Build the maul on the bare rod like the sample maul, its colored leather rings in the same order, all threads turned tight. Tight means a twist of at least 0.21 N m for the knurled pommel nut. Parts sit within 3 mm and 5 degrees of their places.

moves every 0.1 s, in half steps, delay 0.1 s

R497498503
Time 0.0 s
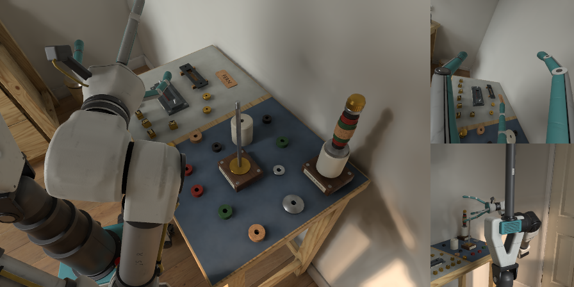C550 R459559369494507600600501506175t500404700i583548700m417548700e442636269

B496497500
B485491500
B471482500
B459475500
B455472500
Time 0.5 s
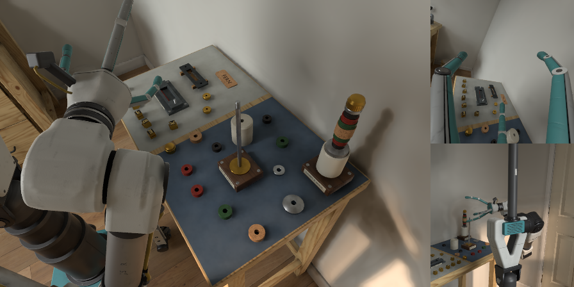C550 R452559364494507600600501506175t500404700i583548700m417548700e437636265

B457474501
B466479501
B478488500
hold
hold
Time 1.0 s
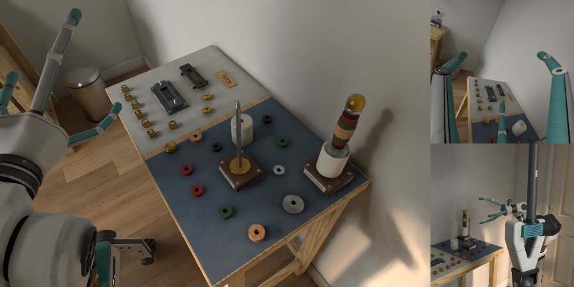C550 R438559348494506600600501506175t500404700i583548700m417548700e421636249

hold
hold
hold
hold
hold
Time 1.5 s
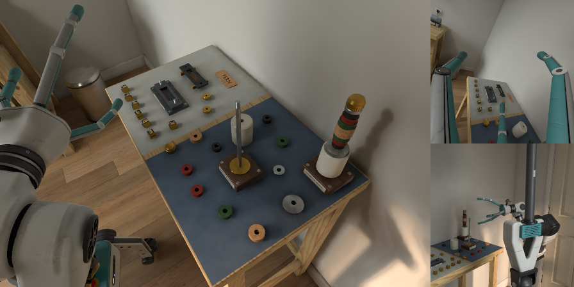C550 R437559350494507600600501506175t500404700i583548700m417548700e421636250

hold
R497498501
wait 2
Rt500484493i495497500m505497500
Rt500472487i489494503m518490505
Rt500473486i488493503m526485507
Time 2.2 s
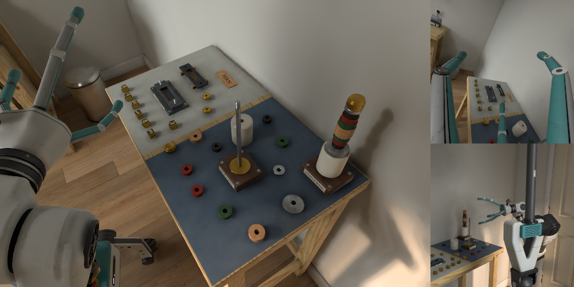C550 R438559349494507600600501506175t500403699i583548700m417548700e421636250

Rt500477486i489493502m526485505
Rt500485490i492495500m522487502
Ri493496499m515491499
Rt500498498i492496499m512493498
Ri492496499m510494498
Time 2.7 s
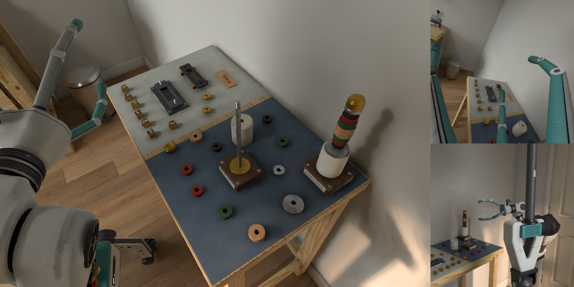C550 R438559349494507600600501506165t500363678i565537702m453527706e421636250

Ri491495499m510495497
Ri492495498m508495496
Rm507496496
hold
Rm502499499
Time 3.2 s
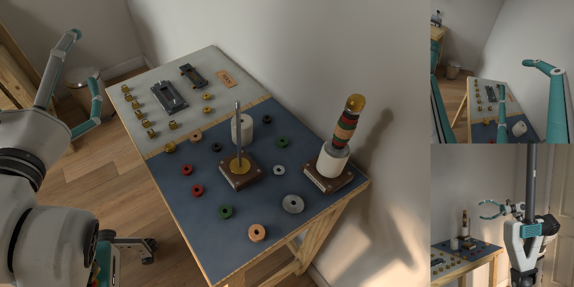C550 R438559349494507600600501506142t500362677i552530700m470517701e421636250

hold
hold
hold
R495498502
R494496504
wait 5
R496498505499500502500
R495498511495500506500
R494496519492500512500
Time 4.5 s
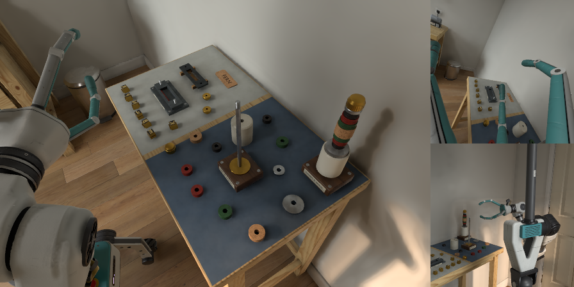C550 R437559350494507600600501506139t500362677i551529699m473516699e421636250

R493496525488500517500
R492496532486500522500e539462491
R492498538481502529500e547450488
R491500544476504533500e555438485
R492502547472508538500e558428487
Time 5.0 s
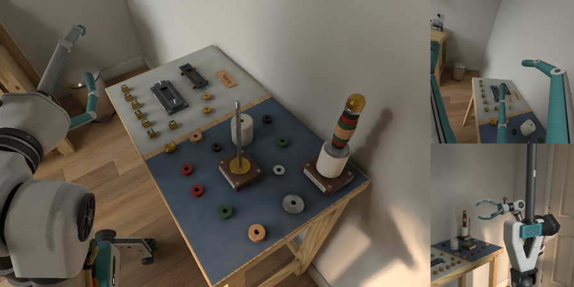C550 R436559353493512599599511505139t500362677i551529699m473516699e427630249

R496508549470512543500e561418486
R500510548466518546500e562408484
R506516546465526548500e562400479
R514518543465534550500e558390478
R521522536465542550500e553382473
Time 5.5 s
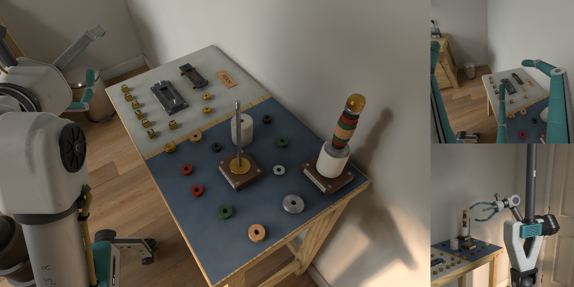C550 R436562363495532595591541491139t500362677i551529699m473516699e440614247

R533522530466548551500e547376473
R543522521469556550500e540372470
R552522512472564549500e532370468
R563518502478570545500e522370466
R570514490483576543500e513372462
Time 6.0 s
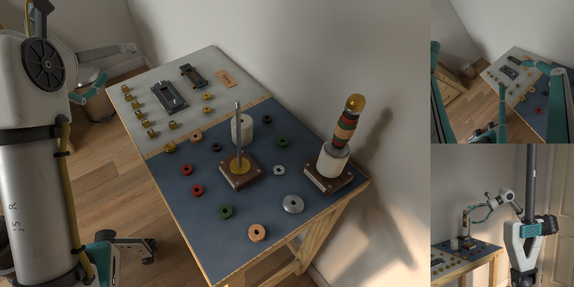C550 R444569368509553584564562454139t500362677i551529699m473516699e450589243

R579510480489578539500e503374460
R583504471493580534500e496380459
R584496463500580530500e489388460
R585490457504578526500e484398462
R580484453508574521500e480406462
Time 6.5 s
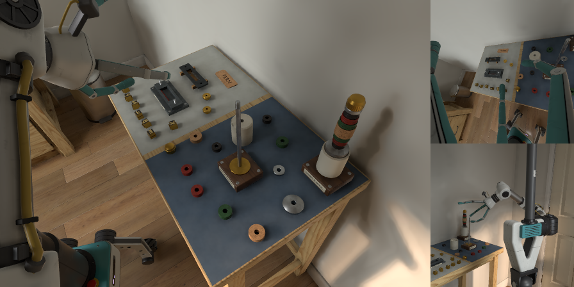C550 R461572363533565568514568428139t500362677i551529699m473516699e451565237

R577480451512570516500e476414465
R568478451514564513500e476428465
R560478454515556511500e476440474
R551478459514548508500e480448476
R541480466513540506500e481462478
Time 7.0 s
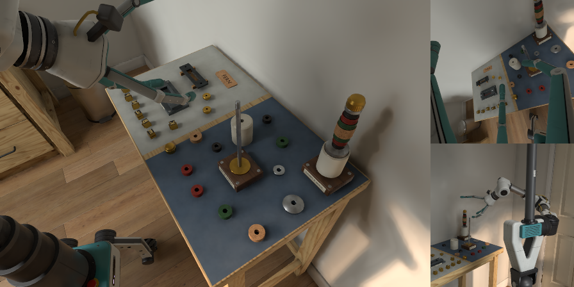C550 R476569353552566554476572435139t500362677i551529699m473516699e447548231

R531484474509530504500e485470485
R519488482506520501500e488482484
hold
hold
R497496501500502500500
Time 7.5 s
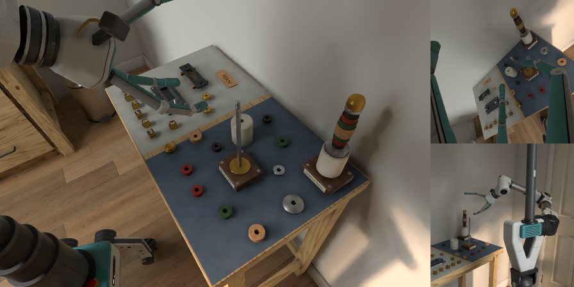C550 R485566346562564545460575448139t500362677i551529699m473516699e445542228

hold
hold
hold
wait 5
R501516512
R505538522501500498500
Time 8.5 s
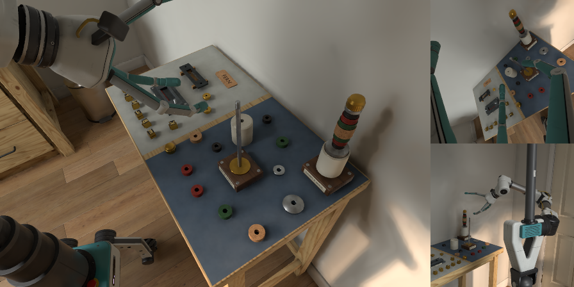C550 R485566346562564545459575449139t500362677i551529699m473516699e445541228

R511572540
R516596553503502497500
R518614563503502497500
R519622565504504495500
R518626567e529564548
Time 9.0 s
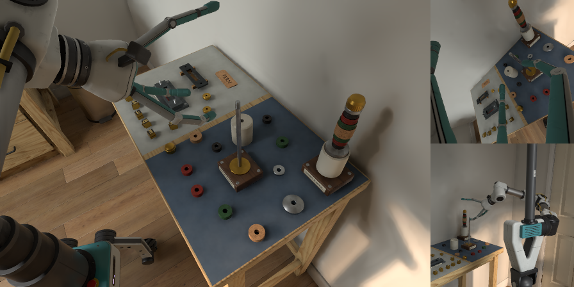C550 R487577352563563545459576450139t500362677i551529699m473516699e448547234

R518626567502502495500e526560555
R518626567502502495500
R520626568502502495500
R521626566504502495500
R522624563504502495500e513576554
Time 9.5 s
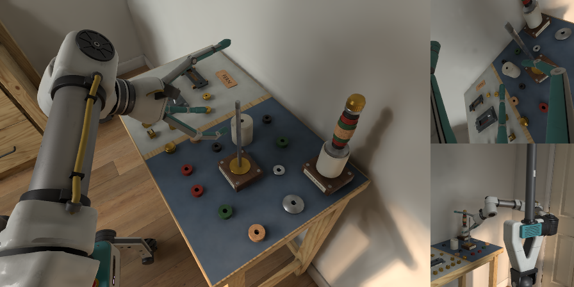C550 R492602365565561545461578452139t500362677i551529699m473516699e454560245

R522608549
R521584536502502496500
R513552521
R507526510
hold
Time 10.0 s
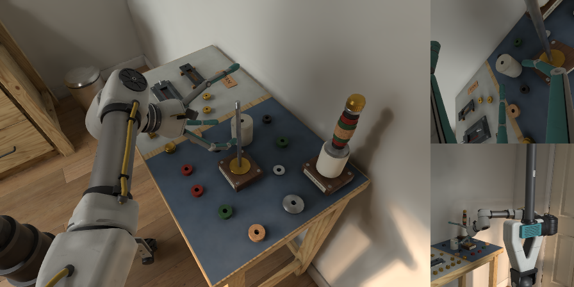C550 R497623375567558545462580454139t500362677i551529699m473516699e456572254

hold
hold
hold
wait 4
R510508507
R524516515
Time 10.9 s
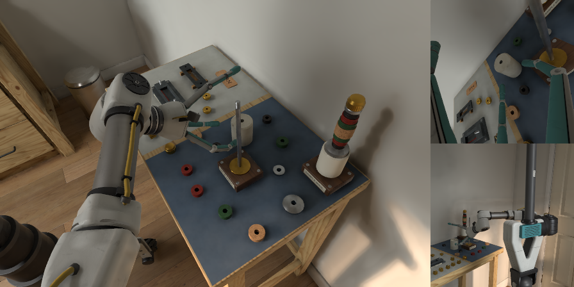C550 R498626375568558545462580454139t500362677i551529699m473516699e456573254

R537526521
R543526526
R542524528
R539520526
R526514520
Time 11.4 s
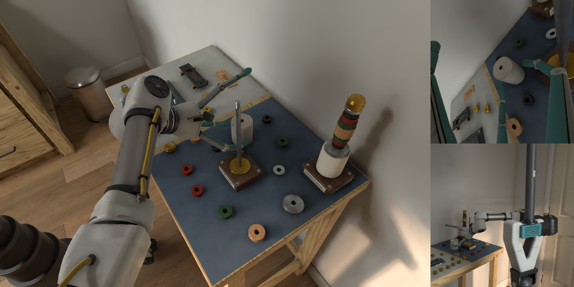C550 R505630379568558545462580454139t500362677i551529699m473516699e456575258

hold
R504500506500500500500
hold
hold
hold
Ri490494500m508495500
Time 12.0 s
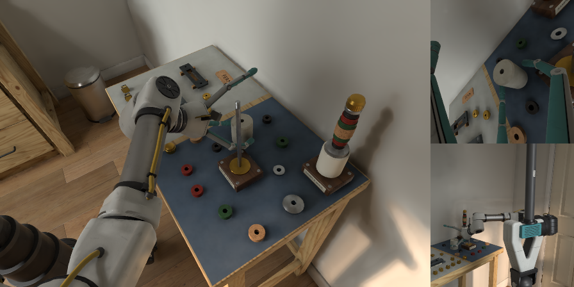C550 R508632381568558545462580454139t500362677i551529699m473516699e456577260

Ri487493500
Ri489494500m507496500
Ri490495500m509496499
Ri487494499m512496498
Ri487493498m514497497
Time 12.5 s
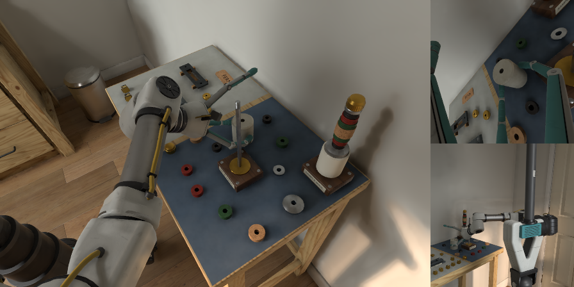C550 R508632381568558545462580454129t500362677i542524700m477512700e456577260

Ri486494498m515499496
Rm516501496
Ri485496498m517502496
hold
hold
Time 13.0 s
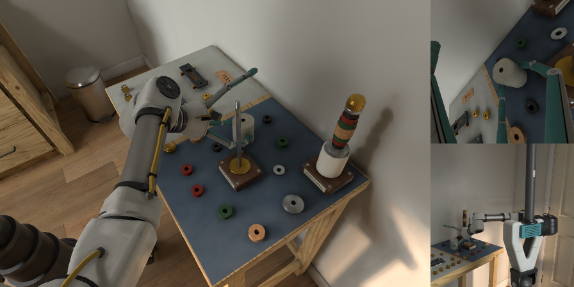C550 R508632381568558545462580454127t500362677i542523700m479512700e456577260

hold
R497472501e502480496
R496444500e503462497
R491410496
R485390489
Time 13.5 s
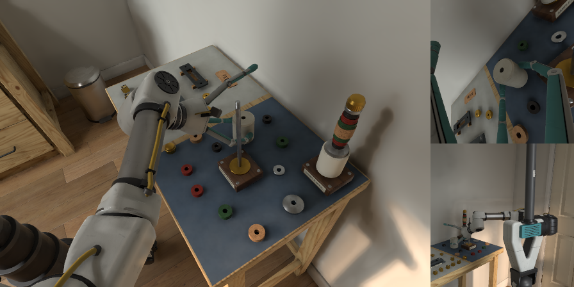C550 R508628381568558545462580454128t500362677i543524700m479513700e457574260

R478374479500498500500
R471366472500496500500
R465360465e492426455
R464358462498496499500e489426456
R468356459498496499500e485426454
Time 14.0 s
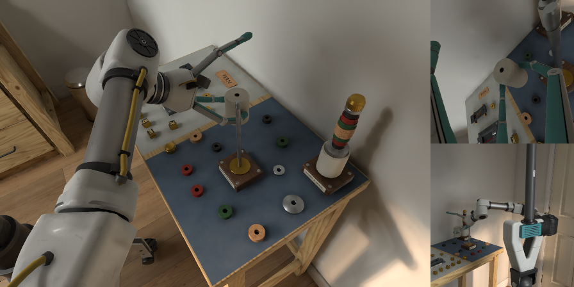C550 R504603376567558546462580454128t500362677i543524700m479513700e456562255

R470356458498494499500e482430452
R479358453e479434449
R487358450500494500500e476440446
R497360444e473444447
R507362440500496500500
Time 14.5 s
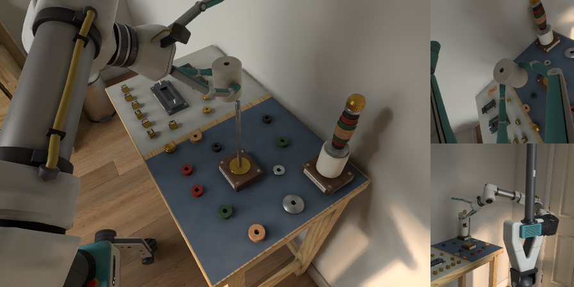C550 R500576367565558548464580452128t500362677i543524700m479513700e453548246

R515364437500496500500
R521372437500496500500
R520394445500496500500
R517420457500496500500
R509450475
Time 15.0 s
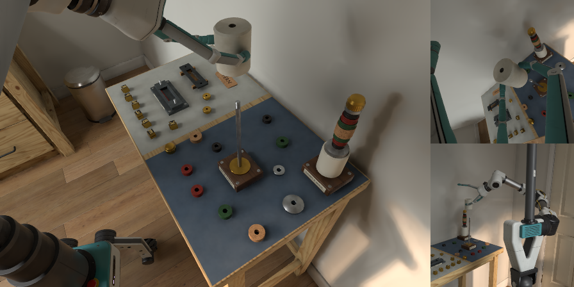C550 R503552355564559550465580451128t500362677i543524700m479513700e448539237

hold
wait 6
R497496501
hold
hold
hold
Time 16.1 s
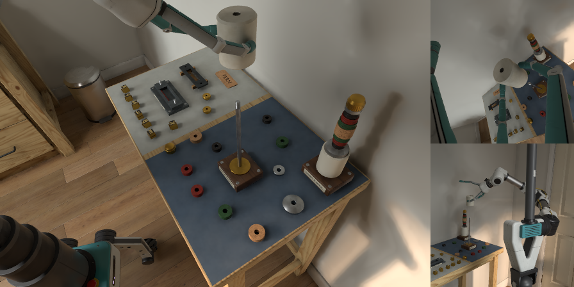C550 R504548353563558551466580451128t500362677i543524700m479513700e447538235

hold
R497516503
R495536502501500498500
R494558504
R492568503502500496500
R493574501
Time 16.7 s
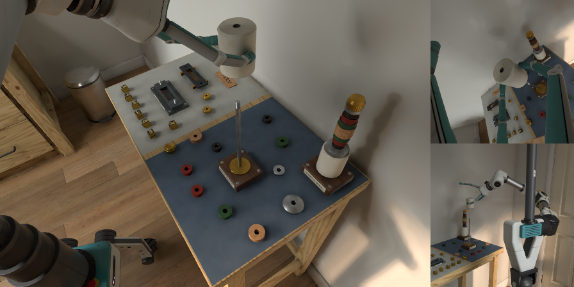C550 R504553353564558551466580451128t500362677i543524700m479513700e447540234

R493574501e498538475
R495570502501500498500e497532481
R494562504
R495540502
hold
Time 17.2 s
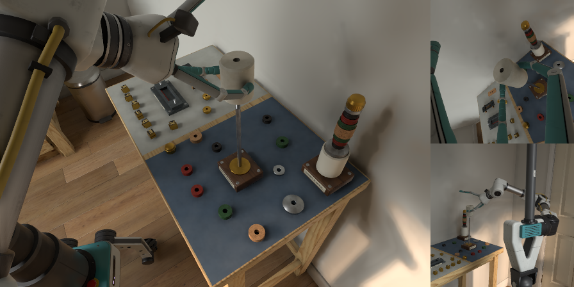C550 R504567353565556551467581452128t500362677i543524700m479513700e447547231

hold
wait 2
R497498503
R497502503
R498506504
R497510503
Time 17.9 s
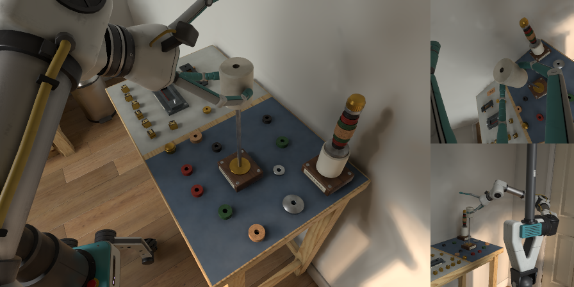C550 R504569353565556551467581452128t500362677i543524700m479513700e447548230

R497512501
R497512501
R497512501
hold
R497504503
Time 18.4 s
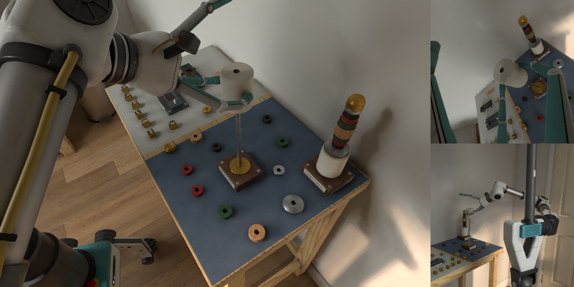C550 R504572353565556551467581452128t500362677i543524700m479513700e447550230

hold
hold
hold
R497518503
R496542500
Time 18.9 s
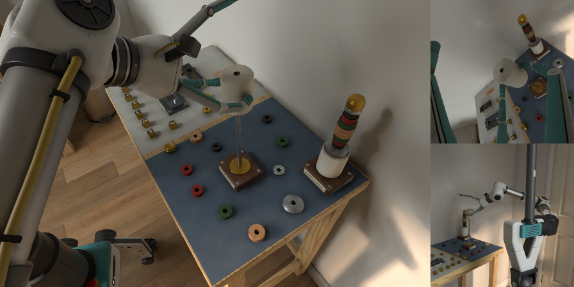C550 R504573353565556551467581452128t500362677i543524700m479513700e447550230

R496578500
R497602501503500499500e497554483
R497620501e496560481
R497628501e495562482
R496628500e495564487
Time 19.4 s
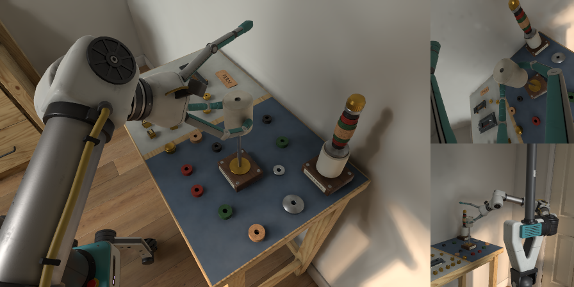C550 R504590353565556552467582453128t500362677i543524700m479513700e447557228

R495630502e495566491
R495628502e494566493
R495624502e494564495
R495600502
R495576502
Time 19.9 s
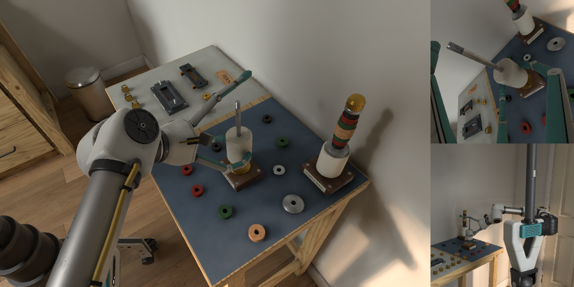C550 R504616353565556552467582453128t500362677i543524700m479513700e447570227

R497542503
R497520501
hold
hold
hold
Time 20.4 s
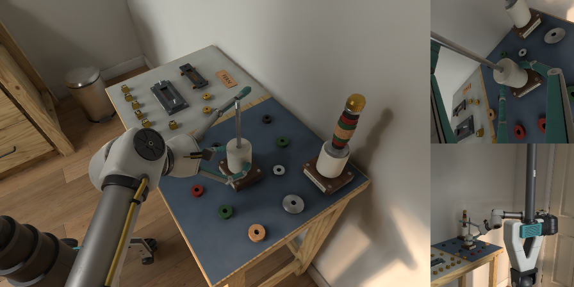C550 R504624353565556552467582453128t500362677i543524700m479513700e446575227

Ri503502500m493504500
Ri505503500m492505500
Ri506503500m491505500
Ri503501500m495502500
Ri499499500m499500500
Ri497499500
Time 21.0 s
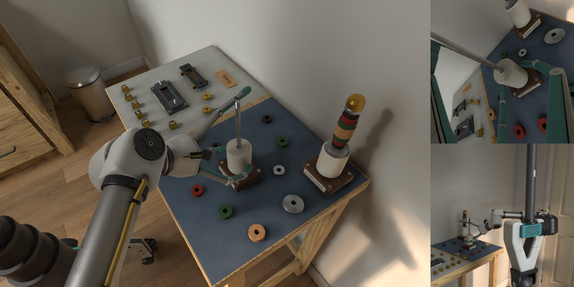C550 R504624353565556552467582453138t500362677i547527700m470518700e446575227

Ri497499500m501499499
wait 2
R479498488
R461496474
R437496454
R423494442e460494432
R414494433e452490426
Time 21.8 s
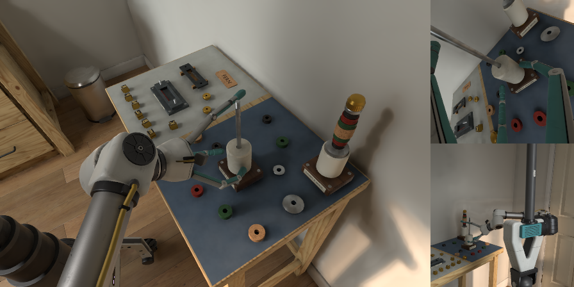C550 R499623350565556552467582453136t500362677i545526700m471517699e444576224

R415494429e447488422
R444498420e436488417
R481504415501500503500e429486414
R531508411501502503500e430484421
R569512415500504504500
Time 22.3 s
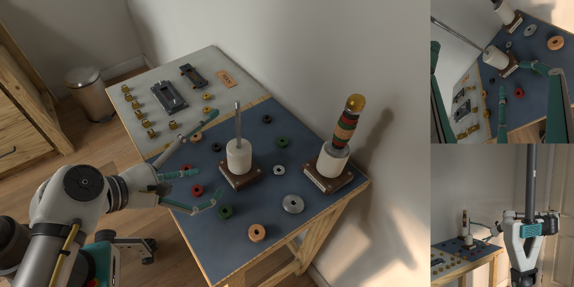C550 R487623335565556552467582453136t500362677i545526700m471517699e434574209

R598514428
R617514445501504503500
R627514467501504503500
R629516485501504503500e527498527
R628522502501504503500e540504542
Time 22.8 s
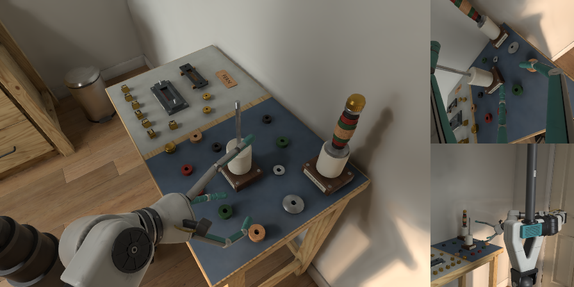C550 R502626322565557551465581454136t500362677i545526700m471517699e427572202

R621528514502504501500e547506552
R595538518
R564542518
R534532513
hold
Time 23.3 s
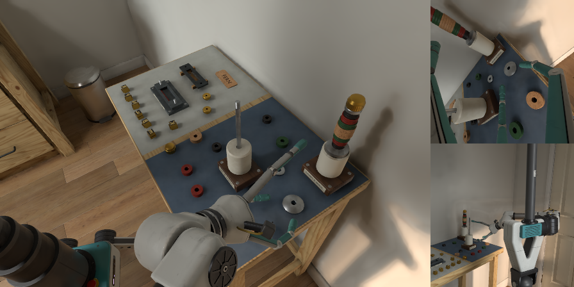C550 R526632323565557550462581456136t500362677i545526700m471517699e435573211

R503506503
hold
hold
hold
hold
hold
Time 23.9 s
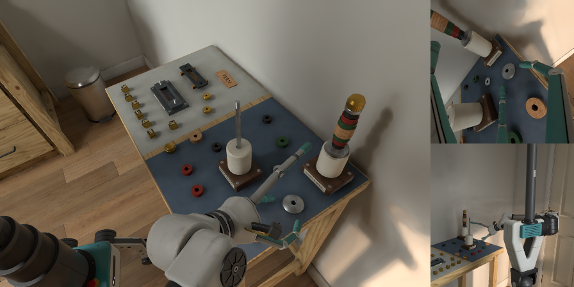C550 R529635324565557550462581456136t500362677i545526700m471517699e437575213

R497498503
hold
hold
Ri494496500m504498500
hold
Rm503498500
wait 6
R509510510
R520522520
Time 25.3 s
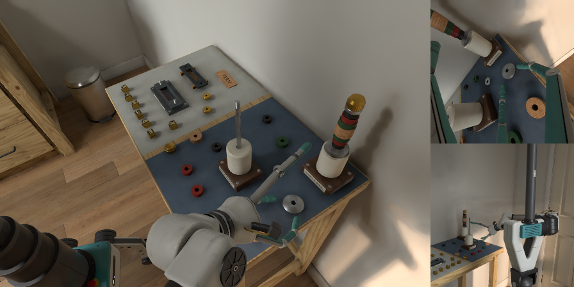C550 R529635324565557550462582456128t500362677i539522700m475515699e437575213

R529532528497502501500
R531532529
R521522522
R510512511500500500500
Ri499501500
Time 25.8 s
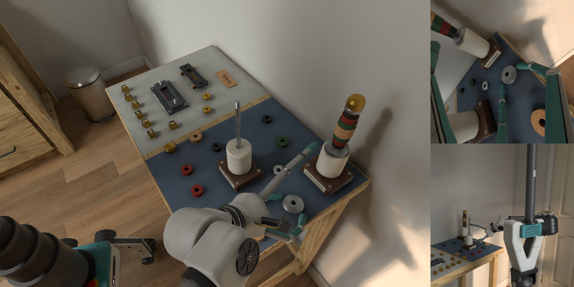C550 R534640328565558549462581456128t500362677i539521700m475513699e440578218

R499504502i499503500m499503501
Ri499505500m499505501
Ri499507500m499507502
Ri489499501m508502502
Ri489499501
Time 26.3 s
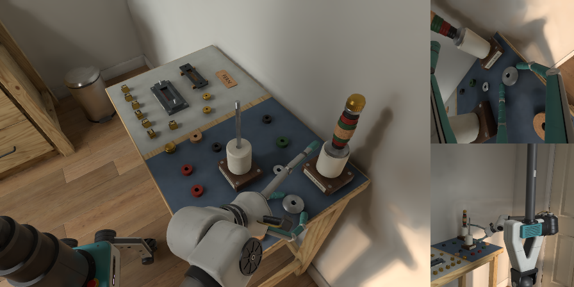C550 R534640328565558550462581456127t500362677i539522699m476514700e441578219

Ri493500501m505502501
Ri497504500m501506501
hold
Ri498504500m500506501
Ri499504500m499506501
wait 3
Ri489494499m507496497
Rm508495497
Rm510495497
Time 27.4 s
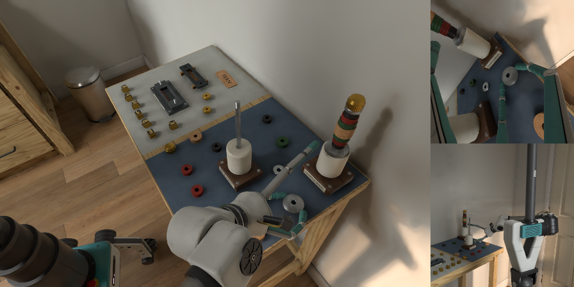C550 R534641328565558550462581456122t500362677i535519700m478512701e441578219

Rm514497496
Rm516500496
Rm517502496
Rm517502496
hold
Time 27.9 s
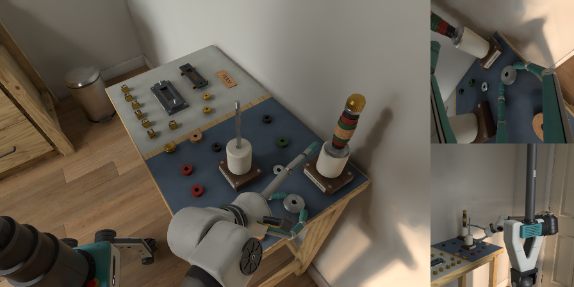C550 R534641328565558549462581456119t500362677i535516701m481509700e441578219

Ri488498498m516502496
hold
hold
R497474501
R497448501
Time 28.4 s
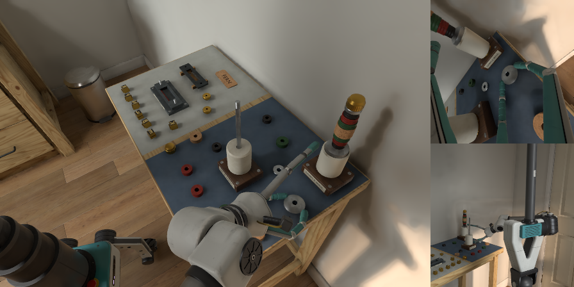C550 R534641328565558549462581456119t500362677i537516701m482510699e441578219

R493416506e500460491
R486394511
R477378518
R469370526
R463364529e503446499
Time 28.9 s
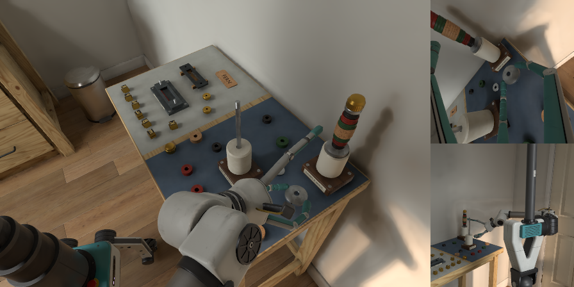C550 R533627329565558549462581456121t500362677i538517701m484513699e441571218

R459360534500498500500e505444504
R457362533e503442503
R456362535e505446509
R452366538e505442513
R448370543500498500500
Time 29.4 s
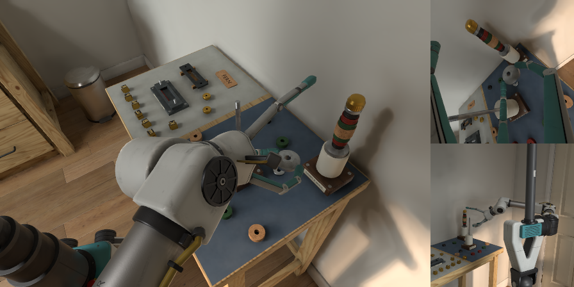C550 R526601335565558550462581456121t500362677i538517701m484513699e442560218

R441374548
R432380555
R426390559
R421400563
R431420557498498499500
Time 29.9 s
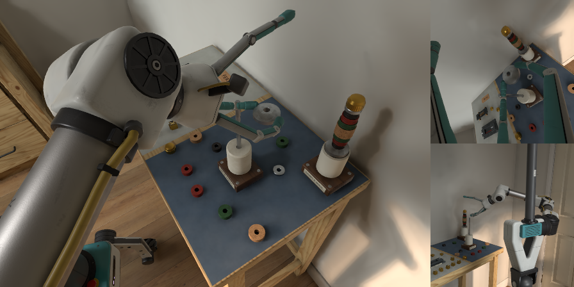C550 R515577344564558551462581455121t500362677i538517701m484513699e444549224

R444440547e507460529
R463466529
hold
hold
hold
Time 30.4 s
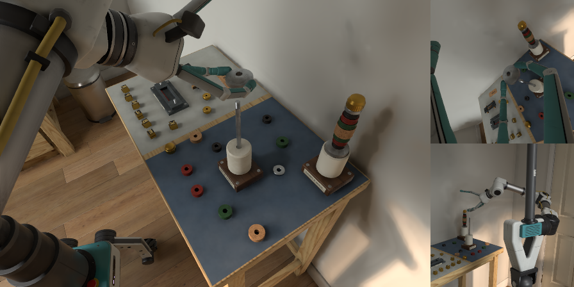C550 R505566352564558551463581454121t500362677i538517701m484513699e445541230

hold
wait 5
R496510505
R495526506
R494544508
R492554508
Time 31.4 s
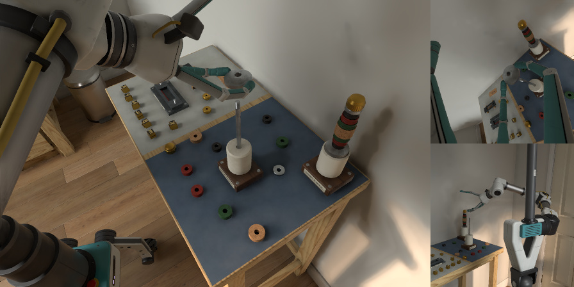C550 R505567352564558551463581454121t500362677i538517701m484513699e446542230

R493552506
R494546504
R497530503
hold
hold
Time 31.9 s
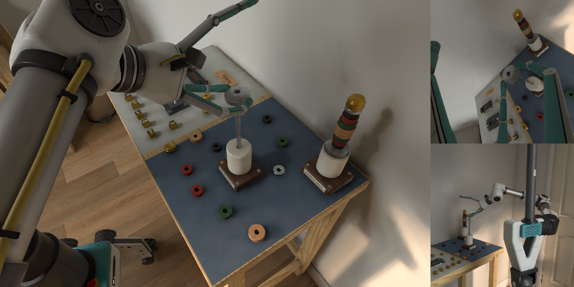C550 R504577353564558551463581454121t500362677i538517701m484513699e446546230

hold
hold
R497500503
R495504502
R495508502
R495512502
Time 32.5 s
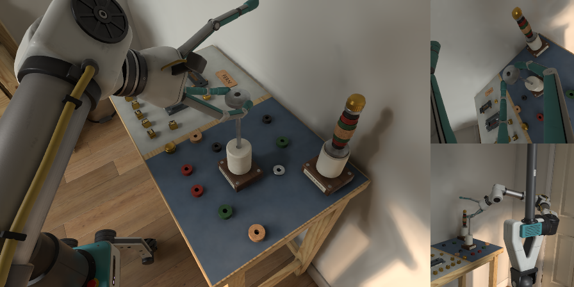C550 R504579353564558551463581454121t500362677i538517701m484513699e447547230

R497512501
R497514501
R497512501
hold
hold
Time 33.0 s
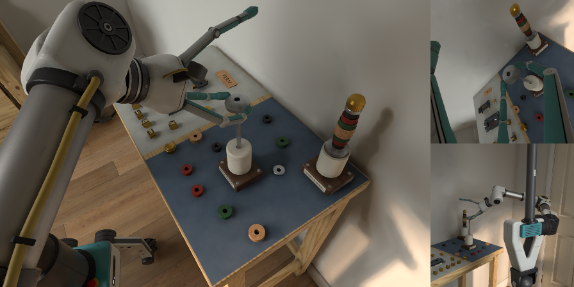C550 R504582353564558551463581454121t500362677i538517701m484513699e447548229

hold
hold
R497520501e498506495
R497548501e499516493
R497584501
R497606501
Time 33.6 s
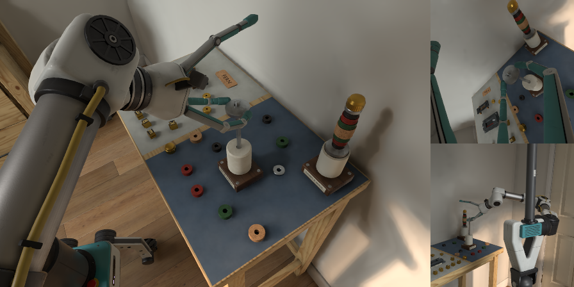C550 R504586353564558551463581454121t500362677i538517701m484513699e447549229

R497622503
R497624501
R497608503e502554496
R497584501e500540496
R497548503
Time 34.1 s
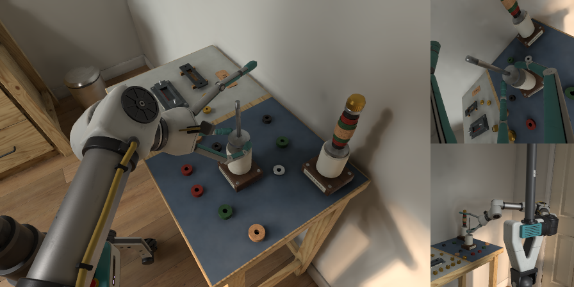C550 R505609353564558551463581455121t500362677i538517701m484513699e448560229

hold
R497506503
hold
hold
hold
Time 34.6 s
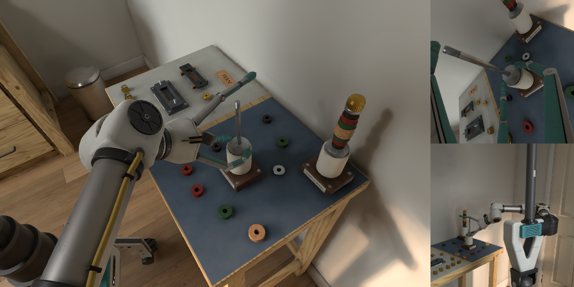C550 R504614353564558551463581454121t500362677i538517701m484513699e448563229

Ri504502500m492505500
Ri505503500m493504500
Ri506503500m493505500
Ri502501500m491506500
Ri498500499m496501500
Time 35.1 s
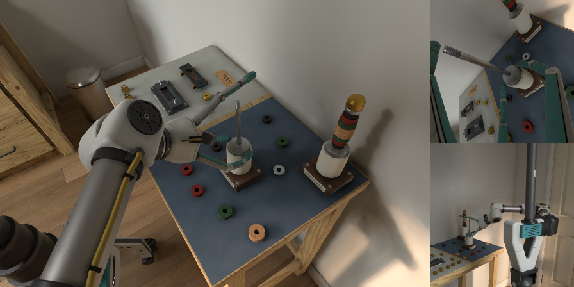C550 R504614353564558551463581454129t500362677i543520701m478517699e448563229

R497498501i496501499m500497500
hold
Ri498501500m502497501
Ri499501500
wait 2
R478498486i499501499
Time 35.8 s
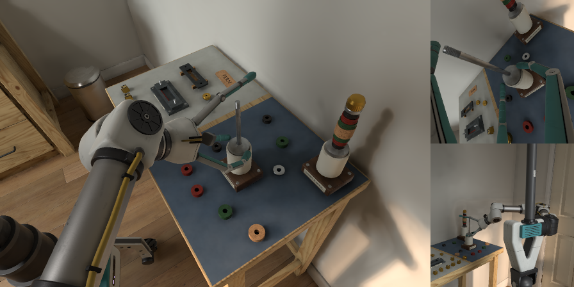C550 R504614353564558551463581454128t500362677i539522700m475515700e448563229

R457496470i498502499
R429494449
R413492435i500500501e455498423
R402494430e450496425
R406496441500502500500i501499500e456498432
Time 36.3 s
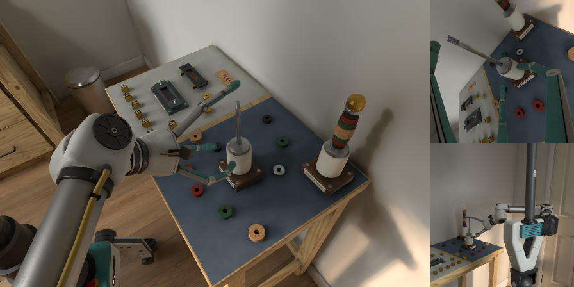C550 R494613345564558551463581455128t500362677i538523700m476515700e444563222

R441498495502506501500e496502494
R485498559504512502500e541510564
R525502612505516502500e572512620
R546502637505516502500e575514645
R552500644506516501500e566516652
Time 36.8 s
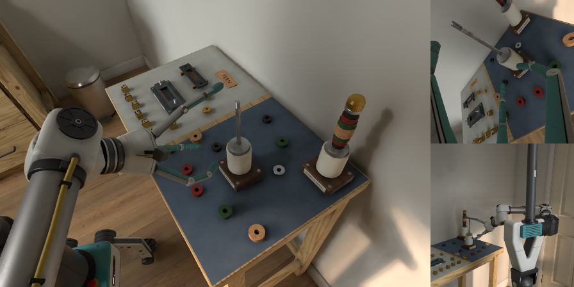C550 R487613347566557549460582458128t500362677i539522699m476515700e445564224

R555500643506516501500e554518649
R561506639507518499500e542522646
R566516632509518500500e530526640
R578534616509518500500e519534624
R588552598508518501500e510542610
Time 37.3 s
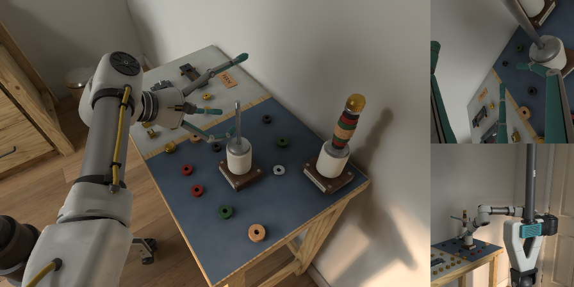C550 R501615376571556543454583467128t500362677i539522699m476515700e456567254

R597570578506516501500e502550593
R598582561506516501500e497556580
R581580545e494552558
R557572530e493544541
R532550516
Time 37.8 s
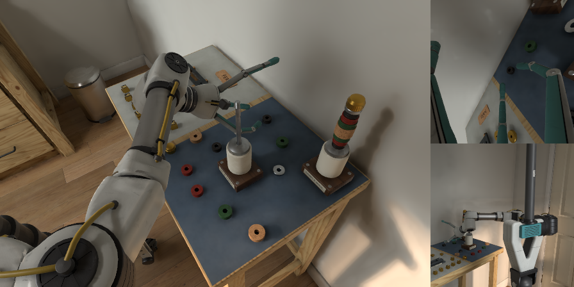C550 R519629390575555537451583476128t500362677i539522699m476515700e457576274

hold
R504510502
hold
hold
hold
hold
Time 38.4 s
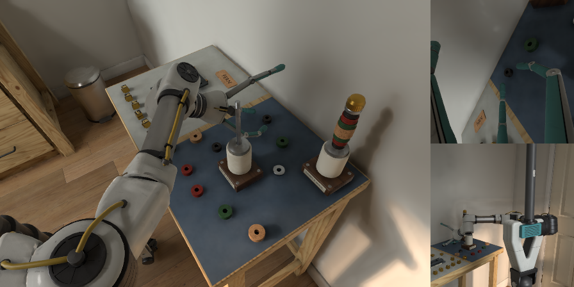C550 R522634391575555537451584476128t500362677i539522699m476515700e457579276

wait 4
Ri491495500m501498499
Rm501498499
Ri491495500m501499500
Ri492495500
Ri493496500
hold
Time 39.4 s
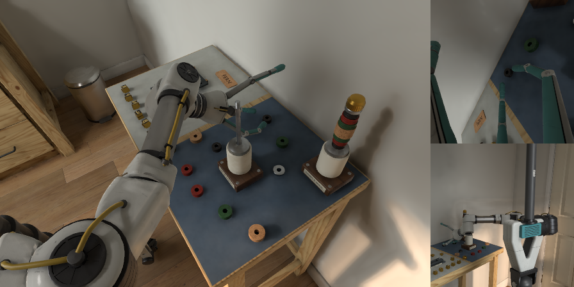C550 R522634391575555537451584476118t500362677i527516699m476513699e456579276

hold
hold
hold
R508510506
R520524513
R531534518
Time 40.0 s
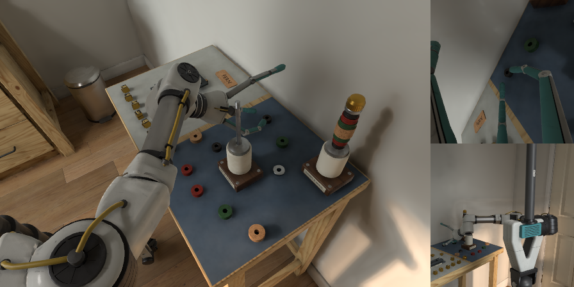C550 R522634391575555537451584476115t500362677i523513699m477513699e456579276

R532534521
R524522515
R512512508
hold
hold
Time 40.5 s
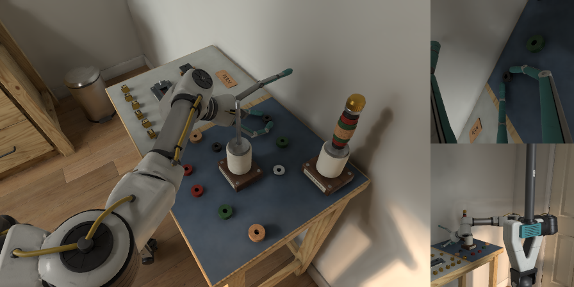C550 R528640394575555537451584476115t500362677i523513699m477513699e456583281

hold
Ri493496500m507496500
hold
Ri493496500m508496500
Ri494497500m507497500
Ri493496500m509496499
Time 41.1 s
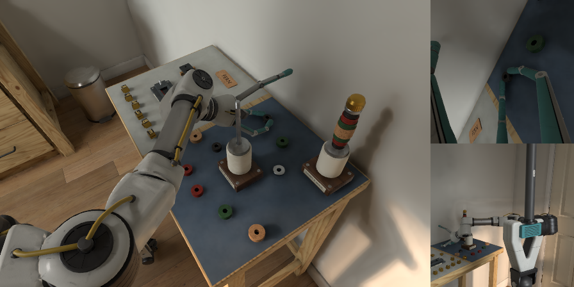C550 R528640394575555537451584476106t500362677i518509700m482509700e456583281

Ri491497499m510496498
Ri489497498m512496497
Ri485498496m514498496
Ri484499496m515500496
Ri483501496m516501496
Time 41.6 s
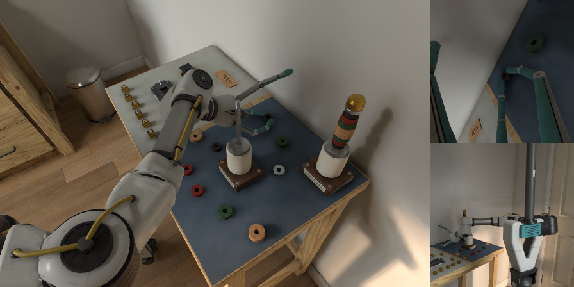C550 R528640394575555537451584476103t500362677i517508701m484507700e456583281

hold
hold
R497472503
R495446502
R488414501
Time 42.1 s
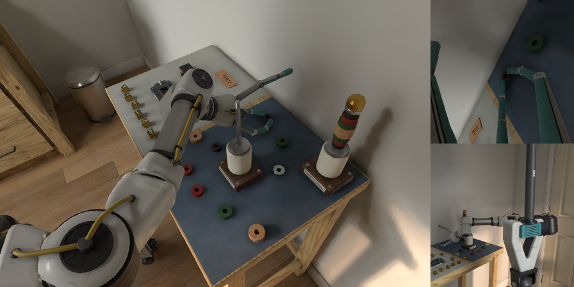C550 R528639394575555537451584476104t500362677i517511702m484508701e456582281

R478398499498498499500e509446484
R463382499498494499500e511436476
R450374495498492499500e509432469
R440370493500492500500e508432468
R435368493500492500500
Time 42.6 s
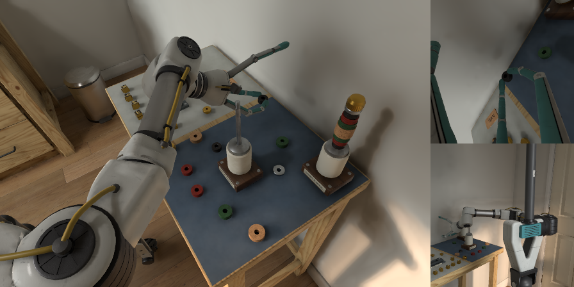C550 R523618394574554539452584474104t500362677i517511702m484508701e457572277

R435368489500490500500
R437370479500490500500
R442374459500488500500
R446382439500490500500
R456394417500488500500e488452400
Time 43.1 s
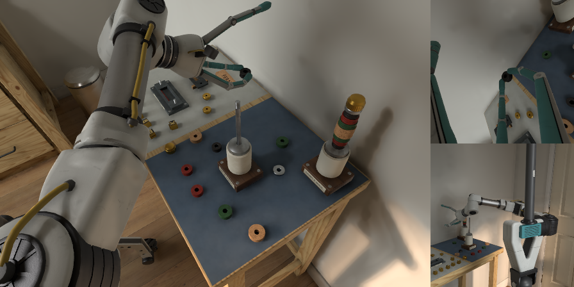C550 R511593390571554544454584472104t500362677i517511702m484508701e458559270

R467408398498488499500e481458386
R479426381498488499500e473470370
R488442370500490500500
R494454366499490502500
R499462370499492502500
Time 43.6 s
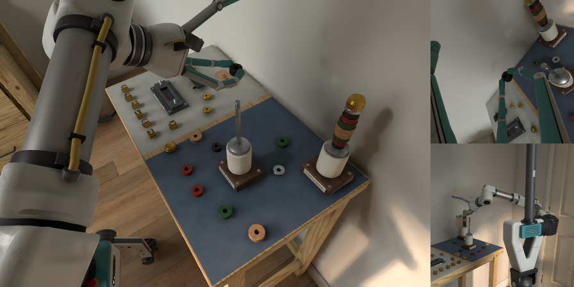C550 R506578371569554549456584468104t500362677i517511702m484508701e454552248

R500470393500492500500
R500478421500494500500
R498488455
hold
hold
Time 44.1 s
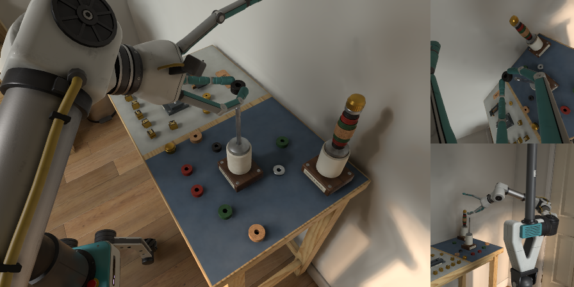C550 R506573350566554552457584466104t500362677i517511702m484508701e447553228

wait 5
R497498501
hold
hold
R495508502497500497500
R495518502495500496500
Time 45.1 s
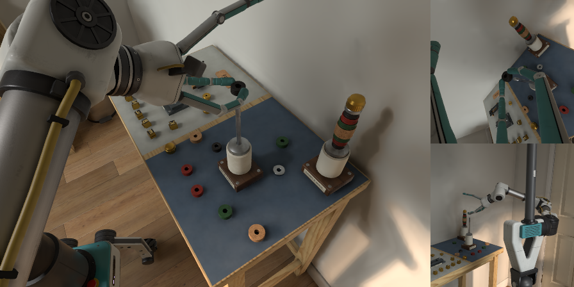C550 R506573350566554552457584466104t500362677i517511702m484508701e446553227

R495528502
R495528502
R495520502
hold
hold
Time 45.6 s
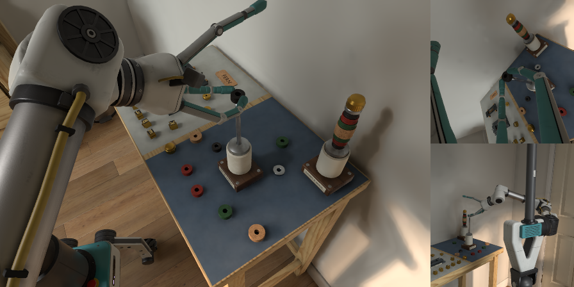C550 R505577350567554551459584465104t500362677i517511702m484508701e446555227

hold
R497498501
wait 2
R499502502
R499504502e496498494
R499508502498500499500
R497508501
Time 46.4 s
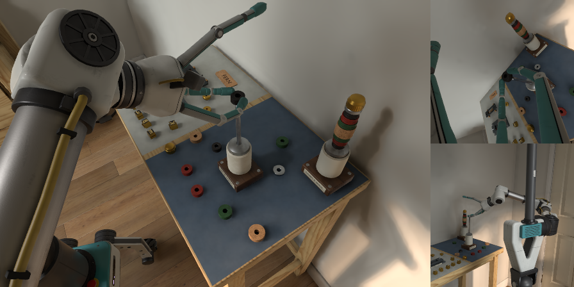C550 R505578350567554551459584464104t500362677i517511702m484508701e446555227

R497512503
R497510503
R497508503
hold
hold
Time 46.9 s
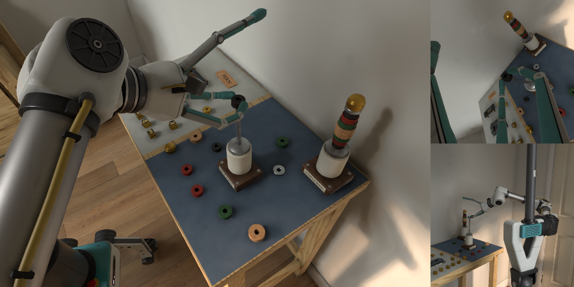C550 R505581350567554551459584464104t500362677i517511702m484508701e446555226

hold
R497518501
R497542501
R497576501
R497598501
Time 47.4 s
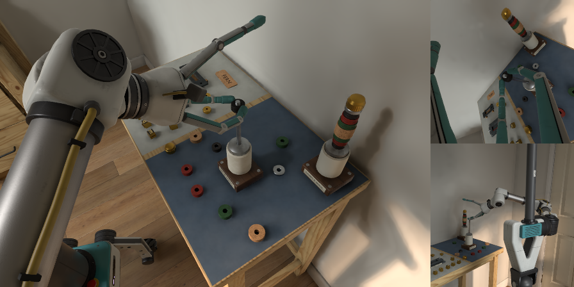C550 R505583350567555551459584464104t500362677i517511702m484508701e446557226

R497614501e494558484
R497616503503500499500e493556490
R497600503
R497576503
R497546503
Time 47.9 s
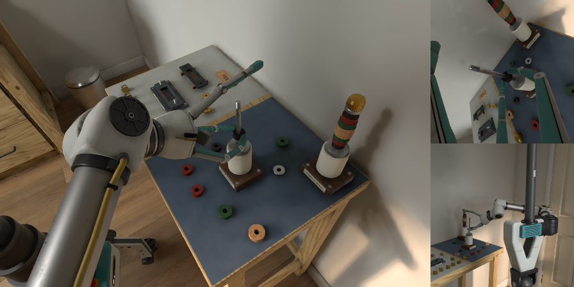C550 R505605350567554551459584465104t500362677i516511702m484508701e446567225

hold
hold
hold
hold
Ri507504500m492505500
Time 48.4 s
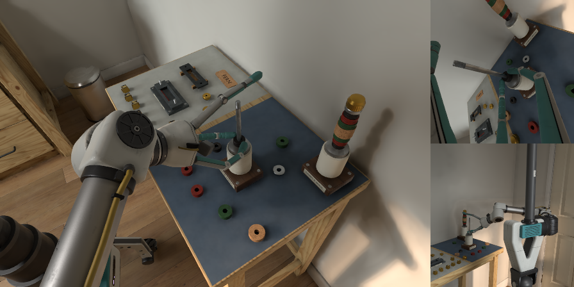C550 R505610350567553551459584465104t500362677i517511702m484508701e445570225

Rm493504500
R497498501i508505500m493504499
Ri506503499m494503499
Ri502500499m497502499
Ri500499499m499501500
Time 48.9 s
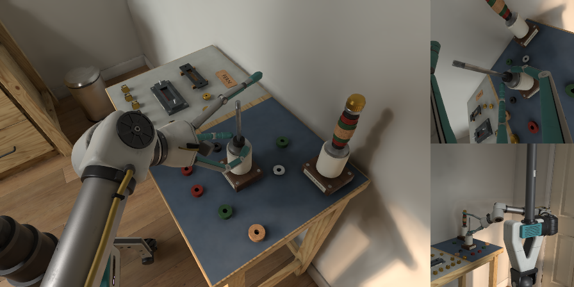C550 R505610350567554551459584465118t500362677i525516701m475514700e445570225

hold
hold
Ri500499499
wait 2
R479496488
R458496471
R434494451
R418494437e453492429
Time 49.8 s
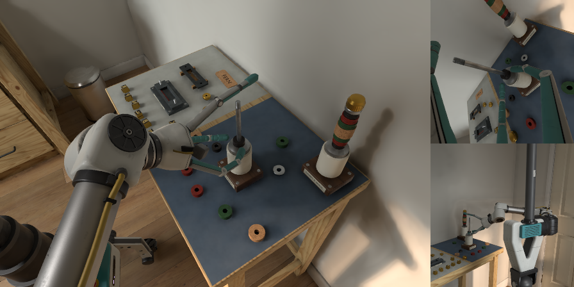C550 R502610347567554551459584465118t500362677i525514699m475514700e444570223

R409500433
R405510434497496503500
R407538443494488508500
R411566454490478513500
R421592467487472518500
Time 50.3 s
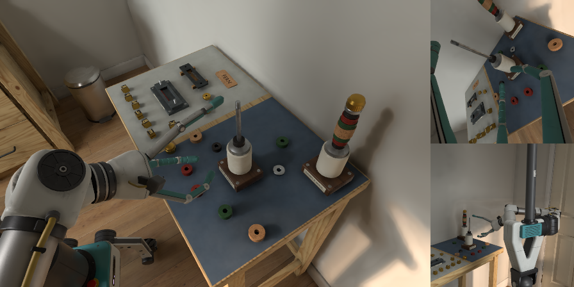C550 R487611336566555552459584463118t500362677i525514699m475514700e435569210

R434604477487470518500e454514455
R458596492492478514500e473518477
R479582504e490520493
R491554509
R496530509499498502500
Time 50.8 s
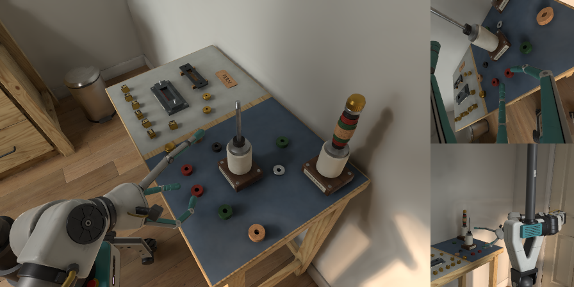C550 R474631332551564558458577452118t500362677i525514699m475514700e428573203

hold
hold
hold
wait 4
R508510512
R516522523
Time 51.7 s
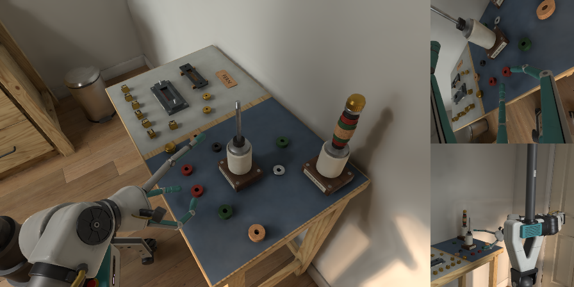C550 R474634332550564558458576451118t500362677i525514699m475514700e428574203

R523534532
R524534535
R516524527
hold
hold
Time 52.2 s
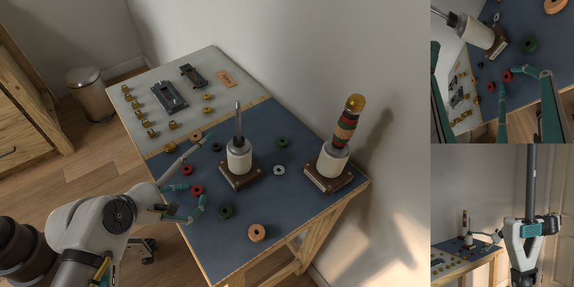C550 R479640338550565558458576451118t500362677i525514699m475514700e433578208

hold
hold
Ri493496500m509495499
Rm509495499
Ri493496500m508496500
Ri494497500m505498500
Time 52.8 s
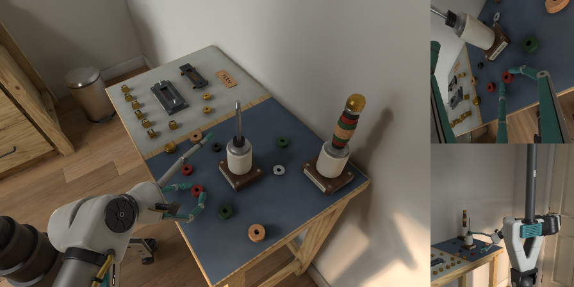C550 R479640338550564558458576451108t500362677i520511700m481510699e433579209

Ri492496500m507497500
Ri491497499m510496498
Ri488497498m512496498
Ri486498496m513497496
Ri485499496m514499496
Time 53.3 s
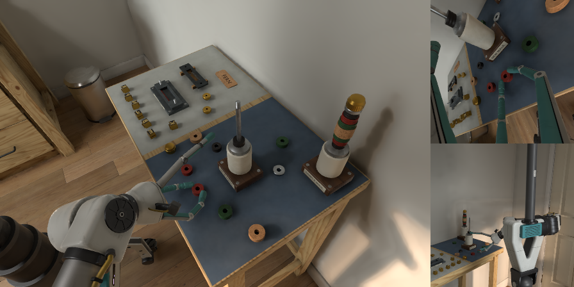C550 R479640338550564558458576451106t500362677i519509701m482508701e433579209

Ri484501496m514502496
hold
hold
R499474502
R499448502
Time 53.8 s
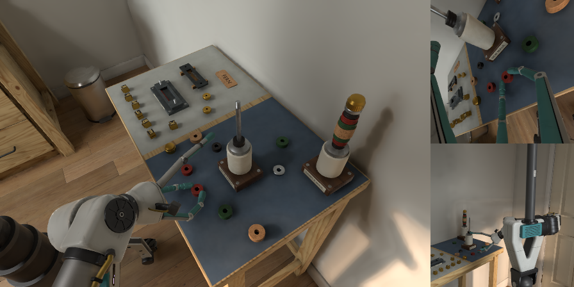C550 R479640338550564558458576451107t500362677i517511701m482511701e433579209

R505416504500502500500e502458495
R509396509e507450499
R520380513500506500500e515442507
R529370517500508500500
R534364522500510500500
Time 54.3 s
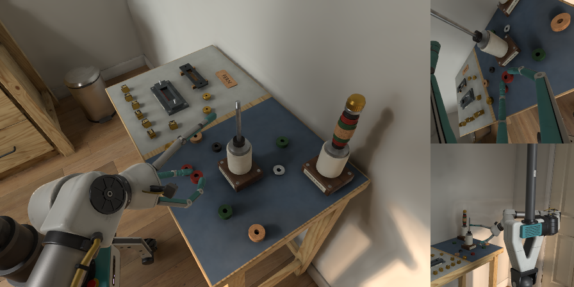C550 R481623339551564557457576452107t500362677i517511701m482511701e434572209

R538362523500510500500
R540360524500510500500e524440530
R540360524500510500500e523438532
R540360524501510498500e521436536
R538362523501510498500
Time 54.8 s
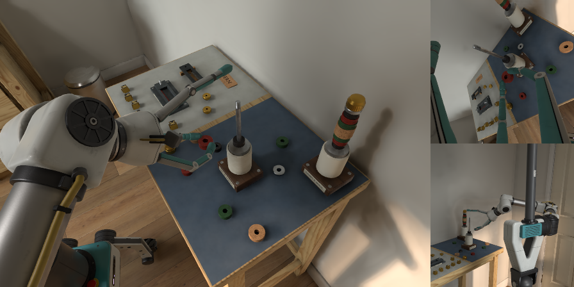C550 R490596343555565553454576455107t500362677i517511701m482511701e440560216

R540362524501510498500
R542368523500510500500
R554402531500510500500
R563446535500512500500
R556498532
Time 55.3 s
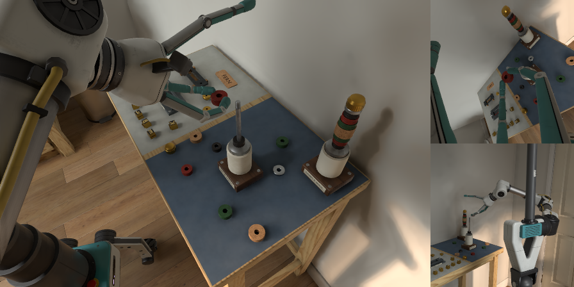C550 R499572347558565550451576458107t500362677i517511701m482511701e445548225

R540530522e512512518
R519534511
R506520505
hold
hold
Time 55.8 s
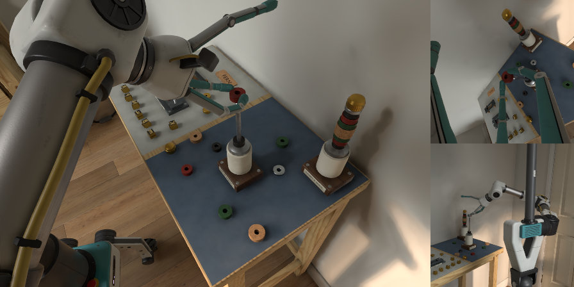C550 R506576350560565548449576460107t500362677i517511701m482511701e447549231

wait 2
R497500501
R497502503
R497504503
R497506503
R497506503
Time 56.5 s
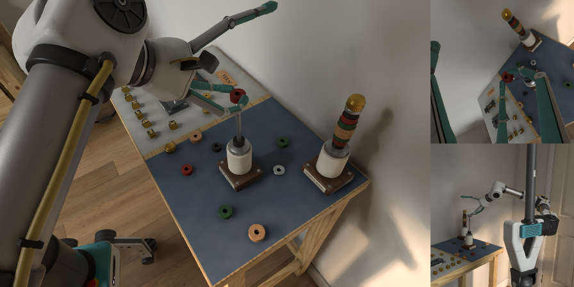C550 R506577350560564548449577460107t500362677i517511701m482511701e447549231

R497508501
R497508501
R497510501
R497510503
R497512503
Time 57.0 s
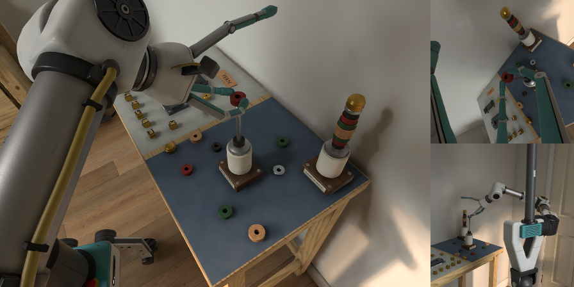C550 R506579350560564548449577460107t500362677i517511701m482511701e447550230

hold
hold
R497500501
hold
hold
R497518503
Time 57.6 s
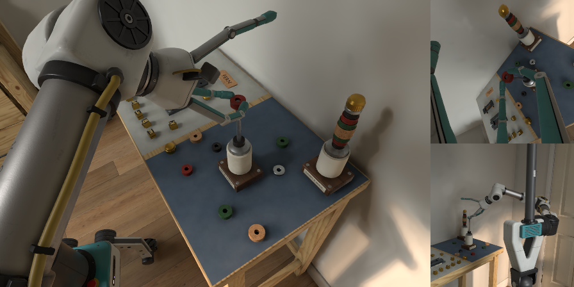C550 R506581350560564548449577460107t500362677i517511701m482511701e448551230

R497538503
R497568503
R497588501
R496602500e498544490
R495602502
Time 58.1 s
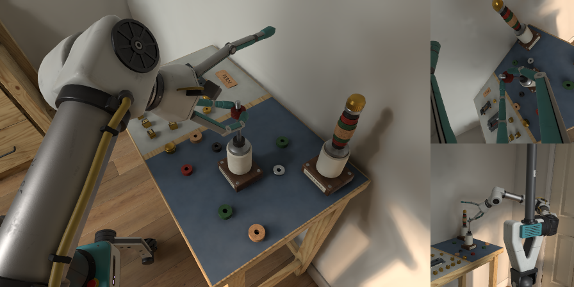C550 R506589350560564548449577460107t500362677i517511701m482511701e448555230

R495586502
R495568502
R497540501
hold
hold
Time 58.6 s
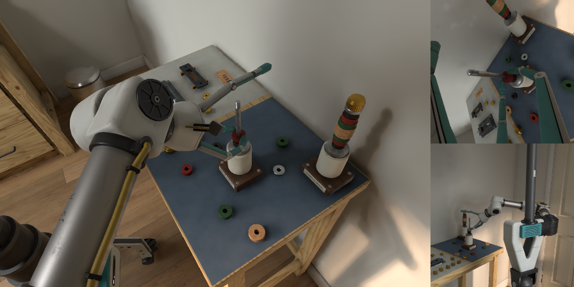C550 R506606350560564548449577460107t500362677i517511701m482511701e448562228

R497500503
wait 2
Ri508505500m492505500
hold
Ri508505500m492505500
Ri506503499m494503499
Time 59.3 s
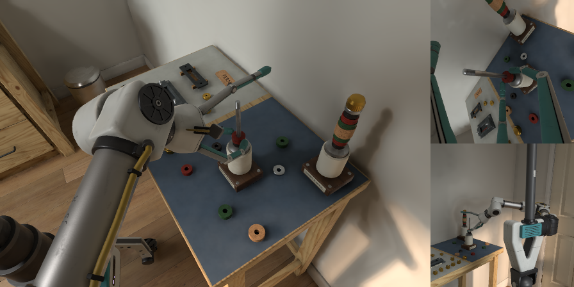C550 R506607350560564548449577460115t500362677i522514701m477514701e448563228

Ri503500499m498500499
Ri501499499
Rm501499500
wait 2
R480496487
R460494467
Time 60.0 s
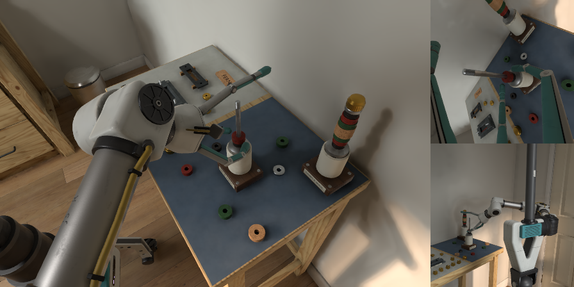C550 R506607350560564548449577460121t500362677i527515700m473516700e448563228

R443492437
R435496414
R441512397498498499500e426504390
R448532391498496499500e413510385
R456562397e411524395
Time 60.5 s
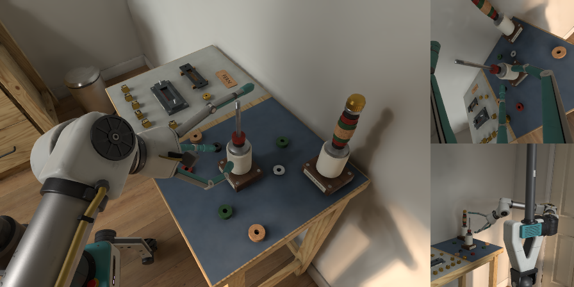C550 R496607336560564548450577460121t500362677i527515700m473516700e440563216

R464586409500496500500e414534409
R471604423500496500500e421540426
R479612438500496500500e434538442
R491602461e460530467
R501582483
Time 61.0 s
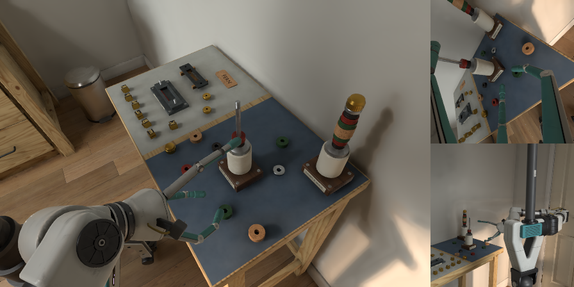C550 R490625320559564550451577459121t500362677i527515700m473516700e425569199

R505552498
hold
hold
hold
hold
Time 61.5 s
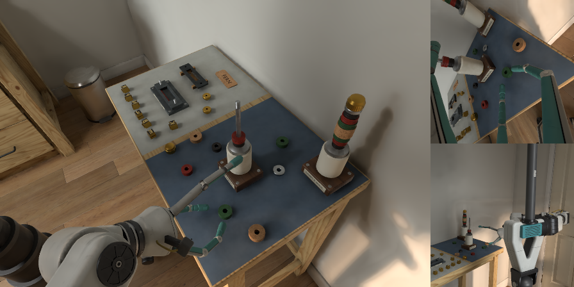C550 R491634318559564550451577459121t500362677i527515700m473516700e423572198

hold
hold
R497498503
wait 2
R508512512501498498500
R517524521
R526534529
R528534530
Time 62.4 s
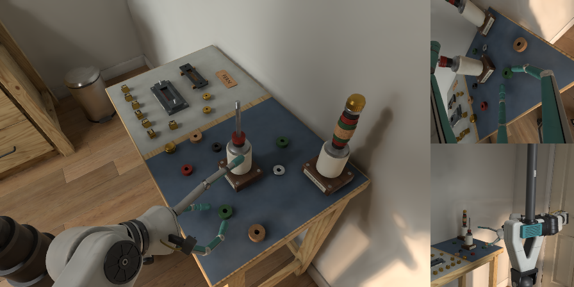C550 R492636320559563551452577458121t500362677i527515700m473516700e424573199

R523524523
hold
hold
R498498504
hold
hold
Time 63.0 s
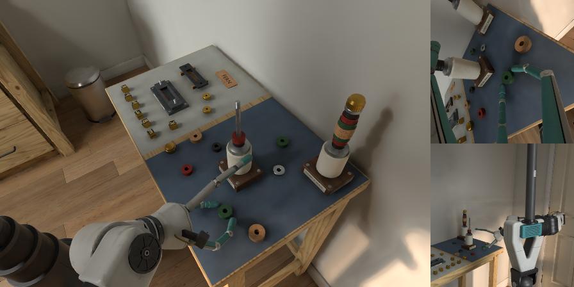C550 R496640323559563551452577458121t500362677i527515700m473516700e428576203

Ri492496500m508495500
hold
Ri492496500m508495500
Ri493496500m507496500
Ri491495499m510496499
Ri490496498m512497498
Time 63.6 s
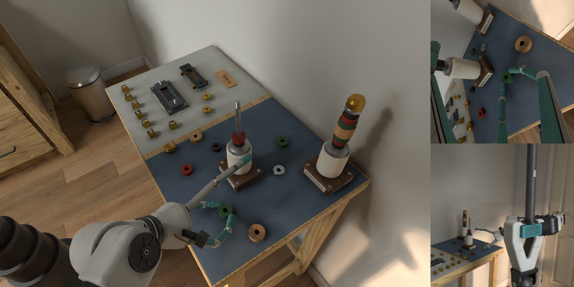C550 R496640323559563551452577458110t500362677i520511700m480510700e428576204

Ri487497497m514497496
Ri484499496m516498496
Ri483501496m516500496
Ri482501496m517501496
hold
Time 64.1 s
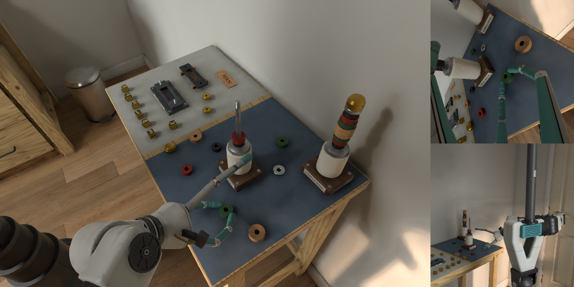C550 R496640323559563551452577458108t500362677i520510701m481509701e428576204

hold
R497474501
R498448504
R499416508
R501398513e504458500
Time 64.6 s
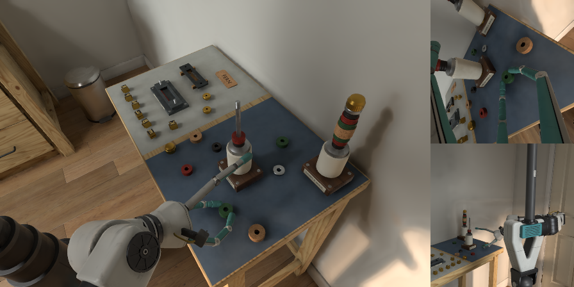C550 R496639323559563551452577458109t500362677i520511701m481511701e428575203

R506380525e515450511
R509370535500502500500e525448522
R512364542e531448529
R513362545e532448536
R515360546500502500500e533446539
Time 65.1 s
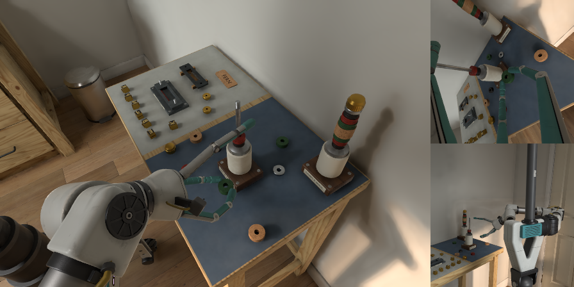C550 R498615328559563550452577459109t500362677i520511701m481511701e432566206

R512360547
R512362547500504500500
R512362547
R513360545
R514368548501502498500e526438555
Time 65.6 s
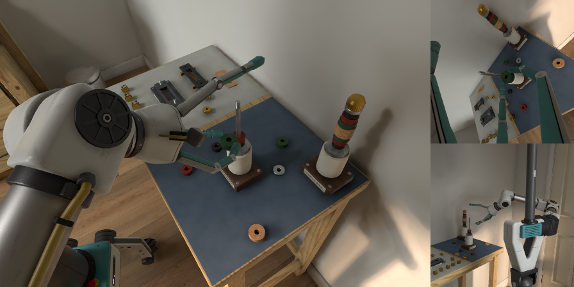C550 R501589336560564549451577460109t500362677i520511701m481511701e439555216

R519402561501502498500
R523446572
R519498565500502500500
R513530545
R505534524
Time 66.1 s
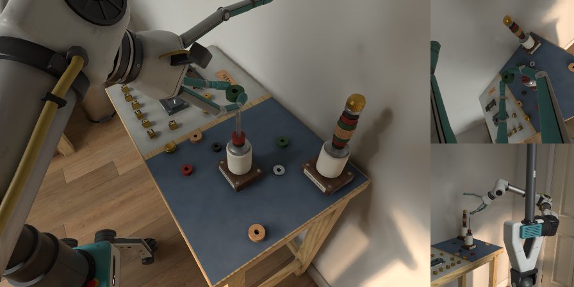C550 R505572348560563549451577460109t500362677i520511701m481511701e446546228

R500522509
hold
hold
hold
hold
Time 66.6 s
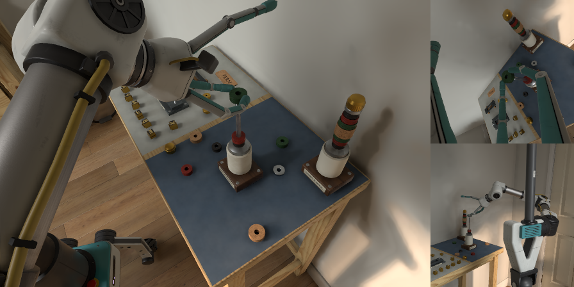C550 R506577350560563548450577461109t500362677i520511701m481511701e447548230

hold
R495500502
R495502502
R495504502
R495506502
R497508503
R497508503
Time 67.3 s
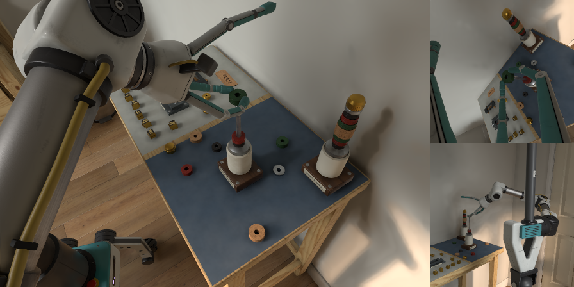C550 R506578350560563548450577461109t500362677i520511701m481511701e447548230

R497510503
R497510503
R497512503
hold
hold
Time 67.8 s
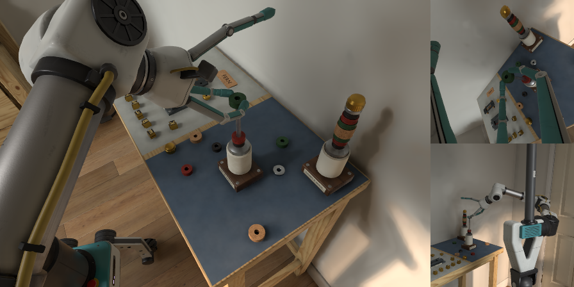C550 R506580351560563548450577461109t500362677i520511701m481511701e447549230

R497500501
hold
hold
R497524501
R497552501
R497590501
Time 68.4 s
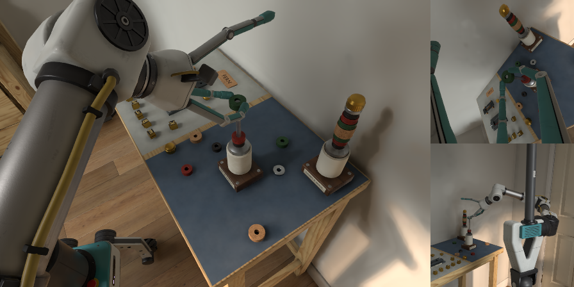C550 R506582351560563548450577461109t500362677i520511701m481511701e447550230

R497608501e499548488
R497606503
R497586503
R495556502
hold
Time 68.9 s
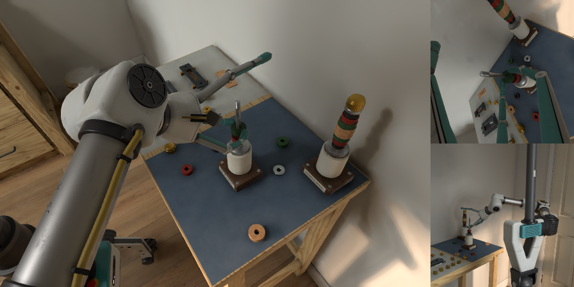C550 R506601351561563548450577461109t500362677i520511701m481511701e447558228

hold
hold
hold
Ri508505500m492505500
hold
Ri508505500m492505500
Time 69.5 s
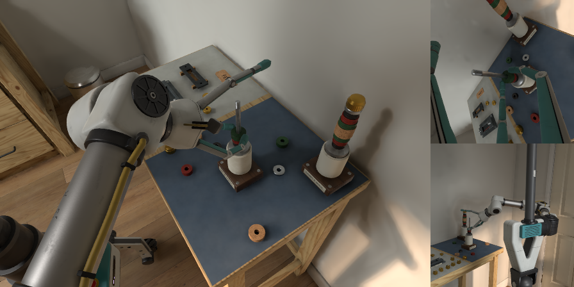C550 R506603351561563548450577461110t500362677i521512701m480512701e447560228

Ri507503499m493503499
Ri503501499m497501499
Ri500500499m499500499
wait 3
R478496486
R455496473
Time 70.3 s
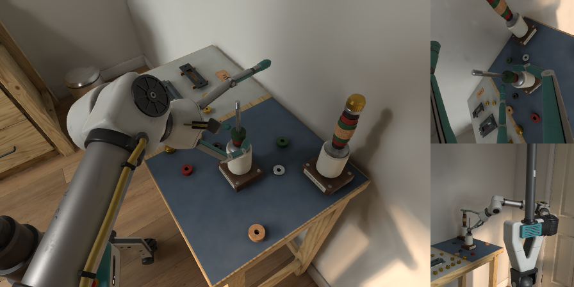C550 R506603351560563548450577461124t500362677i529517700m471517700e447560228

R421504465
R398516472e477504459
R386536495501498498500e487510479
R386552524
R401564559501496498500
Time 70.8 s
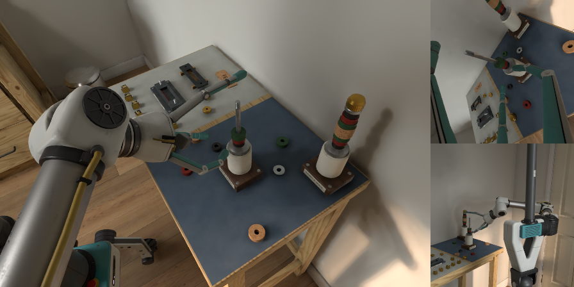C550 R492605346561563549451578461124t500362677i529517700m471517700e444560222

R417568588
R431570605500496500500e549542605
R439570613500496500500e546544617
R446572612501496498500e537550617
R454576604e527556611
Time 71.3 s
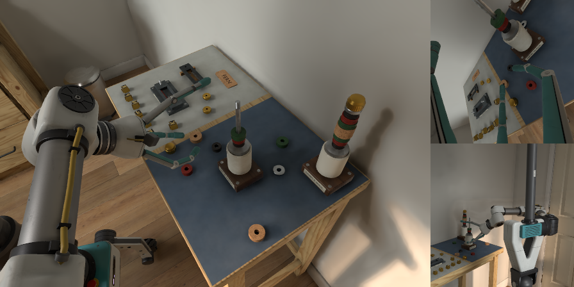C550 R477617359560562550452578460124t500362677i529517700m471517700e452567238

R471574584
R489566559501498498500
R499546532
hold
hold
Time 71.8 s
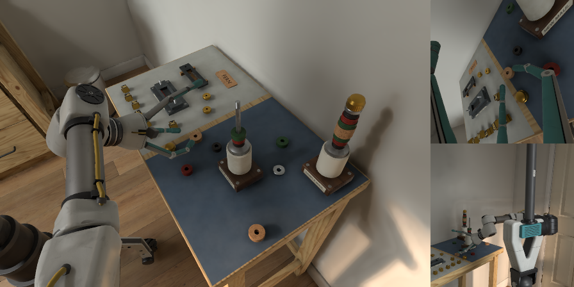C550 R471632376560562551454579459124t500362677i529517700m471517700e455577255

hold
hold
hold
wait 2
R509512510
R519524517
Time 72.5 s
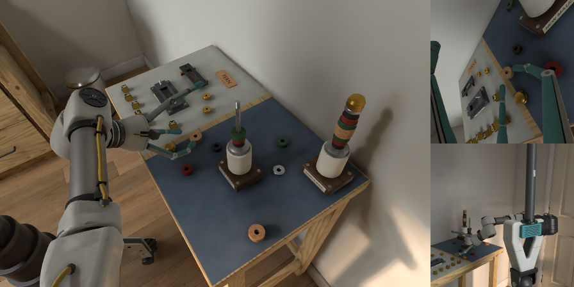C550 R471634377560561552454579460124t500362677i529517700m471517700e455578255

R526534525
R527532527
R519522522
R511512514
R504504506500500500500
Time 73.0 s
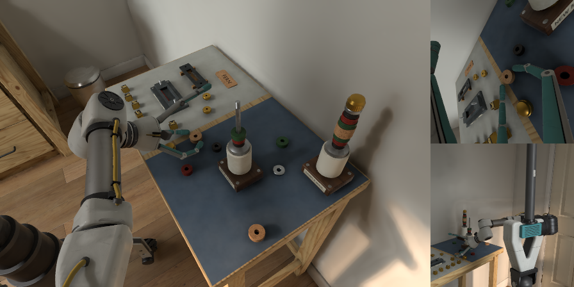C550 R476639381560562551454579459124t500362677i529517700m471517700e455581258

hold
hold
hold
Ri492495500m508495500
hold
Ri492495500m508495500
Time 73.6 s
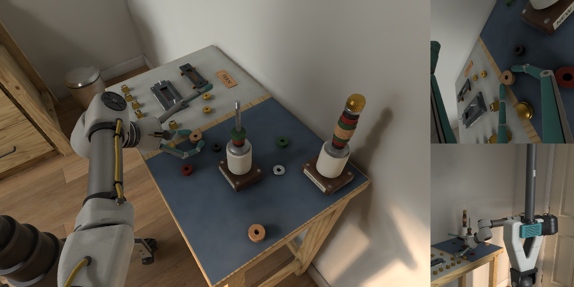C550 R477640381560562552454579459117t500362677i525514700m476514700e455582258

Ri494497500m505497500
Ri491495499m508495499
Ri489496498m510495499
Ri487496497m512496498
Ri485498496m515498496
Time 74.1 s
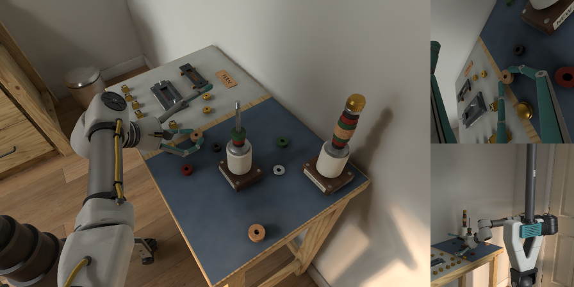C550 R477640381560562552454579459109t500362677i521509700m479509701e455582258

Ri484500496m516501496
Ri483501496m517502496
hold
hold
R497472501e503478497
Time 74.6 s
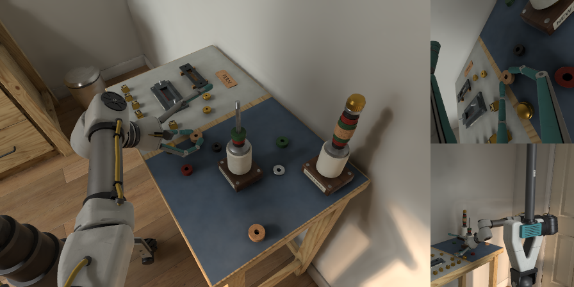C550 R477640381560562552454579459110t500362677i520512701m479512701e455582258

R498446499e506462496
R503416493
R508400482
R516386463499502502500
R523380449e493426438
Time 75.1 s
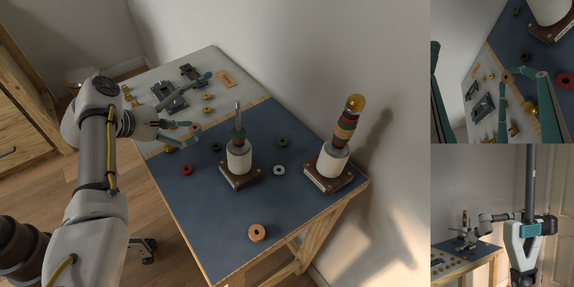C550 R478628379560562552454579460111t500362677i520512701m479512701e456575257

R527376440500502500500e487424426
R531374435500502500500e481426424
R532374433e477432420
R532374433500502500500
R532374433500502500500
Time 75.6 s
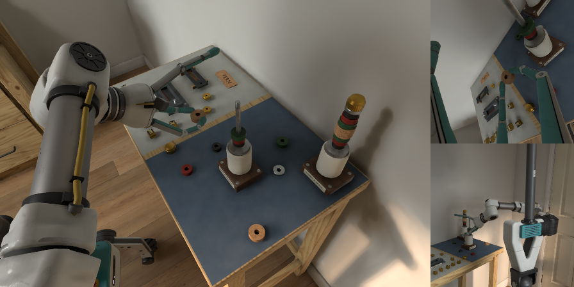C550 R483606369560562551453579460111t500362677i520512701m479512701e454561244

R532376433
R538376434500504500500
R547382438e469458447
R570400452e477468463
R591424468498502499500
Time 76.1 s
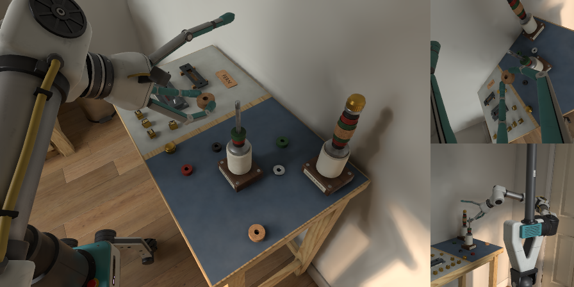C550 R491583355561562550452578461111t500362677i520512701m479512701e448551232

R587466482
R569500493501502498500
R538516497501502498500
hold
hold
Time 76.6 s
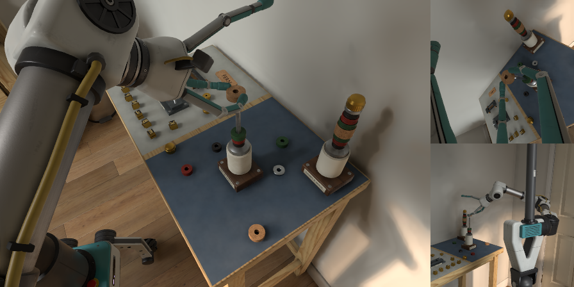C550 R506576350561562549451578461111t500362677i520512701m479512701e447550230

hold
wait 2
R497500503
R494500504
R494504504
R495506502
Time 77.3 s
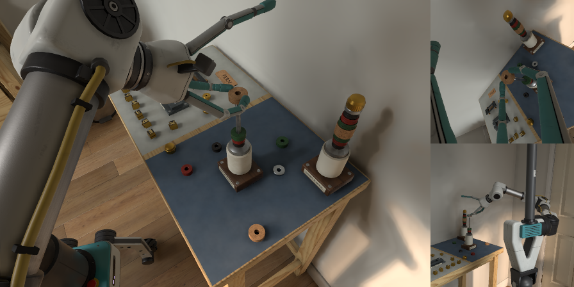C550 R506576350562562549452579462111t500362677i520512701m479512701e447550230

R497508503
R497508501
R497508503
R497508501
R497510501
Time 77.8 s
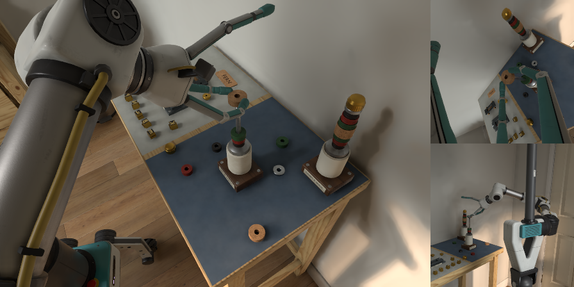C550 R506578351562562549452579462111t500362677i520512701m479512701e447551230

R497510501
R497508503
R497504503
hold
hold
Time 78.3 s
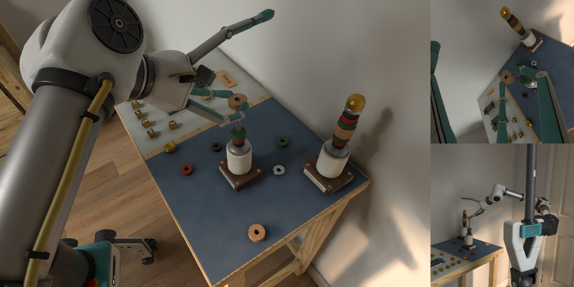C550 R506580350562562549452579462111t500362677i520512701m479512701e447552229

hold
R497520503
R497544501
R497576501
R497592501e497544483
R497590501e497540488
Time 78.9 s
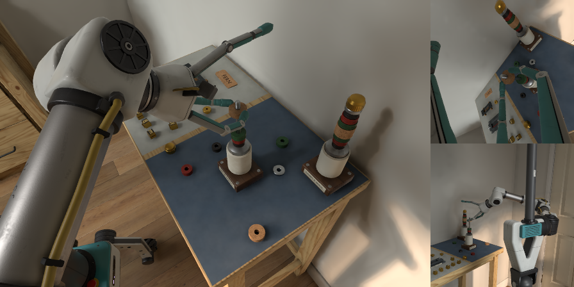C550 R506588351562562549451579462111t500362677i520512701m479512701e447555229

R496574500
R497546501
hold
R497508503
hold
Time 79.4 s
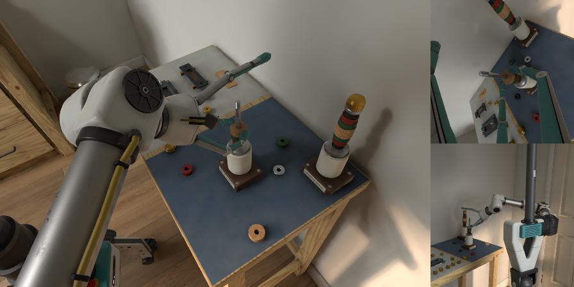C550 R506600350562562549452579462111t500362677i520512701m479512701e447561228

hold
hold
Ri508505500m491505500
Rm492505500
Ri508505500m491505500
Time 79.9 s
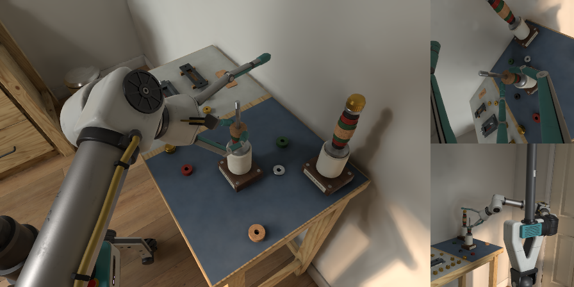C550 R506600350562562549452579462115t500362677i523514700m476514701e447561228

Ri506503499
Ri502501499m499500499
Ri500499499m501499499
Ri499499500
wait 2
R480496487
R464496468
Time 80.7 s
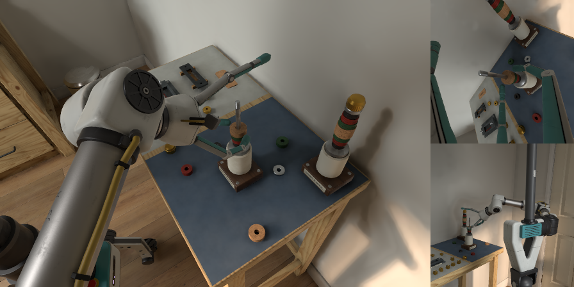C550 R506600350562562549452579462124t500362677i529517700m471517700e447561228

R454508442
R460524419500502500500
R479546405
R495562397500504500500e431526408
R508572394499506502500e429526414
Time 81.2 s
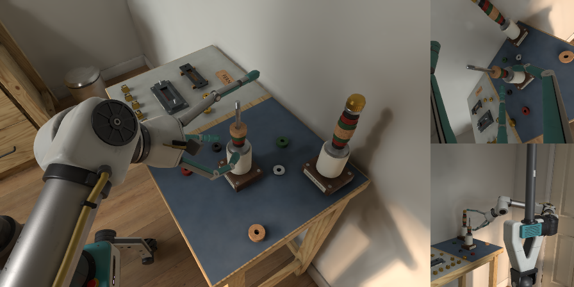C550 R500603339562561548452579462124t500362677i529517700m471517700e441563217

R513574392499506502500e426522416
R515576393499506502500
R515576393500506500500
R518580401500506500500
R519582412500506500500
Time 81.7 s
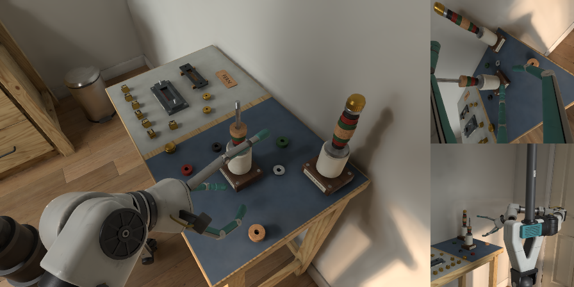C550 R503618318563562546449578464124t500362677i529517700m471517700e427568201

R520578441
R520568470
R513546490
hold
hold
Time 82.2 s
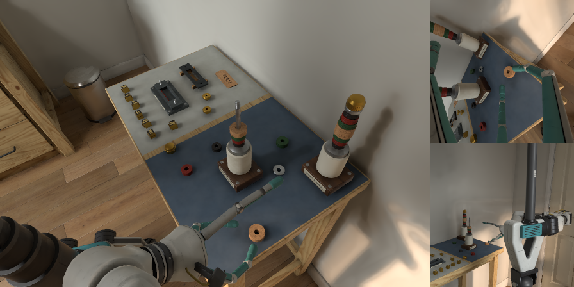C550 R507631306565562545449578466124t500362677i529517700m471517700e420572196

hold
hold
hold
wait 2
R510510511498502499500e513498510
R522524519
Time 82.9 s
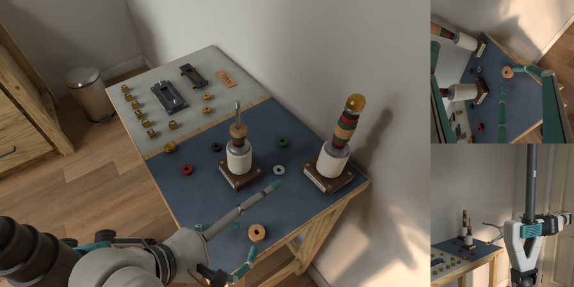C550 R507634306565562544448578465124t500362677i529517700m471517700e420573196

R532534527
R532534527
R522524521
hold
hold
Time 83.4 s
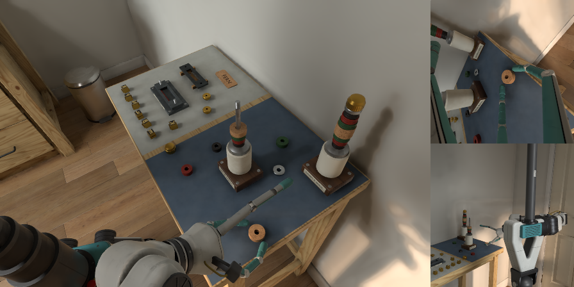C550 R512639310565562543448578465124t500362677i529517700m471517700e426575201

hold
hold
Ri492495500m509495500
hold
Ri492495500m509495500
Ri491496499m509496499
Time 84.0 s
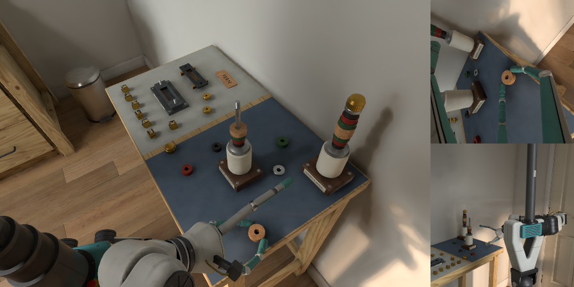C550 R513640310565562543448578465115t500362677i524513700m477513700e426575201

Ri490496499m511495498
Ri488497498m513496497
Ri486498497m515498496
Ri484499496m517500496
Ri483500496m518501496
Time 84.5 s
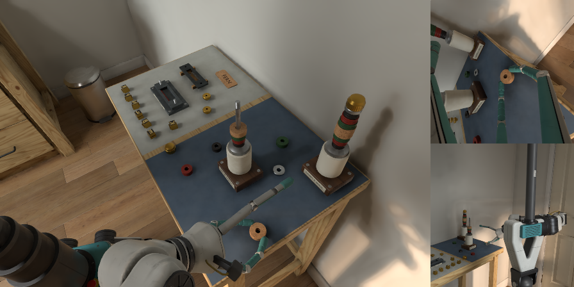C550 R513640310565562543448578465111t500362677i523511701m479509700e426575201

hold
hold
R499474502
R498448504
R493416510
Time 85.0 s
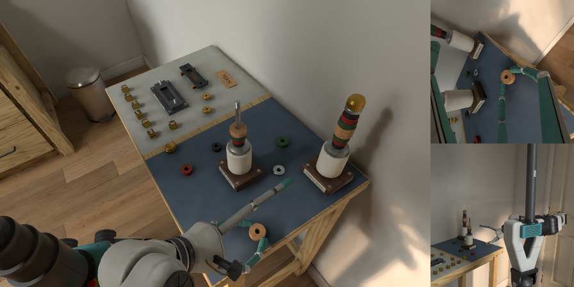C550 R513639310565562543448578465112t500362677i522513701m479511701e426575201

R487398520
R479384537501498498500e510462507
R473380551500496500500e519458515
R468374562500494500500e524456520
R464374567e530456526
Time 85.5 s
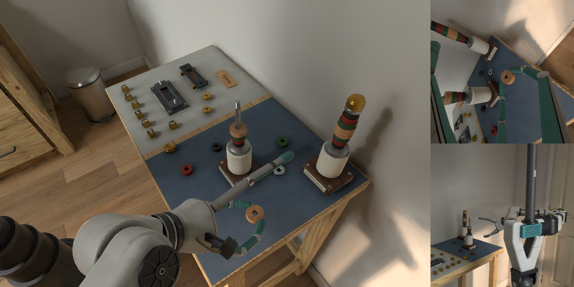C550 R511621315565562544449579465112t500362677i522514701m479511701e428569202

R462374566500496500500e532458532
R461376568500496500500e534454537
R464376567500496500500e534450541
R465374568498494499500
R468376571
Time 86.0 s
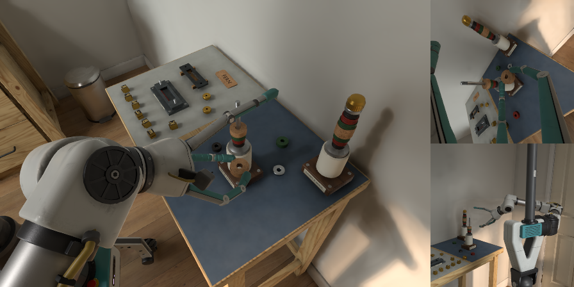C550 R504597327564562546450578464112t500362677i522514701m479511701e435560209

R475380576500494500500
R500398588
R524422594501496498500
R536466582
R531502562501498498500e526494551
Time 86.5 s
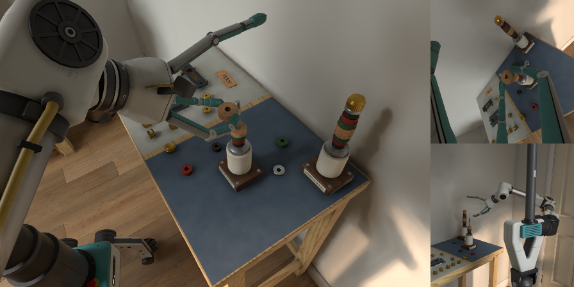C550 R502575343562562548451578462112t500362677i522514701m479511701e444550223

R518516534e512504523
hold
R502502505
hold
hold
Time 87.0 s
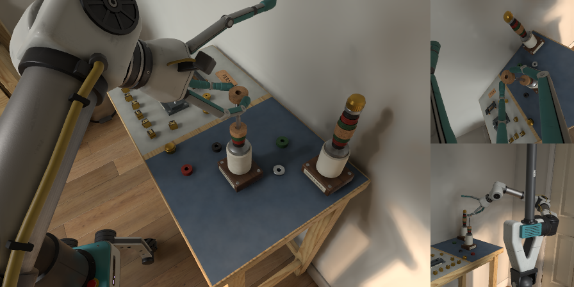C550 R506576350562562549452579462112t500362677i522514701m479511701e447549230

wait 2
R493500501
R491502500
R491506500
R493506501
R497508503
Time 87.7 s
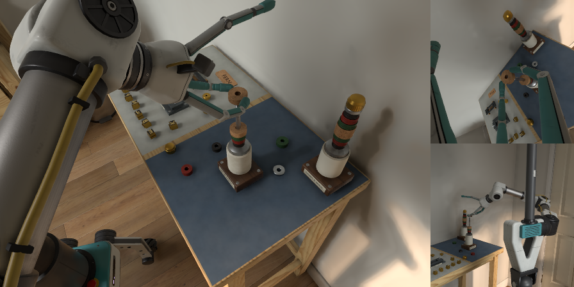C550 R506577350562562549452579462112t500362677i522514701m479511701e447549229

R497508503
R497510503
R497510503
R497512501
R497510501
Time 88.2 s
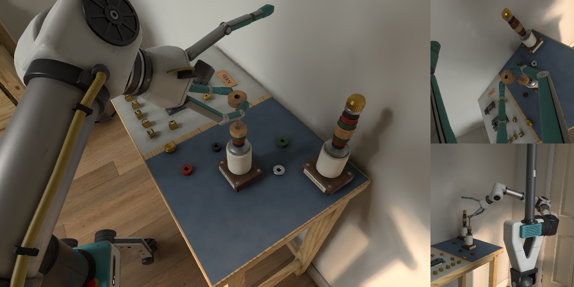C550 R506579350562562549452579462112t500362677i522514701m479511701e447550229

R497508501
hold
hold
hold
hold
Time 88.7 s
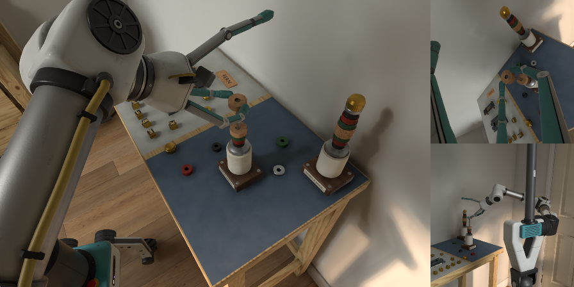C550 R506581350562562549452579462112t500362677i522514701m479511701e447551229

R497514503
R497534503
R497562503
R497576501
R497574501
R497560501
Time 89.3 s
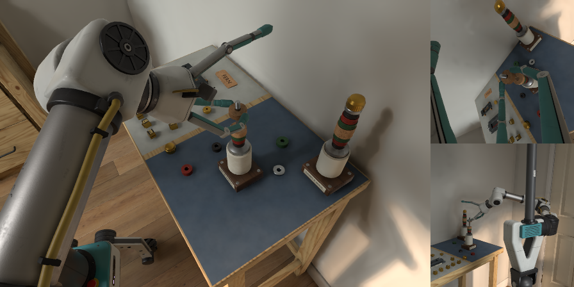C550 R506588350562562549452579462112t500362677i522514701m479511701e447555229

R497538501
hold
hold
hold
R497498503
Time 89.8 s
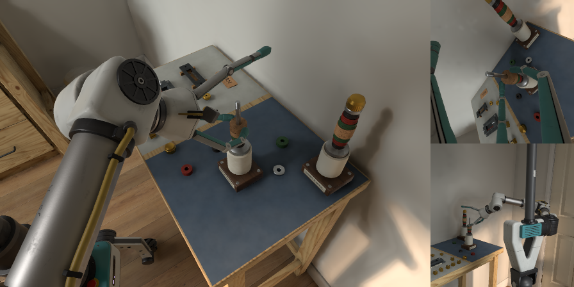C550 R506596350562562549452579462112t500362677i522514701m479511701e447559228

hold
Ri505503500m493504500
Ri508505500m492505500
Ri509505500m492504500
Ri504502499m495502499
Ri499498499m500500499
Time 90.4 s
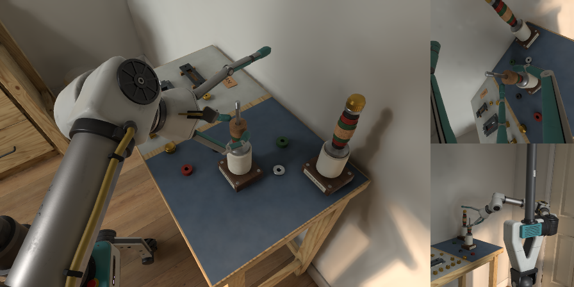C550 R506597350562562549452579462124t500362677i530518701m471515701e447559228

Ri497497499m502500499
Rm502500500
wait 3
R479494488e489494480
R460486478e483488470
R445458482500508500500
R441428500499518502500
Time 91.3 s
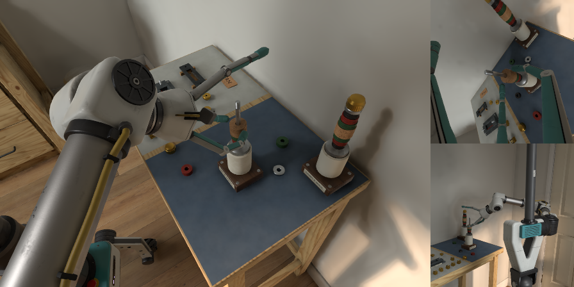C550 R504596349562562549452579462121t500362677i528516700m473516700e446558226

R449400530499526502500
R459386554497532501500
R467378569498536499500
R474378574498538499500e523398635
R484396576500542500500
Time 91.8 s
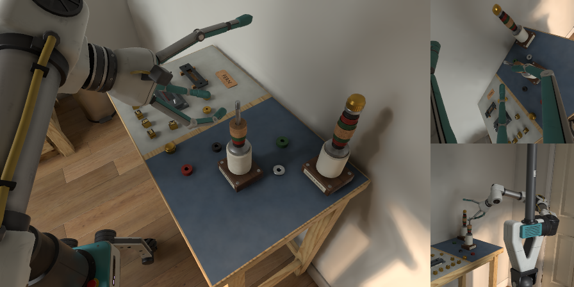C550 R495579353568562538446578470121t500362677i528516700m473516700e450546238

R495424575500546500500
R513472569500548500500
R530518561500548500500
R543564550500546500500
R555596540501542498500
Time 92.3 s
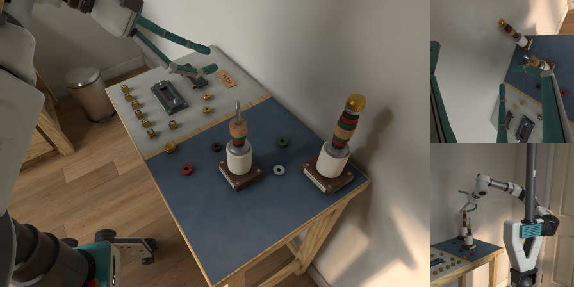C550 R495566364576563518439578485121t500362677i528516700m473516700e452532267

R559614531501538498500
R560622527501536498500
R559622524501534498500
R559624524500534500500
R559624524500534500500
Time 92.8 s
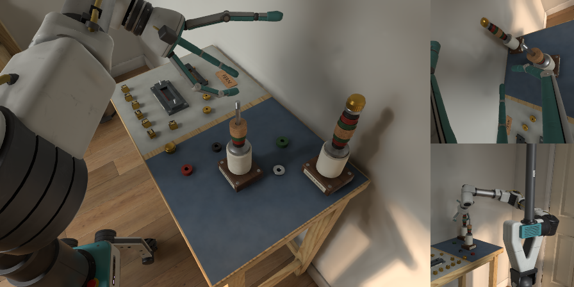C550 R508588370577563495437578504121t500362677i528516700m473516700e455541285

R561624525500534500500
R561624525500534500500
R559624524498532499500
R559624520499532497500
R556620516499528497500
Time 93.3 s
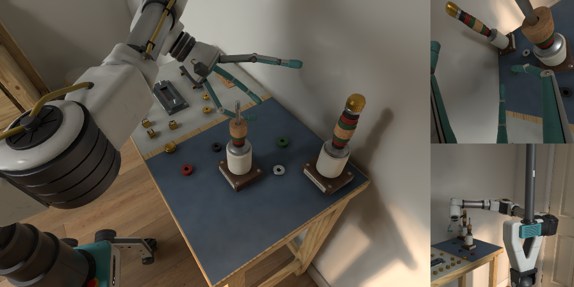C550 R520613374574564477439577519121t500362677i528516700m473516700e453556303

R549604509501520498500
R538582499
R522550495
hold
hold
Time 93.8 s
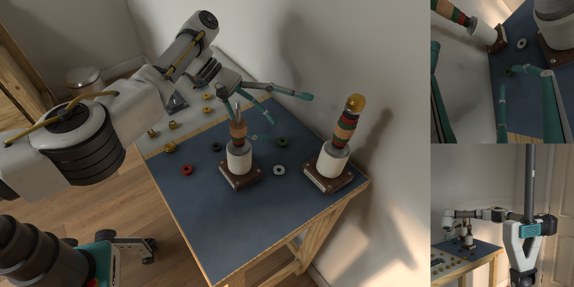C550 R530632374570563467443578526121t500362677i528516700m473516700e447568316

hold
R497498501
hold
R497498501
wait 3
R509512495
R520524489501502498500
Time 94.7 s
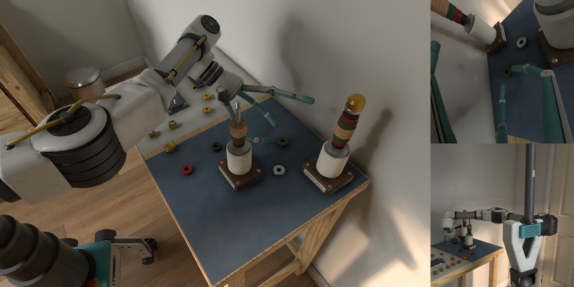C550 R530634374570563467443578526121t500362677i528516700m473516700e447569316

R531534483
R534534482
R525524487
hold
hold
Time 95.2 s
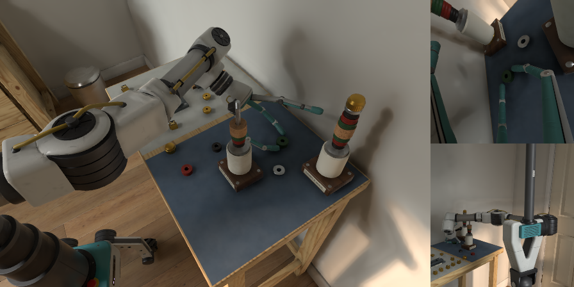C550 R536640372570563467443578527121t500362677i528516700m473516700e447572317

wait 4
R498496499
hold
hold
Ri492496500m508495500
hold
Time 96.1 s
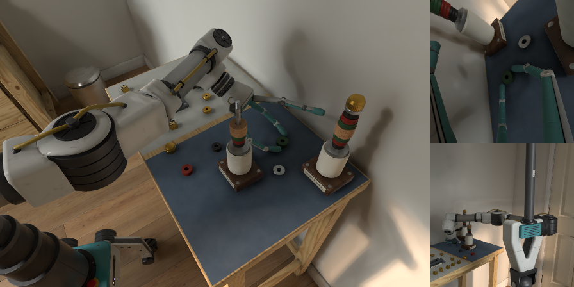C550 R537640371570563467444578527121t500362677i528516700m473516700e447572317

Ri492496500m508495500
Ri494496500m506497500
Ri492495500m509496499
Ri491496499m511496498
Ri488496498m513497497
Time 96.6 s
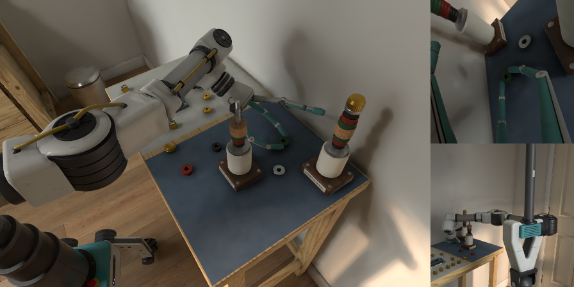C550 R537640371571563467444578527108t500362677i520510701m480510701e447572317

Ri485498496m515498496
Ri483500496m516500496
Ri483502496m517501496
hold
hold
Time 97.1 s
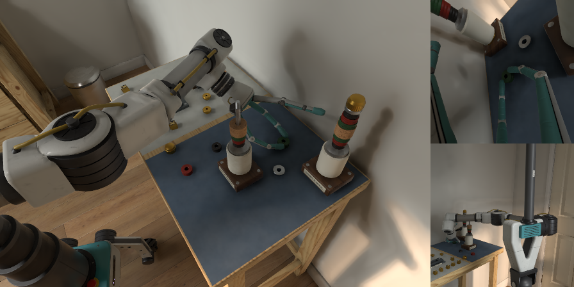C550 R537640371571563467444578527107t500362677i520509701m482509701e447572317

R496474500
R495448502
R485416504500494500500
R472400509500486500500
R452390518500474500500
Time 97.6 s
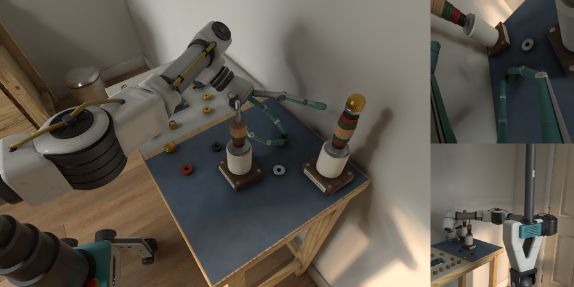C550 R536636371571563467444578527107t500362677i518512701m483512701e448569315

R436386522498466499500
R424384528497460501500
R418382527497456501500
R417382529499454502500
R417384529500454500500
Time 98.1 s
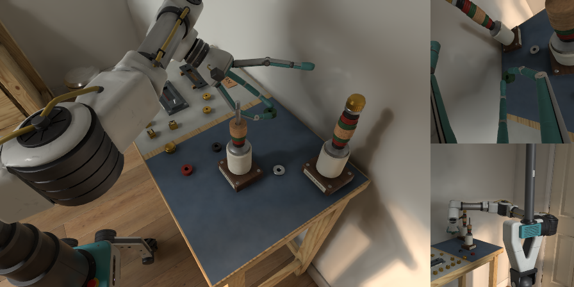C550 R527615376576562481440578515107t500362677i518512701m483513701e453555301

R418384527500454500500
R422386522500454500500
R430392504500452500500
R443402481500452500500
R458414451500450500500
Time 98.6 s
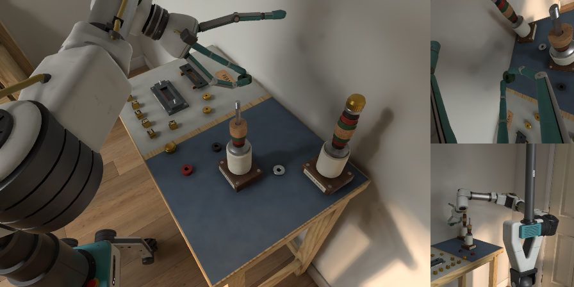C550 R510590383578562508438578494107t500362677i518512701m483513701e455543288

R472426424500450500500
R486438398499452502500
R497452378499452502500e479516307
R507462367500452500500
R511470367500454500500
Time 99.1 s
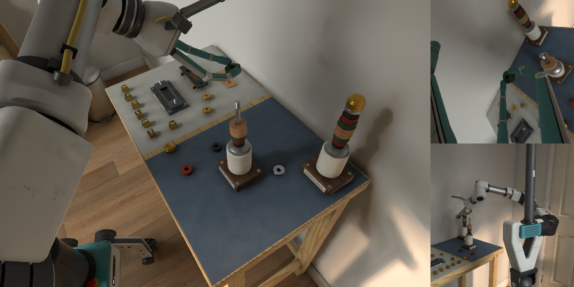C550 R505576370571563533443578474107t500362677i518512701m483513701e454541257

R508494394500464500500
R506516428500476500500
R502522466
hold
hold
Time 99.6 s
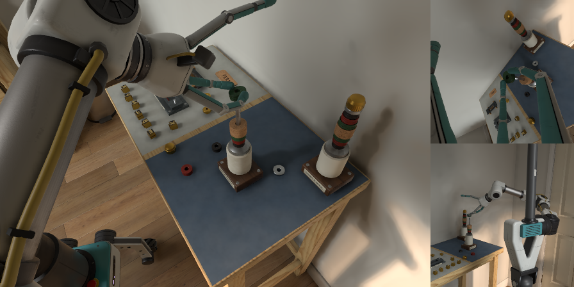C550 R506575351561563548450578462107t500362677i518511701m483513701e447548231

R497500503
hold
hold
hold
R499480517500506500500
R501466538500512500500
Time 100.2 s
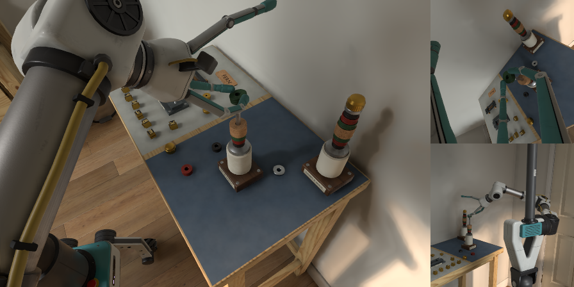C550 R506576351561563549451578461107t500362677i518511701m483513701e447549230

R504458579500524500500
R509464611498536499500
R513482628498546499500e534440675
R519502625499552497500
R527532597501552498500
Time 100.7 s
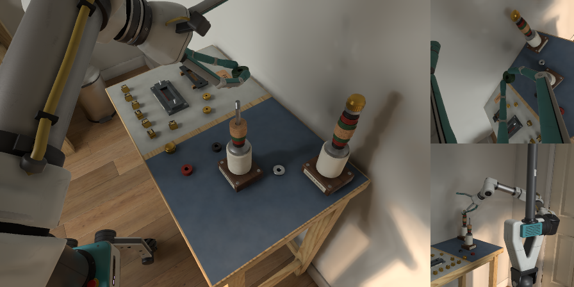C550 R509571364567563538445577469107t500362677i518511701m483513701e453541250

R535558568501552498500
R543588537501552498500
R550612516501552498500
R553626504499552497500
R555632498499550497500
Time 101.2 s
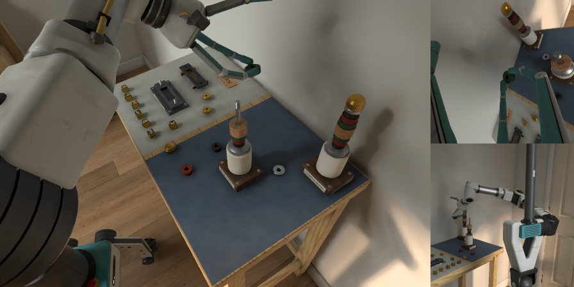C550 R517583376577563512438578491107t500362677i518511701m483513701e455540278

R556632497499550497500
R556632497501550498500
R556634497500552500500
R556634497500550500500
R552636497500546500500
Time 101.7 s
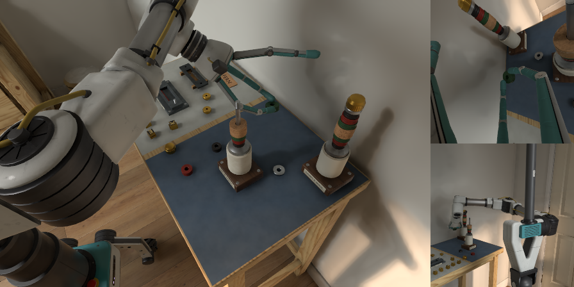C550 R528609373576563485438578512107t500362677i518511701m483513701e454554297

R543632497501538498500
R528616497499526497500
R512594497
R503558499
R498530499
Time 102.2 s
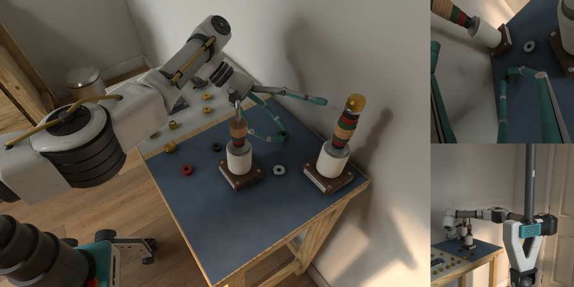C550 R536633372570563467443578526107t500362677i518511701m483513701e447569316

hold
hold
hold
Rm513498496
hold
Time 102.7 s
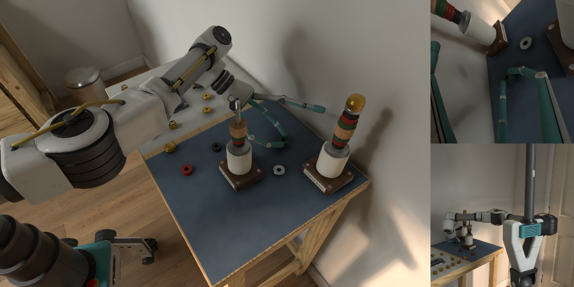C550 R536638371570562466444578527107t500362677i518511701m483512701e447571317

hold
R497502501502498501500m514498496
R497506501i486500497
R497508501
R497508501
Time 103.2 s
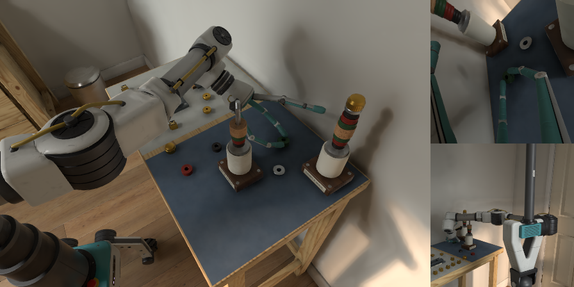C550 R536639371571563467443578527107t500362677i518511701m482511701e447571316

R497498501
hold
hold
R499496502
hold
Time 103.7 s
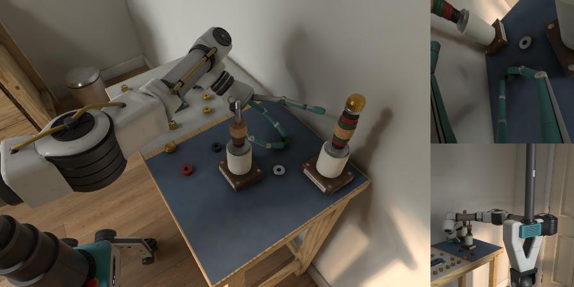C550 R536639371571563467443578527106t500362677i518510701m483510701e447571316

hold
Ri508505500m492505500
Rm492504500
Rm492504500
R498498499i506503499m493503499
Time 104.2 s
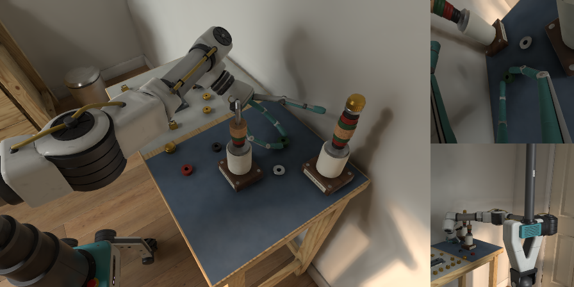C550 R536639371570563467443578527114t500362677i523514701m478514700e447571316

Ri502501499m497501499
Ri501500499
Ri499499500
Rm501500500
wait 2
R489478504
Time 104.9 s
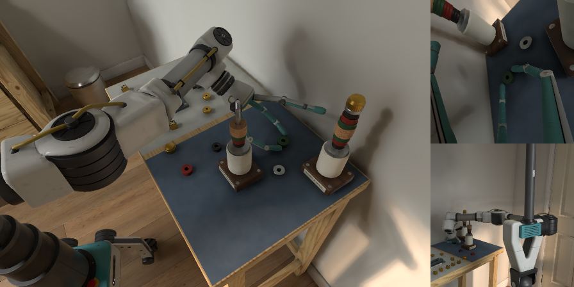C550 R537639371570563467443578527121t500362677i527516700m473516700e447571316

R481462509498502499500
R467460516
R455472522
R461486520
hold
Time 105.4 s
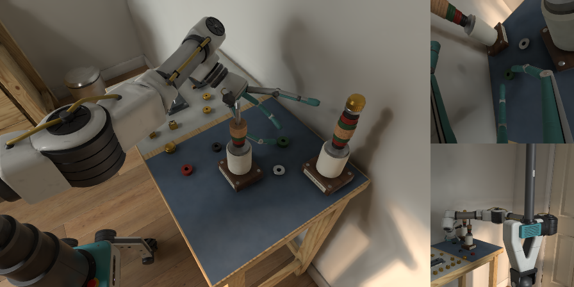C550 R532634373570563467443578527121t500362677i527516700m473516700e447569316

hold
hold
hold
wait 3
R511512494
R523526488
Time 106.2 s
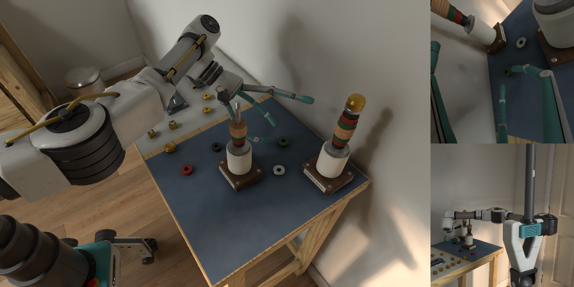C550 R530634374570563466443578527121t500362677i527516700m473516700e447568317

R535536485
R538534484501498498500
R527524488
hold
hold
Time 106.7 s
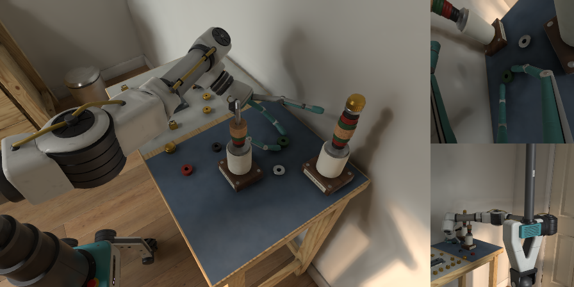C550 R536640372571562467444578527120t500362677i527516700m473516700e446572317

hold
hold
Ri492495500m508495500
hold
Ri492495500m508495500
Ri493496499m507496499
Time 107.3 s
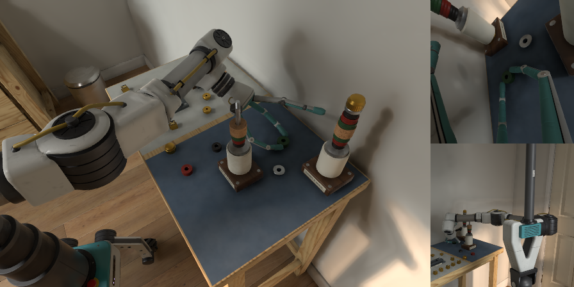C550 R537640371571562467444578527111t500362677i521512700m479512700e446572317

Ri490495498m509495499
Ri488496497m510496498
Ri486498497m512498498
Ri484499496m515499496
Ri483501496m517500496
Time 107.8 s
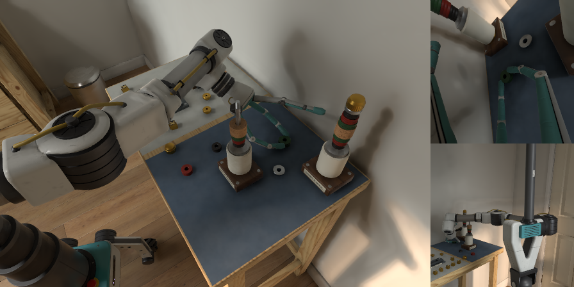C550 R537640371571562467444578527107t500362677i519508700m480509701e446572317

Ri483501496m518501496
hold
hold
R496474500
R495448502
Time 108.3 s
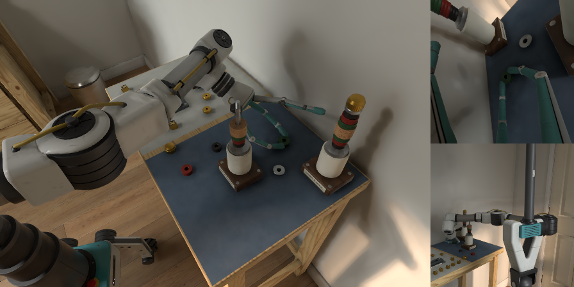C550 R537640371571562467444578527108t500362677i518510701m480512701e446572317

R485416504500494500500
R472400509502488501500
R453390516500476500500
R436386522500466500500
R422384527500458500500
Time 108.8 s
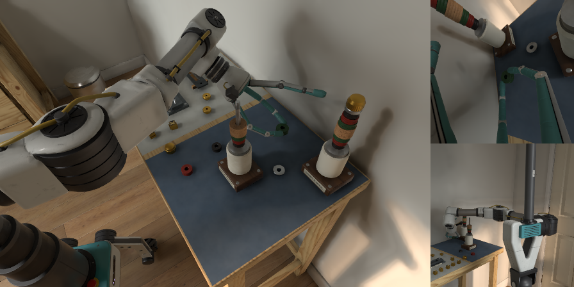C550 R535628373572562470443578525108t500362677i518511701m480512701e450564311

R417382529499456502500
R417382529499456502500
R417384529499454502500
R418384527500454500500
R421386520500454500500
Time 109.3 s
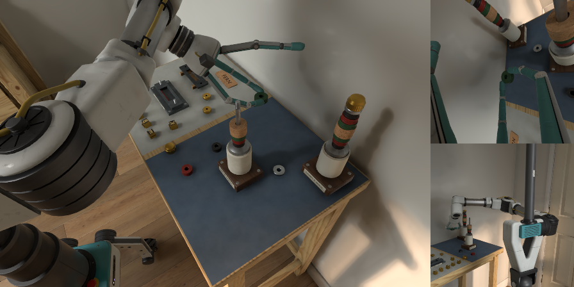C550 R519604380578563494438578506108t500362677i518511701m480512701e454550296

R429392501500452500500
R440402482500452500500
R456414452500450500500
R470426425500450500500
R486438398500452500500
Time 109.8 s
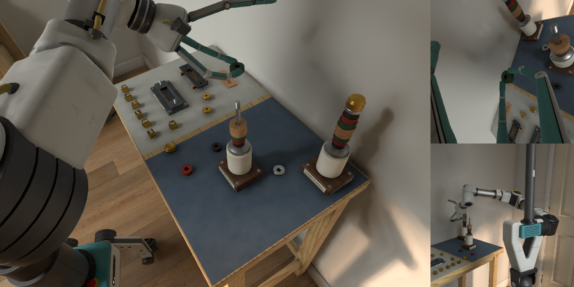C550 R506584381576563519439578486108t500362677i518511701m480512701e455540278

R498450377500452500500
R507460365500454500500
R510472364500456500500
R508494394500464500500
R505514430500476500500
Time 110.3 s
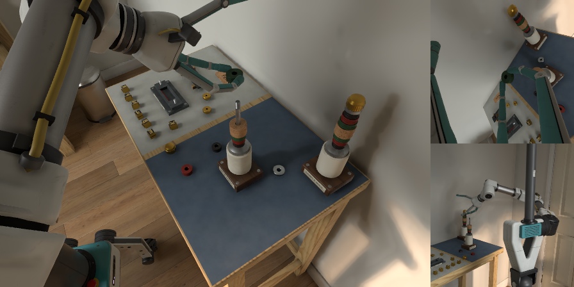C550 R505574359566563542447578467108t500362677i518511701m480512701e451544242

R502522466
hold
R498506499498498499500
hold
hold
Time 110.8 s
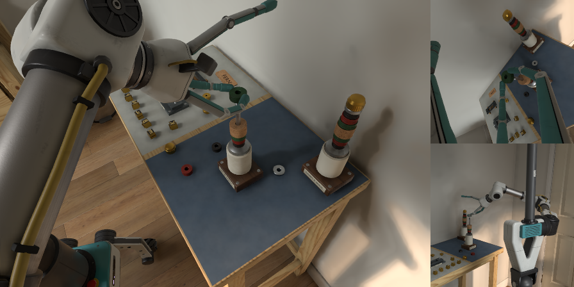C550 R506576350561562549450578462108t500362677i518511701m480512701e447549230

R497498501
hold
R496498500
R496500500
R496504500
R497506501
R497508503
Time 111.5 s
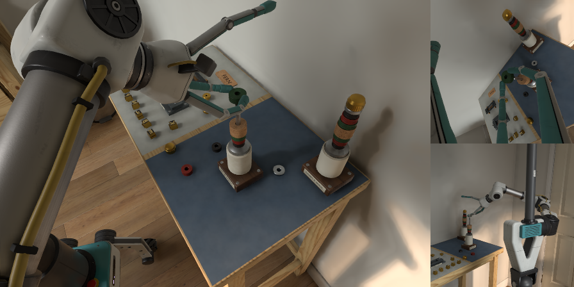C550 R506577350561563549451578462108t500362677i518511701m480512701e447549230

R497510503e497502492
R497510503
R497510501
R497510501
R497510501
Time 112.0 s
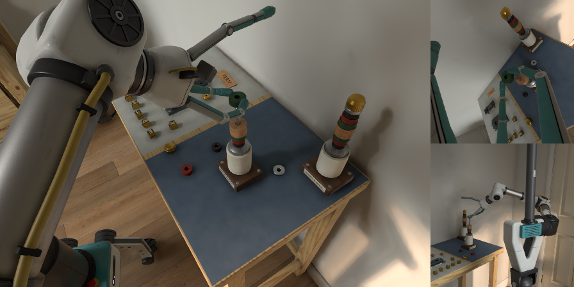C550 R506579350561563549451578462108t500362677i518511701m480512701e447550229

hold
hold
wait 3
R497498503
R496498505
hold
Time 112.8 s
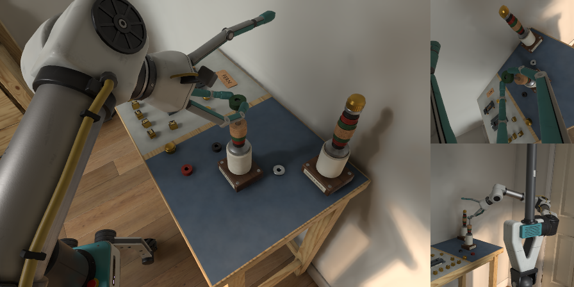C550 R506581350561563549451578462108t500362677i518511701m480512701e447550229

hold
hold
R497524503
R497552501
R497572501
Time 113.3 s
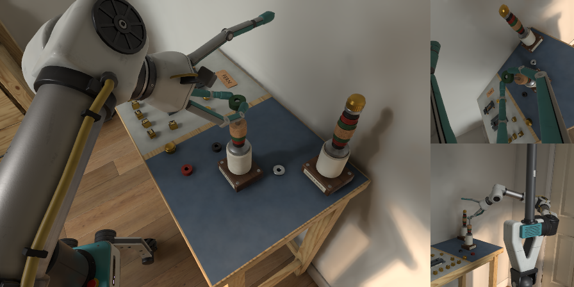C550 R506582351561563549451578462108t500362677i519511701m480512701e447550229

R497572501
R497550501
R497528503
hold
hold
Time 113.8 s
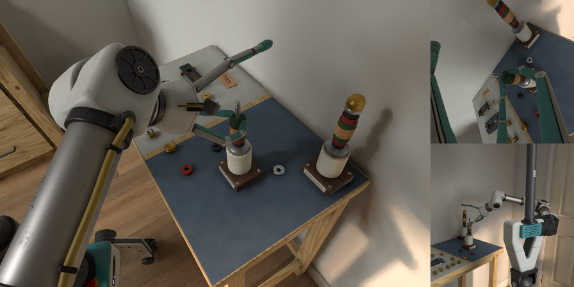C550 R506593350561563549451578462108t500362677i519511701m480512701e447556228

hold
R497498501
Ri507504500m495503500
Ri508504500m492505500
Ri508504499m492505500
hold
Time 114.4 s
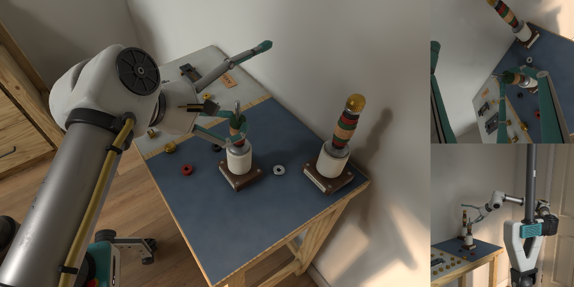C550 R506594350561563549451578462115t500362677i523513701m477514701e447557228

Ri500500499m501499499
Ri498499500
Rm502498499
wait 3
R479496488
R459498475
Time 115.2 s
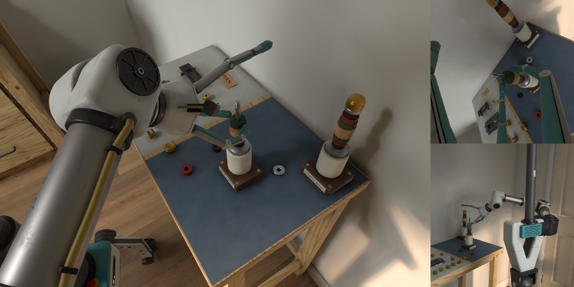C550 R506594350561563549451578462118t500362677i525514700m475515700e447557228

R434510466500496500500e472502450
R416530467500494500500e469510447
R409558479499490502500e472520450
R406578491499488502500
R405590502497486501500
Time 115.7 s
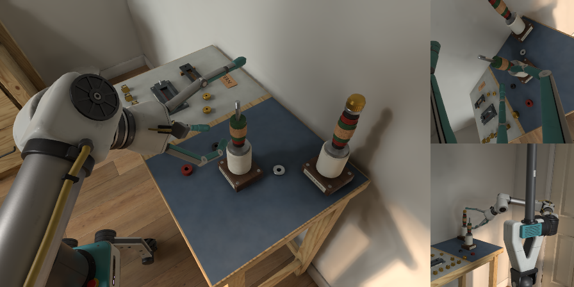C550 R493599345559562551452578460118t500362677i525514700m475515700e443557221

R405596506497484501500
R407596507497484501500
R408596505499484502500e486544483
R415598508499486502500
R424598512499486502500
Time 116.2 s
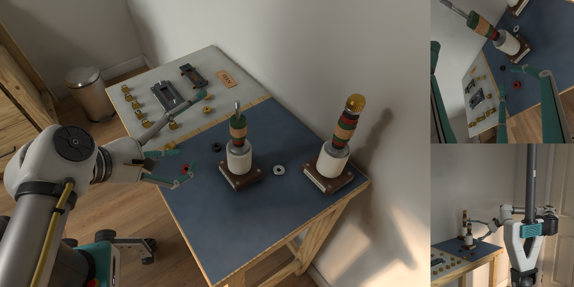C550 R475618346554563556456577455118t500362677i525514700m475515700e441566217

R449590517
R474574519
R491548516
hold
R498508504
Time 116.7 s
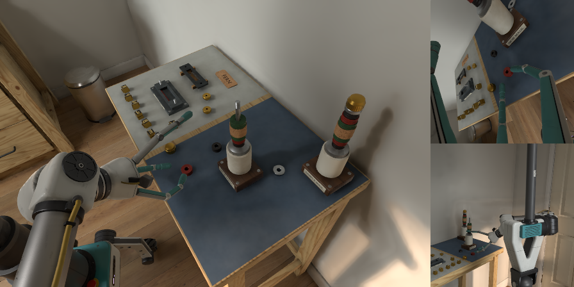C550 R467633349550564558458577452118t500362677i525514700m475515700e441576219

hold
hold
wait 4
R506510511498500499500
R514524522
R524534530e515512526
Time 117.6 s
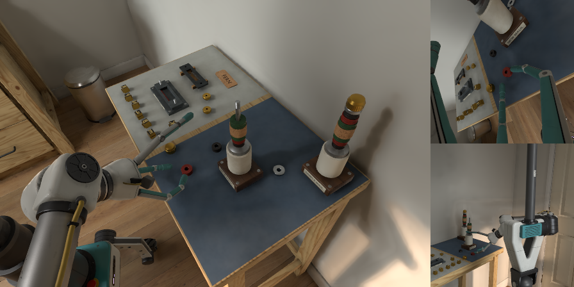C550 R467634349550564558458577452118t500362677i525514700m475515700e441576219

R525534533e515512526
R518522523e510508517
R509512515
hold
hold
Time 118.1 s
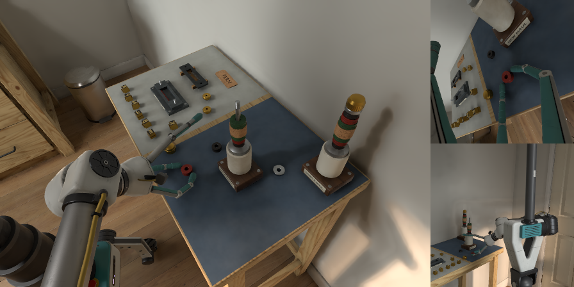C550 R472640354550564558458577452118t500362677i525514700m475515700e444579224

hold
Ri492495500m508495500
hold
Ri492496499m508495499
Ri494498499m506497499
Ri490497498m510496498
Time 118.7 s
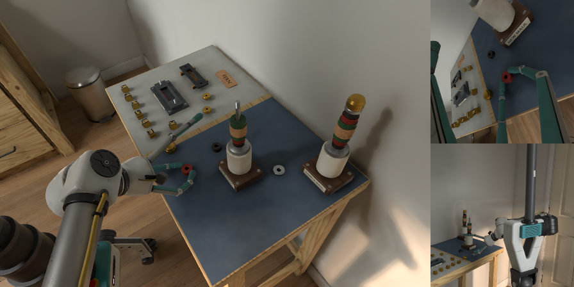C550 R472640354550564558458577452108t500362677i519510700m481510700e444579225

Ri488497498m511497498
Ri487498498m512498498
Ri485499497m514499497
Ri485500496m516500496
hold
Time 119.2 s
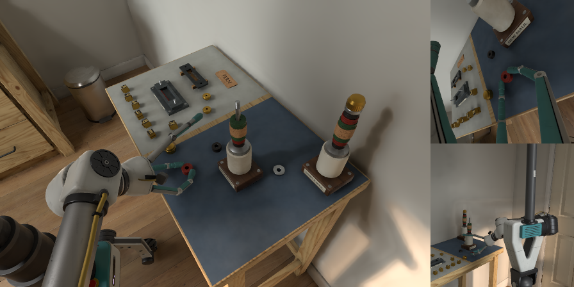C550 R472640354550564558458577452106t500362677i518509701m481509701e444579225

hold
R497474501
R499450502
R505420498
R511404494498502499500e499442487
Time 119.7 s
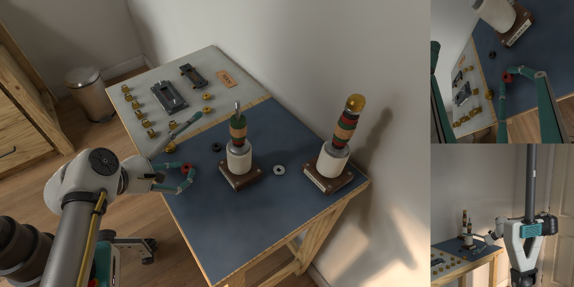C550 R472639354550564558458577452107t500362677i518510701m482511701e444578224

R525388487498504499500e496434481
R537380481500506500500e491428481
R547376477500508500500
R553376475500510500500
R554374476500510500500
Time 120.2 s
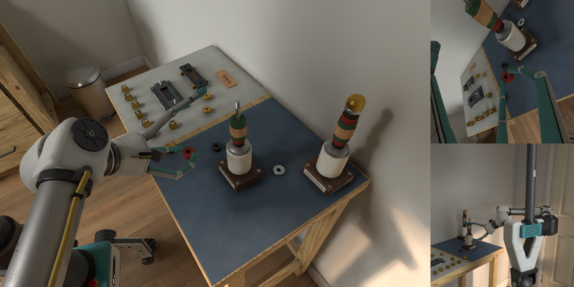C550 R477617351552564556457577453107t500362677i518510701m482511701e444566222

R554374476500510500500
R553374473500510500500e486442487
R553374473500510500500
R555374479500510500500
R560378489500510500500
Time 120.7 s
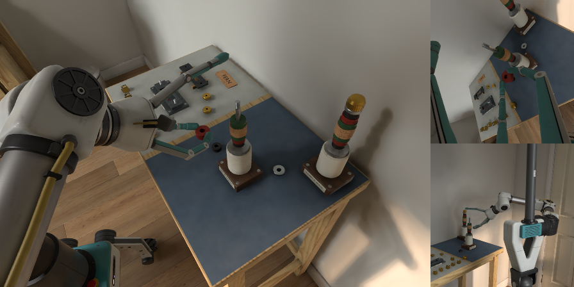C550 R489593345556565552453576455107t500362677i518510701m482511701e442554220

R570396516500510500500
R576420540501510498500
R566464549501510498500
R547500543
R524514526
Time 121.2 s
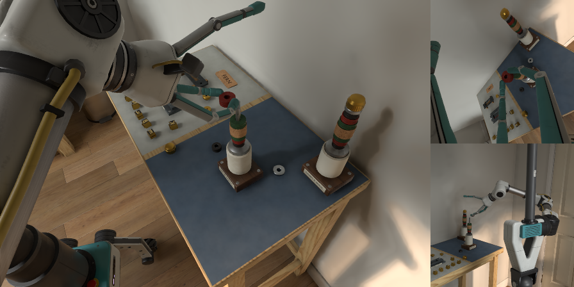C550 R501575346558565549450576458107t500362677i518510701m482511701e445547227

hold
hold
hold
R497500503
hold
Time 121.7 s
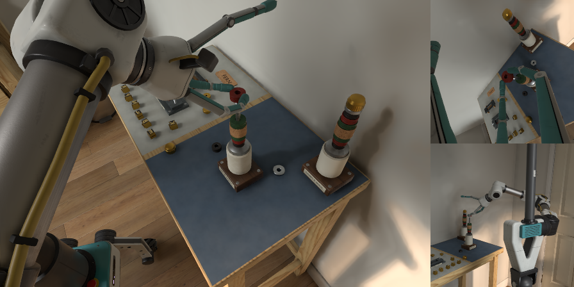C550 R506576350560564548450577460107t500362677i518510701m482511701e447548231

hold
R497500503
R497502501
R497504501
R497508501
R497508503
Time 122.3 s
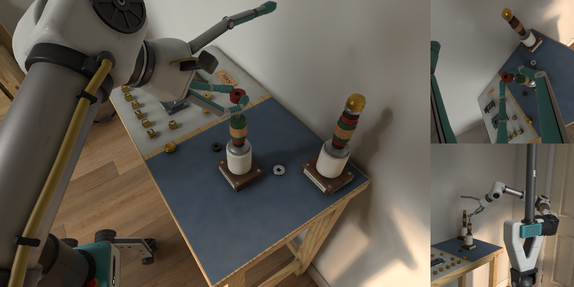C550 R506577351560564548450577460107t500362677i518510701m482511701e447548230

R497510503
R497508503
R495510502
R496510500
R497510501e496498494
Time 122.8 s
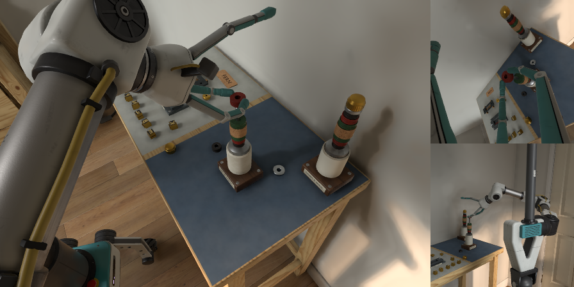C550 R506580350560564548450577460107t500362677i518510701m482511701e447549230

Re496496494
hold
hold
hold
R495518502
R495538502
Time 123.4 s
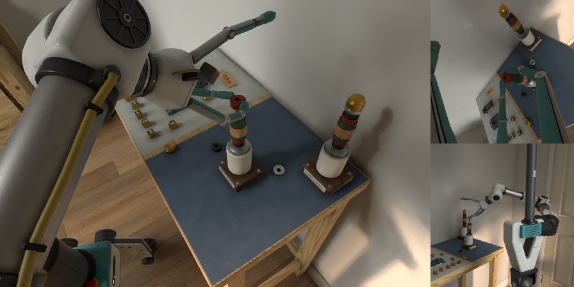C550 R506581350560564548450577460107t500362677i518510701m482511701e447548230

R495554502
R497552501
R497536503
R497520503
hold
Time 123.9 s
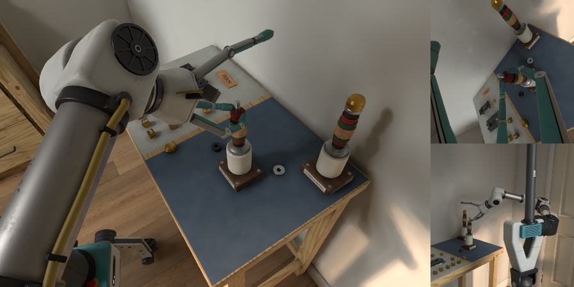C550 R506589350560564548450577460107t500362677i518510701m482511701e447552229

hold
hold
R497498501
Rt500510507i505503500m495503500
Rt500513509i508505500m492505500
Rt500514509i508504500m492505500
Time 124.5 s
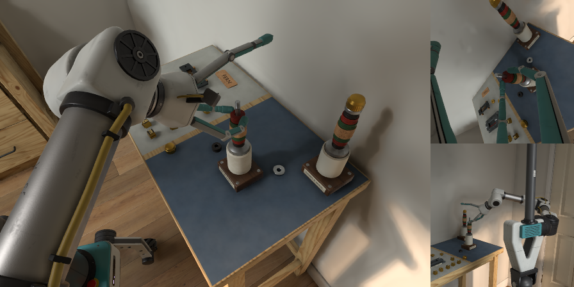C550 R506590351560564548450577460106t500365679i519510701m482511701e447553229

Rt500514508i504502500m496502500
Rt500514507i499500499m501499499
Rt500515507i497499499m503498499
Rt500515506
Rt500515506
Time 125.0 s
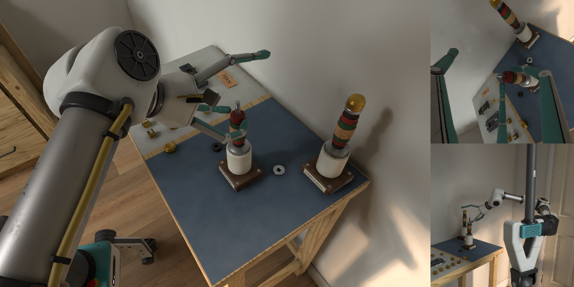C550 R506590350560564548450577460098t500390693i525514700m476514700e447553229

Rt500512504
Rt500509503
Rt500507501
Rt500506501
Rt500505501
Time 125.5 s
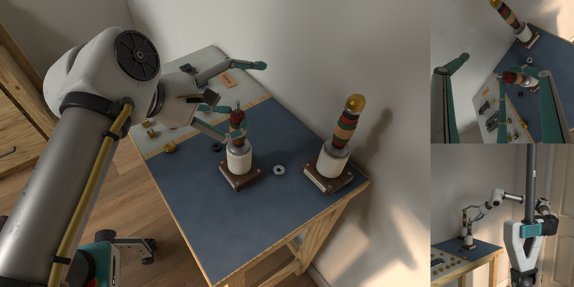C550 R506590350560564548450577460083t500410700i524513700m477514700e447553229

Rt500506501
Rt500505500
R494498499t500504500
R478498486t500504500
R458496471t500505500
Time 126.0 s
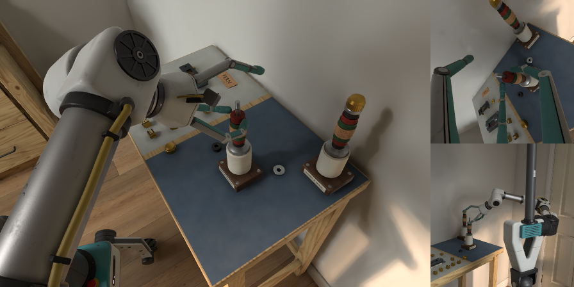C550 R506590350560564548450577460077t500419701i524513700m477514700e447553229

R436494452t500505500
R419494446t500505500
R413506465500504500500t500505500
R416524497500510500500t500505500
R432548544500518500500t500505499e532498556
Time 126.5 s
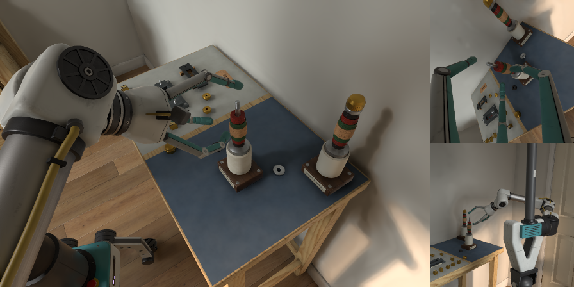C550 R494590342560564548450577460072t500427701i524513700m477514700e442553220

R449570580501522498500t500504499e555506603
R462588595501526498500t500505499e564520627
R469602594502526496500t500505499e559538634
R474612583502526496500
R477618575502526496500
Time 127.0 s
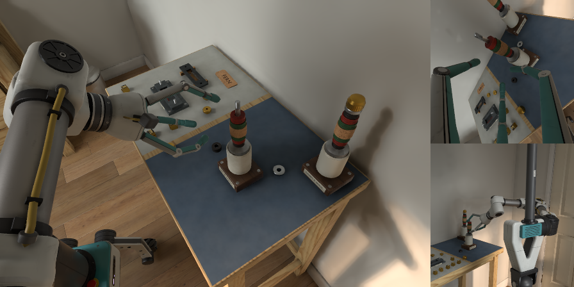C550 R485602352566563540446577467067t500435700i524513700m477514700e452555239

R484622570502526496500
R489620563502524496500e518576613
R500604550
R507582534
R510552517
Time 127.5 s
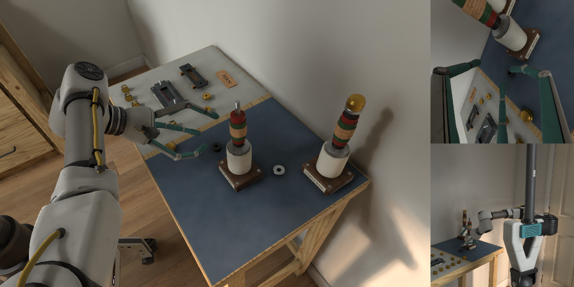C550 R483627366574562528442579478065t500438699i524513700m477514700e457569263

hold
R501508503500500500500
hold
hold
hold
hold
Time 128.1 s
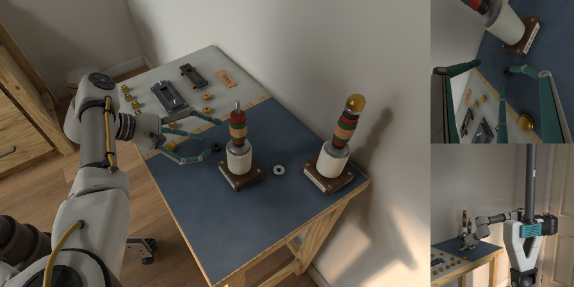C550 R485634368574561527442579479065t500438699i524513700m477514700e457573265

hold
R510512507
R522524510501502498500
R533534515
R537534516
R527522514
hold
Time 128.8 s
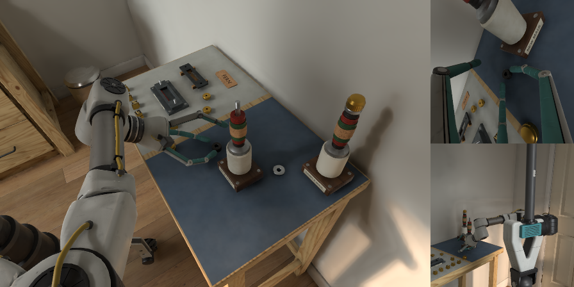C550 R488638370575561527443579479065t500438699i524513700m477514700e457576266

hold
hold
hold
Ri492496500m507495500
hold
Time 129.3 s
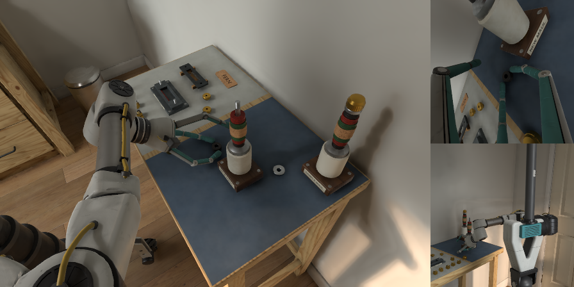C550 R491640371575561527443579480064t500438699i523513700m477514700e457577267

Ri492495500m508495500
Ri492496499m508496499
Ri490495498m510496499
Ri487496497m512497498
Ri485497495m515498496
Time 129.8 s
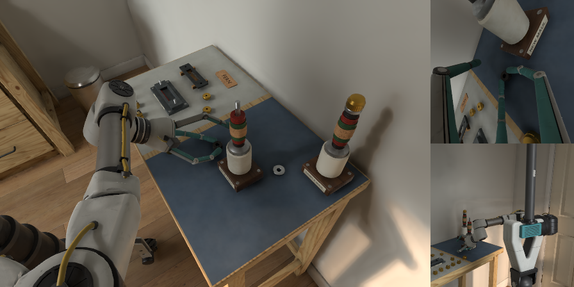C550 R491640371575561527443579480054t500438699i517507701m483507701e457577267

Ri484499496m516500496
Ri483501496m517502496
hold
hold
R497476501
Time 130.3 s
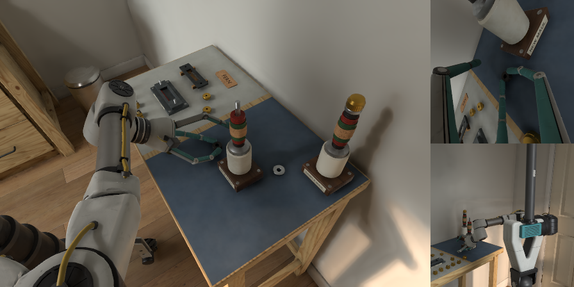C550 R491640371575561527443579480054t500438699i516509701m483510702e457577267

R497450501e504470491
R500420500500498500500e505448489
R499400497500496500500
R502382496500492500500
R503370493500486500500
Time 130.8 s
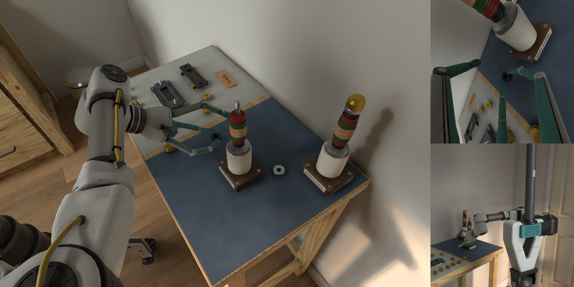C550 R491629370574561528443579479055t500438699i516510701m483510702e457571265

R504362491500484500500
R505360489500482500500e490426449
R505358489498482499500e488426449
R504358491500482500500e485430450
R508360488500482500500e483438451
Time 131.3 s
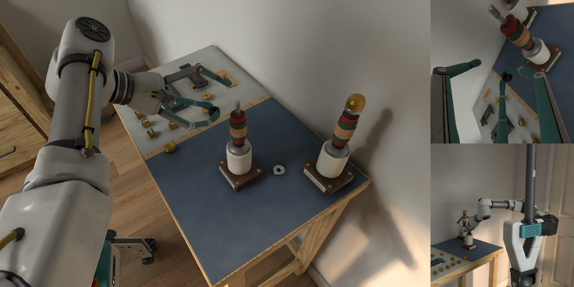C550 R492602369571561535446579473055t500438699i516510701m483510702e457557257

R512362483500482500500e481446450
R524374465500480500500e476460432
R540390444500480500500
R556418418500480500500
R566448407500482500500
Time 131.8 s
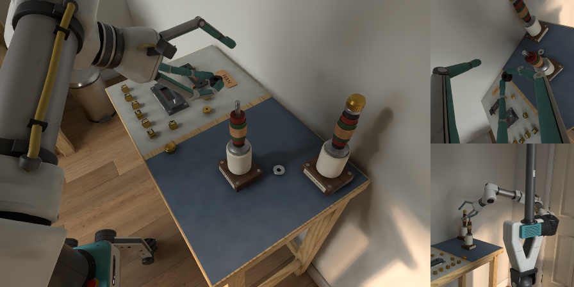C550 R497578363566561544449579466055t500437699i516510701m483510702e453546246

R556486418501486498500
R539514443501490498500
R519524471
hold
R500506500
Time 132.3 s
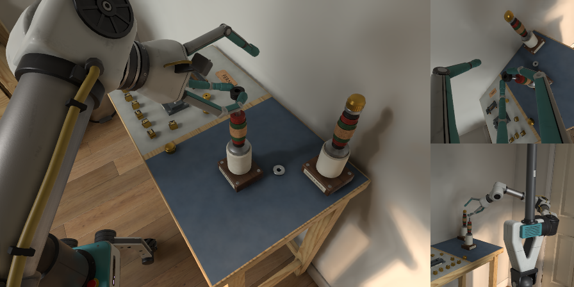C550 R506576350562561550452579462055t500437699i516510701m483510702e447550230

hold
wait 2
R496500500
R494502499
R494504499
R496504500
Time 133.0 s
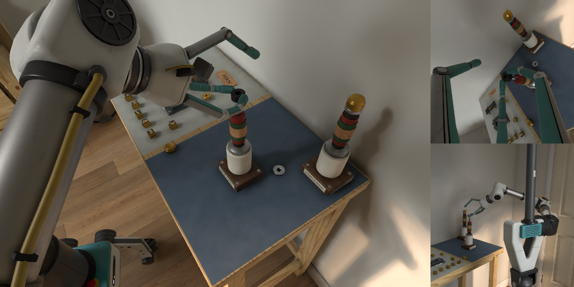C550 R506577350562561550453579462055t500437699i516510701m483510702e447551229

R497506501
R497508501
R497510501
R497510501
R497510503
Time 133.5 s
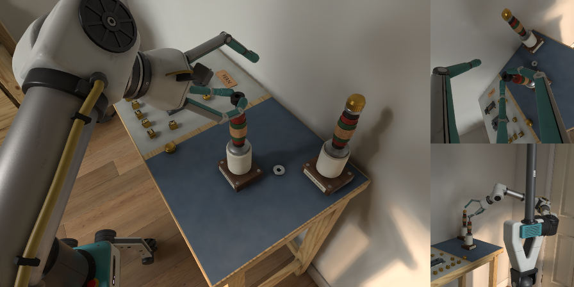C550 R505579350562561549453580462055t500437699i516510701m483510702e447552228

R497510503
hold
hold
hold
hold
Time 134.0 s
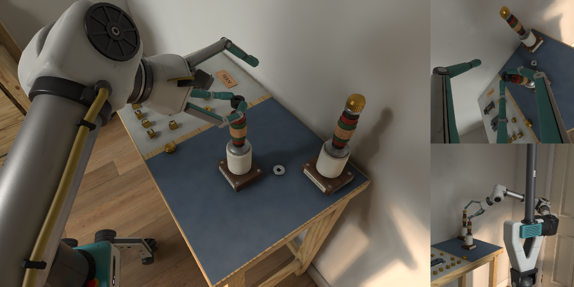C550 R505581350562561549453579462055t500437699i516510701m483510702e447553228

R497512503
R497526503e497510492
R497536503
R497534501
R497524503
hold
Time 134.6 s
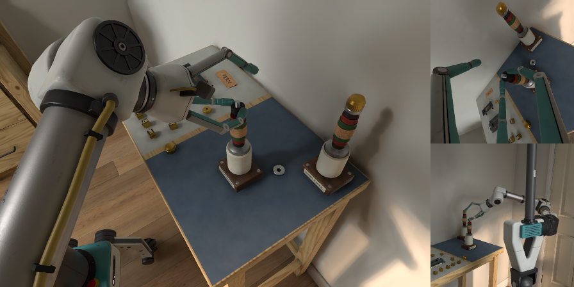C550 R505585350562561549453579462055t500437699i516510701m483510702e447555228

hold
hold
hold
Ri508504500m493504500
Ri507504500m492505500
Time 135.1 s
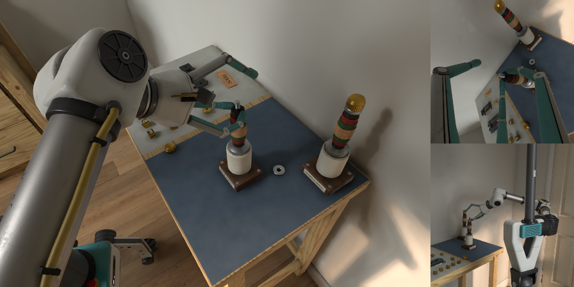C550 R505587350562561550453580462055t500437699i516510701m483510702e447555228

Ri507504499m492505500
Ri504502499m497501499
Ri501500499m501499499
Ri499499500m502498499
Rm501499499
hold
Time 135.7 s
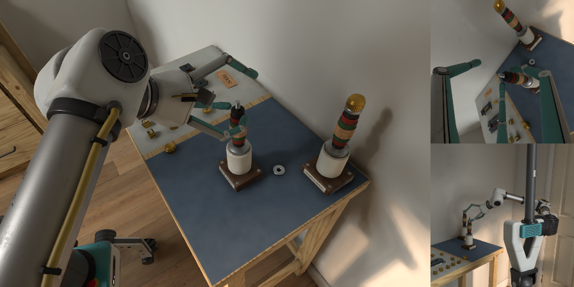C550 R505587350562561549453579462065t500437699i523513700m477513700e447556228

hold
R479496484
R463494464500498500500
R465494441500488500500
R483496425500476500500
R513508422500464500500
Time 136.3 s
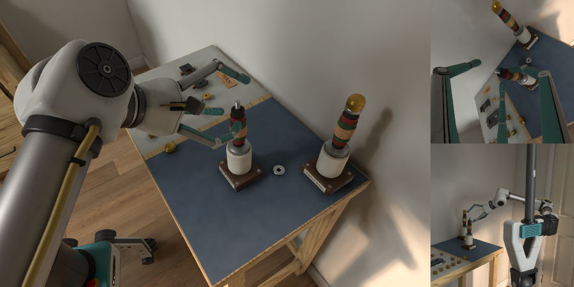C550 R501587345561561551454580461064t500437699i523513700m477513700e444556223

R538518429502456501500
R554538452502452501500
R562554473503450499500
R564570494503450497500
R564580504503448497500
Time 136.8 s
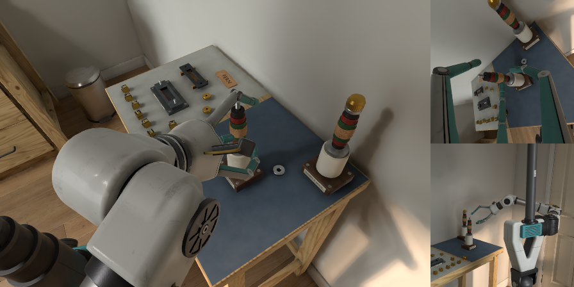C550 R508593334542561567466579449064t500437699i523513700m477513700e435565210

R563584511503448497500
R562588512503448497500
R562588514503450497500
R561588516503450497500
R561588516503450497500
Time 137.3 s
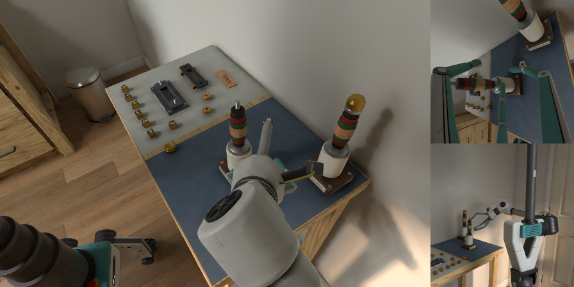C550 R520610337517559579486580442064t500437699i523513700m477513700e441580219

R560588518503450497500
R554584517503454497500
R546578519501458498500
R532572521501468498500
R518566523499480497500
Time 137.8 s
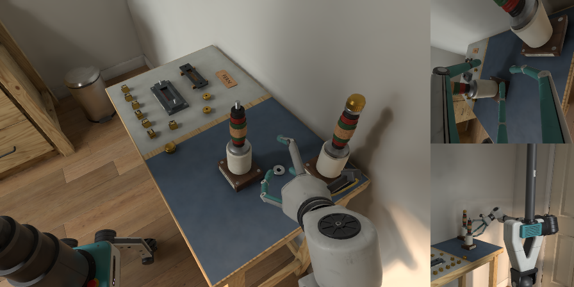C550 R529627340491557582505582443064t500437699i523513700m477513700e451588245

R505556522
hold
hold
hold
R497500501
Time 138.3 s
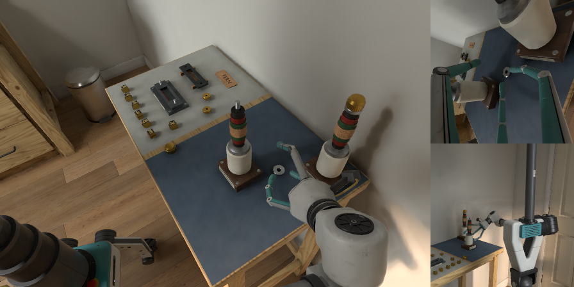C550 R531636343487557581509582443064t500437699i523513700m477513700e454590260

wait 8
R496496500
hold
hold
R492508514
R488522527
R484532541502500501500
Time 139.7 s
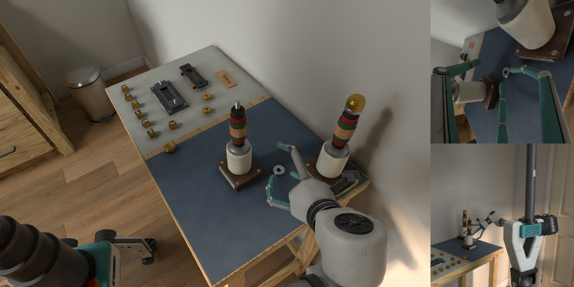C550 R531636343487558581509582443064t500437699i523513700m477513700e454590260

R485534544
R490522533
hold
R494504508i501502500
Ri501503499m500503500
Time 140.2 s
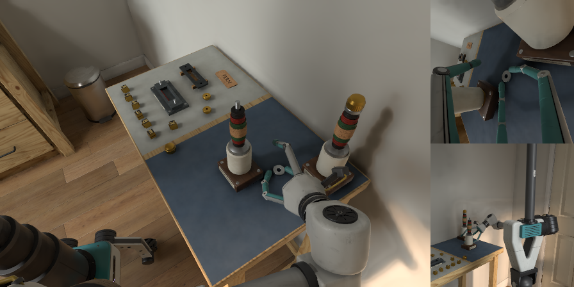C550 R530641350487557581509582444063t500437699i522512700m477512699e453593264

Ri502505499m500504500
Ri503507500m499506501
Ri493500502m507500502
Rm507500502
Ri494500501m506501501
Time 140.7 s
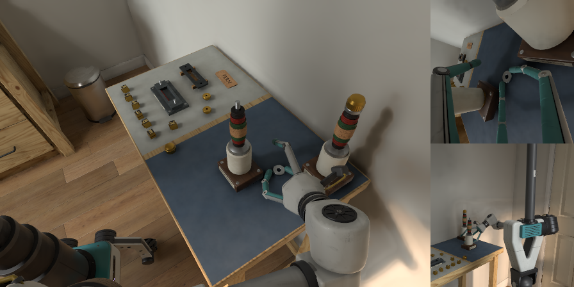C550 R530641350487557581509582444060t500437699i520512699m480511700e453593264

Ri500504501m500505501
Ri501505501
Rm499506501
Ri502505501m498506501
Ri503505501m497506502
R495502502498500499500i504505501m496506502
Rm495506502
Ri504505501
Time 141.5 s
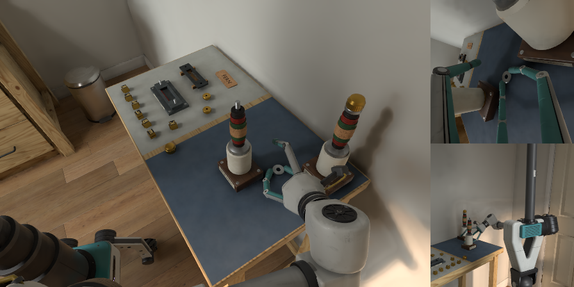C550 R530641350487557581509582444059t500437699i520512700m481511701e453593264

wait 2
Ri491495499m511493497
hold
Ri492496499
Ri494502499m508499498
hold
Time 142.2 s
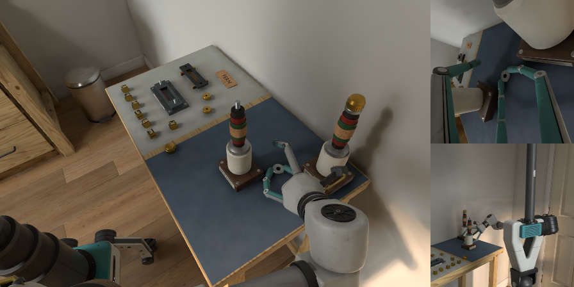C550 R530642350487557581509582444055t500437699i519508701m483507701e453593264

R496498500i493502499m508500498
hold
hold
hold
Ri490498498m507499498
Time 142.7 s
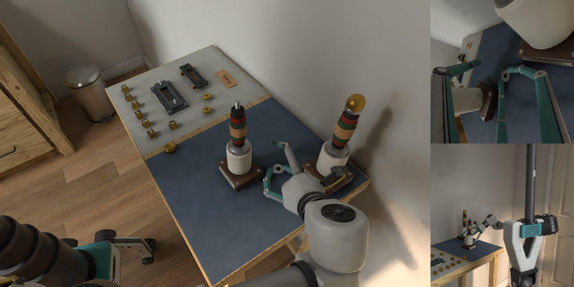C550 R530642350487557581509582444055t500437699i520508701m483508701e453593264

Ri486499497m512498497
Ri484500496m515498495
Ri482502496m516500496
Rm517501496
Rm518501495
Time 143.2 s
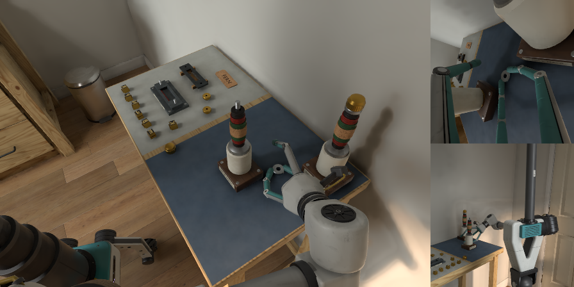C550 R530642350487557581509582444055t500437699i519508701m483508701e453593264

hold
hold
hold
R495474502
R495446502500502500500e505476478
R493414501500508500500
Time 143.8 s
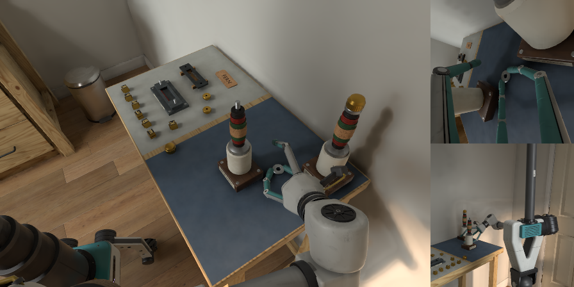C550 R529641350487557581509582444055t500437699i519509701m484509701e453593264

R492394499500514500500
R487384499500526500500
R482378501500538500500
R479372502501546498500
R477370503503550499500
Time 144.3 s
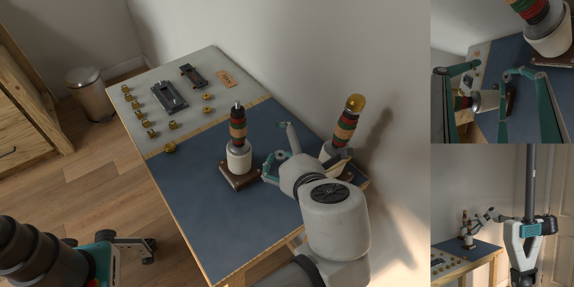C550 R529625350494558582504582442056t500437699i519511701m483510701e452586248

R479370504503550499500
R479370504502550501500
R481370504502550501500
R478372505502550501500e488398458
R471380507502550501500
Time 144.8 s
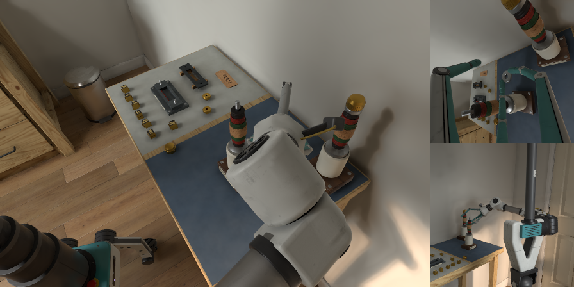C550 R528598350524558578483582445056t500437699i519512701m483510701e448573231

R457390507500550500500
R438408507500552500500
R417426509500552500500
R399448510500552500500
R391466508502550501500
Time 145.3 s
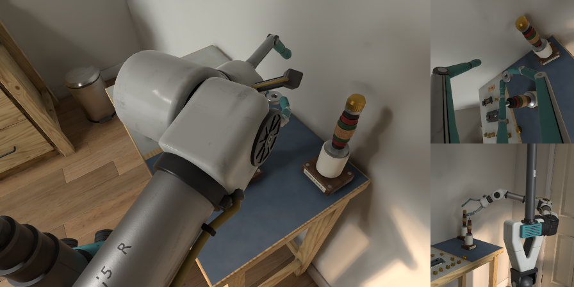C550 R521578350549557565466582454056t500437699i519512701m483510701e445551225

R410494506502540501500
R437514505502528501500
R466522502
hold
hold
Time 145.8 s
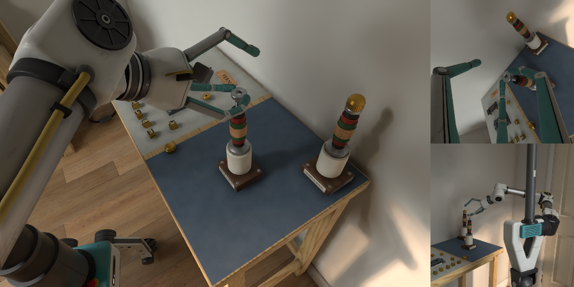C550 R506577350564557552456582464056t500437699i519512701m483510701e443541226

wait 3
R497498501
hold
R497500501
hold
hold
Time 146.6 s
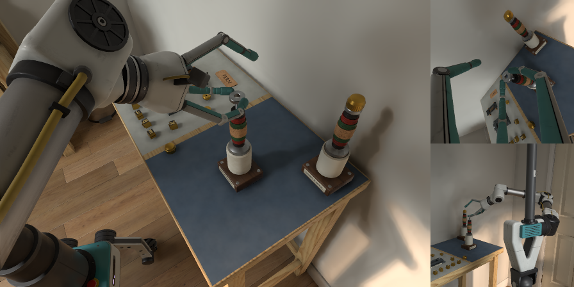C550 R506578350564557551455582465056t500437699i519512701m483510701e443541226

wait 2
R498498504
hold
R499500506
R498502505
R497504503
R497506503
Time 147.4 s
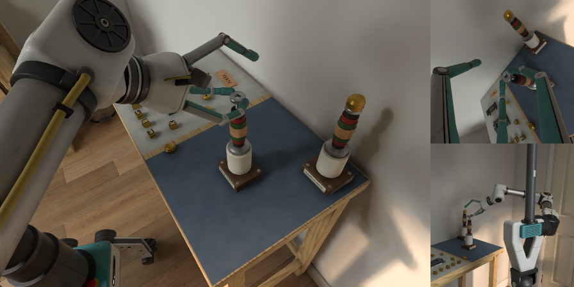C550 R506579351564557551455582465056t500437699i519512701m483510701e444541226

R497508501
R497510503
R497510503
R497510503
R497508501
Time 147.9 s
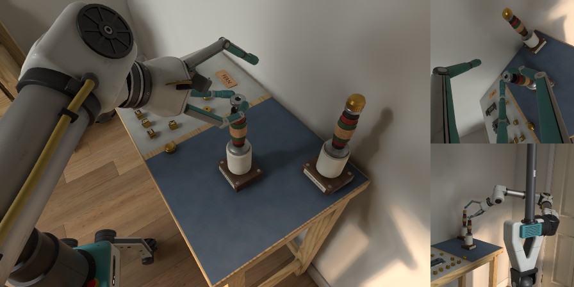C550 R506580351564557551455582465056t500437699i519512701m483510701e444542226

hold
hold
hold
hold
R497510503e500500500
R497520503
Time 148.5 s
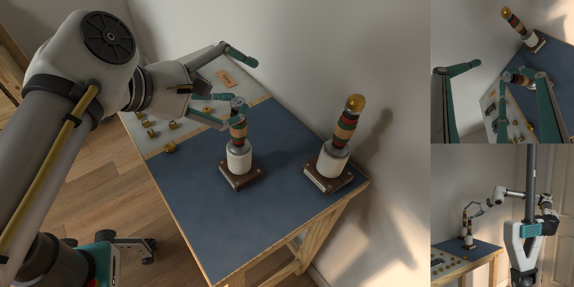C550 R506582351564557551455582465056t500437699i519512701m483510701e444543226

R497520503
hold
hold
hold
hold
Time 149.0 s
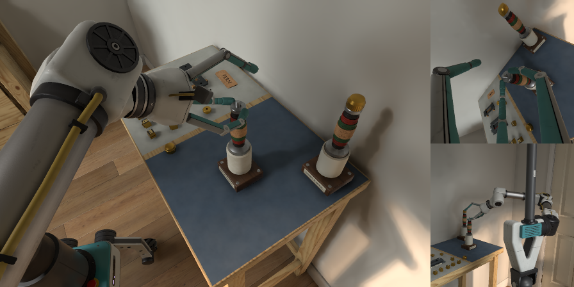C550 R506585351564557551455582465056t500437699i519512701m483510701e444543226

Ri505503500m493504500
Ri508505500m492504500
Ri508504500m492504500
Rm495502500
Ri500499499m499500499
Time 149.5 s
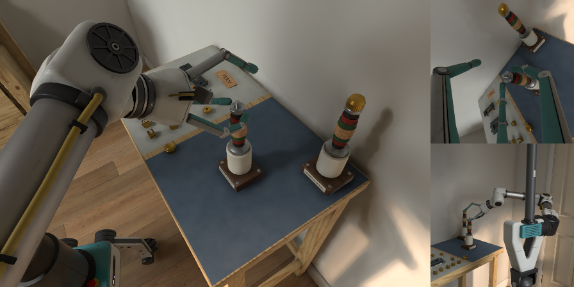C550 R506585351564557551455582465069t500437699i526516702m475515701e444543226

hold
Ri498499498
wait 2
R479498488
R459498475
R430508466
R409524468497502501500e478506462
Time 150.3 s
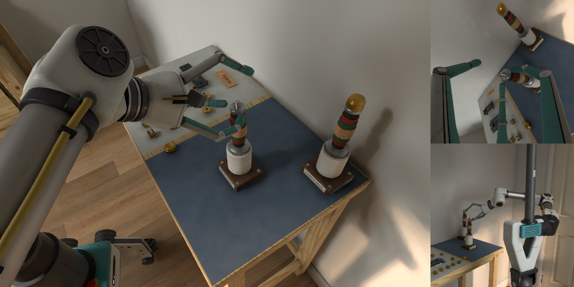C550 R504585349564557551455582465067t500437699i524515699m475514700e443543225

R396546482497502503500e486506476
R392564496e500508496
R394576507496502505500
R394580516
R396582526496502505500
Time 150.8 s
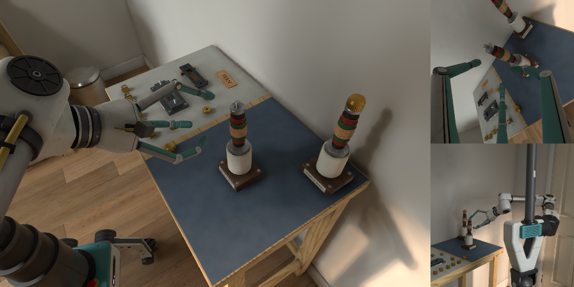C550 R483596345564559550454581464067t500437699i524515699m475514700e441545221

R399584536496502505500
R403584546496504505500e550530588
R409584558e553532607
R413582567497504503500e552538628
R419582573497502503500e546550632
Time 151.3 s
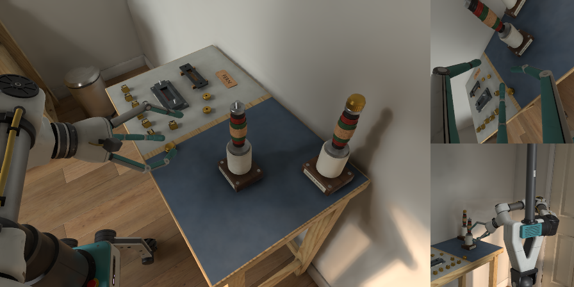C550 R465613353563562547451579463067t500437699i524515699m475514700e450550236

R427584575496502505500e537558633
R440586572e525566621
R461580557498502504500e515560590
R481568542e507552553
R497544523e501534522
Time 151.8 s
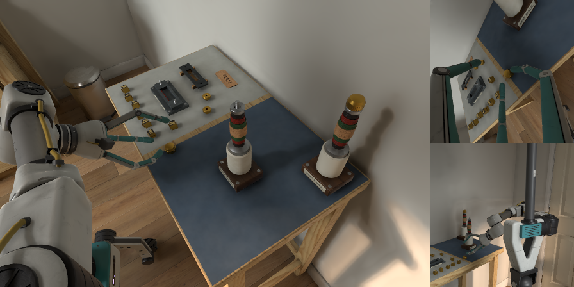C550 R453630366562564545448577462067t500437699i524515699m475514700e457561262

R500524511e500516504
hold
hold
hold
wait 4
R509510509
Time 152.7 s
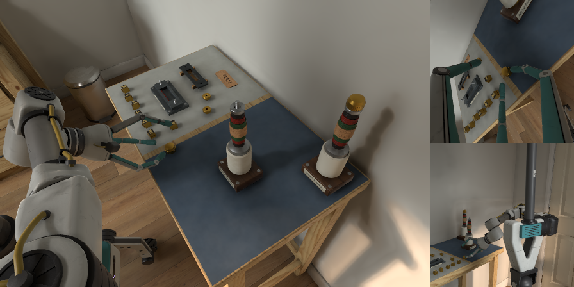C550 R453634368562564545448577462067t500437699i524515699m475514700e458565265

R521522516
R531532523
R531532525
R522524521
hold
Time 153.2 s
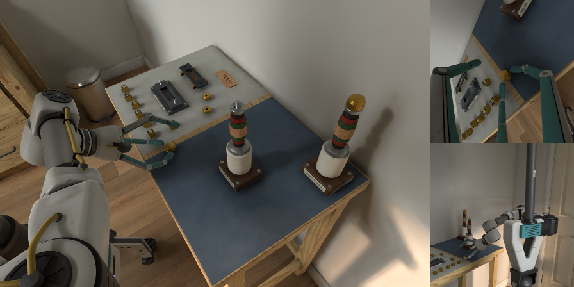C550 R458639371562564545448576462067t500437699i524515699m475514700e458567266

hold
R499500502501500498500
hold
hold
hold
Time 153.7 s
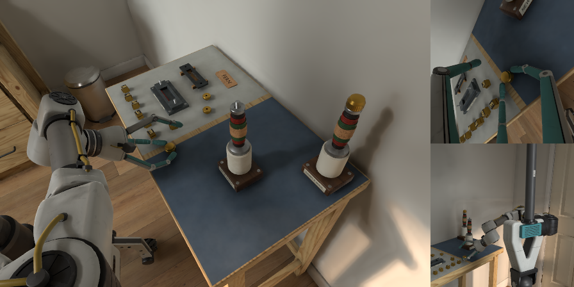C550 R459640372562564545448577462067t500437699i524515699m475514700e458569266

Ri493495500m508495500
hold
Ri493495500m508496500
Ri492496500m507496499
Ri491496499m511495497
Ri489497498m513495496
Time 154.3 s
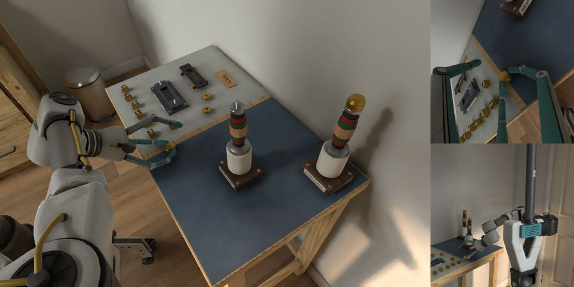C550 R459640372562564545448577463059t500437699i520510700m481510701e458569266

Ri486497497m515496496
Ri485498496m515498496
Ri484499496m516499496
hold
hold
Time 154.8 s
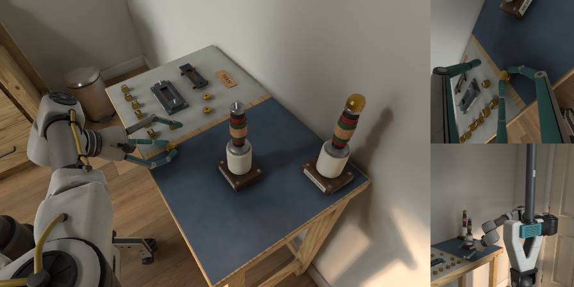C550 R459640372562564545448577463056t500437699i519510701m483508700e458569266

R499472502
R502446501e501460487
R511414496e501436474
R522396490500498500500
R541384481
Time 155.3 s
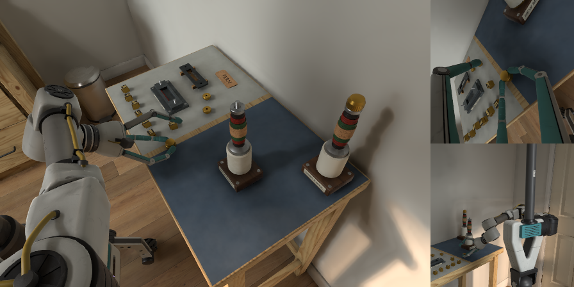C550 R459634372563564545448577463057t500437699i519511701m482509700e458564265

R559380471
R571378468500498500500e476424406
R575376465
R576376466500496500500
R576376466
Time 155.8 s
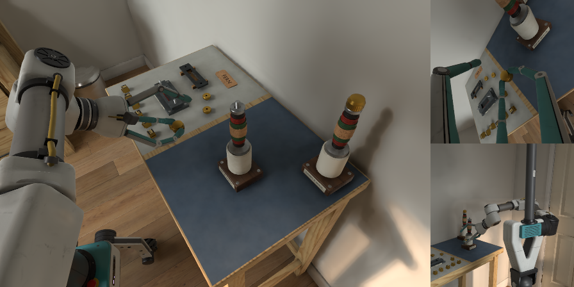C550 R469614367562564545448577462057t500437699i519511701m482509700e455549251

R579378465
R579376465501498498500e467460433
R580378463
R582382462501496498500
R591396457
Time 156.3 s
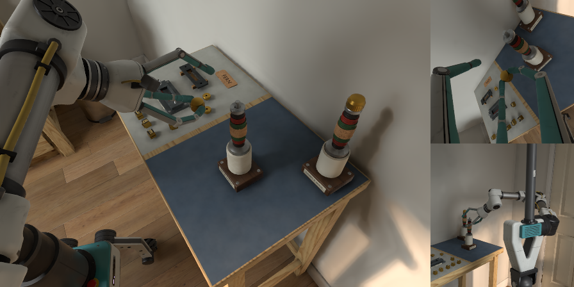C550 R486588359561564547449577461057t500437699i519511701m482509700e449540237

R599418454
R588460460
R565496472
R536514483
R516512494
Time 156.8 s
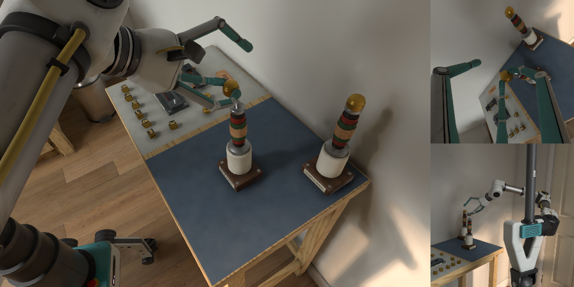C550 R504575351560564548450577460057t500437699i519511701m482509700e445540231

hold
hold
hold
hold
hold
hold
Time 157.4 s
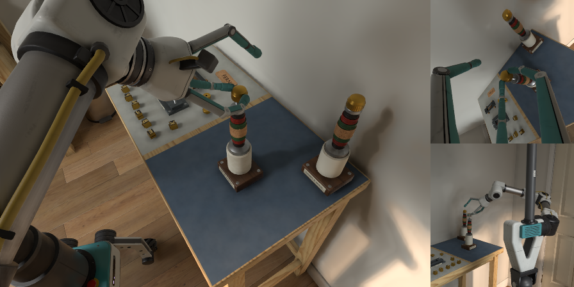C550 R506576350560564548450577461057t500437699i519511701m482509700e445542230

R497496503
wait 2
R493498501
R491500500
R489502500
R491504500
R494506499
R496508500
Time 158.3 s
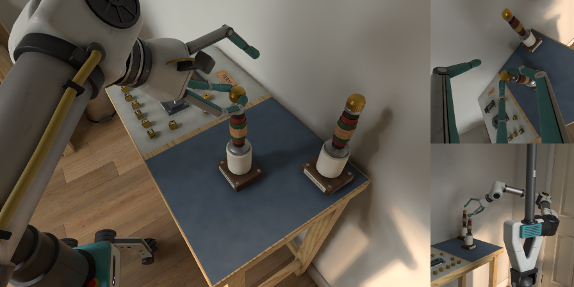C550 R505577350560564548450577461057t500437699i519511701m482509700e445542229

R497510501e499502497
R497510503
R497510503
R497508503500498500500
R497508501
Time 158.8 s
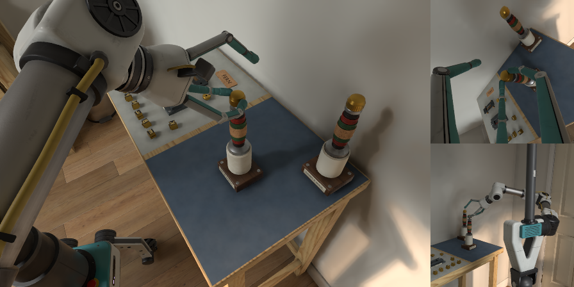C550 R505579350561564548450577460057t500437699i519511701m483509700e445542229

hold
hold
hold
R497498503497500501500t500506500i496498498m502499499
R497498503497498503500t500511500
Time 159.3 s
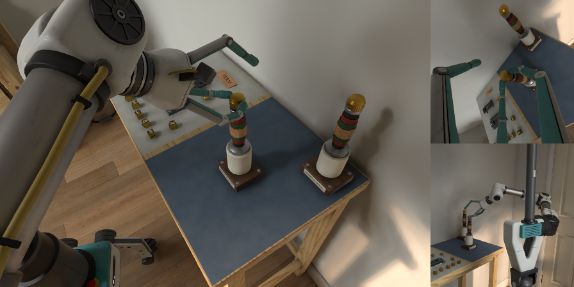C550 R505580350560564548450577460057t500437699i519510701m483510700e445543229

R498498504494496504500t500512500i496499499
R498498504490494507500t500512500i497500499
R501498503484488512500t500512500m503500499
R502498505475484517500t500512500
R505498504469480521500t500512500
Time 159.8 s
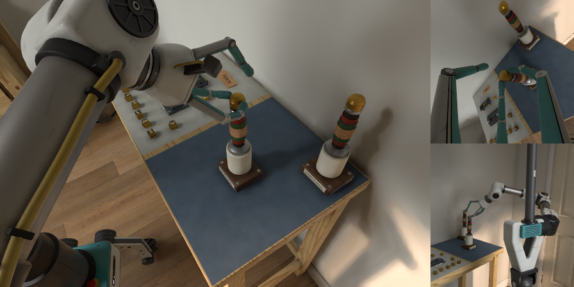C550 R505581350555569546449572453043t500458699i520509700m482509700e446542231

R506498507465478524500t500512500i498501499
R506498507464476526500t500500499i494499498m506498498
R506498507464476526500t500504500i505505500m494506500
R506500507464476526500i506506500m493507500
R505500509464476526500m493508500
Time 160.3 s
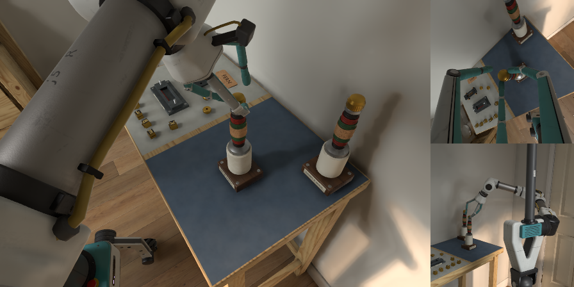C550 R505582350536587535447550431039t500470699i521512699m479511700e450538242

R503498508464476526500i502501500m498501500
R503498508464476526500i499499500m501499500
R503500508464476526500m502498500
R505500509464476526500
R502502510467478525500
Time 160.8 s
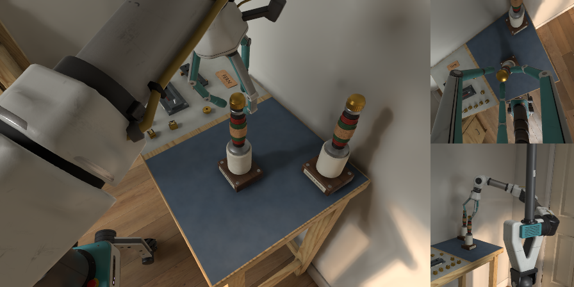C550 R505583350515597517454522414042t500472699i523514699m476514700e453535260

R502500510471480522500
R499500506476484515500
R498498504483482510500
R497498503489454504500
R497498501495420502500
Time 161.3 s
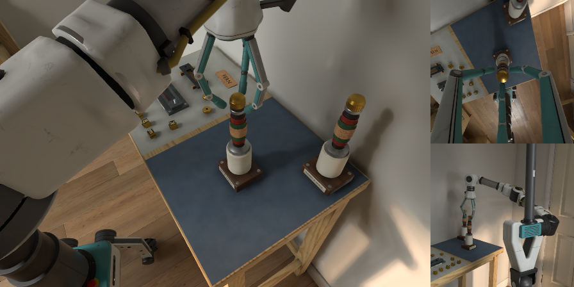C550 R505584350501600501465501406042t500472699i523514699m477514700e453533279

R497498501497392501500
R497498501500378500500
R497498501500372500500
R497498501500370500500
R497498501500370500500
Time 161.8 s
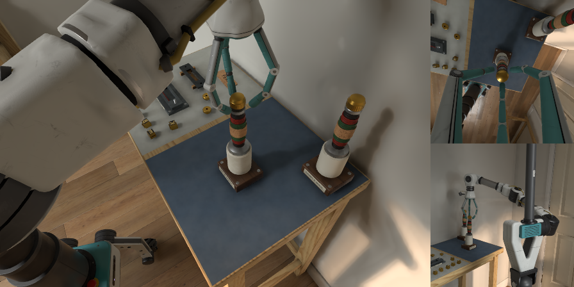C550 R505584350500600500536500407042t500472699i523514699m477514700e453534281

R497498501500370500500
R497498501500370500500
R497498501500370500500
R497498503500370500500
R497498503498370499500
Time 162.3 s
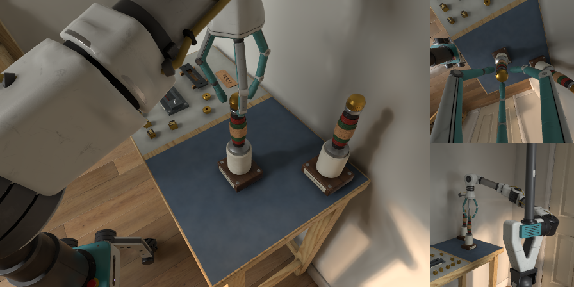C550 R506584350500600501595500468042t500472699i523514699m477514700e453535281

R497498503498370499500
R497498501498376499500
R497498501500408500500
R497498501500446500500
hold
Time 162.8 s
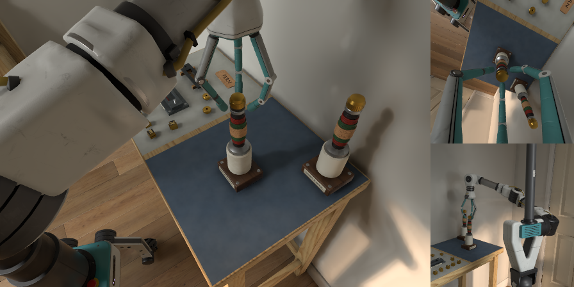C550 R506584350500600501589500545042t500472699i523514699m477514700e453535281

hold
hold
hold
Rt500503500i498498500m502498500
Rt500505500i496497500m504497500
Rt500505500m504497500
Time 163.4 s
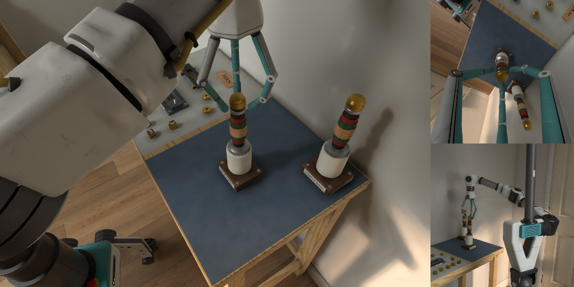C550 R506584350500600501587500550040t500473699i523514699m477513700e453535281

Rt500505500i496498500m505498500
Rt500505500i496498500m505498500
Rt500505500i496498500m504498500
Rt500499500i496498500m504497500
Rt500504498i495497498m506496498
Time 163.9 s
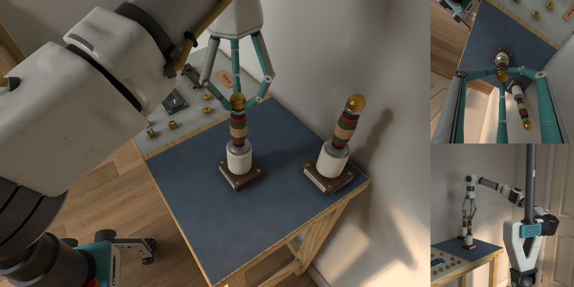C550 R505584350500600501587500550026t500481700i517510700m483510700e453535281

Rt500511496i488493495m513493495
Rt500518494i481489492m520489491
R496498500500508500500i480489492m520488491
R497496501500546500500
R497496501500590500500
R497496503500626500500
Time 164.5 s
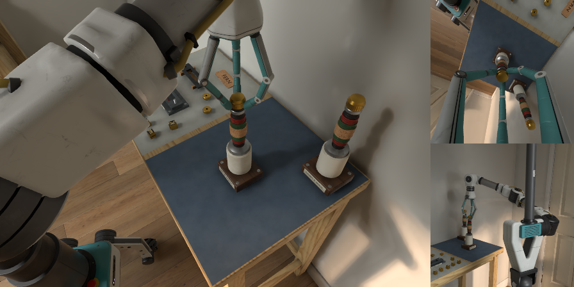C550 R505584350500600501592500540023t500482699i516508699m485509699e453535281

R497496503500644500500
R495496502502650501500e498494499
R496496500502652501500
R496496500502652501500
R497498501500652500500i479491492m519486492
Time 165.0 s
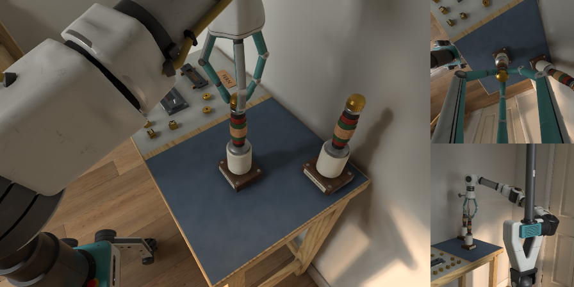C550 R505584350500600501585501448023t500482699i516508699m485509699e453534281

R497498503500652500500
R497498503500654500500
R497496501500654500500
R497496501500654500500
R497496501500652500500
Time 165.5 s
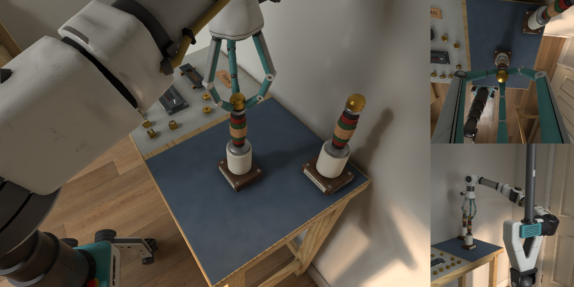C550 R505584350500600501499501400023t500482699i516509699m485509699e453534281

R497496503500652500500
R496498500501652498500
R496498500501654498500
R496496500501654498500
R497496501502654501500e497494501
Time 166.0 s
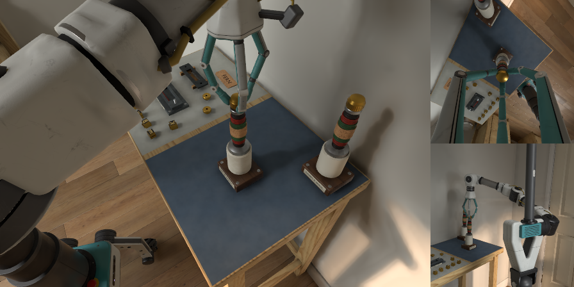C550 R505584350500600501420501440023t500482699i516509699m485509699e453533280

R497496503502654501500
R497498503500652500500
R497498503500652500500
R497498503500652500500i479492492m519486491
R497496501500654500500
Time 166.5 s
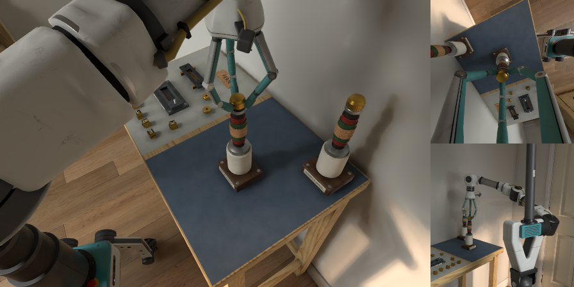C550 R505584350500600500412500547023t500482699i516509699m485509699e452531280

R497496501502654501500
R497496501502654501500
R497496501500646500500
R497496501500608500500
hold
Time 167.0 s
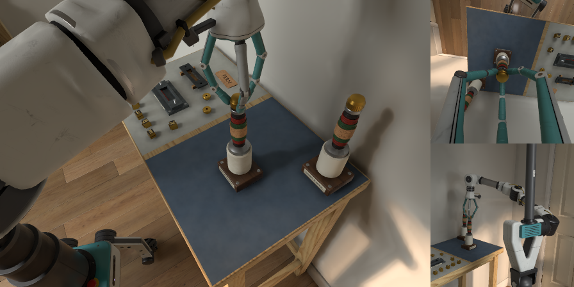C550 R506584350500600500493500600023t500482698i515509699m484509699e452530280

hold
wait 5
R496496500
Rt500515496i480490493m521486491
hold
hold
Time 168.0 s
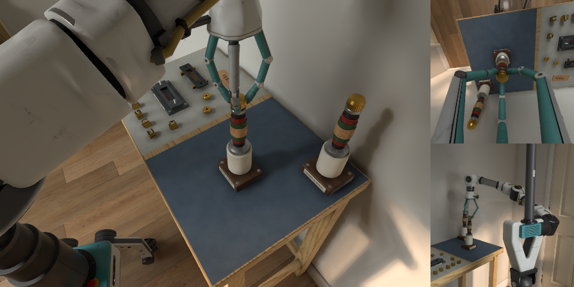C550 R506584350500600501511499599023t500482699i515509699m484509699e452530280

hold
R497496501500490500500t500511497i485493495m516490494
R497494501500472500500t500504499i495497498m505497498
R497496501500434500500t500499500i501500500m499500500
R495496502498396499500t500499500i501500500m499501500
R495496502498368499500t500498500i502500500
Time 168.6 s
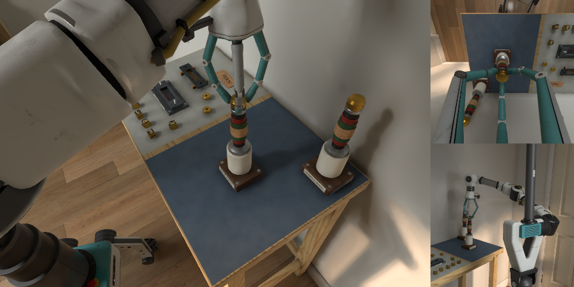C550 R506584350500600501499499600025t500481699i516510699m483509700e452530280

R497496501498356499500t500498500i502501500m499501500
R497498501500352500500t500496500i504502500m496503500
R497498501500350500500t500496500i504502500
R497498501500348500500
R497498501501348498500
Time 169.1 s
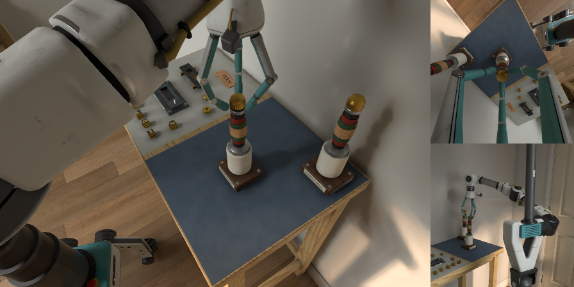C550 R505584350500600501419499559035t500476699i521512699m479512700e452531281

R497498503500348500500
R497498503500348500500
R497498501498348499500
R497498503501348498500e501500503
R497496503501348498500
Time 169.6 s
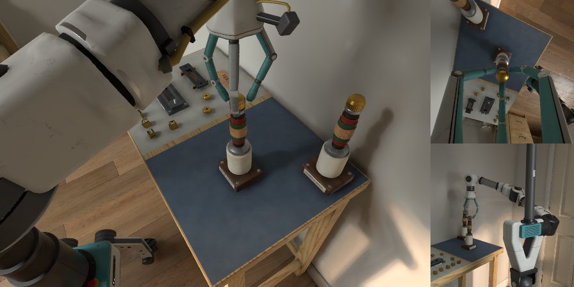C550 R506584350499600501412500452037t500475699i522513699m478512700e453533281

R496496500501350498500
R497496501500350500500
R497498501498348499500
R497498501498348499500
R497498503500348500500
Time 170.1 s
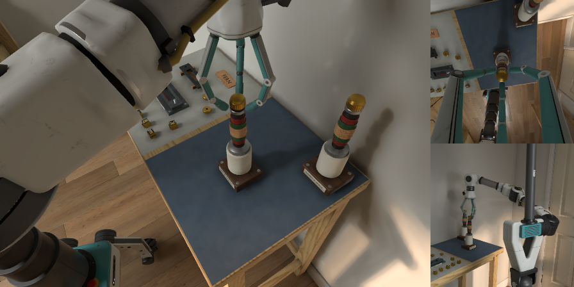C550 R506584350500600501495501400037t500475699i522513699m478512700e453533281

R495498502500348500500
R497498501500348500500
R497498501500348500500
R497498501500350500500
R497498501500350500500
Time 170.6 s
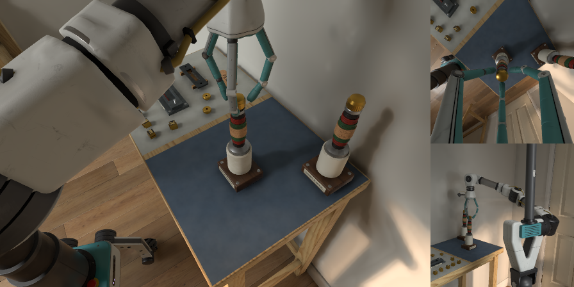C550 R505584350500600500582501443037t500475699i522513699m478512700e453534281

R497498503500348500500
R497498503501348498500
R497498503501356498500
R497498501498394499500
R497496501498438499500
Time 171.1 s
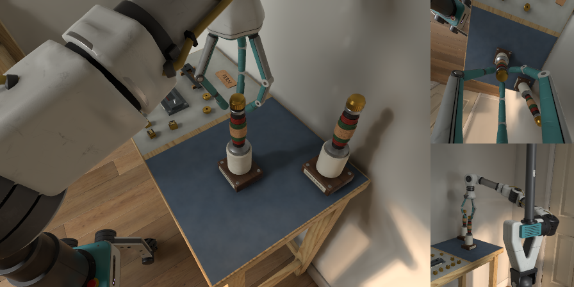C550 R505584350500600501595500530037t500475699i522513699m478512700e453535281

hold
hold
hold
hold
Rt500502500i498499500m503499500
Rt500504500i497498500m505498500
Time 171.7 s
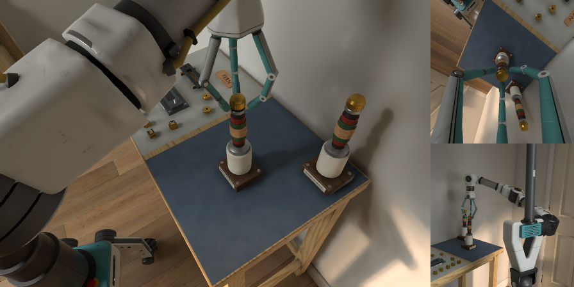C550 R506584350500600500584500555037t500475699i522513699m478512700e453535281

Rt500504500i497497500m505497500
Rt500504500i497498500m505497500
Rt500504500i496498500m505497500
Rt500500501i496498500m505497500
Rt500502499i497498499m504497498
Rt500509497i490494496m511493495
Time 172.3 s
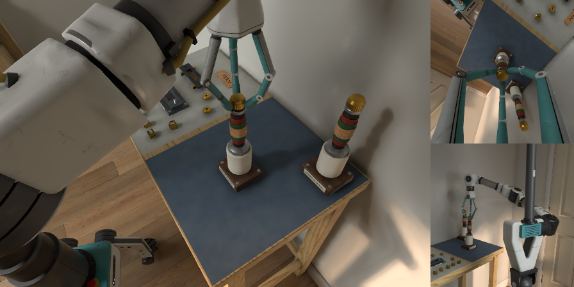C550 R506584350500600500584500555025t500481699i517510699m485509700e453535282

Rt500516494i482490493m519489492
Rt500517494i480488492m521488491
R495498502500508500500
R495498502500546500500m520487491
R497498503500590500500
R497498501500626500500t500515495
R497498501501644498500
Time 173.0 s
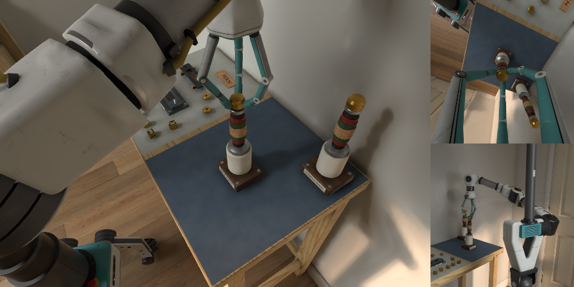C550 R505584350500600500595500531023t500482698i516509699m486509699e453535281

R497498501501650498500
R496498500501652498500m518486492
R497498503500654500500
R497498503500654500500
R497498503500654500500
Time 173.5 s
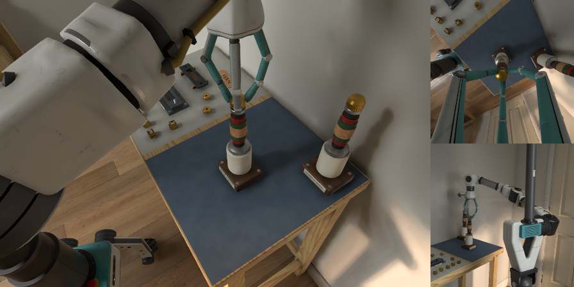C550 R506584350500600500583500444023t500482698i516509699m486509699e453534281

R497498501501654498500e496490498
R497498501501654498500i480489492m518485492
R497498501501654498500
R497498501501654498500
R497498503500654500500
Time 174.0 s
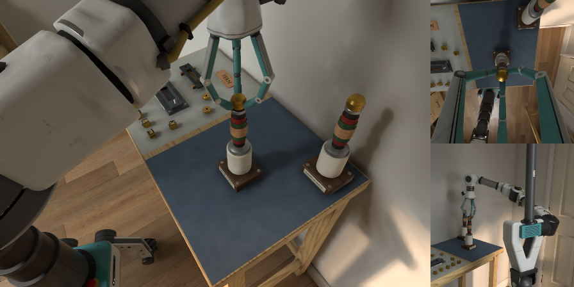C550 R506584350500600500484500401023t500482698i516509699m486509699e453533281

R497498501500654500500
R497498501500654500500
R497498501501654498500
R497498501501652498500
R496498500501652498500m517484492
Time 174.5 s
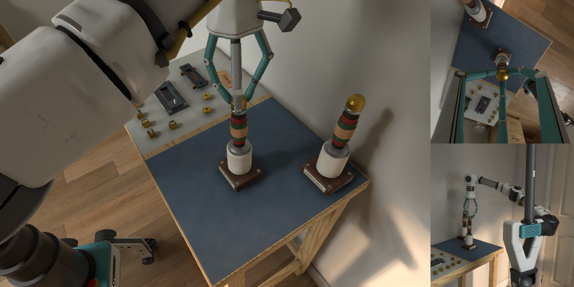C550 R506584350500600500407500463023t500482698i516509699m486509699e452532281

R497498501500654500500
R497498501500654500500
R497498501500654500500
R497498503500654500500
R497498503500654500500
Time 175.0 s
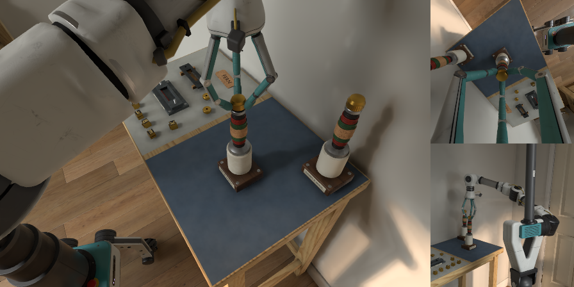C550 R506584350500600500421500561023t500481699i516509699m486508699e452531281

R497498501501654498500
R497498501501654498500
R496498500501654498500
R496498500500646500500
R496498500500608500500
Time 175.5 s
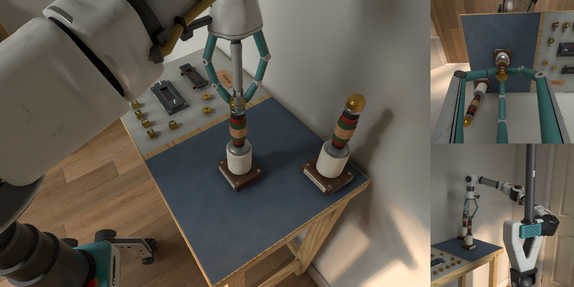C550 R506584350500600500512500599023t500481699i516509699m486508699e452530281

hold
R497498501500526500500
hold
hold
hold
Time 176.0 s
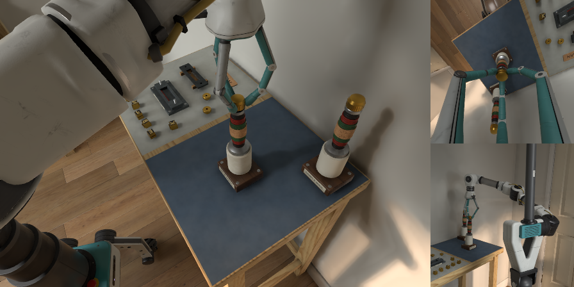C550 R506584350500600500547500588023t500481699i516509698m486508699e451530281

hold
hold
Ri482488492
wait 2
R497500501500488500500t500508498i491494497m509492497
R497500501500472500500t500501500i500500501m501500500
R497500501500434500500t500499500i501501500m499501500
R497500501500398500500t500499500i501500500m499501500
R497500501500370500500t500498500i502500500m499501500
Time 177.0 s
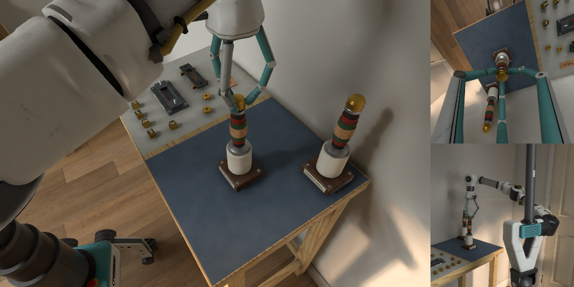C550 R506584350500600500529500596027t500480699i517511699m483509699e452530281

R495498502500356500500t500497500i502500500m499501500
R495498502500352500500i503501500m498501500
R497498503498350499500i501500499m499501499
R497498503498350499500m499501500
R497496503500350500500t500499500i501501500m497502500
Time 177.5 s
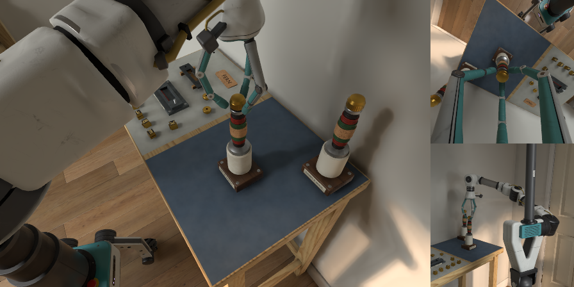C550 R506585350500600500438500579032t500477699i520511699m481510699e452531281

R497498503500350500500
R497498501500350500500i502501501
R497498501500348500500t500499501m499501500
R497498501500348500500
R497498501500350500500
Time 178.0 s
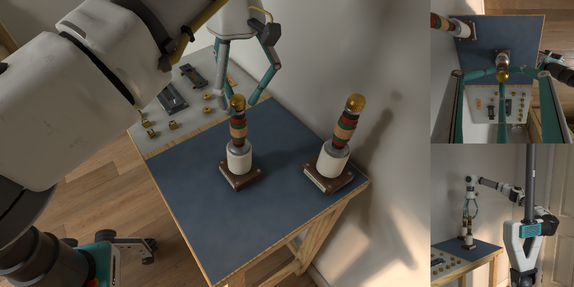C550 R506584350499600500400499500037t500475699i521512699m478512699e453533281

R497498503500350500500e499504502
R497498503500350500500
R497498503501350498500
R497498503500350500500
R497498501500350500500
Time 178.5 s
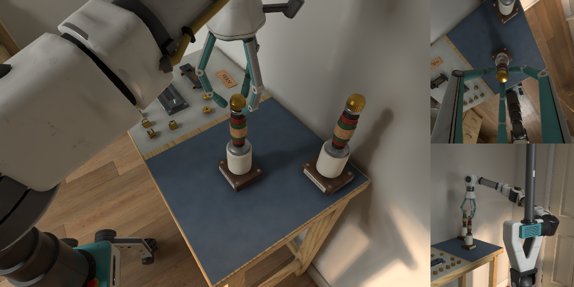C550 R506585350499600500448500415037t500475700i522512699m478513699e453533281

R496498500500350500500
R496498500500348500500
R496498500500348500500
R497498501500350500500
R497498503500350500500
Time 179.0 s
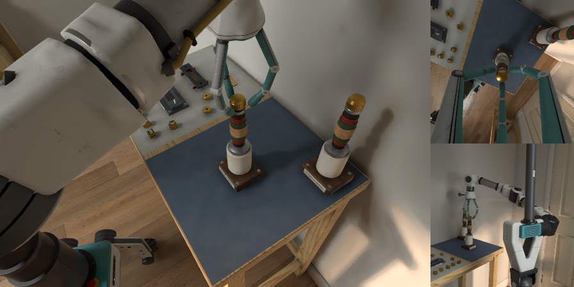C550 R505585350500600500554500416037t500475700i522512699m478513699e453534281

R497498503500350500500
R497498501500350500500
R497498501500350500500
R497498501500350500500
R497498501500356500500
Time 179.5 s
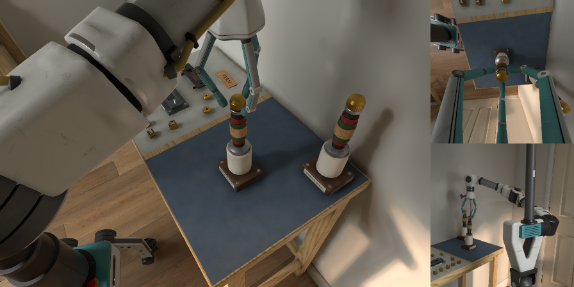C550 R506585350500600500600500500037t500475700i522512699m478513699e453535281

R497498503500394500500
R497498503500438500500
hold
hold
hold
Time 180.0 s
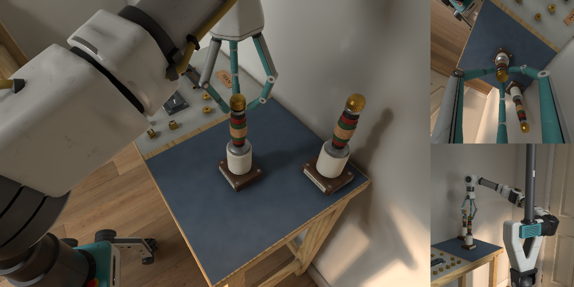C550 R505585350499600500584500554037t500475700i522512699m478513699e454536281

hold
Rt500504499i498499500m502499500
Rt500506499i496498500m504498500
Rt500505500i496498500m504498500
Rt500504500i496498500m504498500
Rt500499500i496498500m504498500
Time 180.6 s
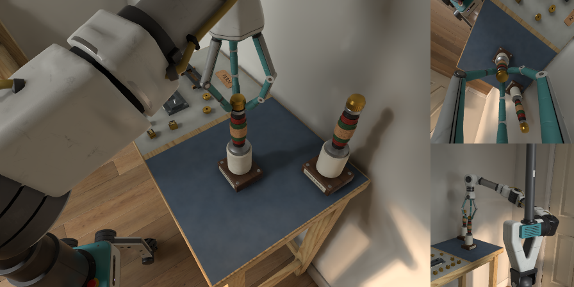C550 R505585350499600500584500554027t500480700i517510699m482510699e453536281

Ri496498500m504498500
Rt500504499i497498499m504498499
Rt500512497i489494496m511493496
Rt500517495i481489492m519489492
Rt500517494i479488491m521488491
R497498501498508499500i480489492
R497496501498546499500t500515495
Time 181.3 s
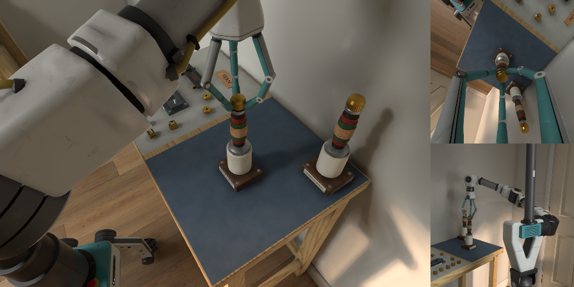C550 R505585350499600500584500554023t500482699i515508699m484509699e453536281

R497496501498590499500
R497496501500626500500i479490492
R497496501500644500500
R496498500500650500500e498496499
R496498500500652500500
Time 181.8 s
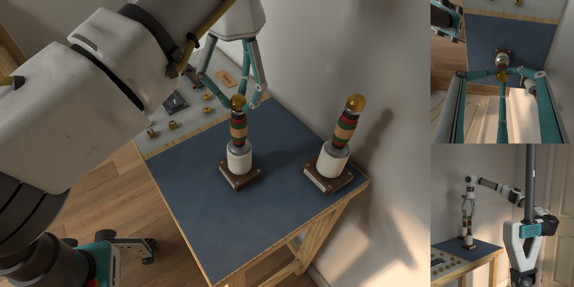C550 R506585350499600500600501502023t500483698i516508699m485510699e453536282

R495496502498652499500i478492492
R497496501498654499500
R497498501498654499500
R497498501500654500500
R496498500500654500500
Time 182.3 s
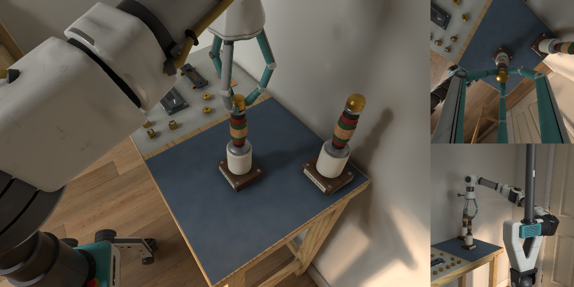C550 R506585350499600500562500421023t500483698i515509699m485510699e453534282

R497496501500654500500
R497496501500654500500
R497496503500652500500
R495498502500652500500
R496498500500652500500i478493492
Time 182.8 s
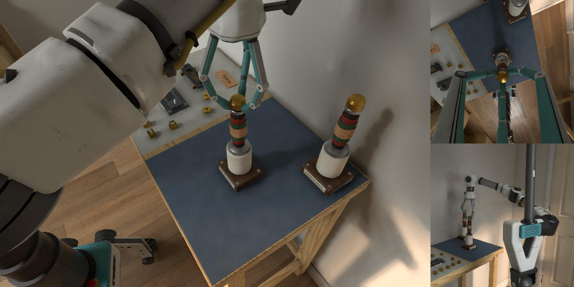C550 R506585350499600501454500411023t500483698i515509699m485510699e453534281

R496496500500654500500
R497496501500654500500e499492502
R497496503499654502500
R497496503499654502500
R495498502499654502500
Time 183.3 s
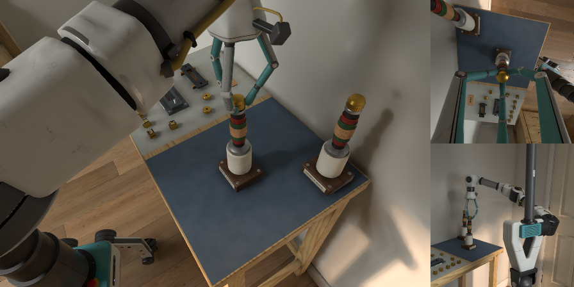C550 R506585350499600501400499493023t500483698i515509699m484510699e453533280

R495498502498654499500
R497498503498652499500
R497496503498652499500
R497498503500652500500
R497498503500654500500
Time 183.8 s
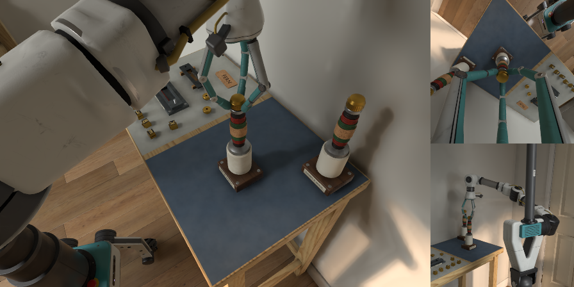C550 R505585350500600501443499582023t500483698i515509699m484510699e452531280

R497498501500654500500
R497496501500646500500
R497496501500608500500
R497496501500564500500
Rt500514496i477493492m520488492
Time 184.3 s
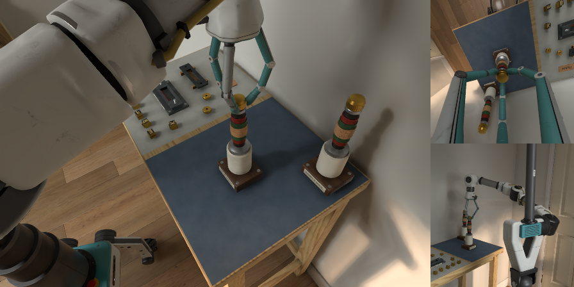C550 R506585350500600501536499593023t500483698i515509699m484510699e452530280

hold
hold
hold
R497496503500488500500t500510497i483494494m516491494
R497496503500470500500t500503499i494498498m506497498
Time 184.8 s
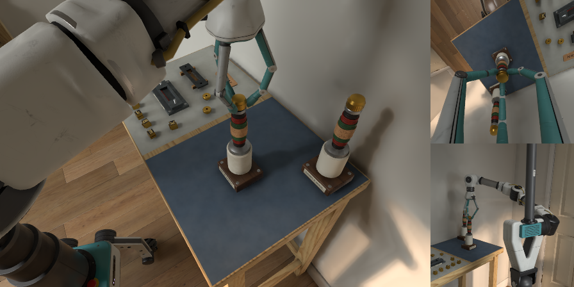C550 R506585350500600501547499588023t500483698i514510699m484510699e452530280

R497496503500434500500t500499500i501500500m500501500
R497496501500398500500t500499500i502500500m500501500
R497498501498370499500t500499500i502500500m499501500
R497498501499356497500t500498500i502501500m499501500
R497500501499350497500t500496500i503502500m497502500e502504501
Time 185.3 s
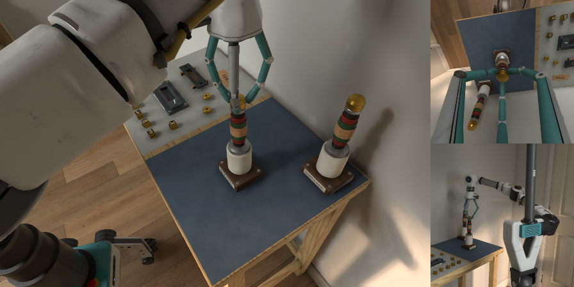C550 R506585350500600501503499600028t500481699i517511699m482511700e452531280

R497498501500350500500
R496498500500350500500i502501500
R495496502500350500500t500499500i502500500
R497498503500348500500t500499500m499500500
R497498501499348497500t500499501
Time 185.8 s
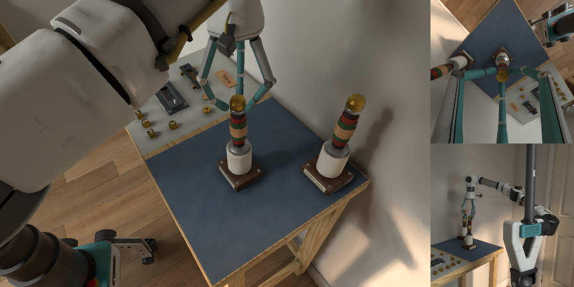C550 R505585350500600501417499556035t500477699i520513699m479513700e452532280

R497498501499350497500t500499501i501500500
R497498501501350498500
R497498501500350500500
R497498501498350499500
R497498503498350499500
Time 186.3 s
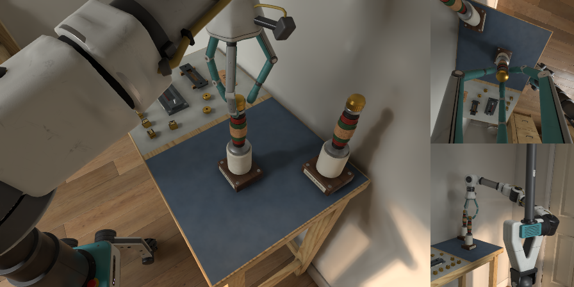C550 R505585350500600501405500469037t500475700i522513699m478512700e453533280

R497496503500348500500
R497496503500348500500
R497498501500348500500
R497498501501350498500
R495498502501350498500
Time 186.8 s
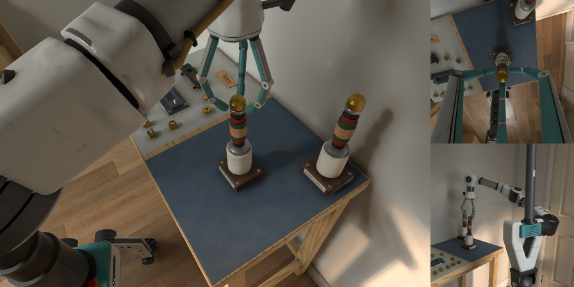C550 R506585350499600501487501401037t500475700i522513699m478512700e453534281

R496498500500350500500
R497498501500350500500
R497498501498350499500
R497498503501350498500
R497496503501348498500
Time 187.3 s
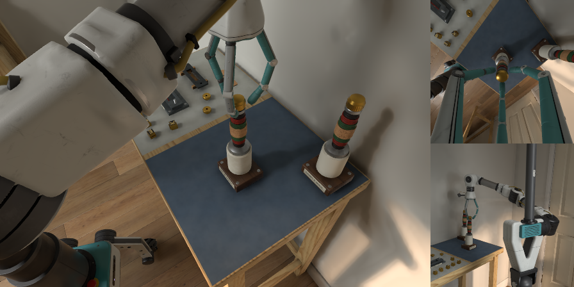C550 R506585350499600501577501436037t500475700i522513699m478512700e453535281

R497496501500348500500
R497496501498350499500
R497498503498358499500
R497498503500394500500
R497498503500438500500
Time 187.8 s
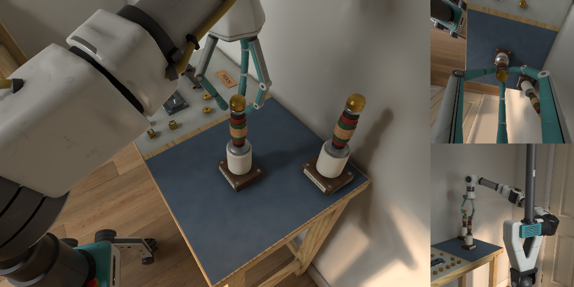C550 R506585350500600500595500531037t500475700i522513699m478512700e453536281

R497498501
hold
hold
hold
Rt500504500i498498500m503498500
Rt500506500i496497500m505497500
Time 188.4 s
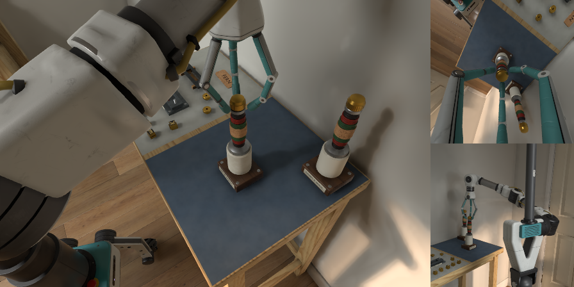C550 R506585350500600501583500555037t500475700i522513699m478512700e454536281

Rt500506500
Rt500506500i496498500m505497500
Rt500500499i496498501m505497500
Ri500500501m501500499
Rt500508497i493496497m508496497
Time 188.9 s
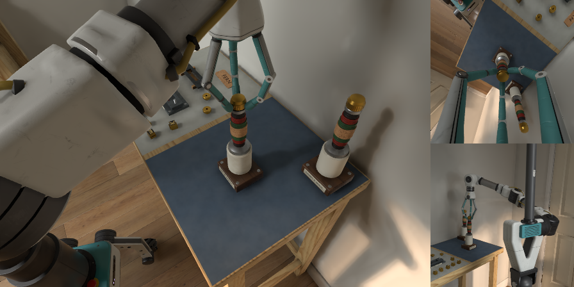C550 R506585350500600500583500555026t500481700i517510700m483509700e454536281

Rt500516496i485492494m515492494
R497498503500508500500t500520494i479488491m521488492
R497498503500546500500t500515496i482489493m517489493
R497498503500590500500t500511497i485490494m514491495
R497498501500626500500
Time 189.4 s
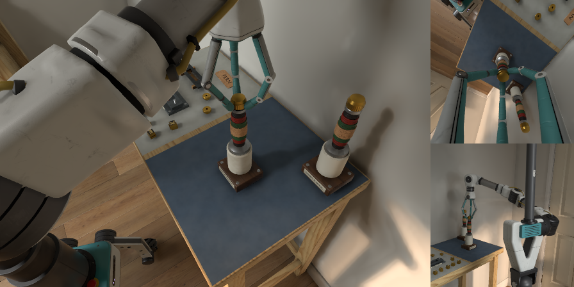C550 R506585350500600501586500551023t500484699i517510699m485509699e454536281

R497498501500644500500
R497498501500650500500e497492501
R497498501498652499500
R497498501498654499500
R497498501500654500500
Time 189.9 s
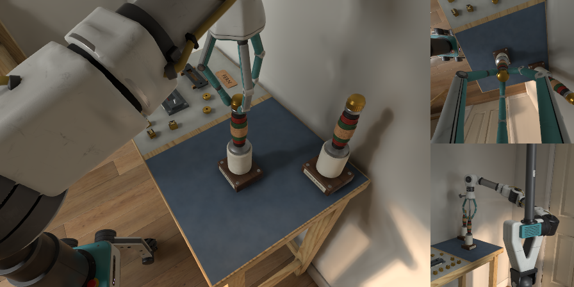C550 R506585350500600500593501463023t500483699i517510699m485509699e453535281

R497498501500654500500
R497498501500654500500
R497498501500654500500
R497498503498654499500
R497498501498654499500
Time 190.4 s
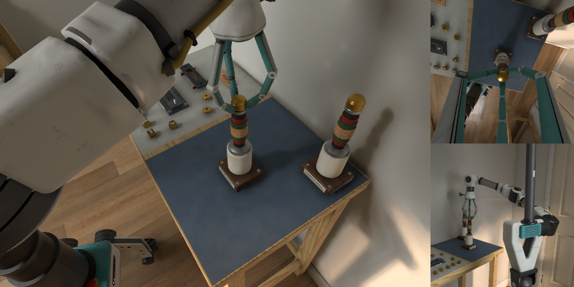C550 R506585350499600500515501401023t500483699i517510699m485509699e453534281

R497498501500654500500
R497498501500654500500
R496498500500654500500
R496498500500654500500
R495498502500654500500
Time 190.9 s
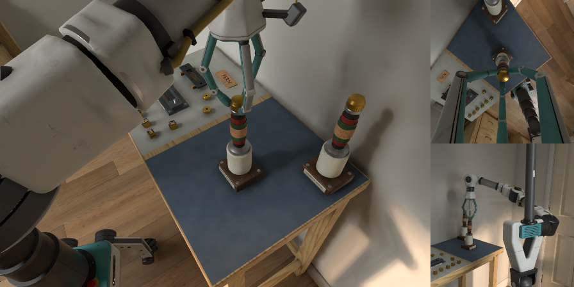C550 R506585350499600501430500429023t500483699i517510699m485509699e453533281

R497498501500652500500
R497498501500652500500
R497498501499654502500
R495498502499654502500
R495498502500654500500
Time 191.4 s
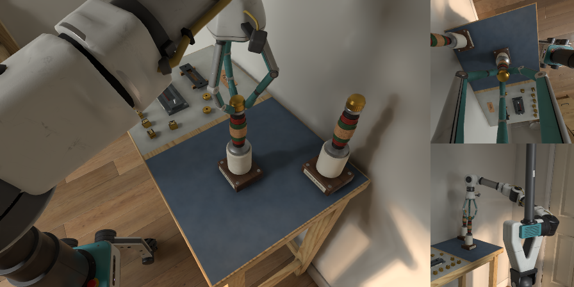C550 R506585350500600501403499523023t500483699i517510699m485509699e452532280

R495498502500654500500t500511497i483491493m513491495
R497498503500654500500
R497498503500654500500e497492503
R497498503500654500500
R497498503500646500500
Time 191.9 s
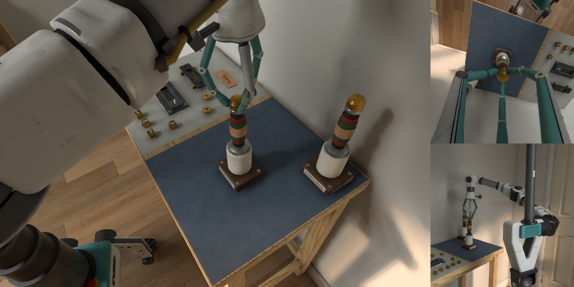C550 R506585350500600501481499598023t500483699i516510699m485509699e452531280

R497498501500608500500
R497498501
R497498501500526500500
hold
hold
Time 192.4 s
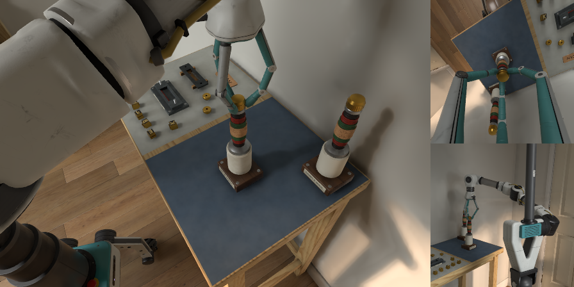C550 R506585350500600500545500589023t500483699i516510699m485508699e452530280

hold
R497498503500488500500t500508498i488492496m511494497
R497498503500472500500t500503499i496497499m504498499
R497498503500434500500t500499500i501500500m499500500
R497498503500398500500t500499500i501500500m499501500
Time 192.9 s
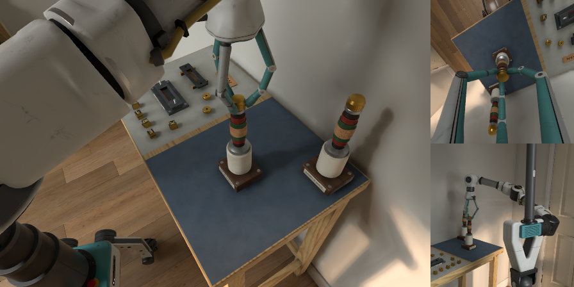C550 R505585350500600501542500591024t500482699i516510699m484508700e452530280

R497498501500370500500t500499500i502501500m499502500
R497498501500356500500t500498500i502501500m499502500
R497496501498352499500t500495500i505502500m496503500
R497498501498350499500t500494500i503501500
R497498503498350499500t500496500
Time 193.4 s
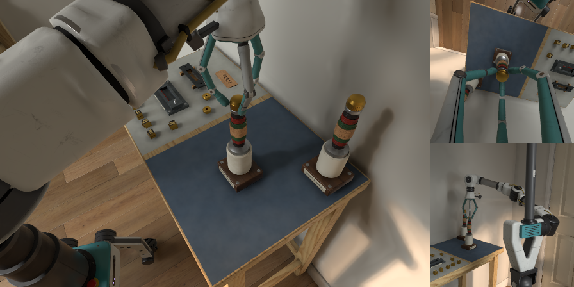C550 R506585350500600501464499593032t500478700i520512700m481511700e452531280

R497498503500350500500t500499500
R497498501500350500500
R497498501500350500500
R497498501501348498500
R495498502501348498500
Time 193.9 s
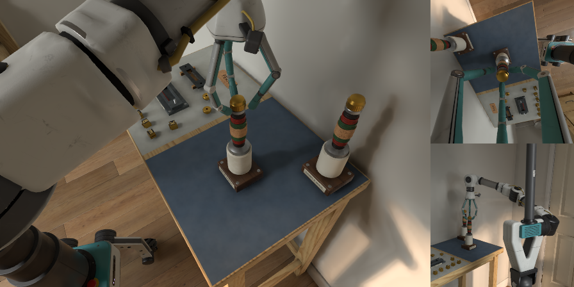C550 R506585350500600500402500519038t500474700i522513700m478512700e453533281

R496498500499348497500
R497496501498350499500
R497496503498350499500
R497498503500350500500
R497498503500350500500
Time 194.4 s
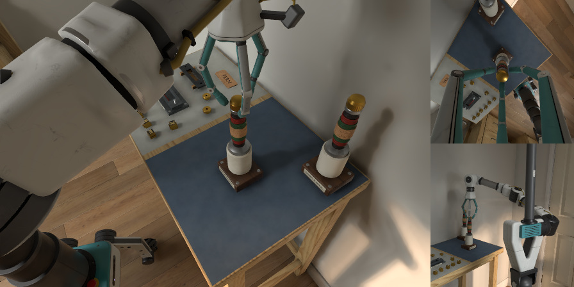C550 R506585350500600500432500427038t500474700i522513700m478512700e453534281

R497498501500350500500
R497498501500350500500
R497498501500350500500
R497498501500350500500
R497498501501350498500
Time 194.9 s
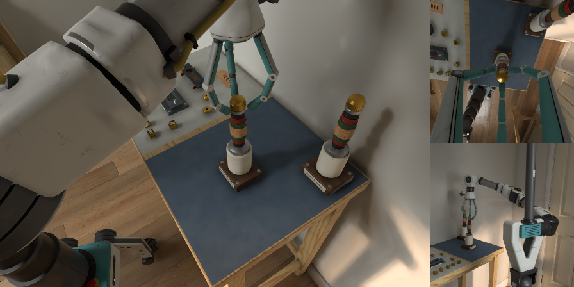C550 R506585350500600501526501403038t500474700i522513700m478512700e453535281

R497498503499350497500
R495498502499350497500
R497498501498350499500
R497498501498348499500
R497498501500348500500
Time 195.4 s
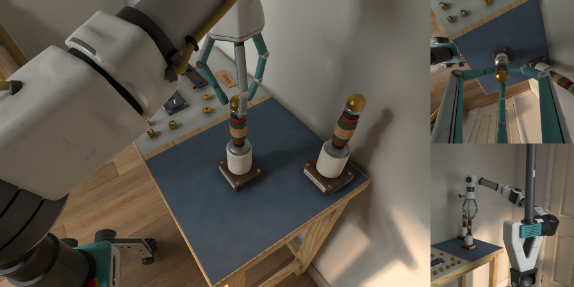C550 R506585350500600501596500471038t500474700i522513700m478512700e454536280

R497498503500356500500
R497498503500394500500
hold
R497498503
hold
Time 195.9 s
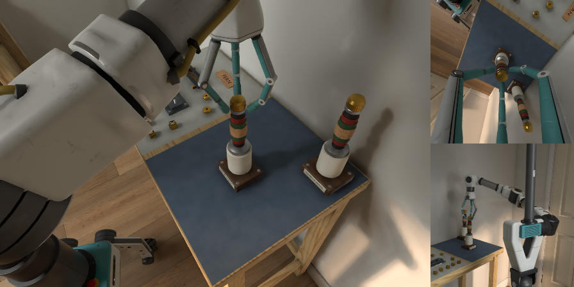C550 R506585350500600501587499549038t500474700i522513700m478512700e454536281

hold
hold
Rt500503500i497498500m503499500
Rt500505500i496497500m505498500
Rt500505500i496497500m505497500
Rt500505500i495498500m505497500
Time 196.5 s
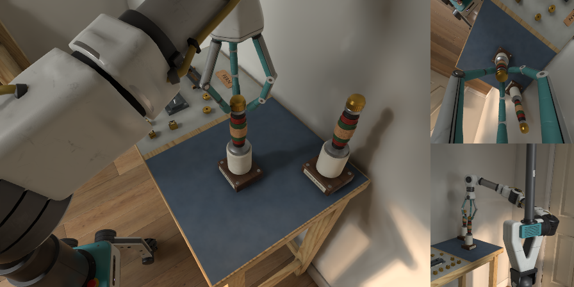C550 R506585350500600501584500555032t500478700i519511700m481511700e454536281

Rt500505500i495498500m505497500
Rt500500499i495498500m501499500
Rt500505498i495497498m507496497
R497498501t500511496i487492495m515491494
R497498501500506500500t500513496i486491494m517490493
R496498500500542500500m515490494
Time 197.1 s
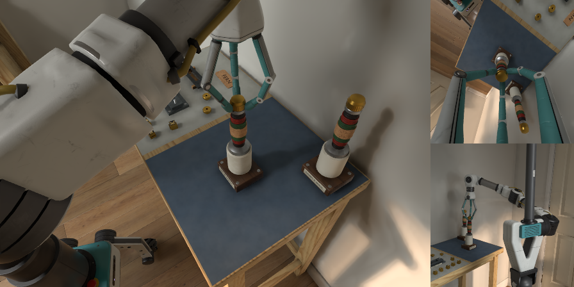C550 R506585350500600501584500555024t500481699i515509700m484509700e454536281

R496496500500584500500e499496502
R497496501499620502500
R497496501499636502500
R497496503499642502500
R495498502500642500500
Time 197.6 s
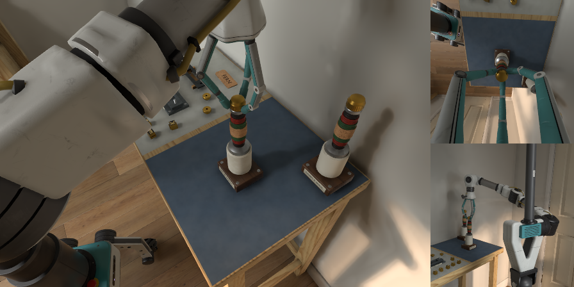C550 R506585350499600501600501505023t500481699i515508699m485510699e454536281

R495498502500644500500
R496498500500644500500
R497498501500644500500m513489495
R497496501500644500500
R497496503500644500500
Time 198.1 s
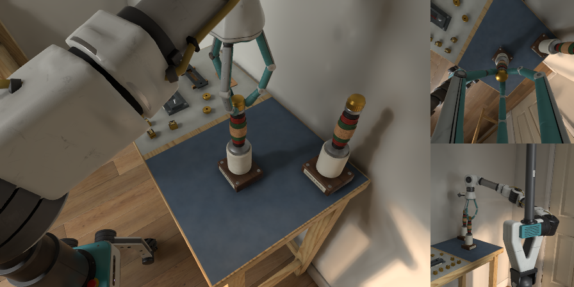C550 R506585350500600501553501415023t500481699i515508699m485509699e453535281

R497498503500644500500e497494501
R497498503502644501500
R497496503502644501500
R497496503502644501500
R497498501499638502500
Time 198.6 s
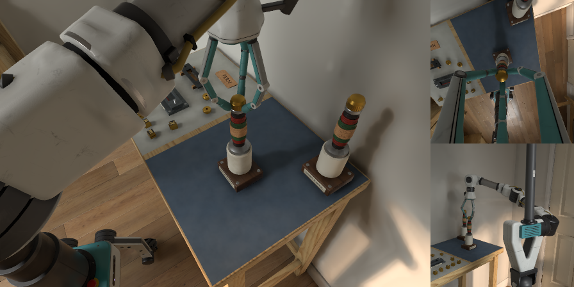C550 R506585350500600502461501408023t500481699i515508699m485510699e453534280

R497498503499602502500t500512497i485492494m513488495
R497496503500560500500
hold
Rt500514496i483492494m514486494
Rt500516495i481490492m516485492
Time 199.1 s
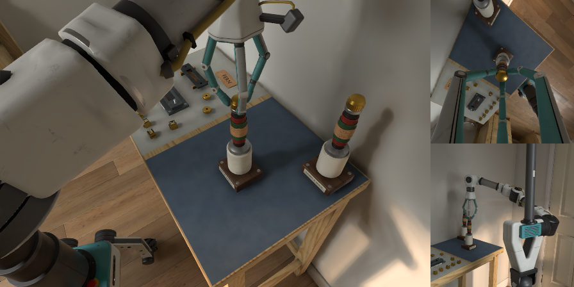C550 R506585350500600501419501442023t500481699i515508699m485509700e453534280

Rt500517494i479489491m518484491
R497498501500502500500t500520493i475487489m522482489
R497496501500510500500t500527490i468482484m530477484
R497496501500518500500t500527490i467481484m531476484
R497496503500526500500t500527490
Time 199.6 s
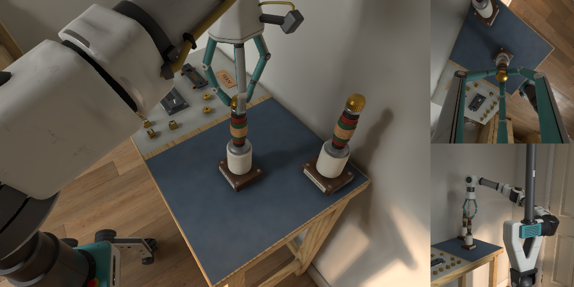C550 R506585350500600502417501444022t500481699i514508699m485509699e453534280

R497496503500528500500
R497496503500530500500
R497496501500530500500
R497496501500532500500
R497496501500532500500
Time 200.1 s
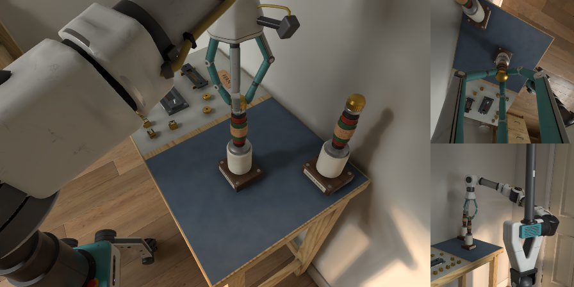C550 R506585350500600501408500460022t500481699i514508699m485509699e453533280

R497496501500532500500
R497496501500532500500
R497496501500532500500m530475484
R495496502500530500500
R495496502500530500500
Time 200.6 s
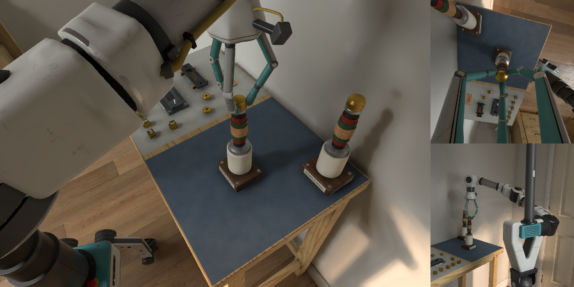C550 R506585350500600502402500481022t500481699i514508699m486509699e453533280

R497496503500530500500
R497496501500530500500
R497496501500532500500
R497496501500532500500m529474484
R497496503500532500500
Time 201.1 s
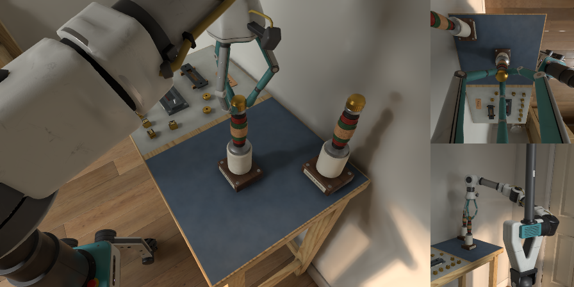C550 R506585350500600502400500499022t500481699i514508699m486509699e453533280

R497496503500530500500
R497496503500530500500
R497496501500530500500
R497496501500532500500
R497496501500532500500
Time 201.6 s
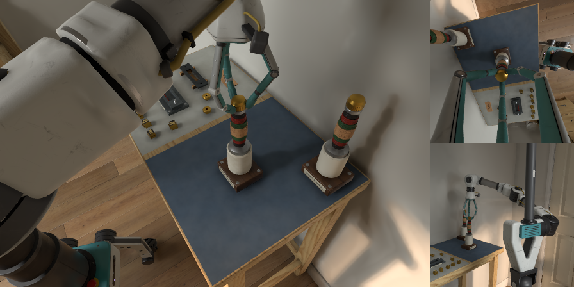C550 R505585350500600502402499521022t500481699i514508699m485509699e453533280

R497496501500532500500
R497496501500532500500
R497496501500532500500
R497496503500530500500i467481483m528473483
R497496503500530500500
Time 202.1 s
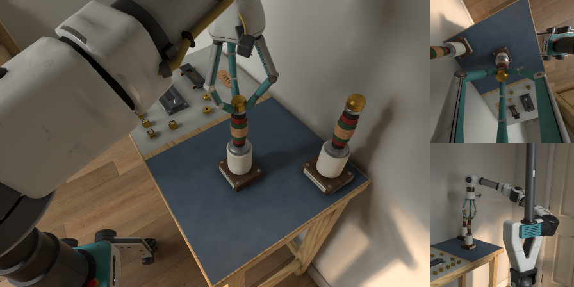C550 R506585350500600502409499542022t500481699i514508699m485509699e453533280

R497496501500524500500
R497496501500520500500
R497496501500514500500
R497496501500512500500
R497496501500512500500
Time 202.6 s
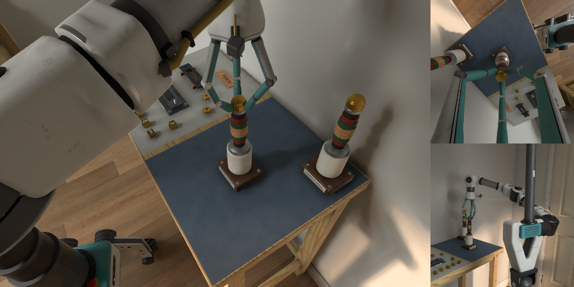C550 R506586350500600502415499553022t500481699i514507699m485509699e453533280

R497496501500512500500
R497496503500510500500
R497496503500510500500
R497496503500510500500
R496496500500512500500i469480484
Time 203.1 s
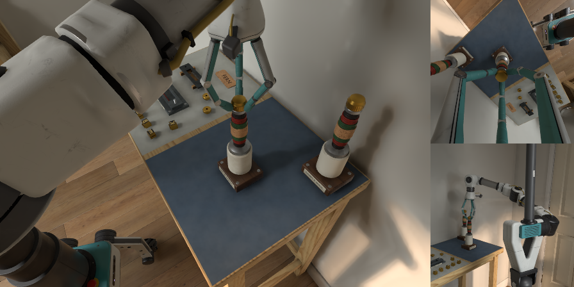C550 R506586350500600502420499560022t500481699i514508699m485508699e453533280

R496496500500510500500
R497496501500512500500
R497496501500516500500
R497496503500522500500
R497496501500522500500
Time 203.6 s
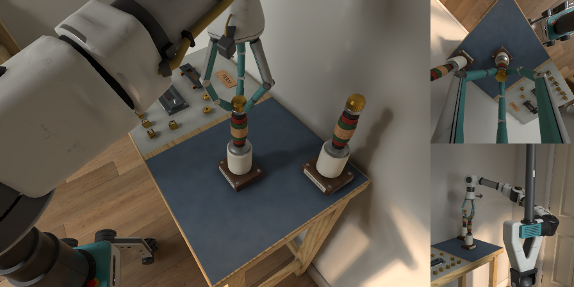C550 R506586350500600502425499566022t500481699i514507699m485508699e453533280

R497496501500518500500
R497496501500514500500
R497496501500512500500
R495496502500512500500
R495496502500512500500
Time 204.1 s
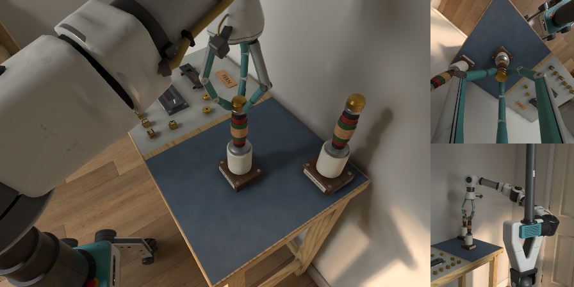C550 R506586350500600502433499574022t500481699i514507699m485508699e453532280

R497496501500518500500
R497496501500522500500
R497496501500518500500
hold
hold
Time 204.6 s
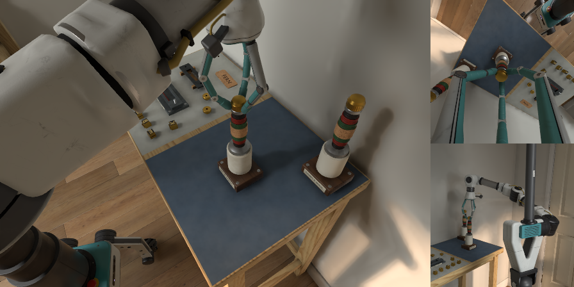C550 R506586350500600502441499581022t500481699i514507699m485508699e452532280

hold
hold
hold
hold
R497496501500490500500t500524491i474483487m526480487
R497496501500474500500t500510497i489493496m511490496
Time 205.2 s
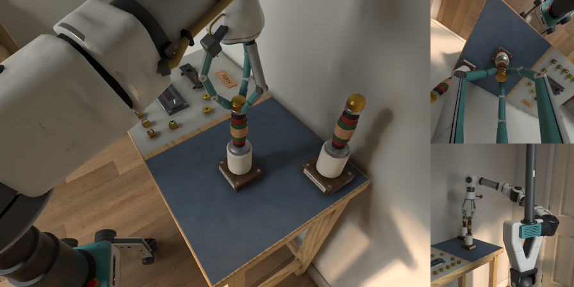C550 R505586350500600502442499582022t500481699i514508699m485508699e452532280

R497496501500448500500t500499500i501500500m499500500
R497496501499430497500t500499500i501500500m499501500
R497496501499438497500t500499500i502500500
Rt500498500i502500500m499501500
Rt500496500i504501500m497503500
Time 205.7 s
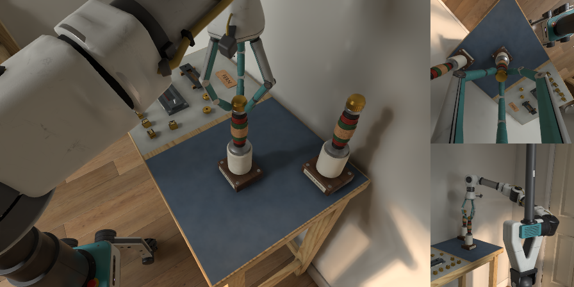C550 R506585350500600501420499560027t500479699i515510699m482509700e453533280

R497498501500494500500t500496500i506502500m496503500
Rt500498500i506503500
Ri503502500
hold
Rt500502500i498499500m504499499
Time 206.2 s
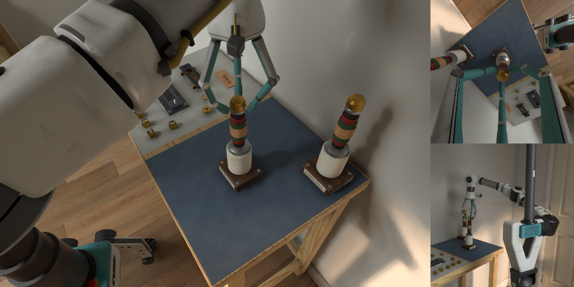C550 R506585350500600501416499554038t500474699i523513699m478512700e453533280

Rt500504500i496498500m505498499
Rt500504500i496498500m505498500
Rt500504500i496498500m504498500
Rt500504500i496498500m504498500
Rt500504500i496498500m500499500
Rt500499500i499500500m501499500
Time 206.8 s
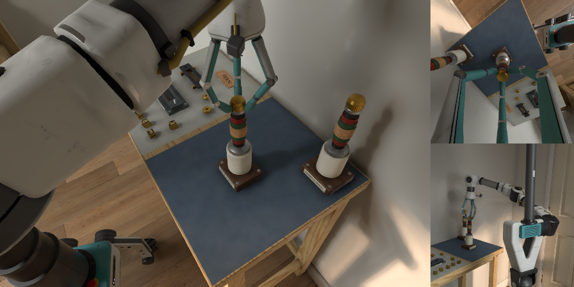C550 R506585350500600501416499554026t500481699i518510700m484510700e453533280

Rt500509497i487493495m514492495
Rt500518494i477487491m524486490
Rt500516495i479488492m521488491
R496498500500502500500t500517494i477487490m524486489
R497498503500510500500
R497498503500520500500
R497498503500526500500i477488491
R497498501500530500500
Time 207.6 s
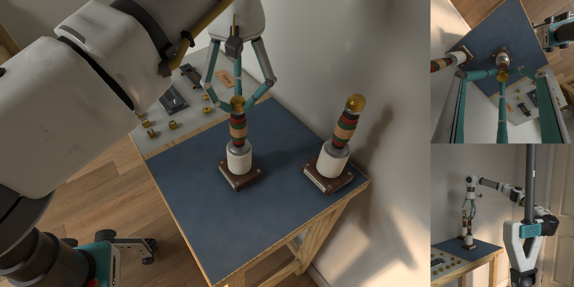C550 R506585350500600501418499557023t500483698i516508699m485509699e453533280

R497498501500532500500i475490490m523485490e497494501
R497498501500532500500t500519493i471489488m525482488
R496498500500534500500t500522492i467488486m528479486
R495498502500532500500t500524491i463487484m530476484
R496498500500526500500i462489484
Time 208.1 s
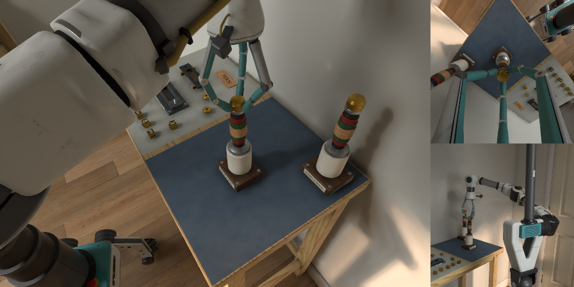C550 R506585350500600502431499573022t500484698i518506699m487511699e452531280

R496496500500520500500i461490484m528474484
R496496500500516500500i461492484m527473484
R497498501500500500500i460493484m526472484
Ri460494484m526471484
Ri459495484m526470484
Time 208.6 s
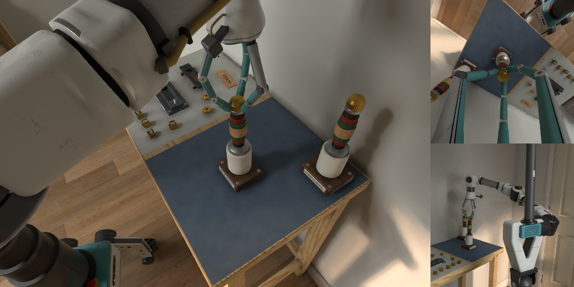C550 R506585350500600502441499581022t500484698i519505699m488512699e452531279

hold
Ri458496484m525469484
hold
R497498503500504500500t501523491i458497483m525468483
R497498503500510500500
R497498503500514500500t501523491i457498483m525467483
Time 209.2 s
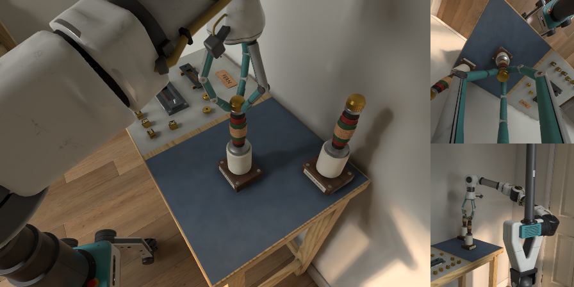C550 R506585350500600502439498579022t500484698i518506699m488512699e452531280

R495498502500518500500
R497498501500498500500t501523491i456500483m524466483
hold
Rt501522492i456501483m524465483
R497498503
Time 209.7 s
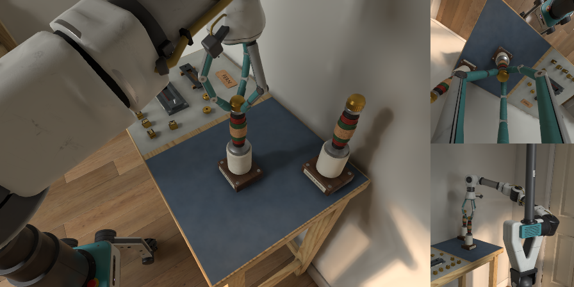C550 R506585350500600502442498581022t500484698i518506699m487512699e452531280

hold
Rt501517494i468494488m523477488
R497498503500494500500t500506498i489499497m507490497
R497498503500484500500t500499500i500501500m499500500
R497498501500474500500t500499500i501501500m498500500
R497498501498470499500t500499500i501502500m498501500
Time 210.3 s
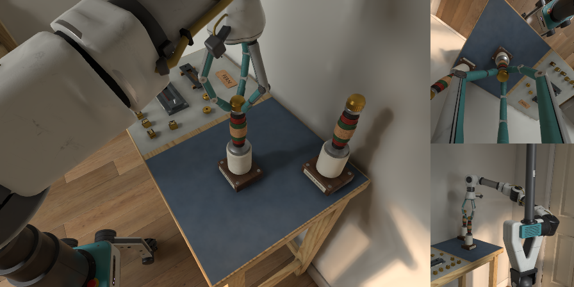C550 R506585350499600502437498577024t500483698i519506699m486512699e452532280

R497498501498470499500t500499500i501502500m498501500
R497494503500470500500t500494500i504504500m494503500
R497476503500478500500t500489501i507506500m491503500
R496456500501488498500m492502500
R487444494505494494500t500495501i503504500
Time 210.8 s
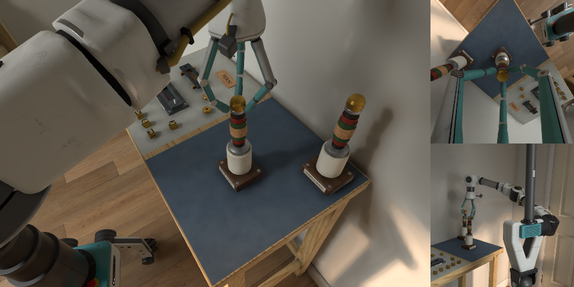C550 R506585350499600502423498564039t500475698i524511699m479515699e452532281

R478444486510498487500m498500500
R466456474516500479500
R456468465522500470500
R447476461526500466500t500499500
R442480459529500465500
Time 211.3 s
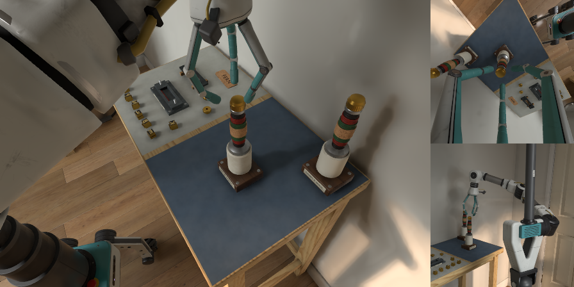C550 R503576347509599508421502562048t500470699i527515699m474516699e451527268

R440482458532500464500
R439484460531500466500
R441486461529498465500
R444486464527498468500
R454490471522498475500
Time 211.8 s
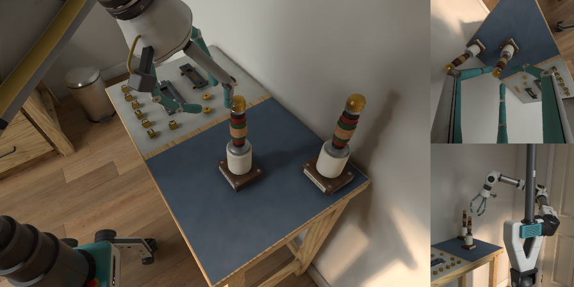C550 R494572340533590528423509563049t500469699i527515699m474516699e445528238

R465492480517500481500
R478496490509500489500
hold
hold
hold
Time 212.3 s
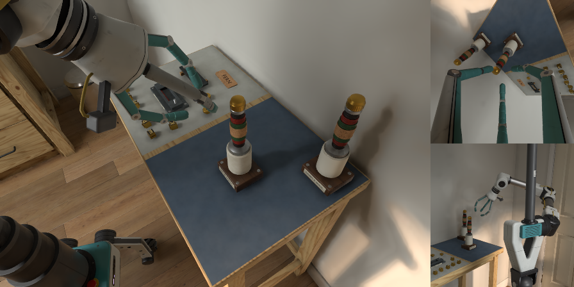C550 R488570336544582537424512564049t500469699i527515699m474516699e439531225

hold
hold
hold
hold
hold
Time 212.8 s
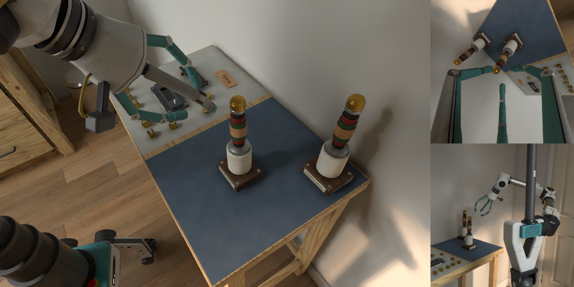C550 R488570336544582537424512564049t500469699i527515699m474516699e439531225

hold
hold
hold
hold
hold
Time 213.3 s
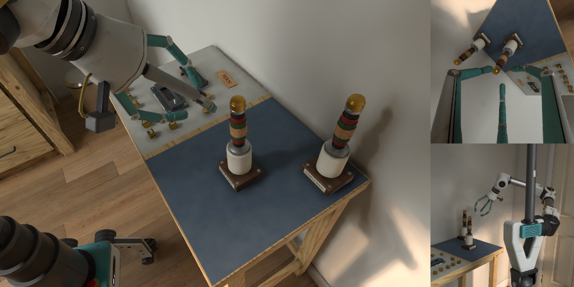C550 R488570336544582537424512564049t500469699i527515699m474516699e439531225

done
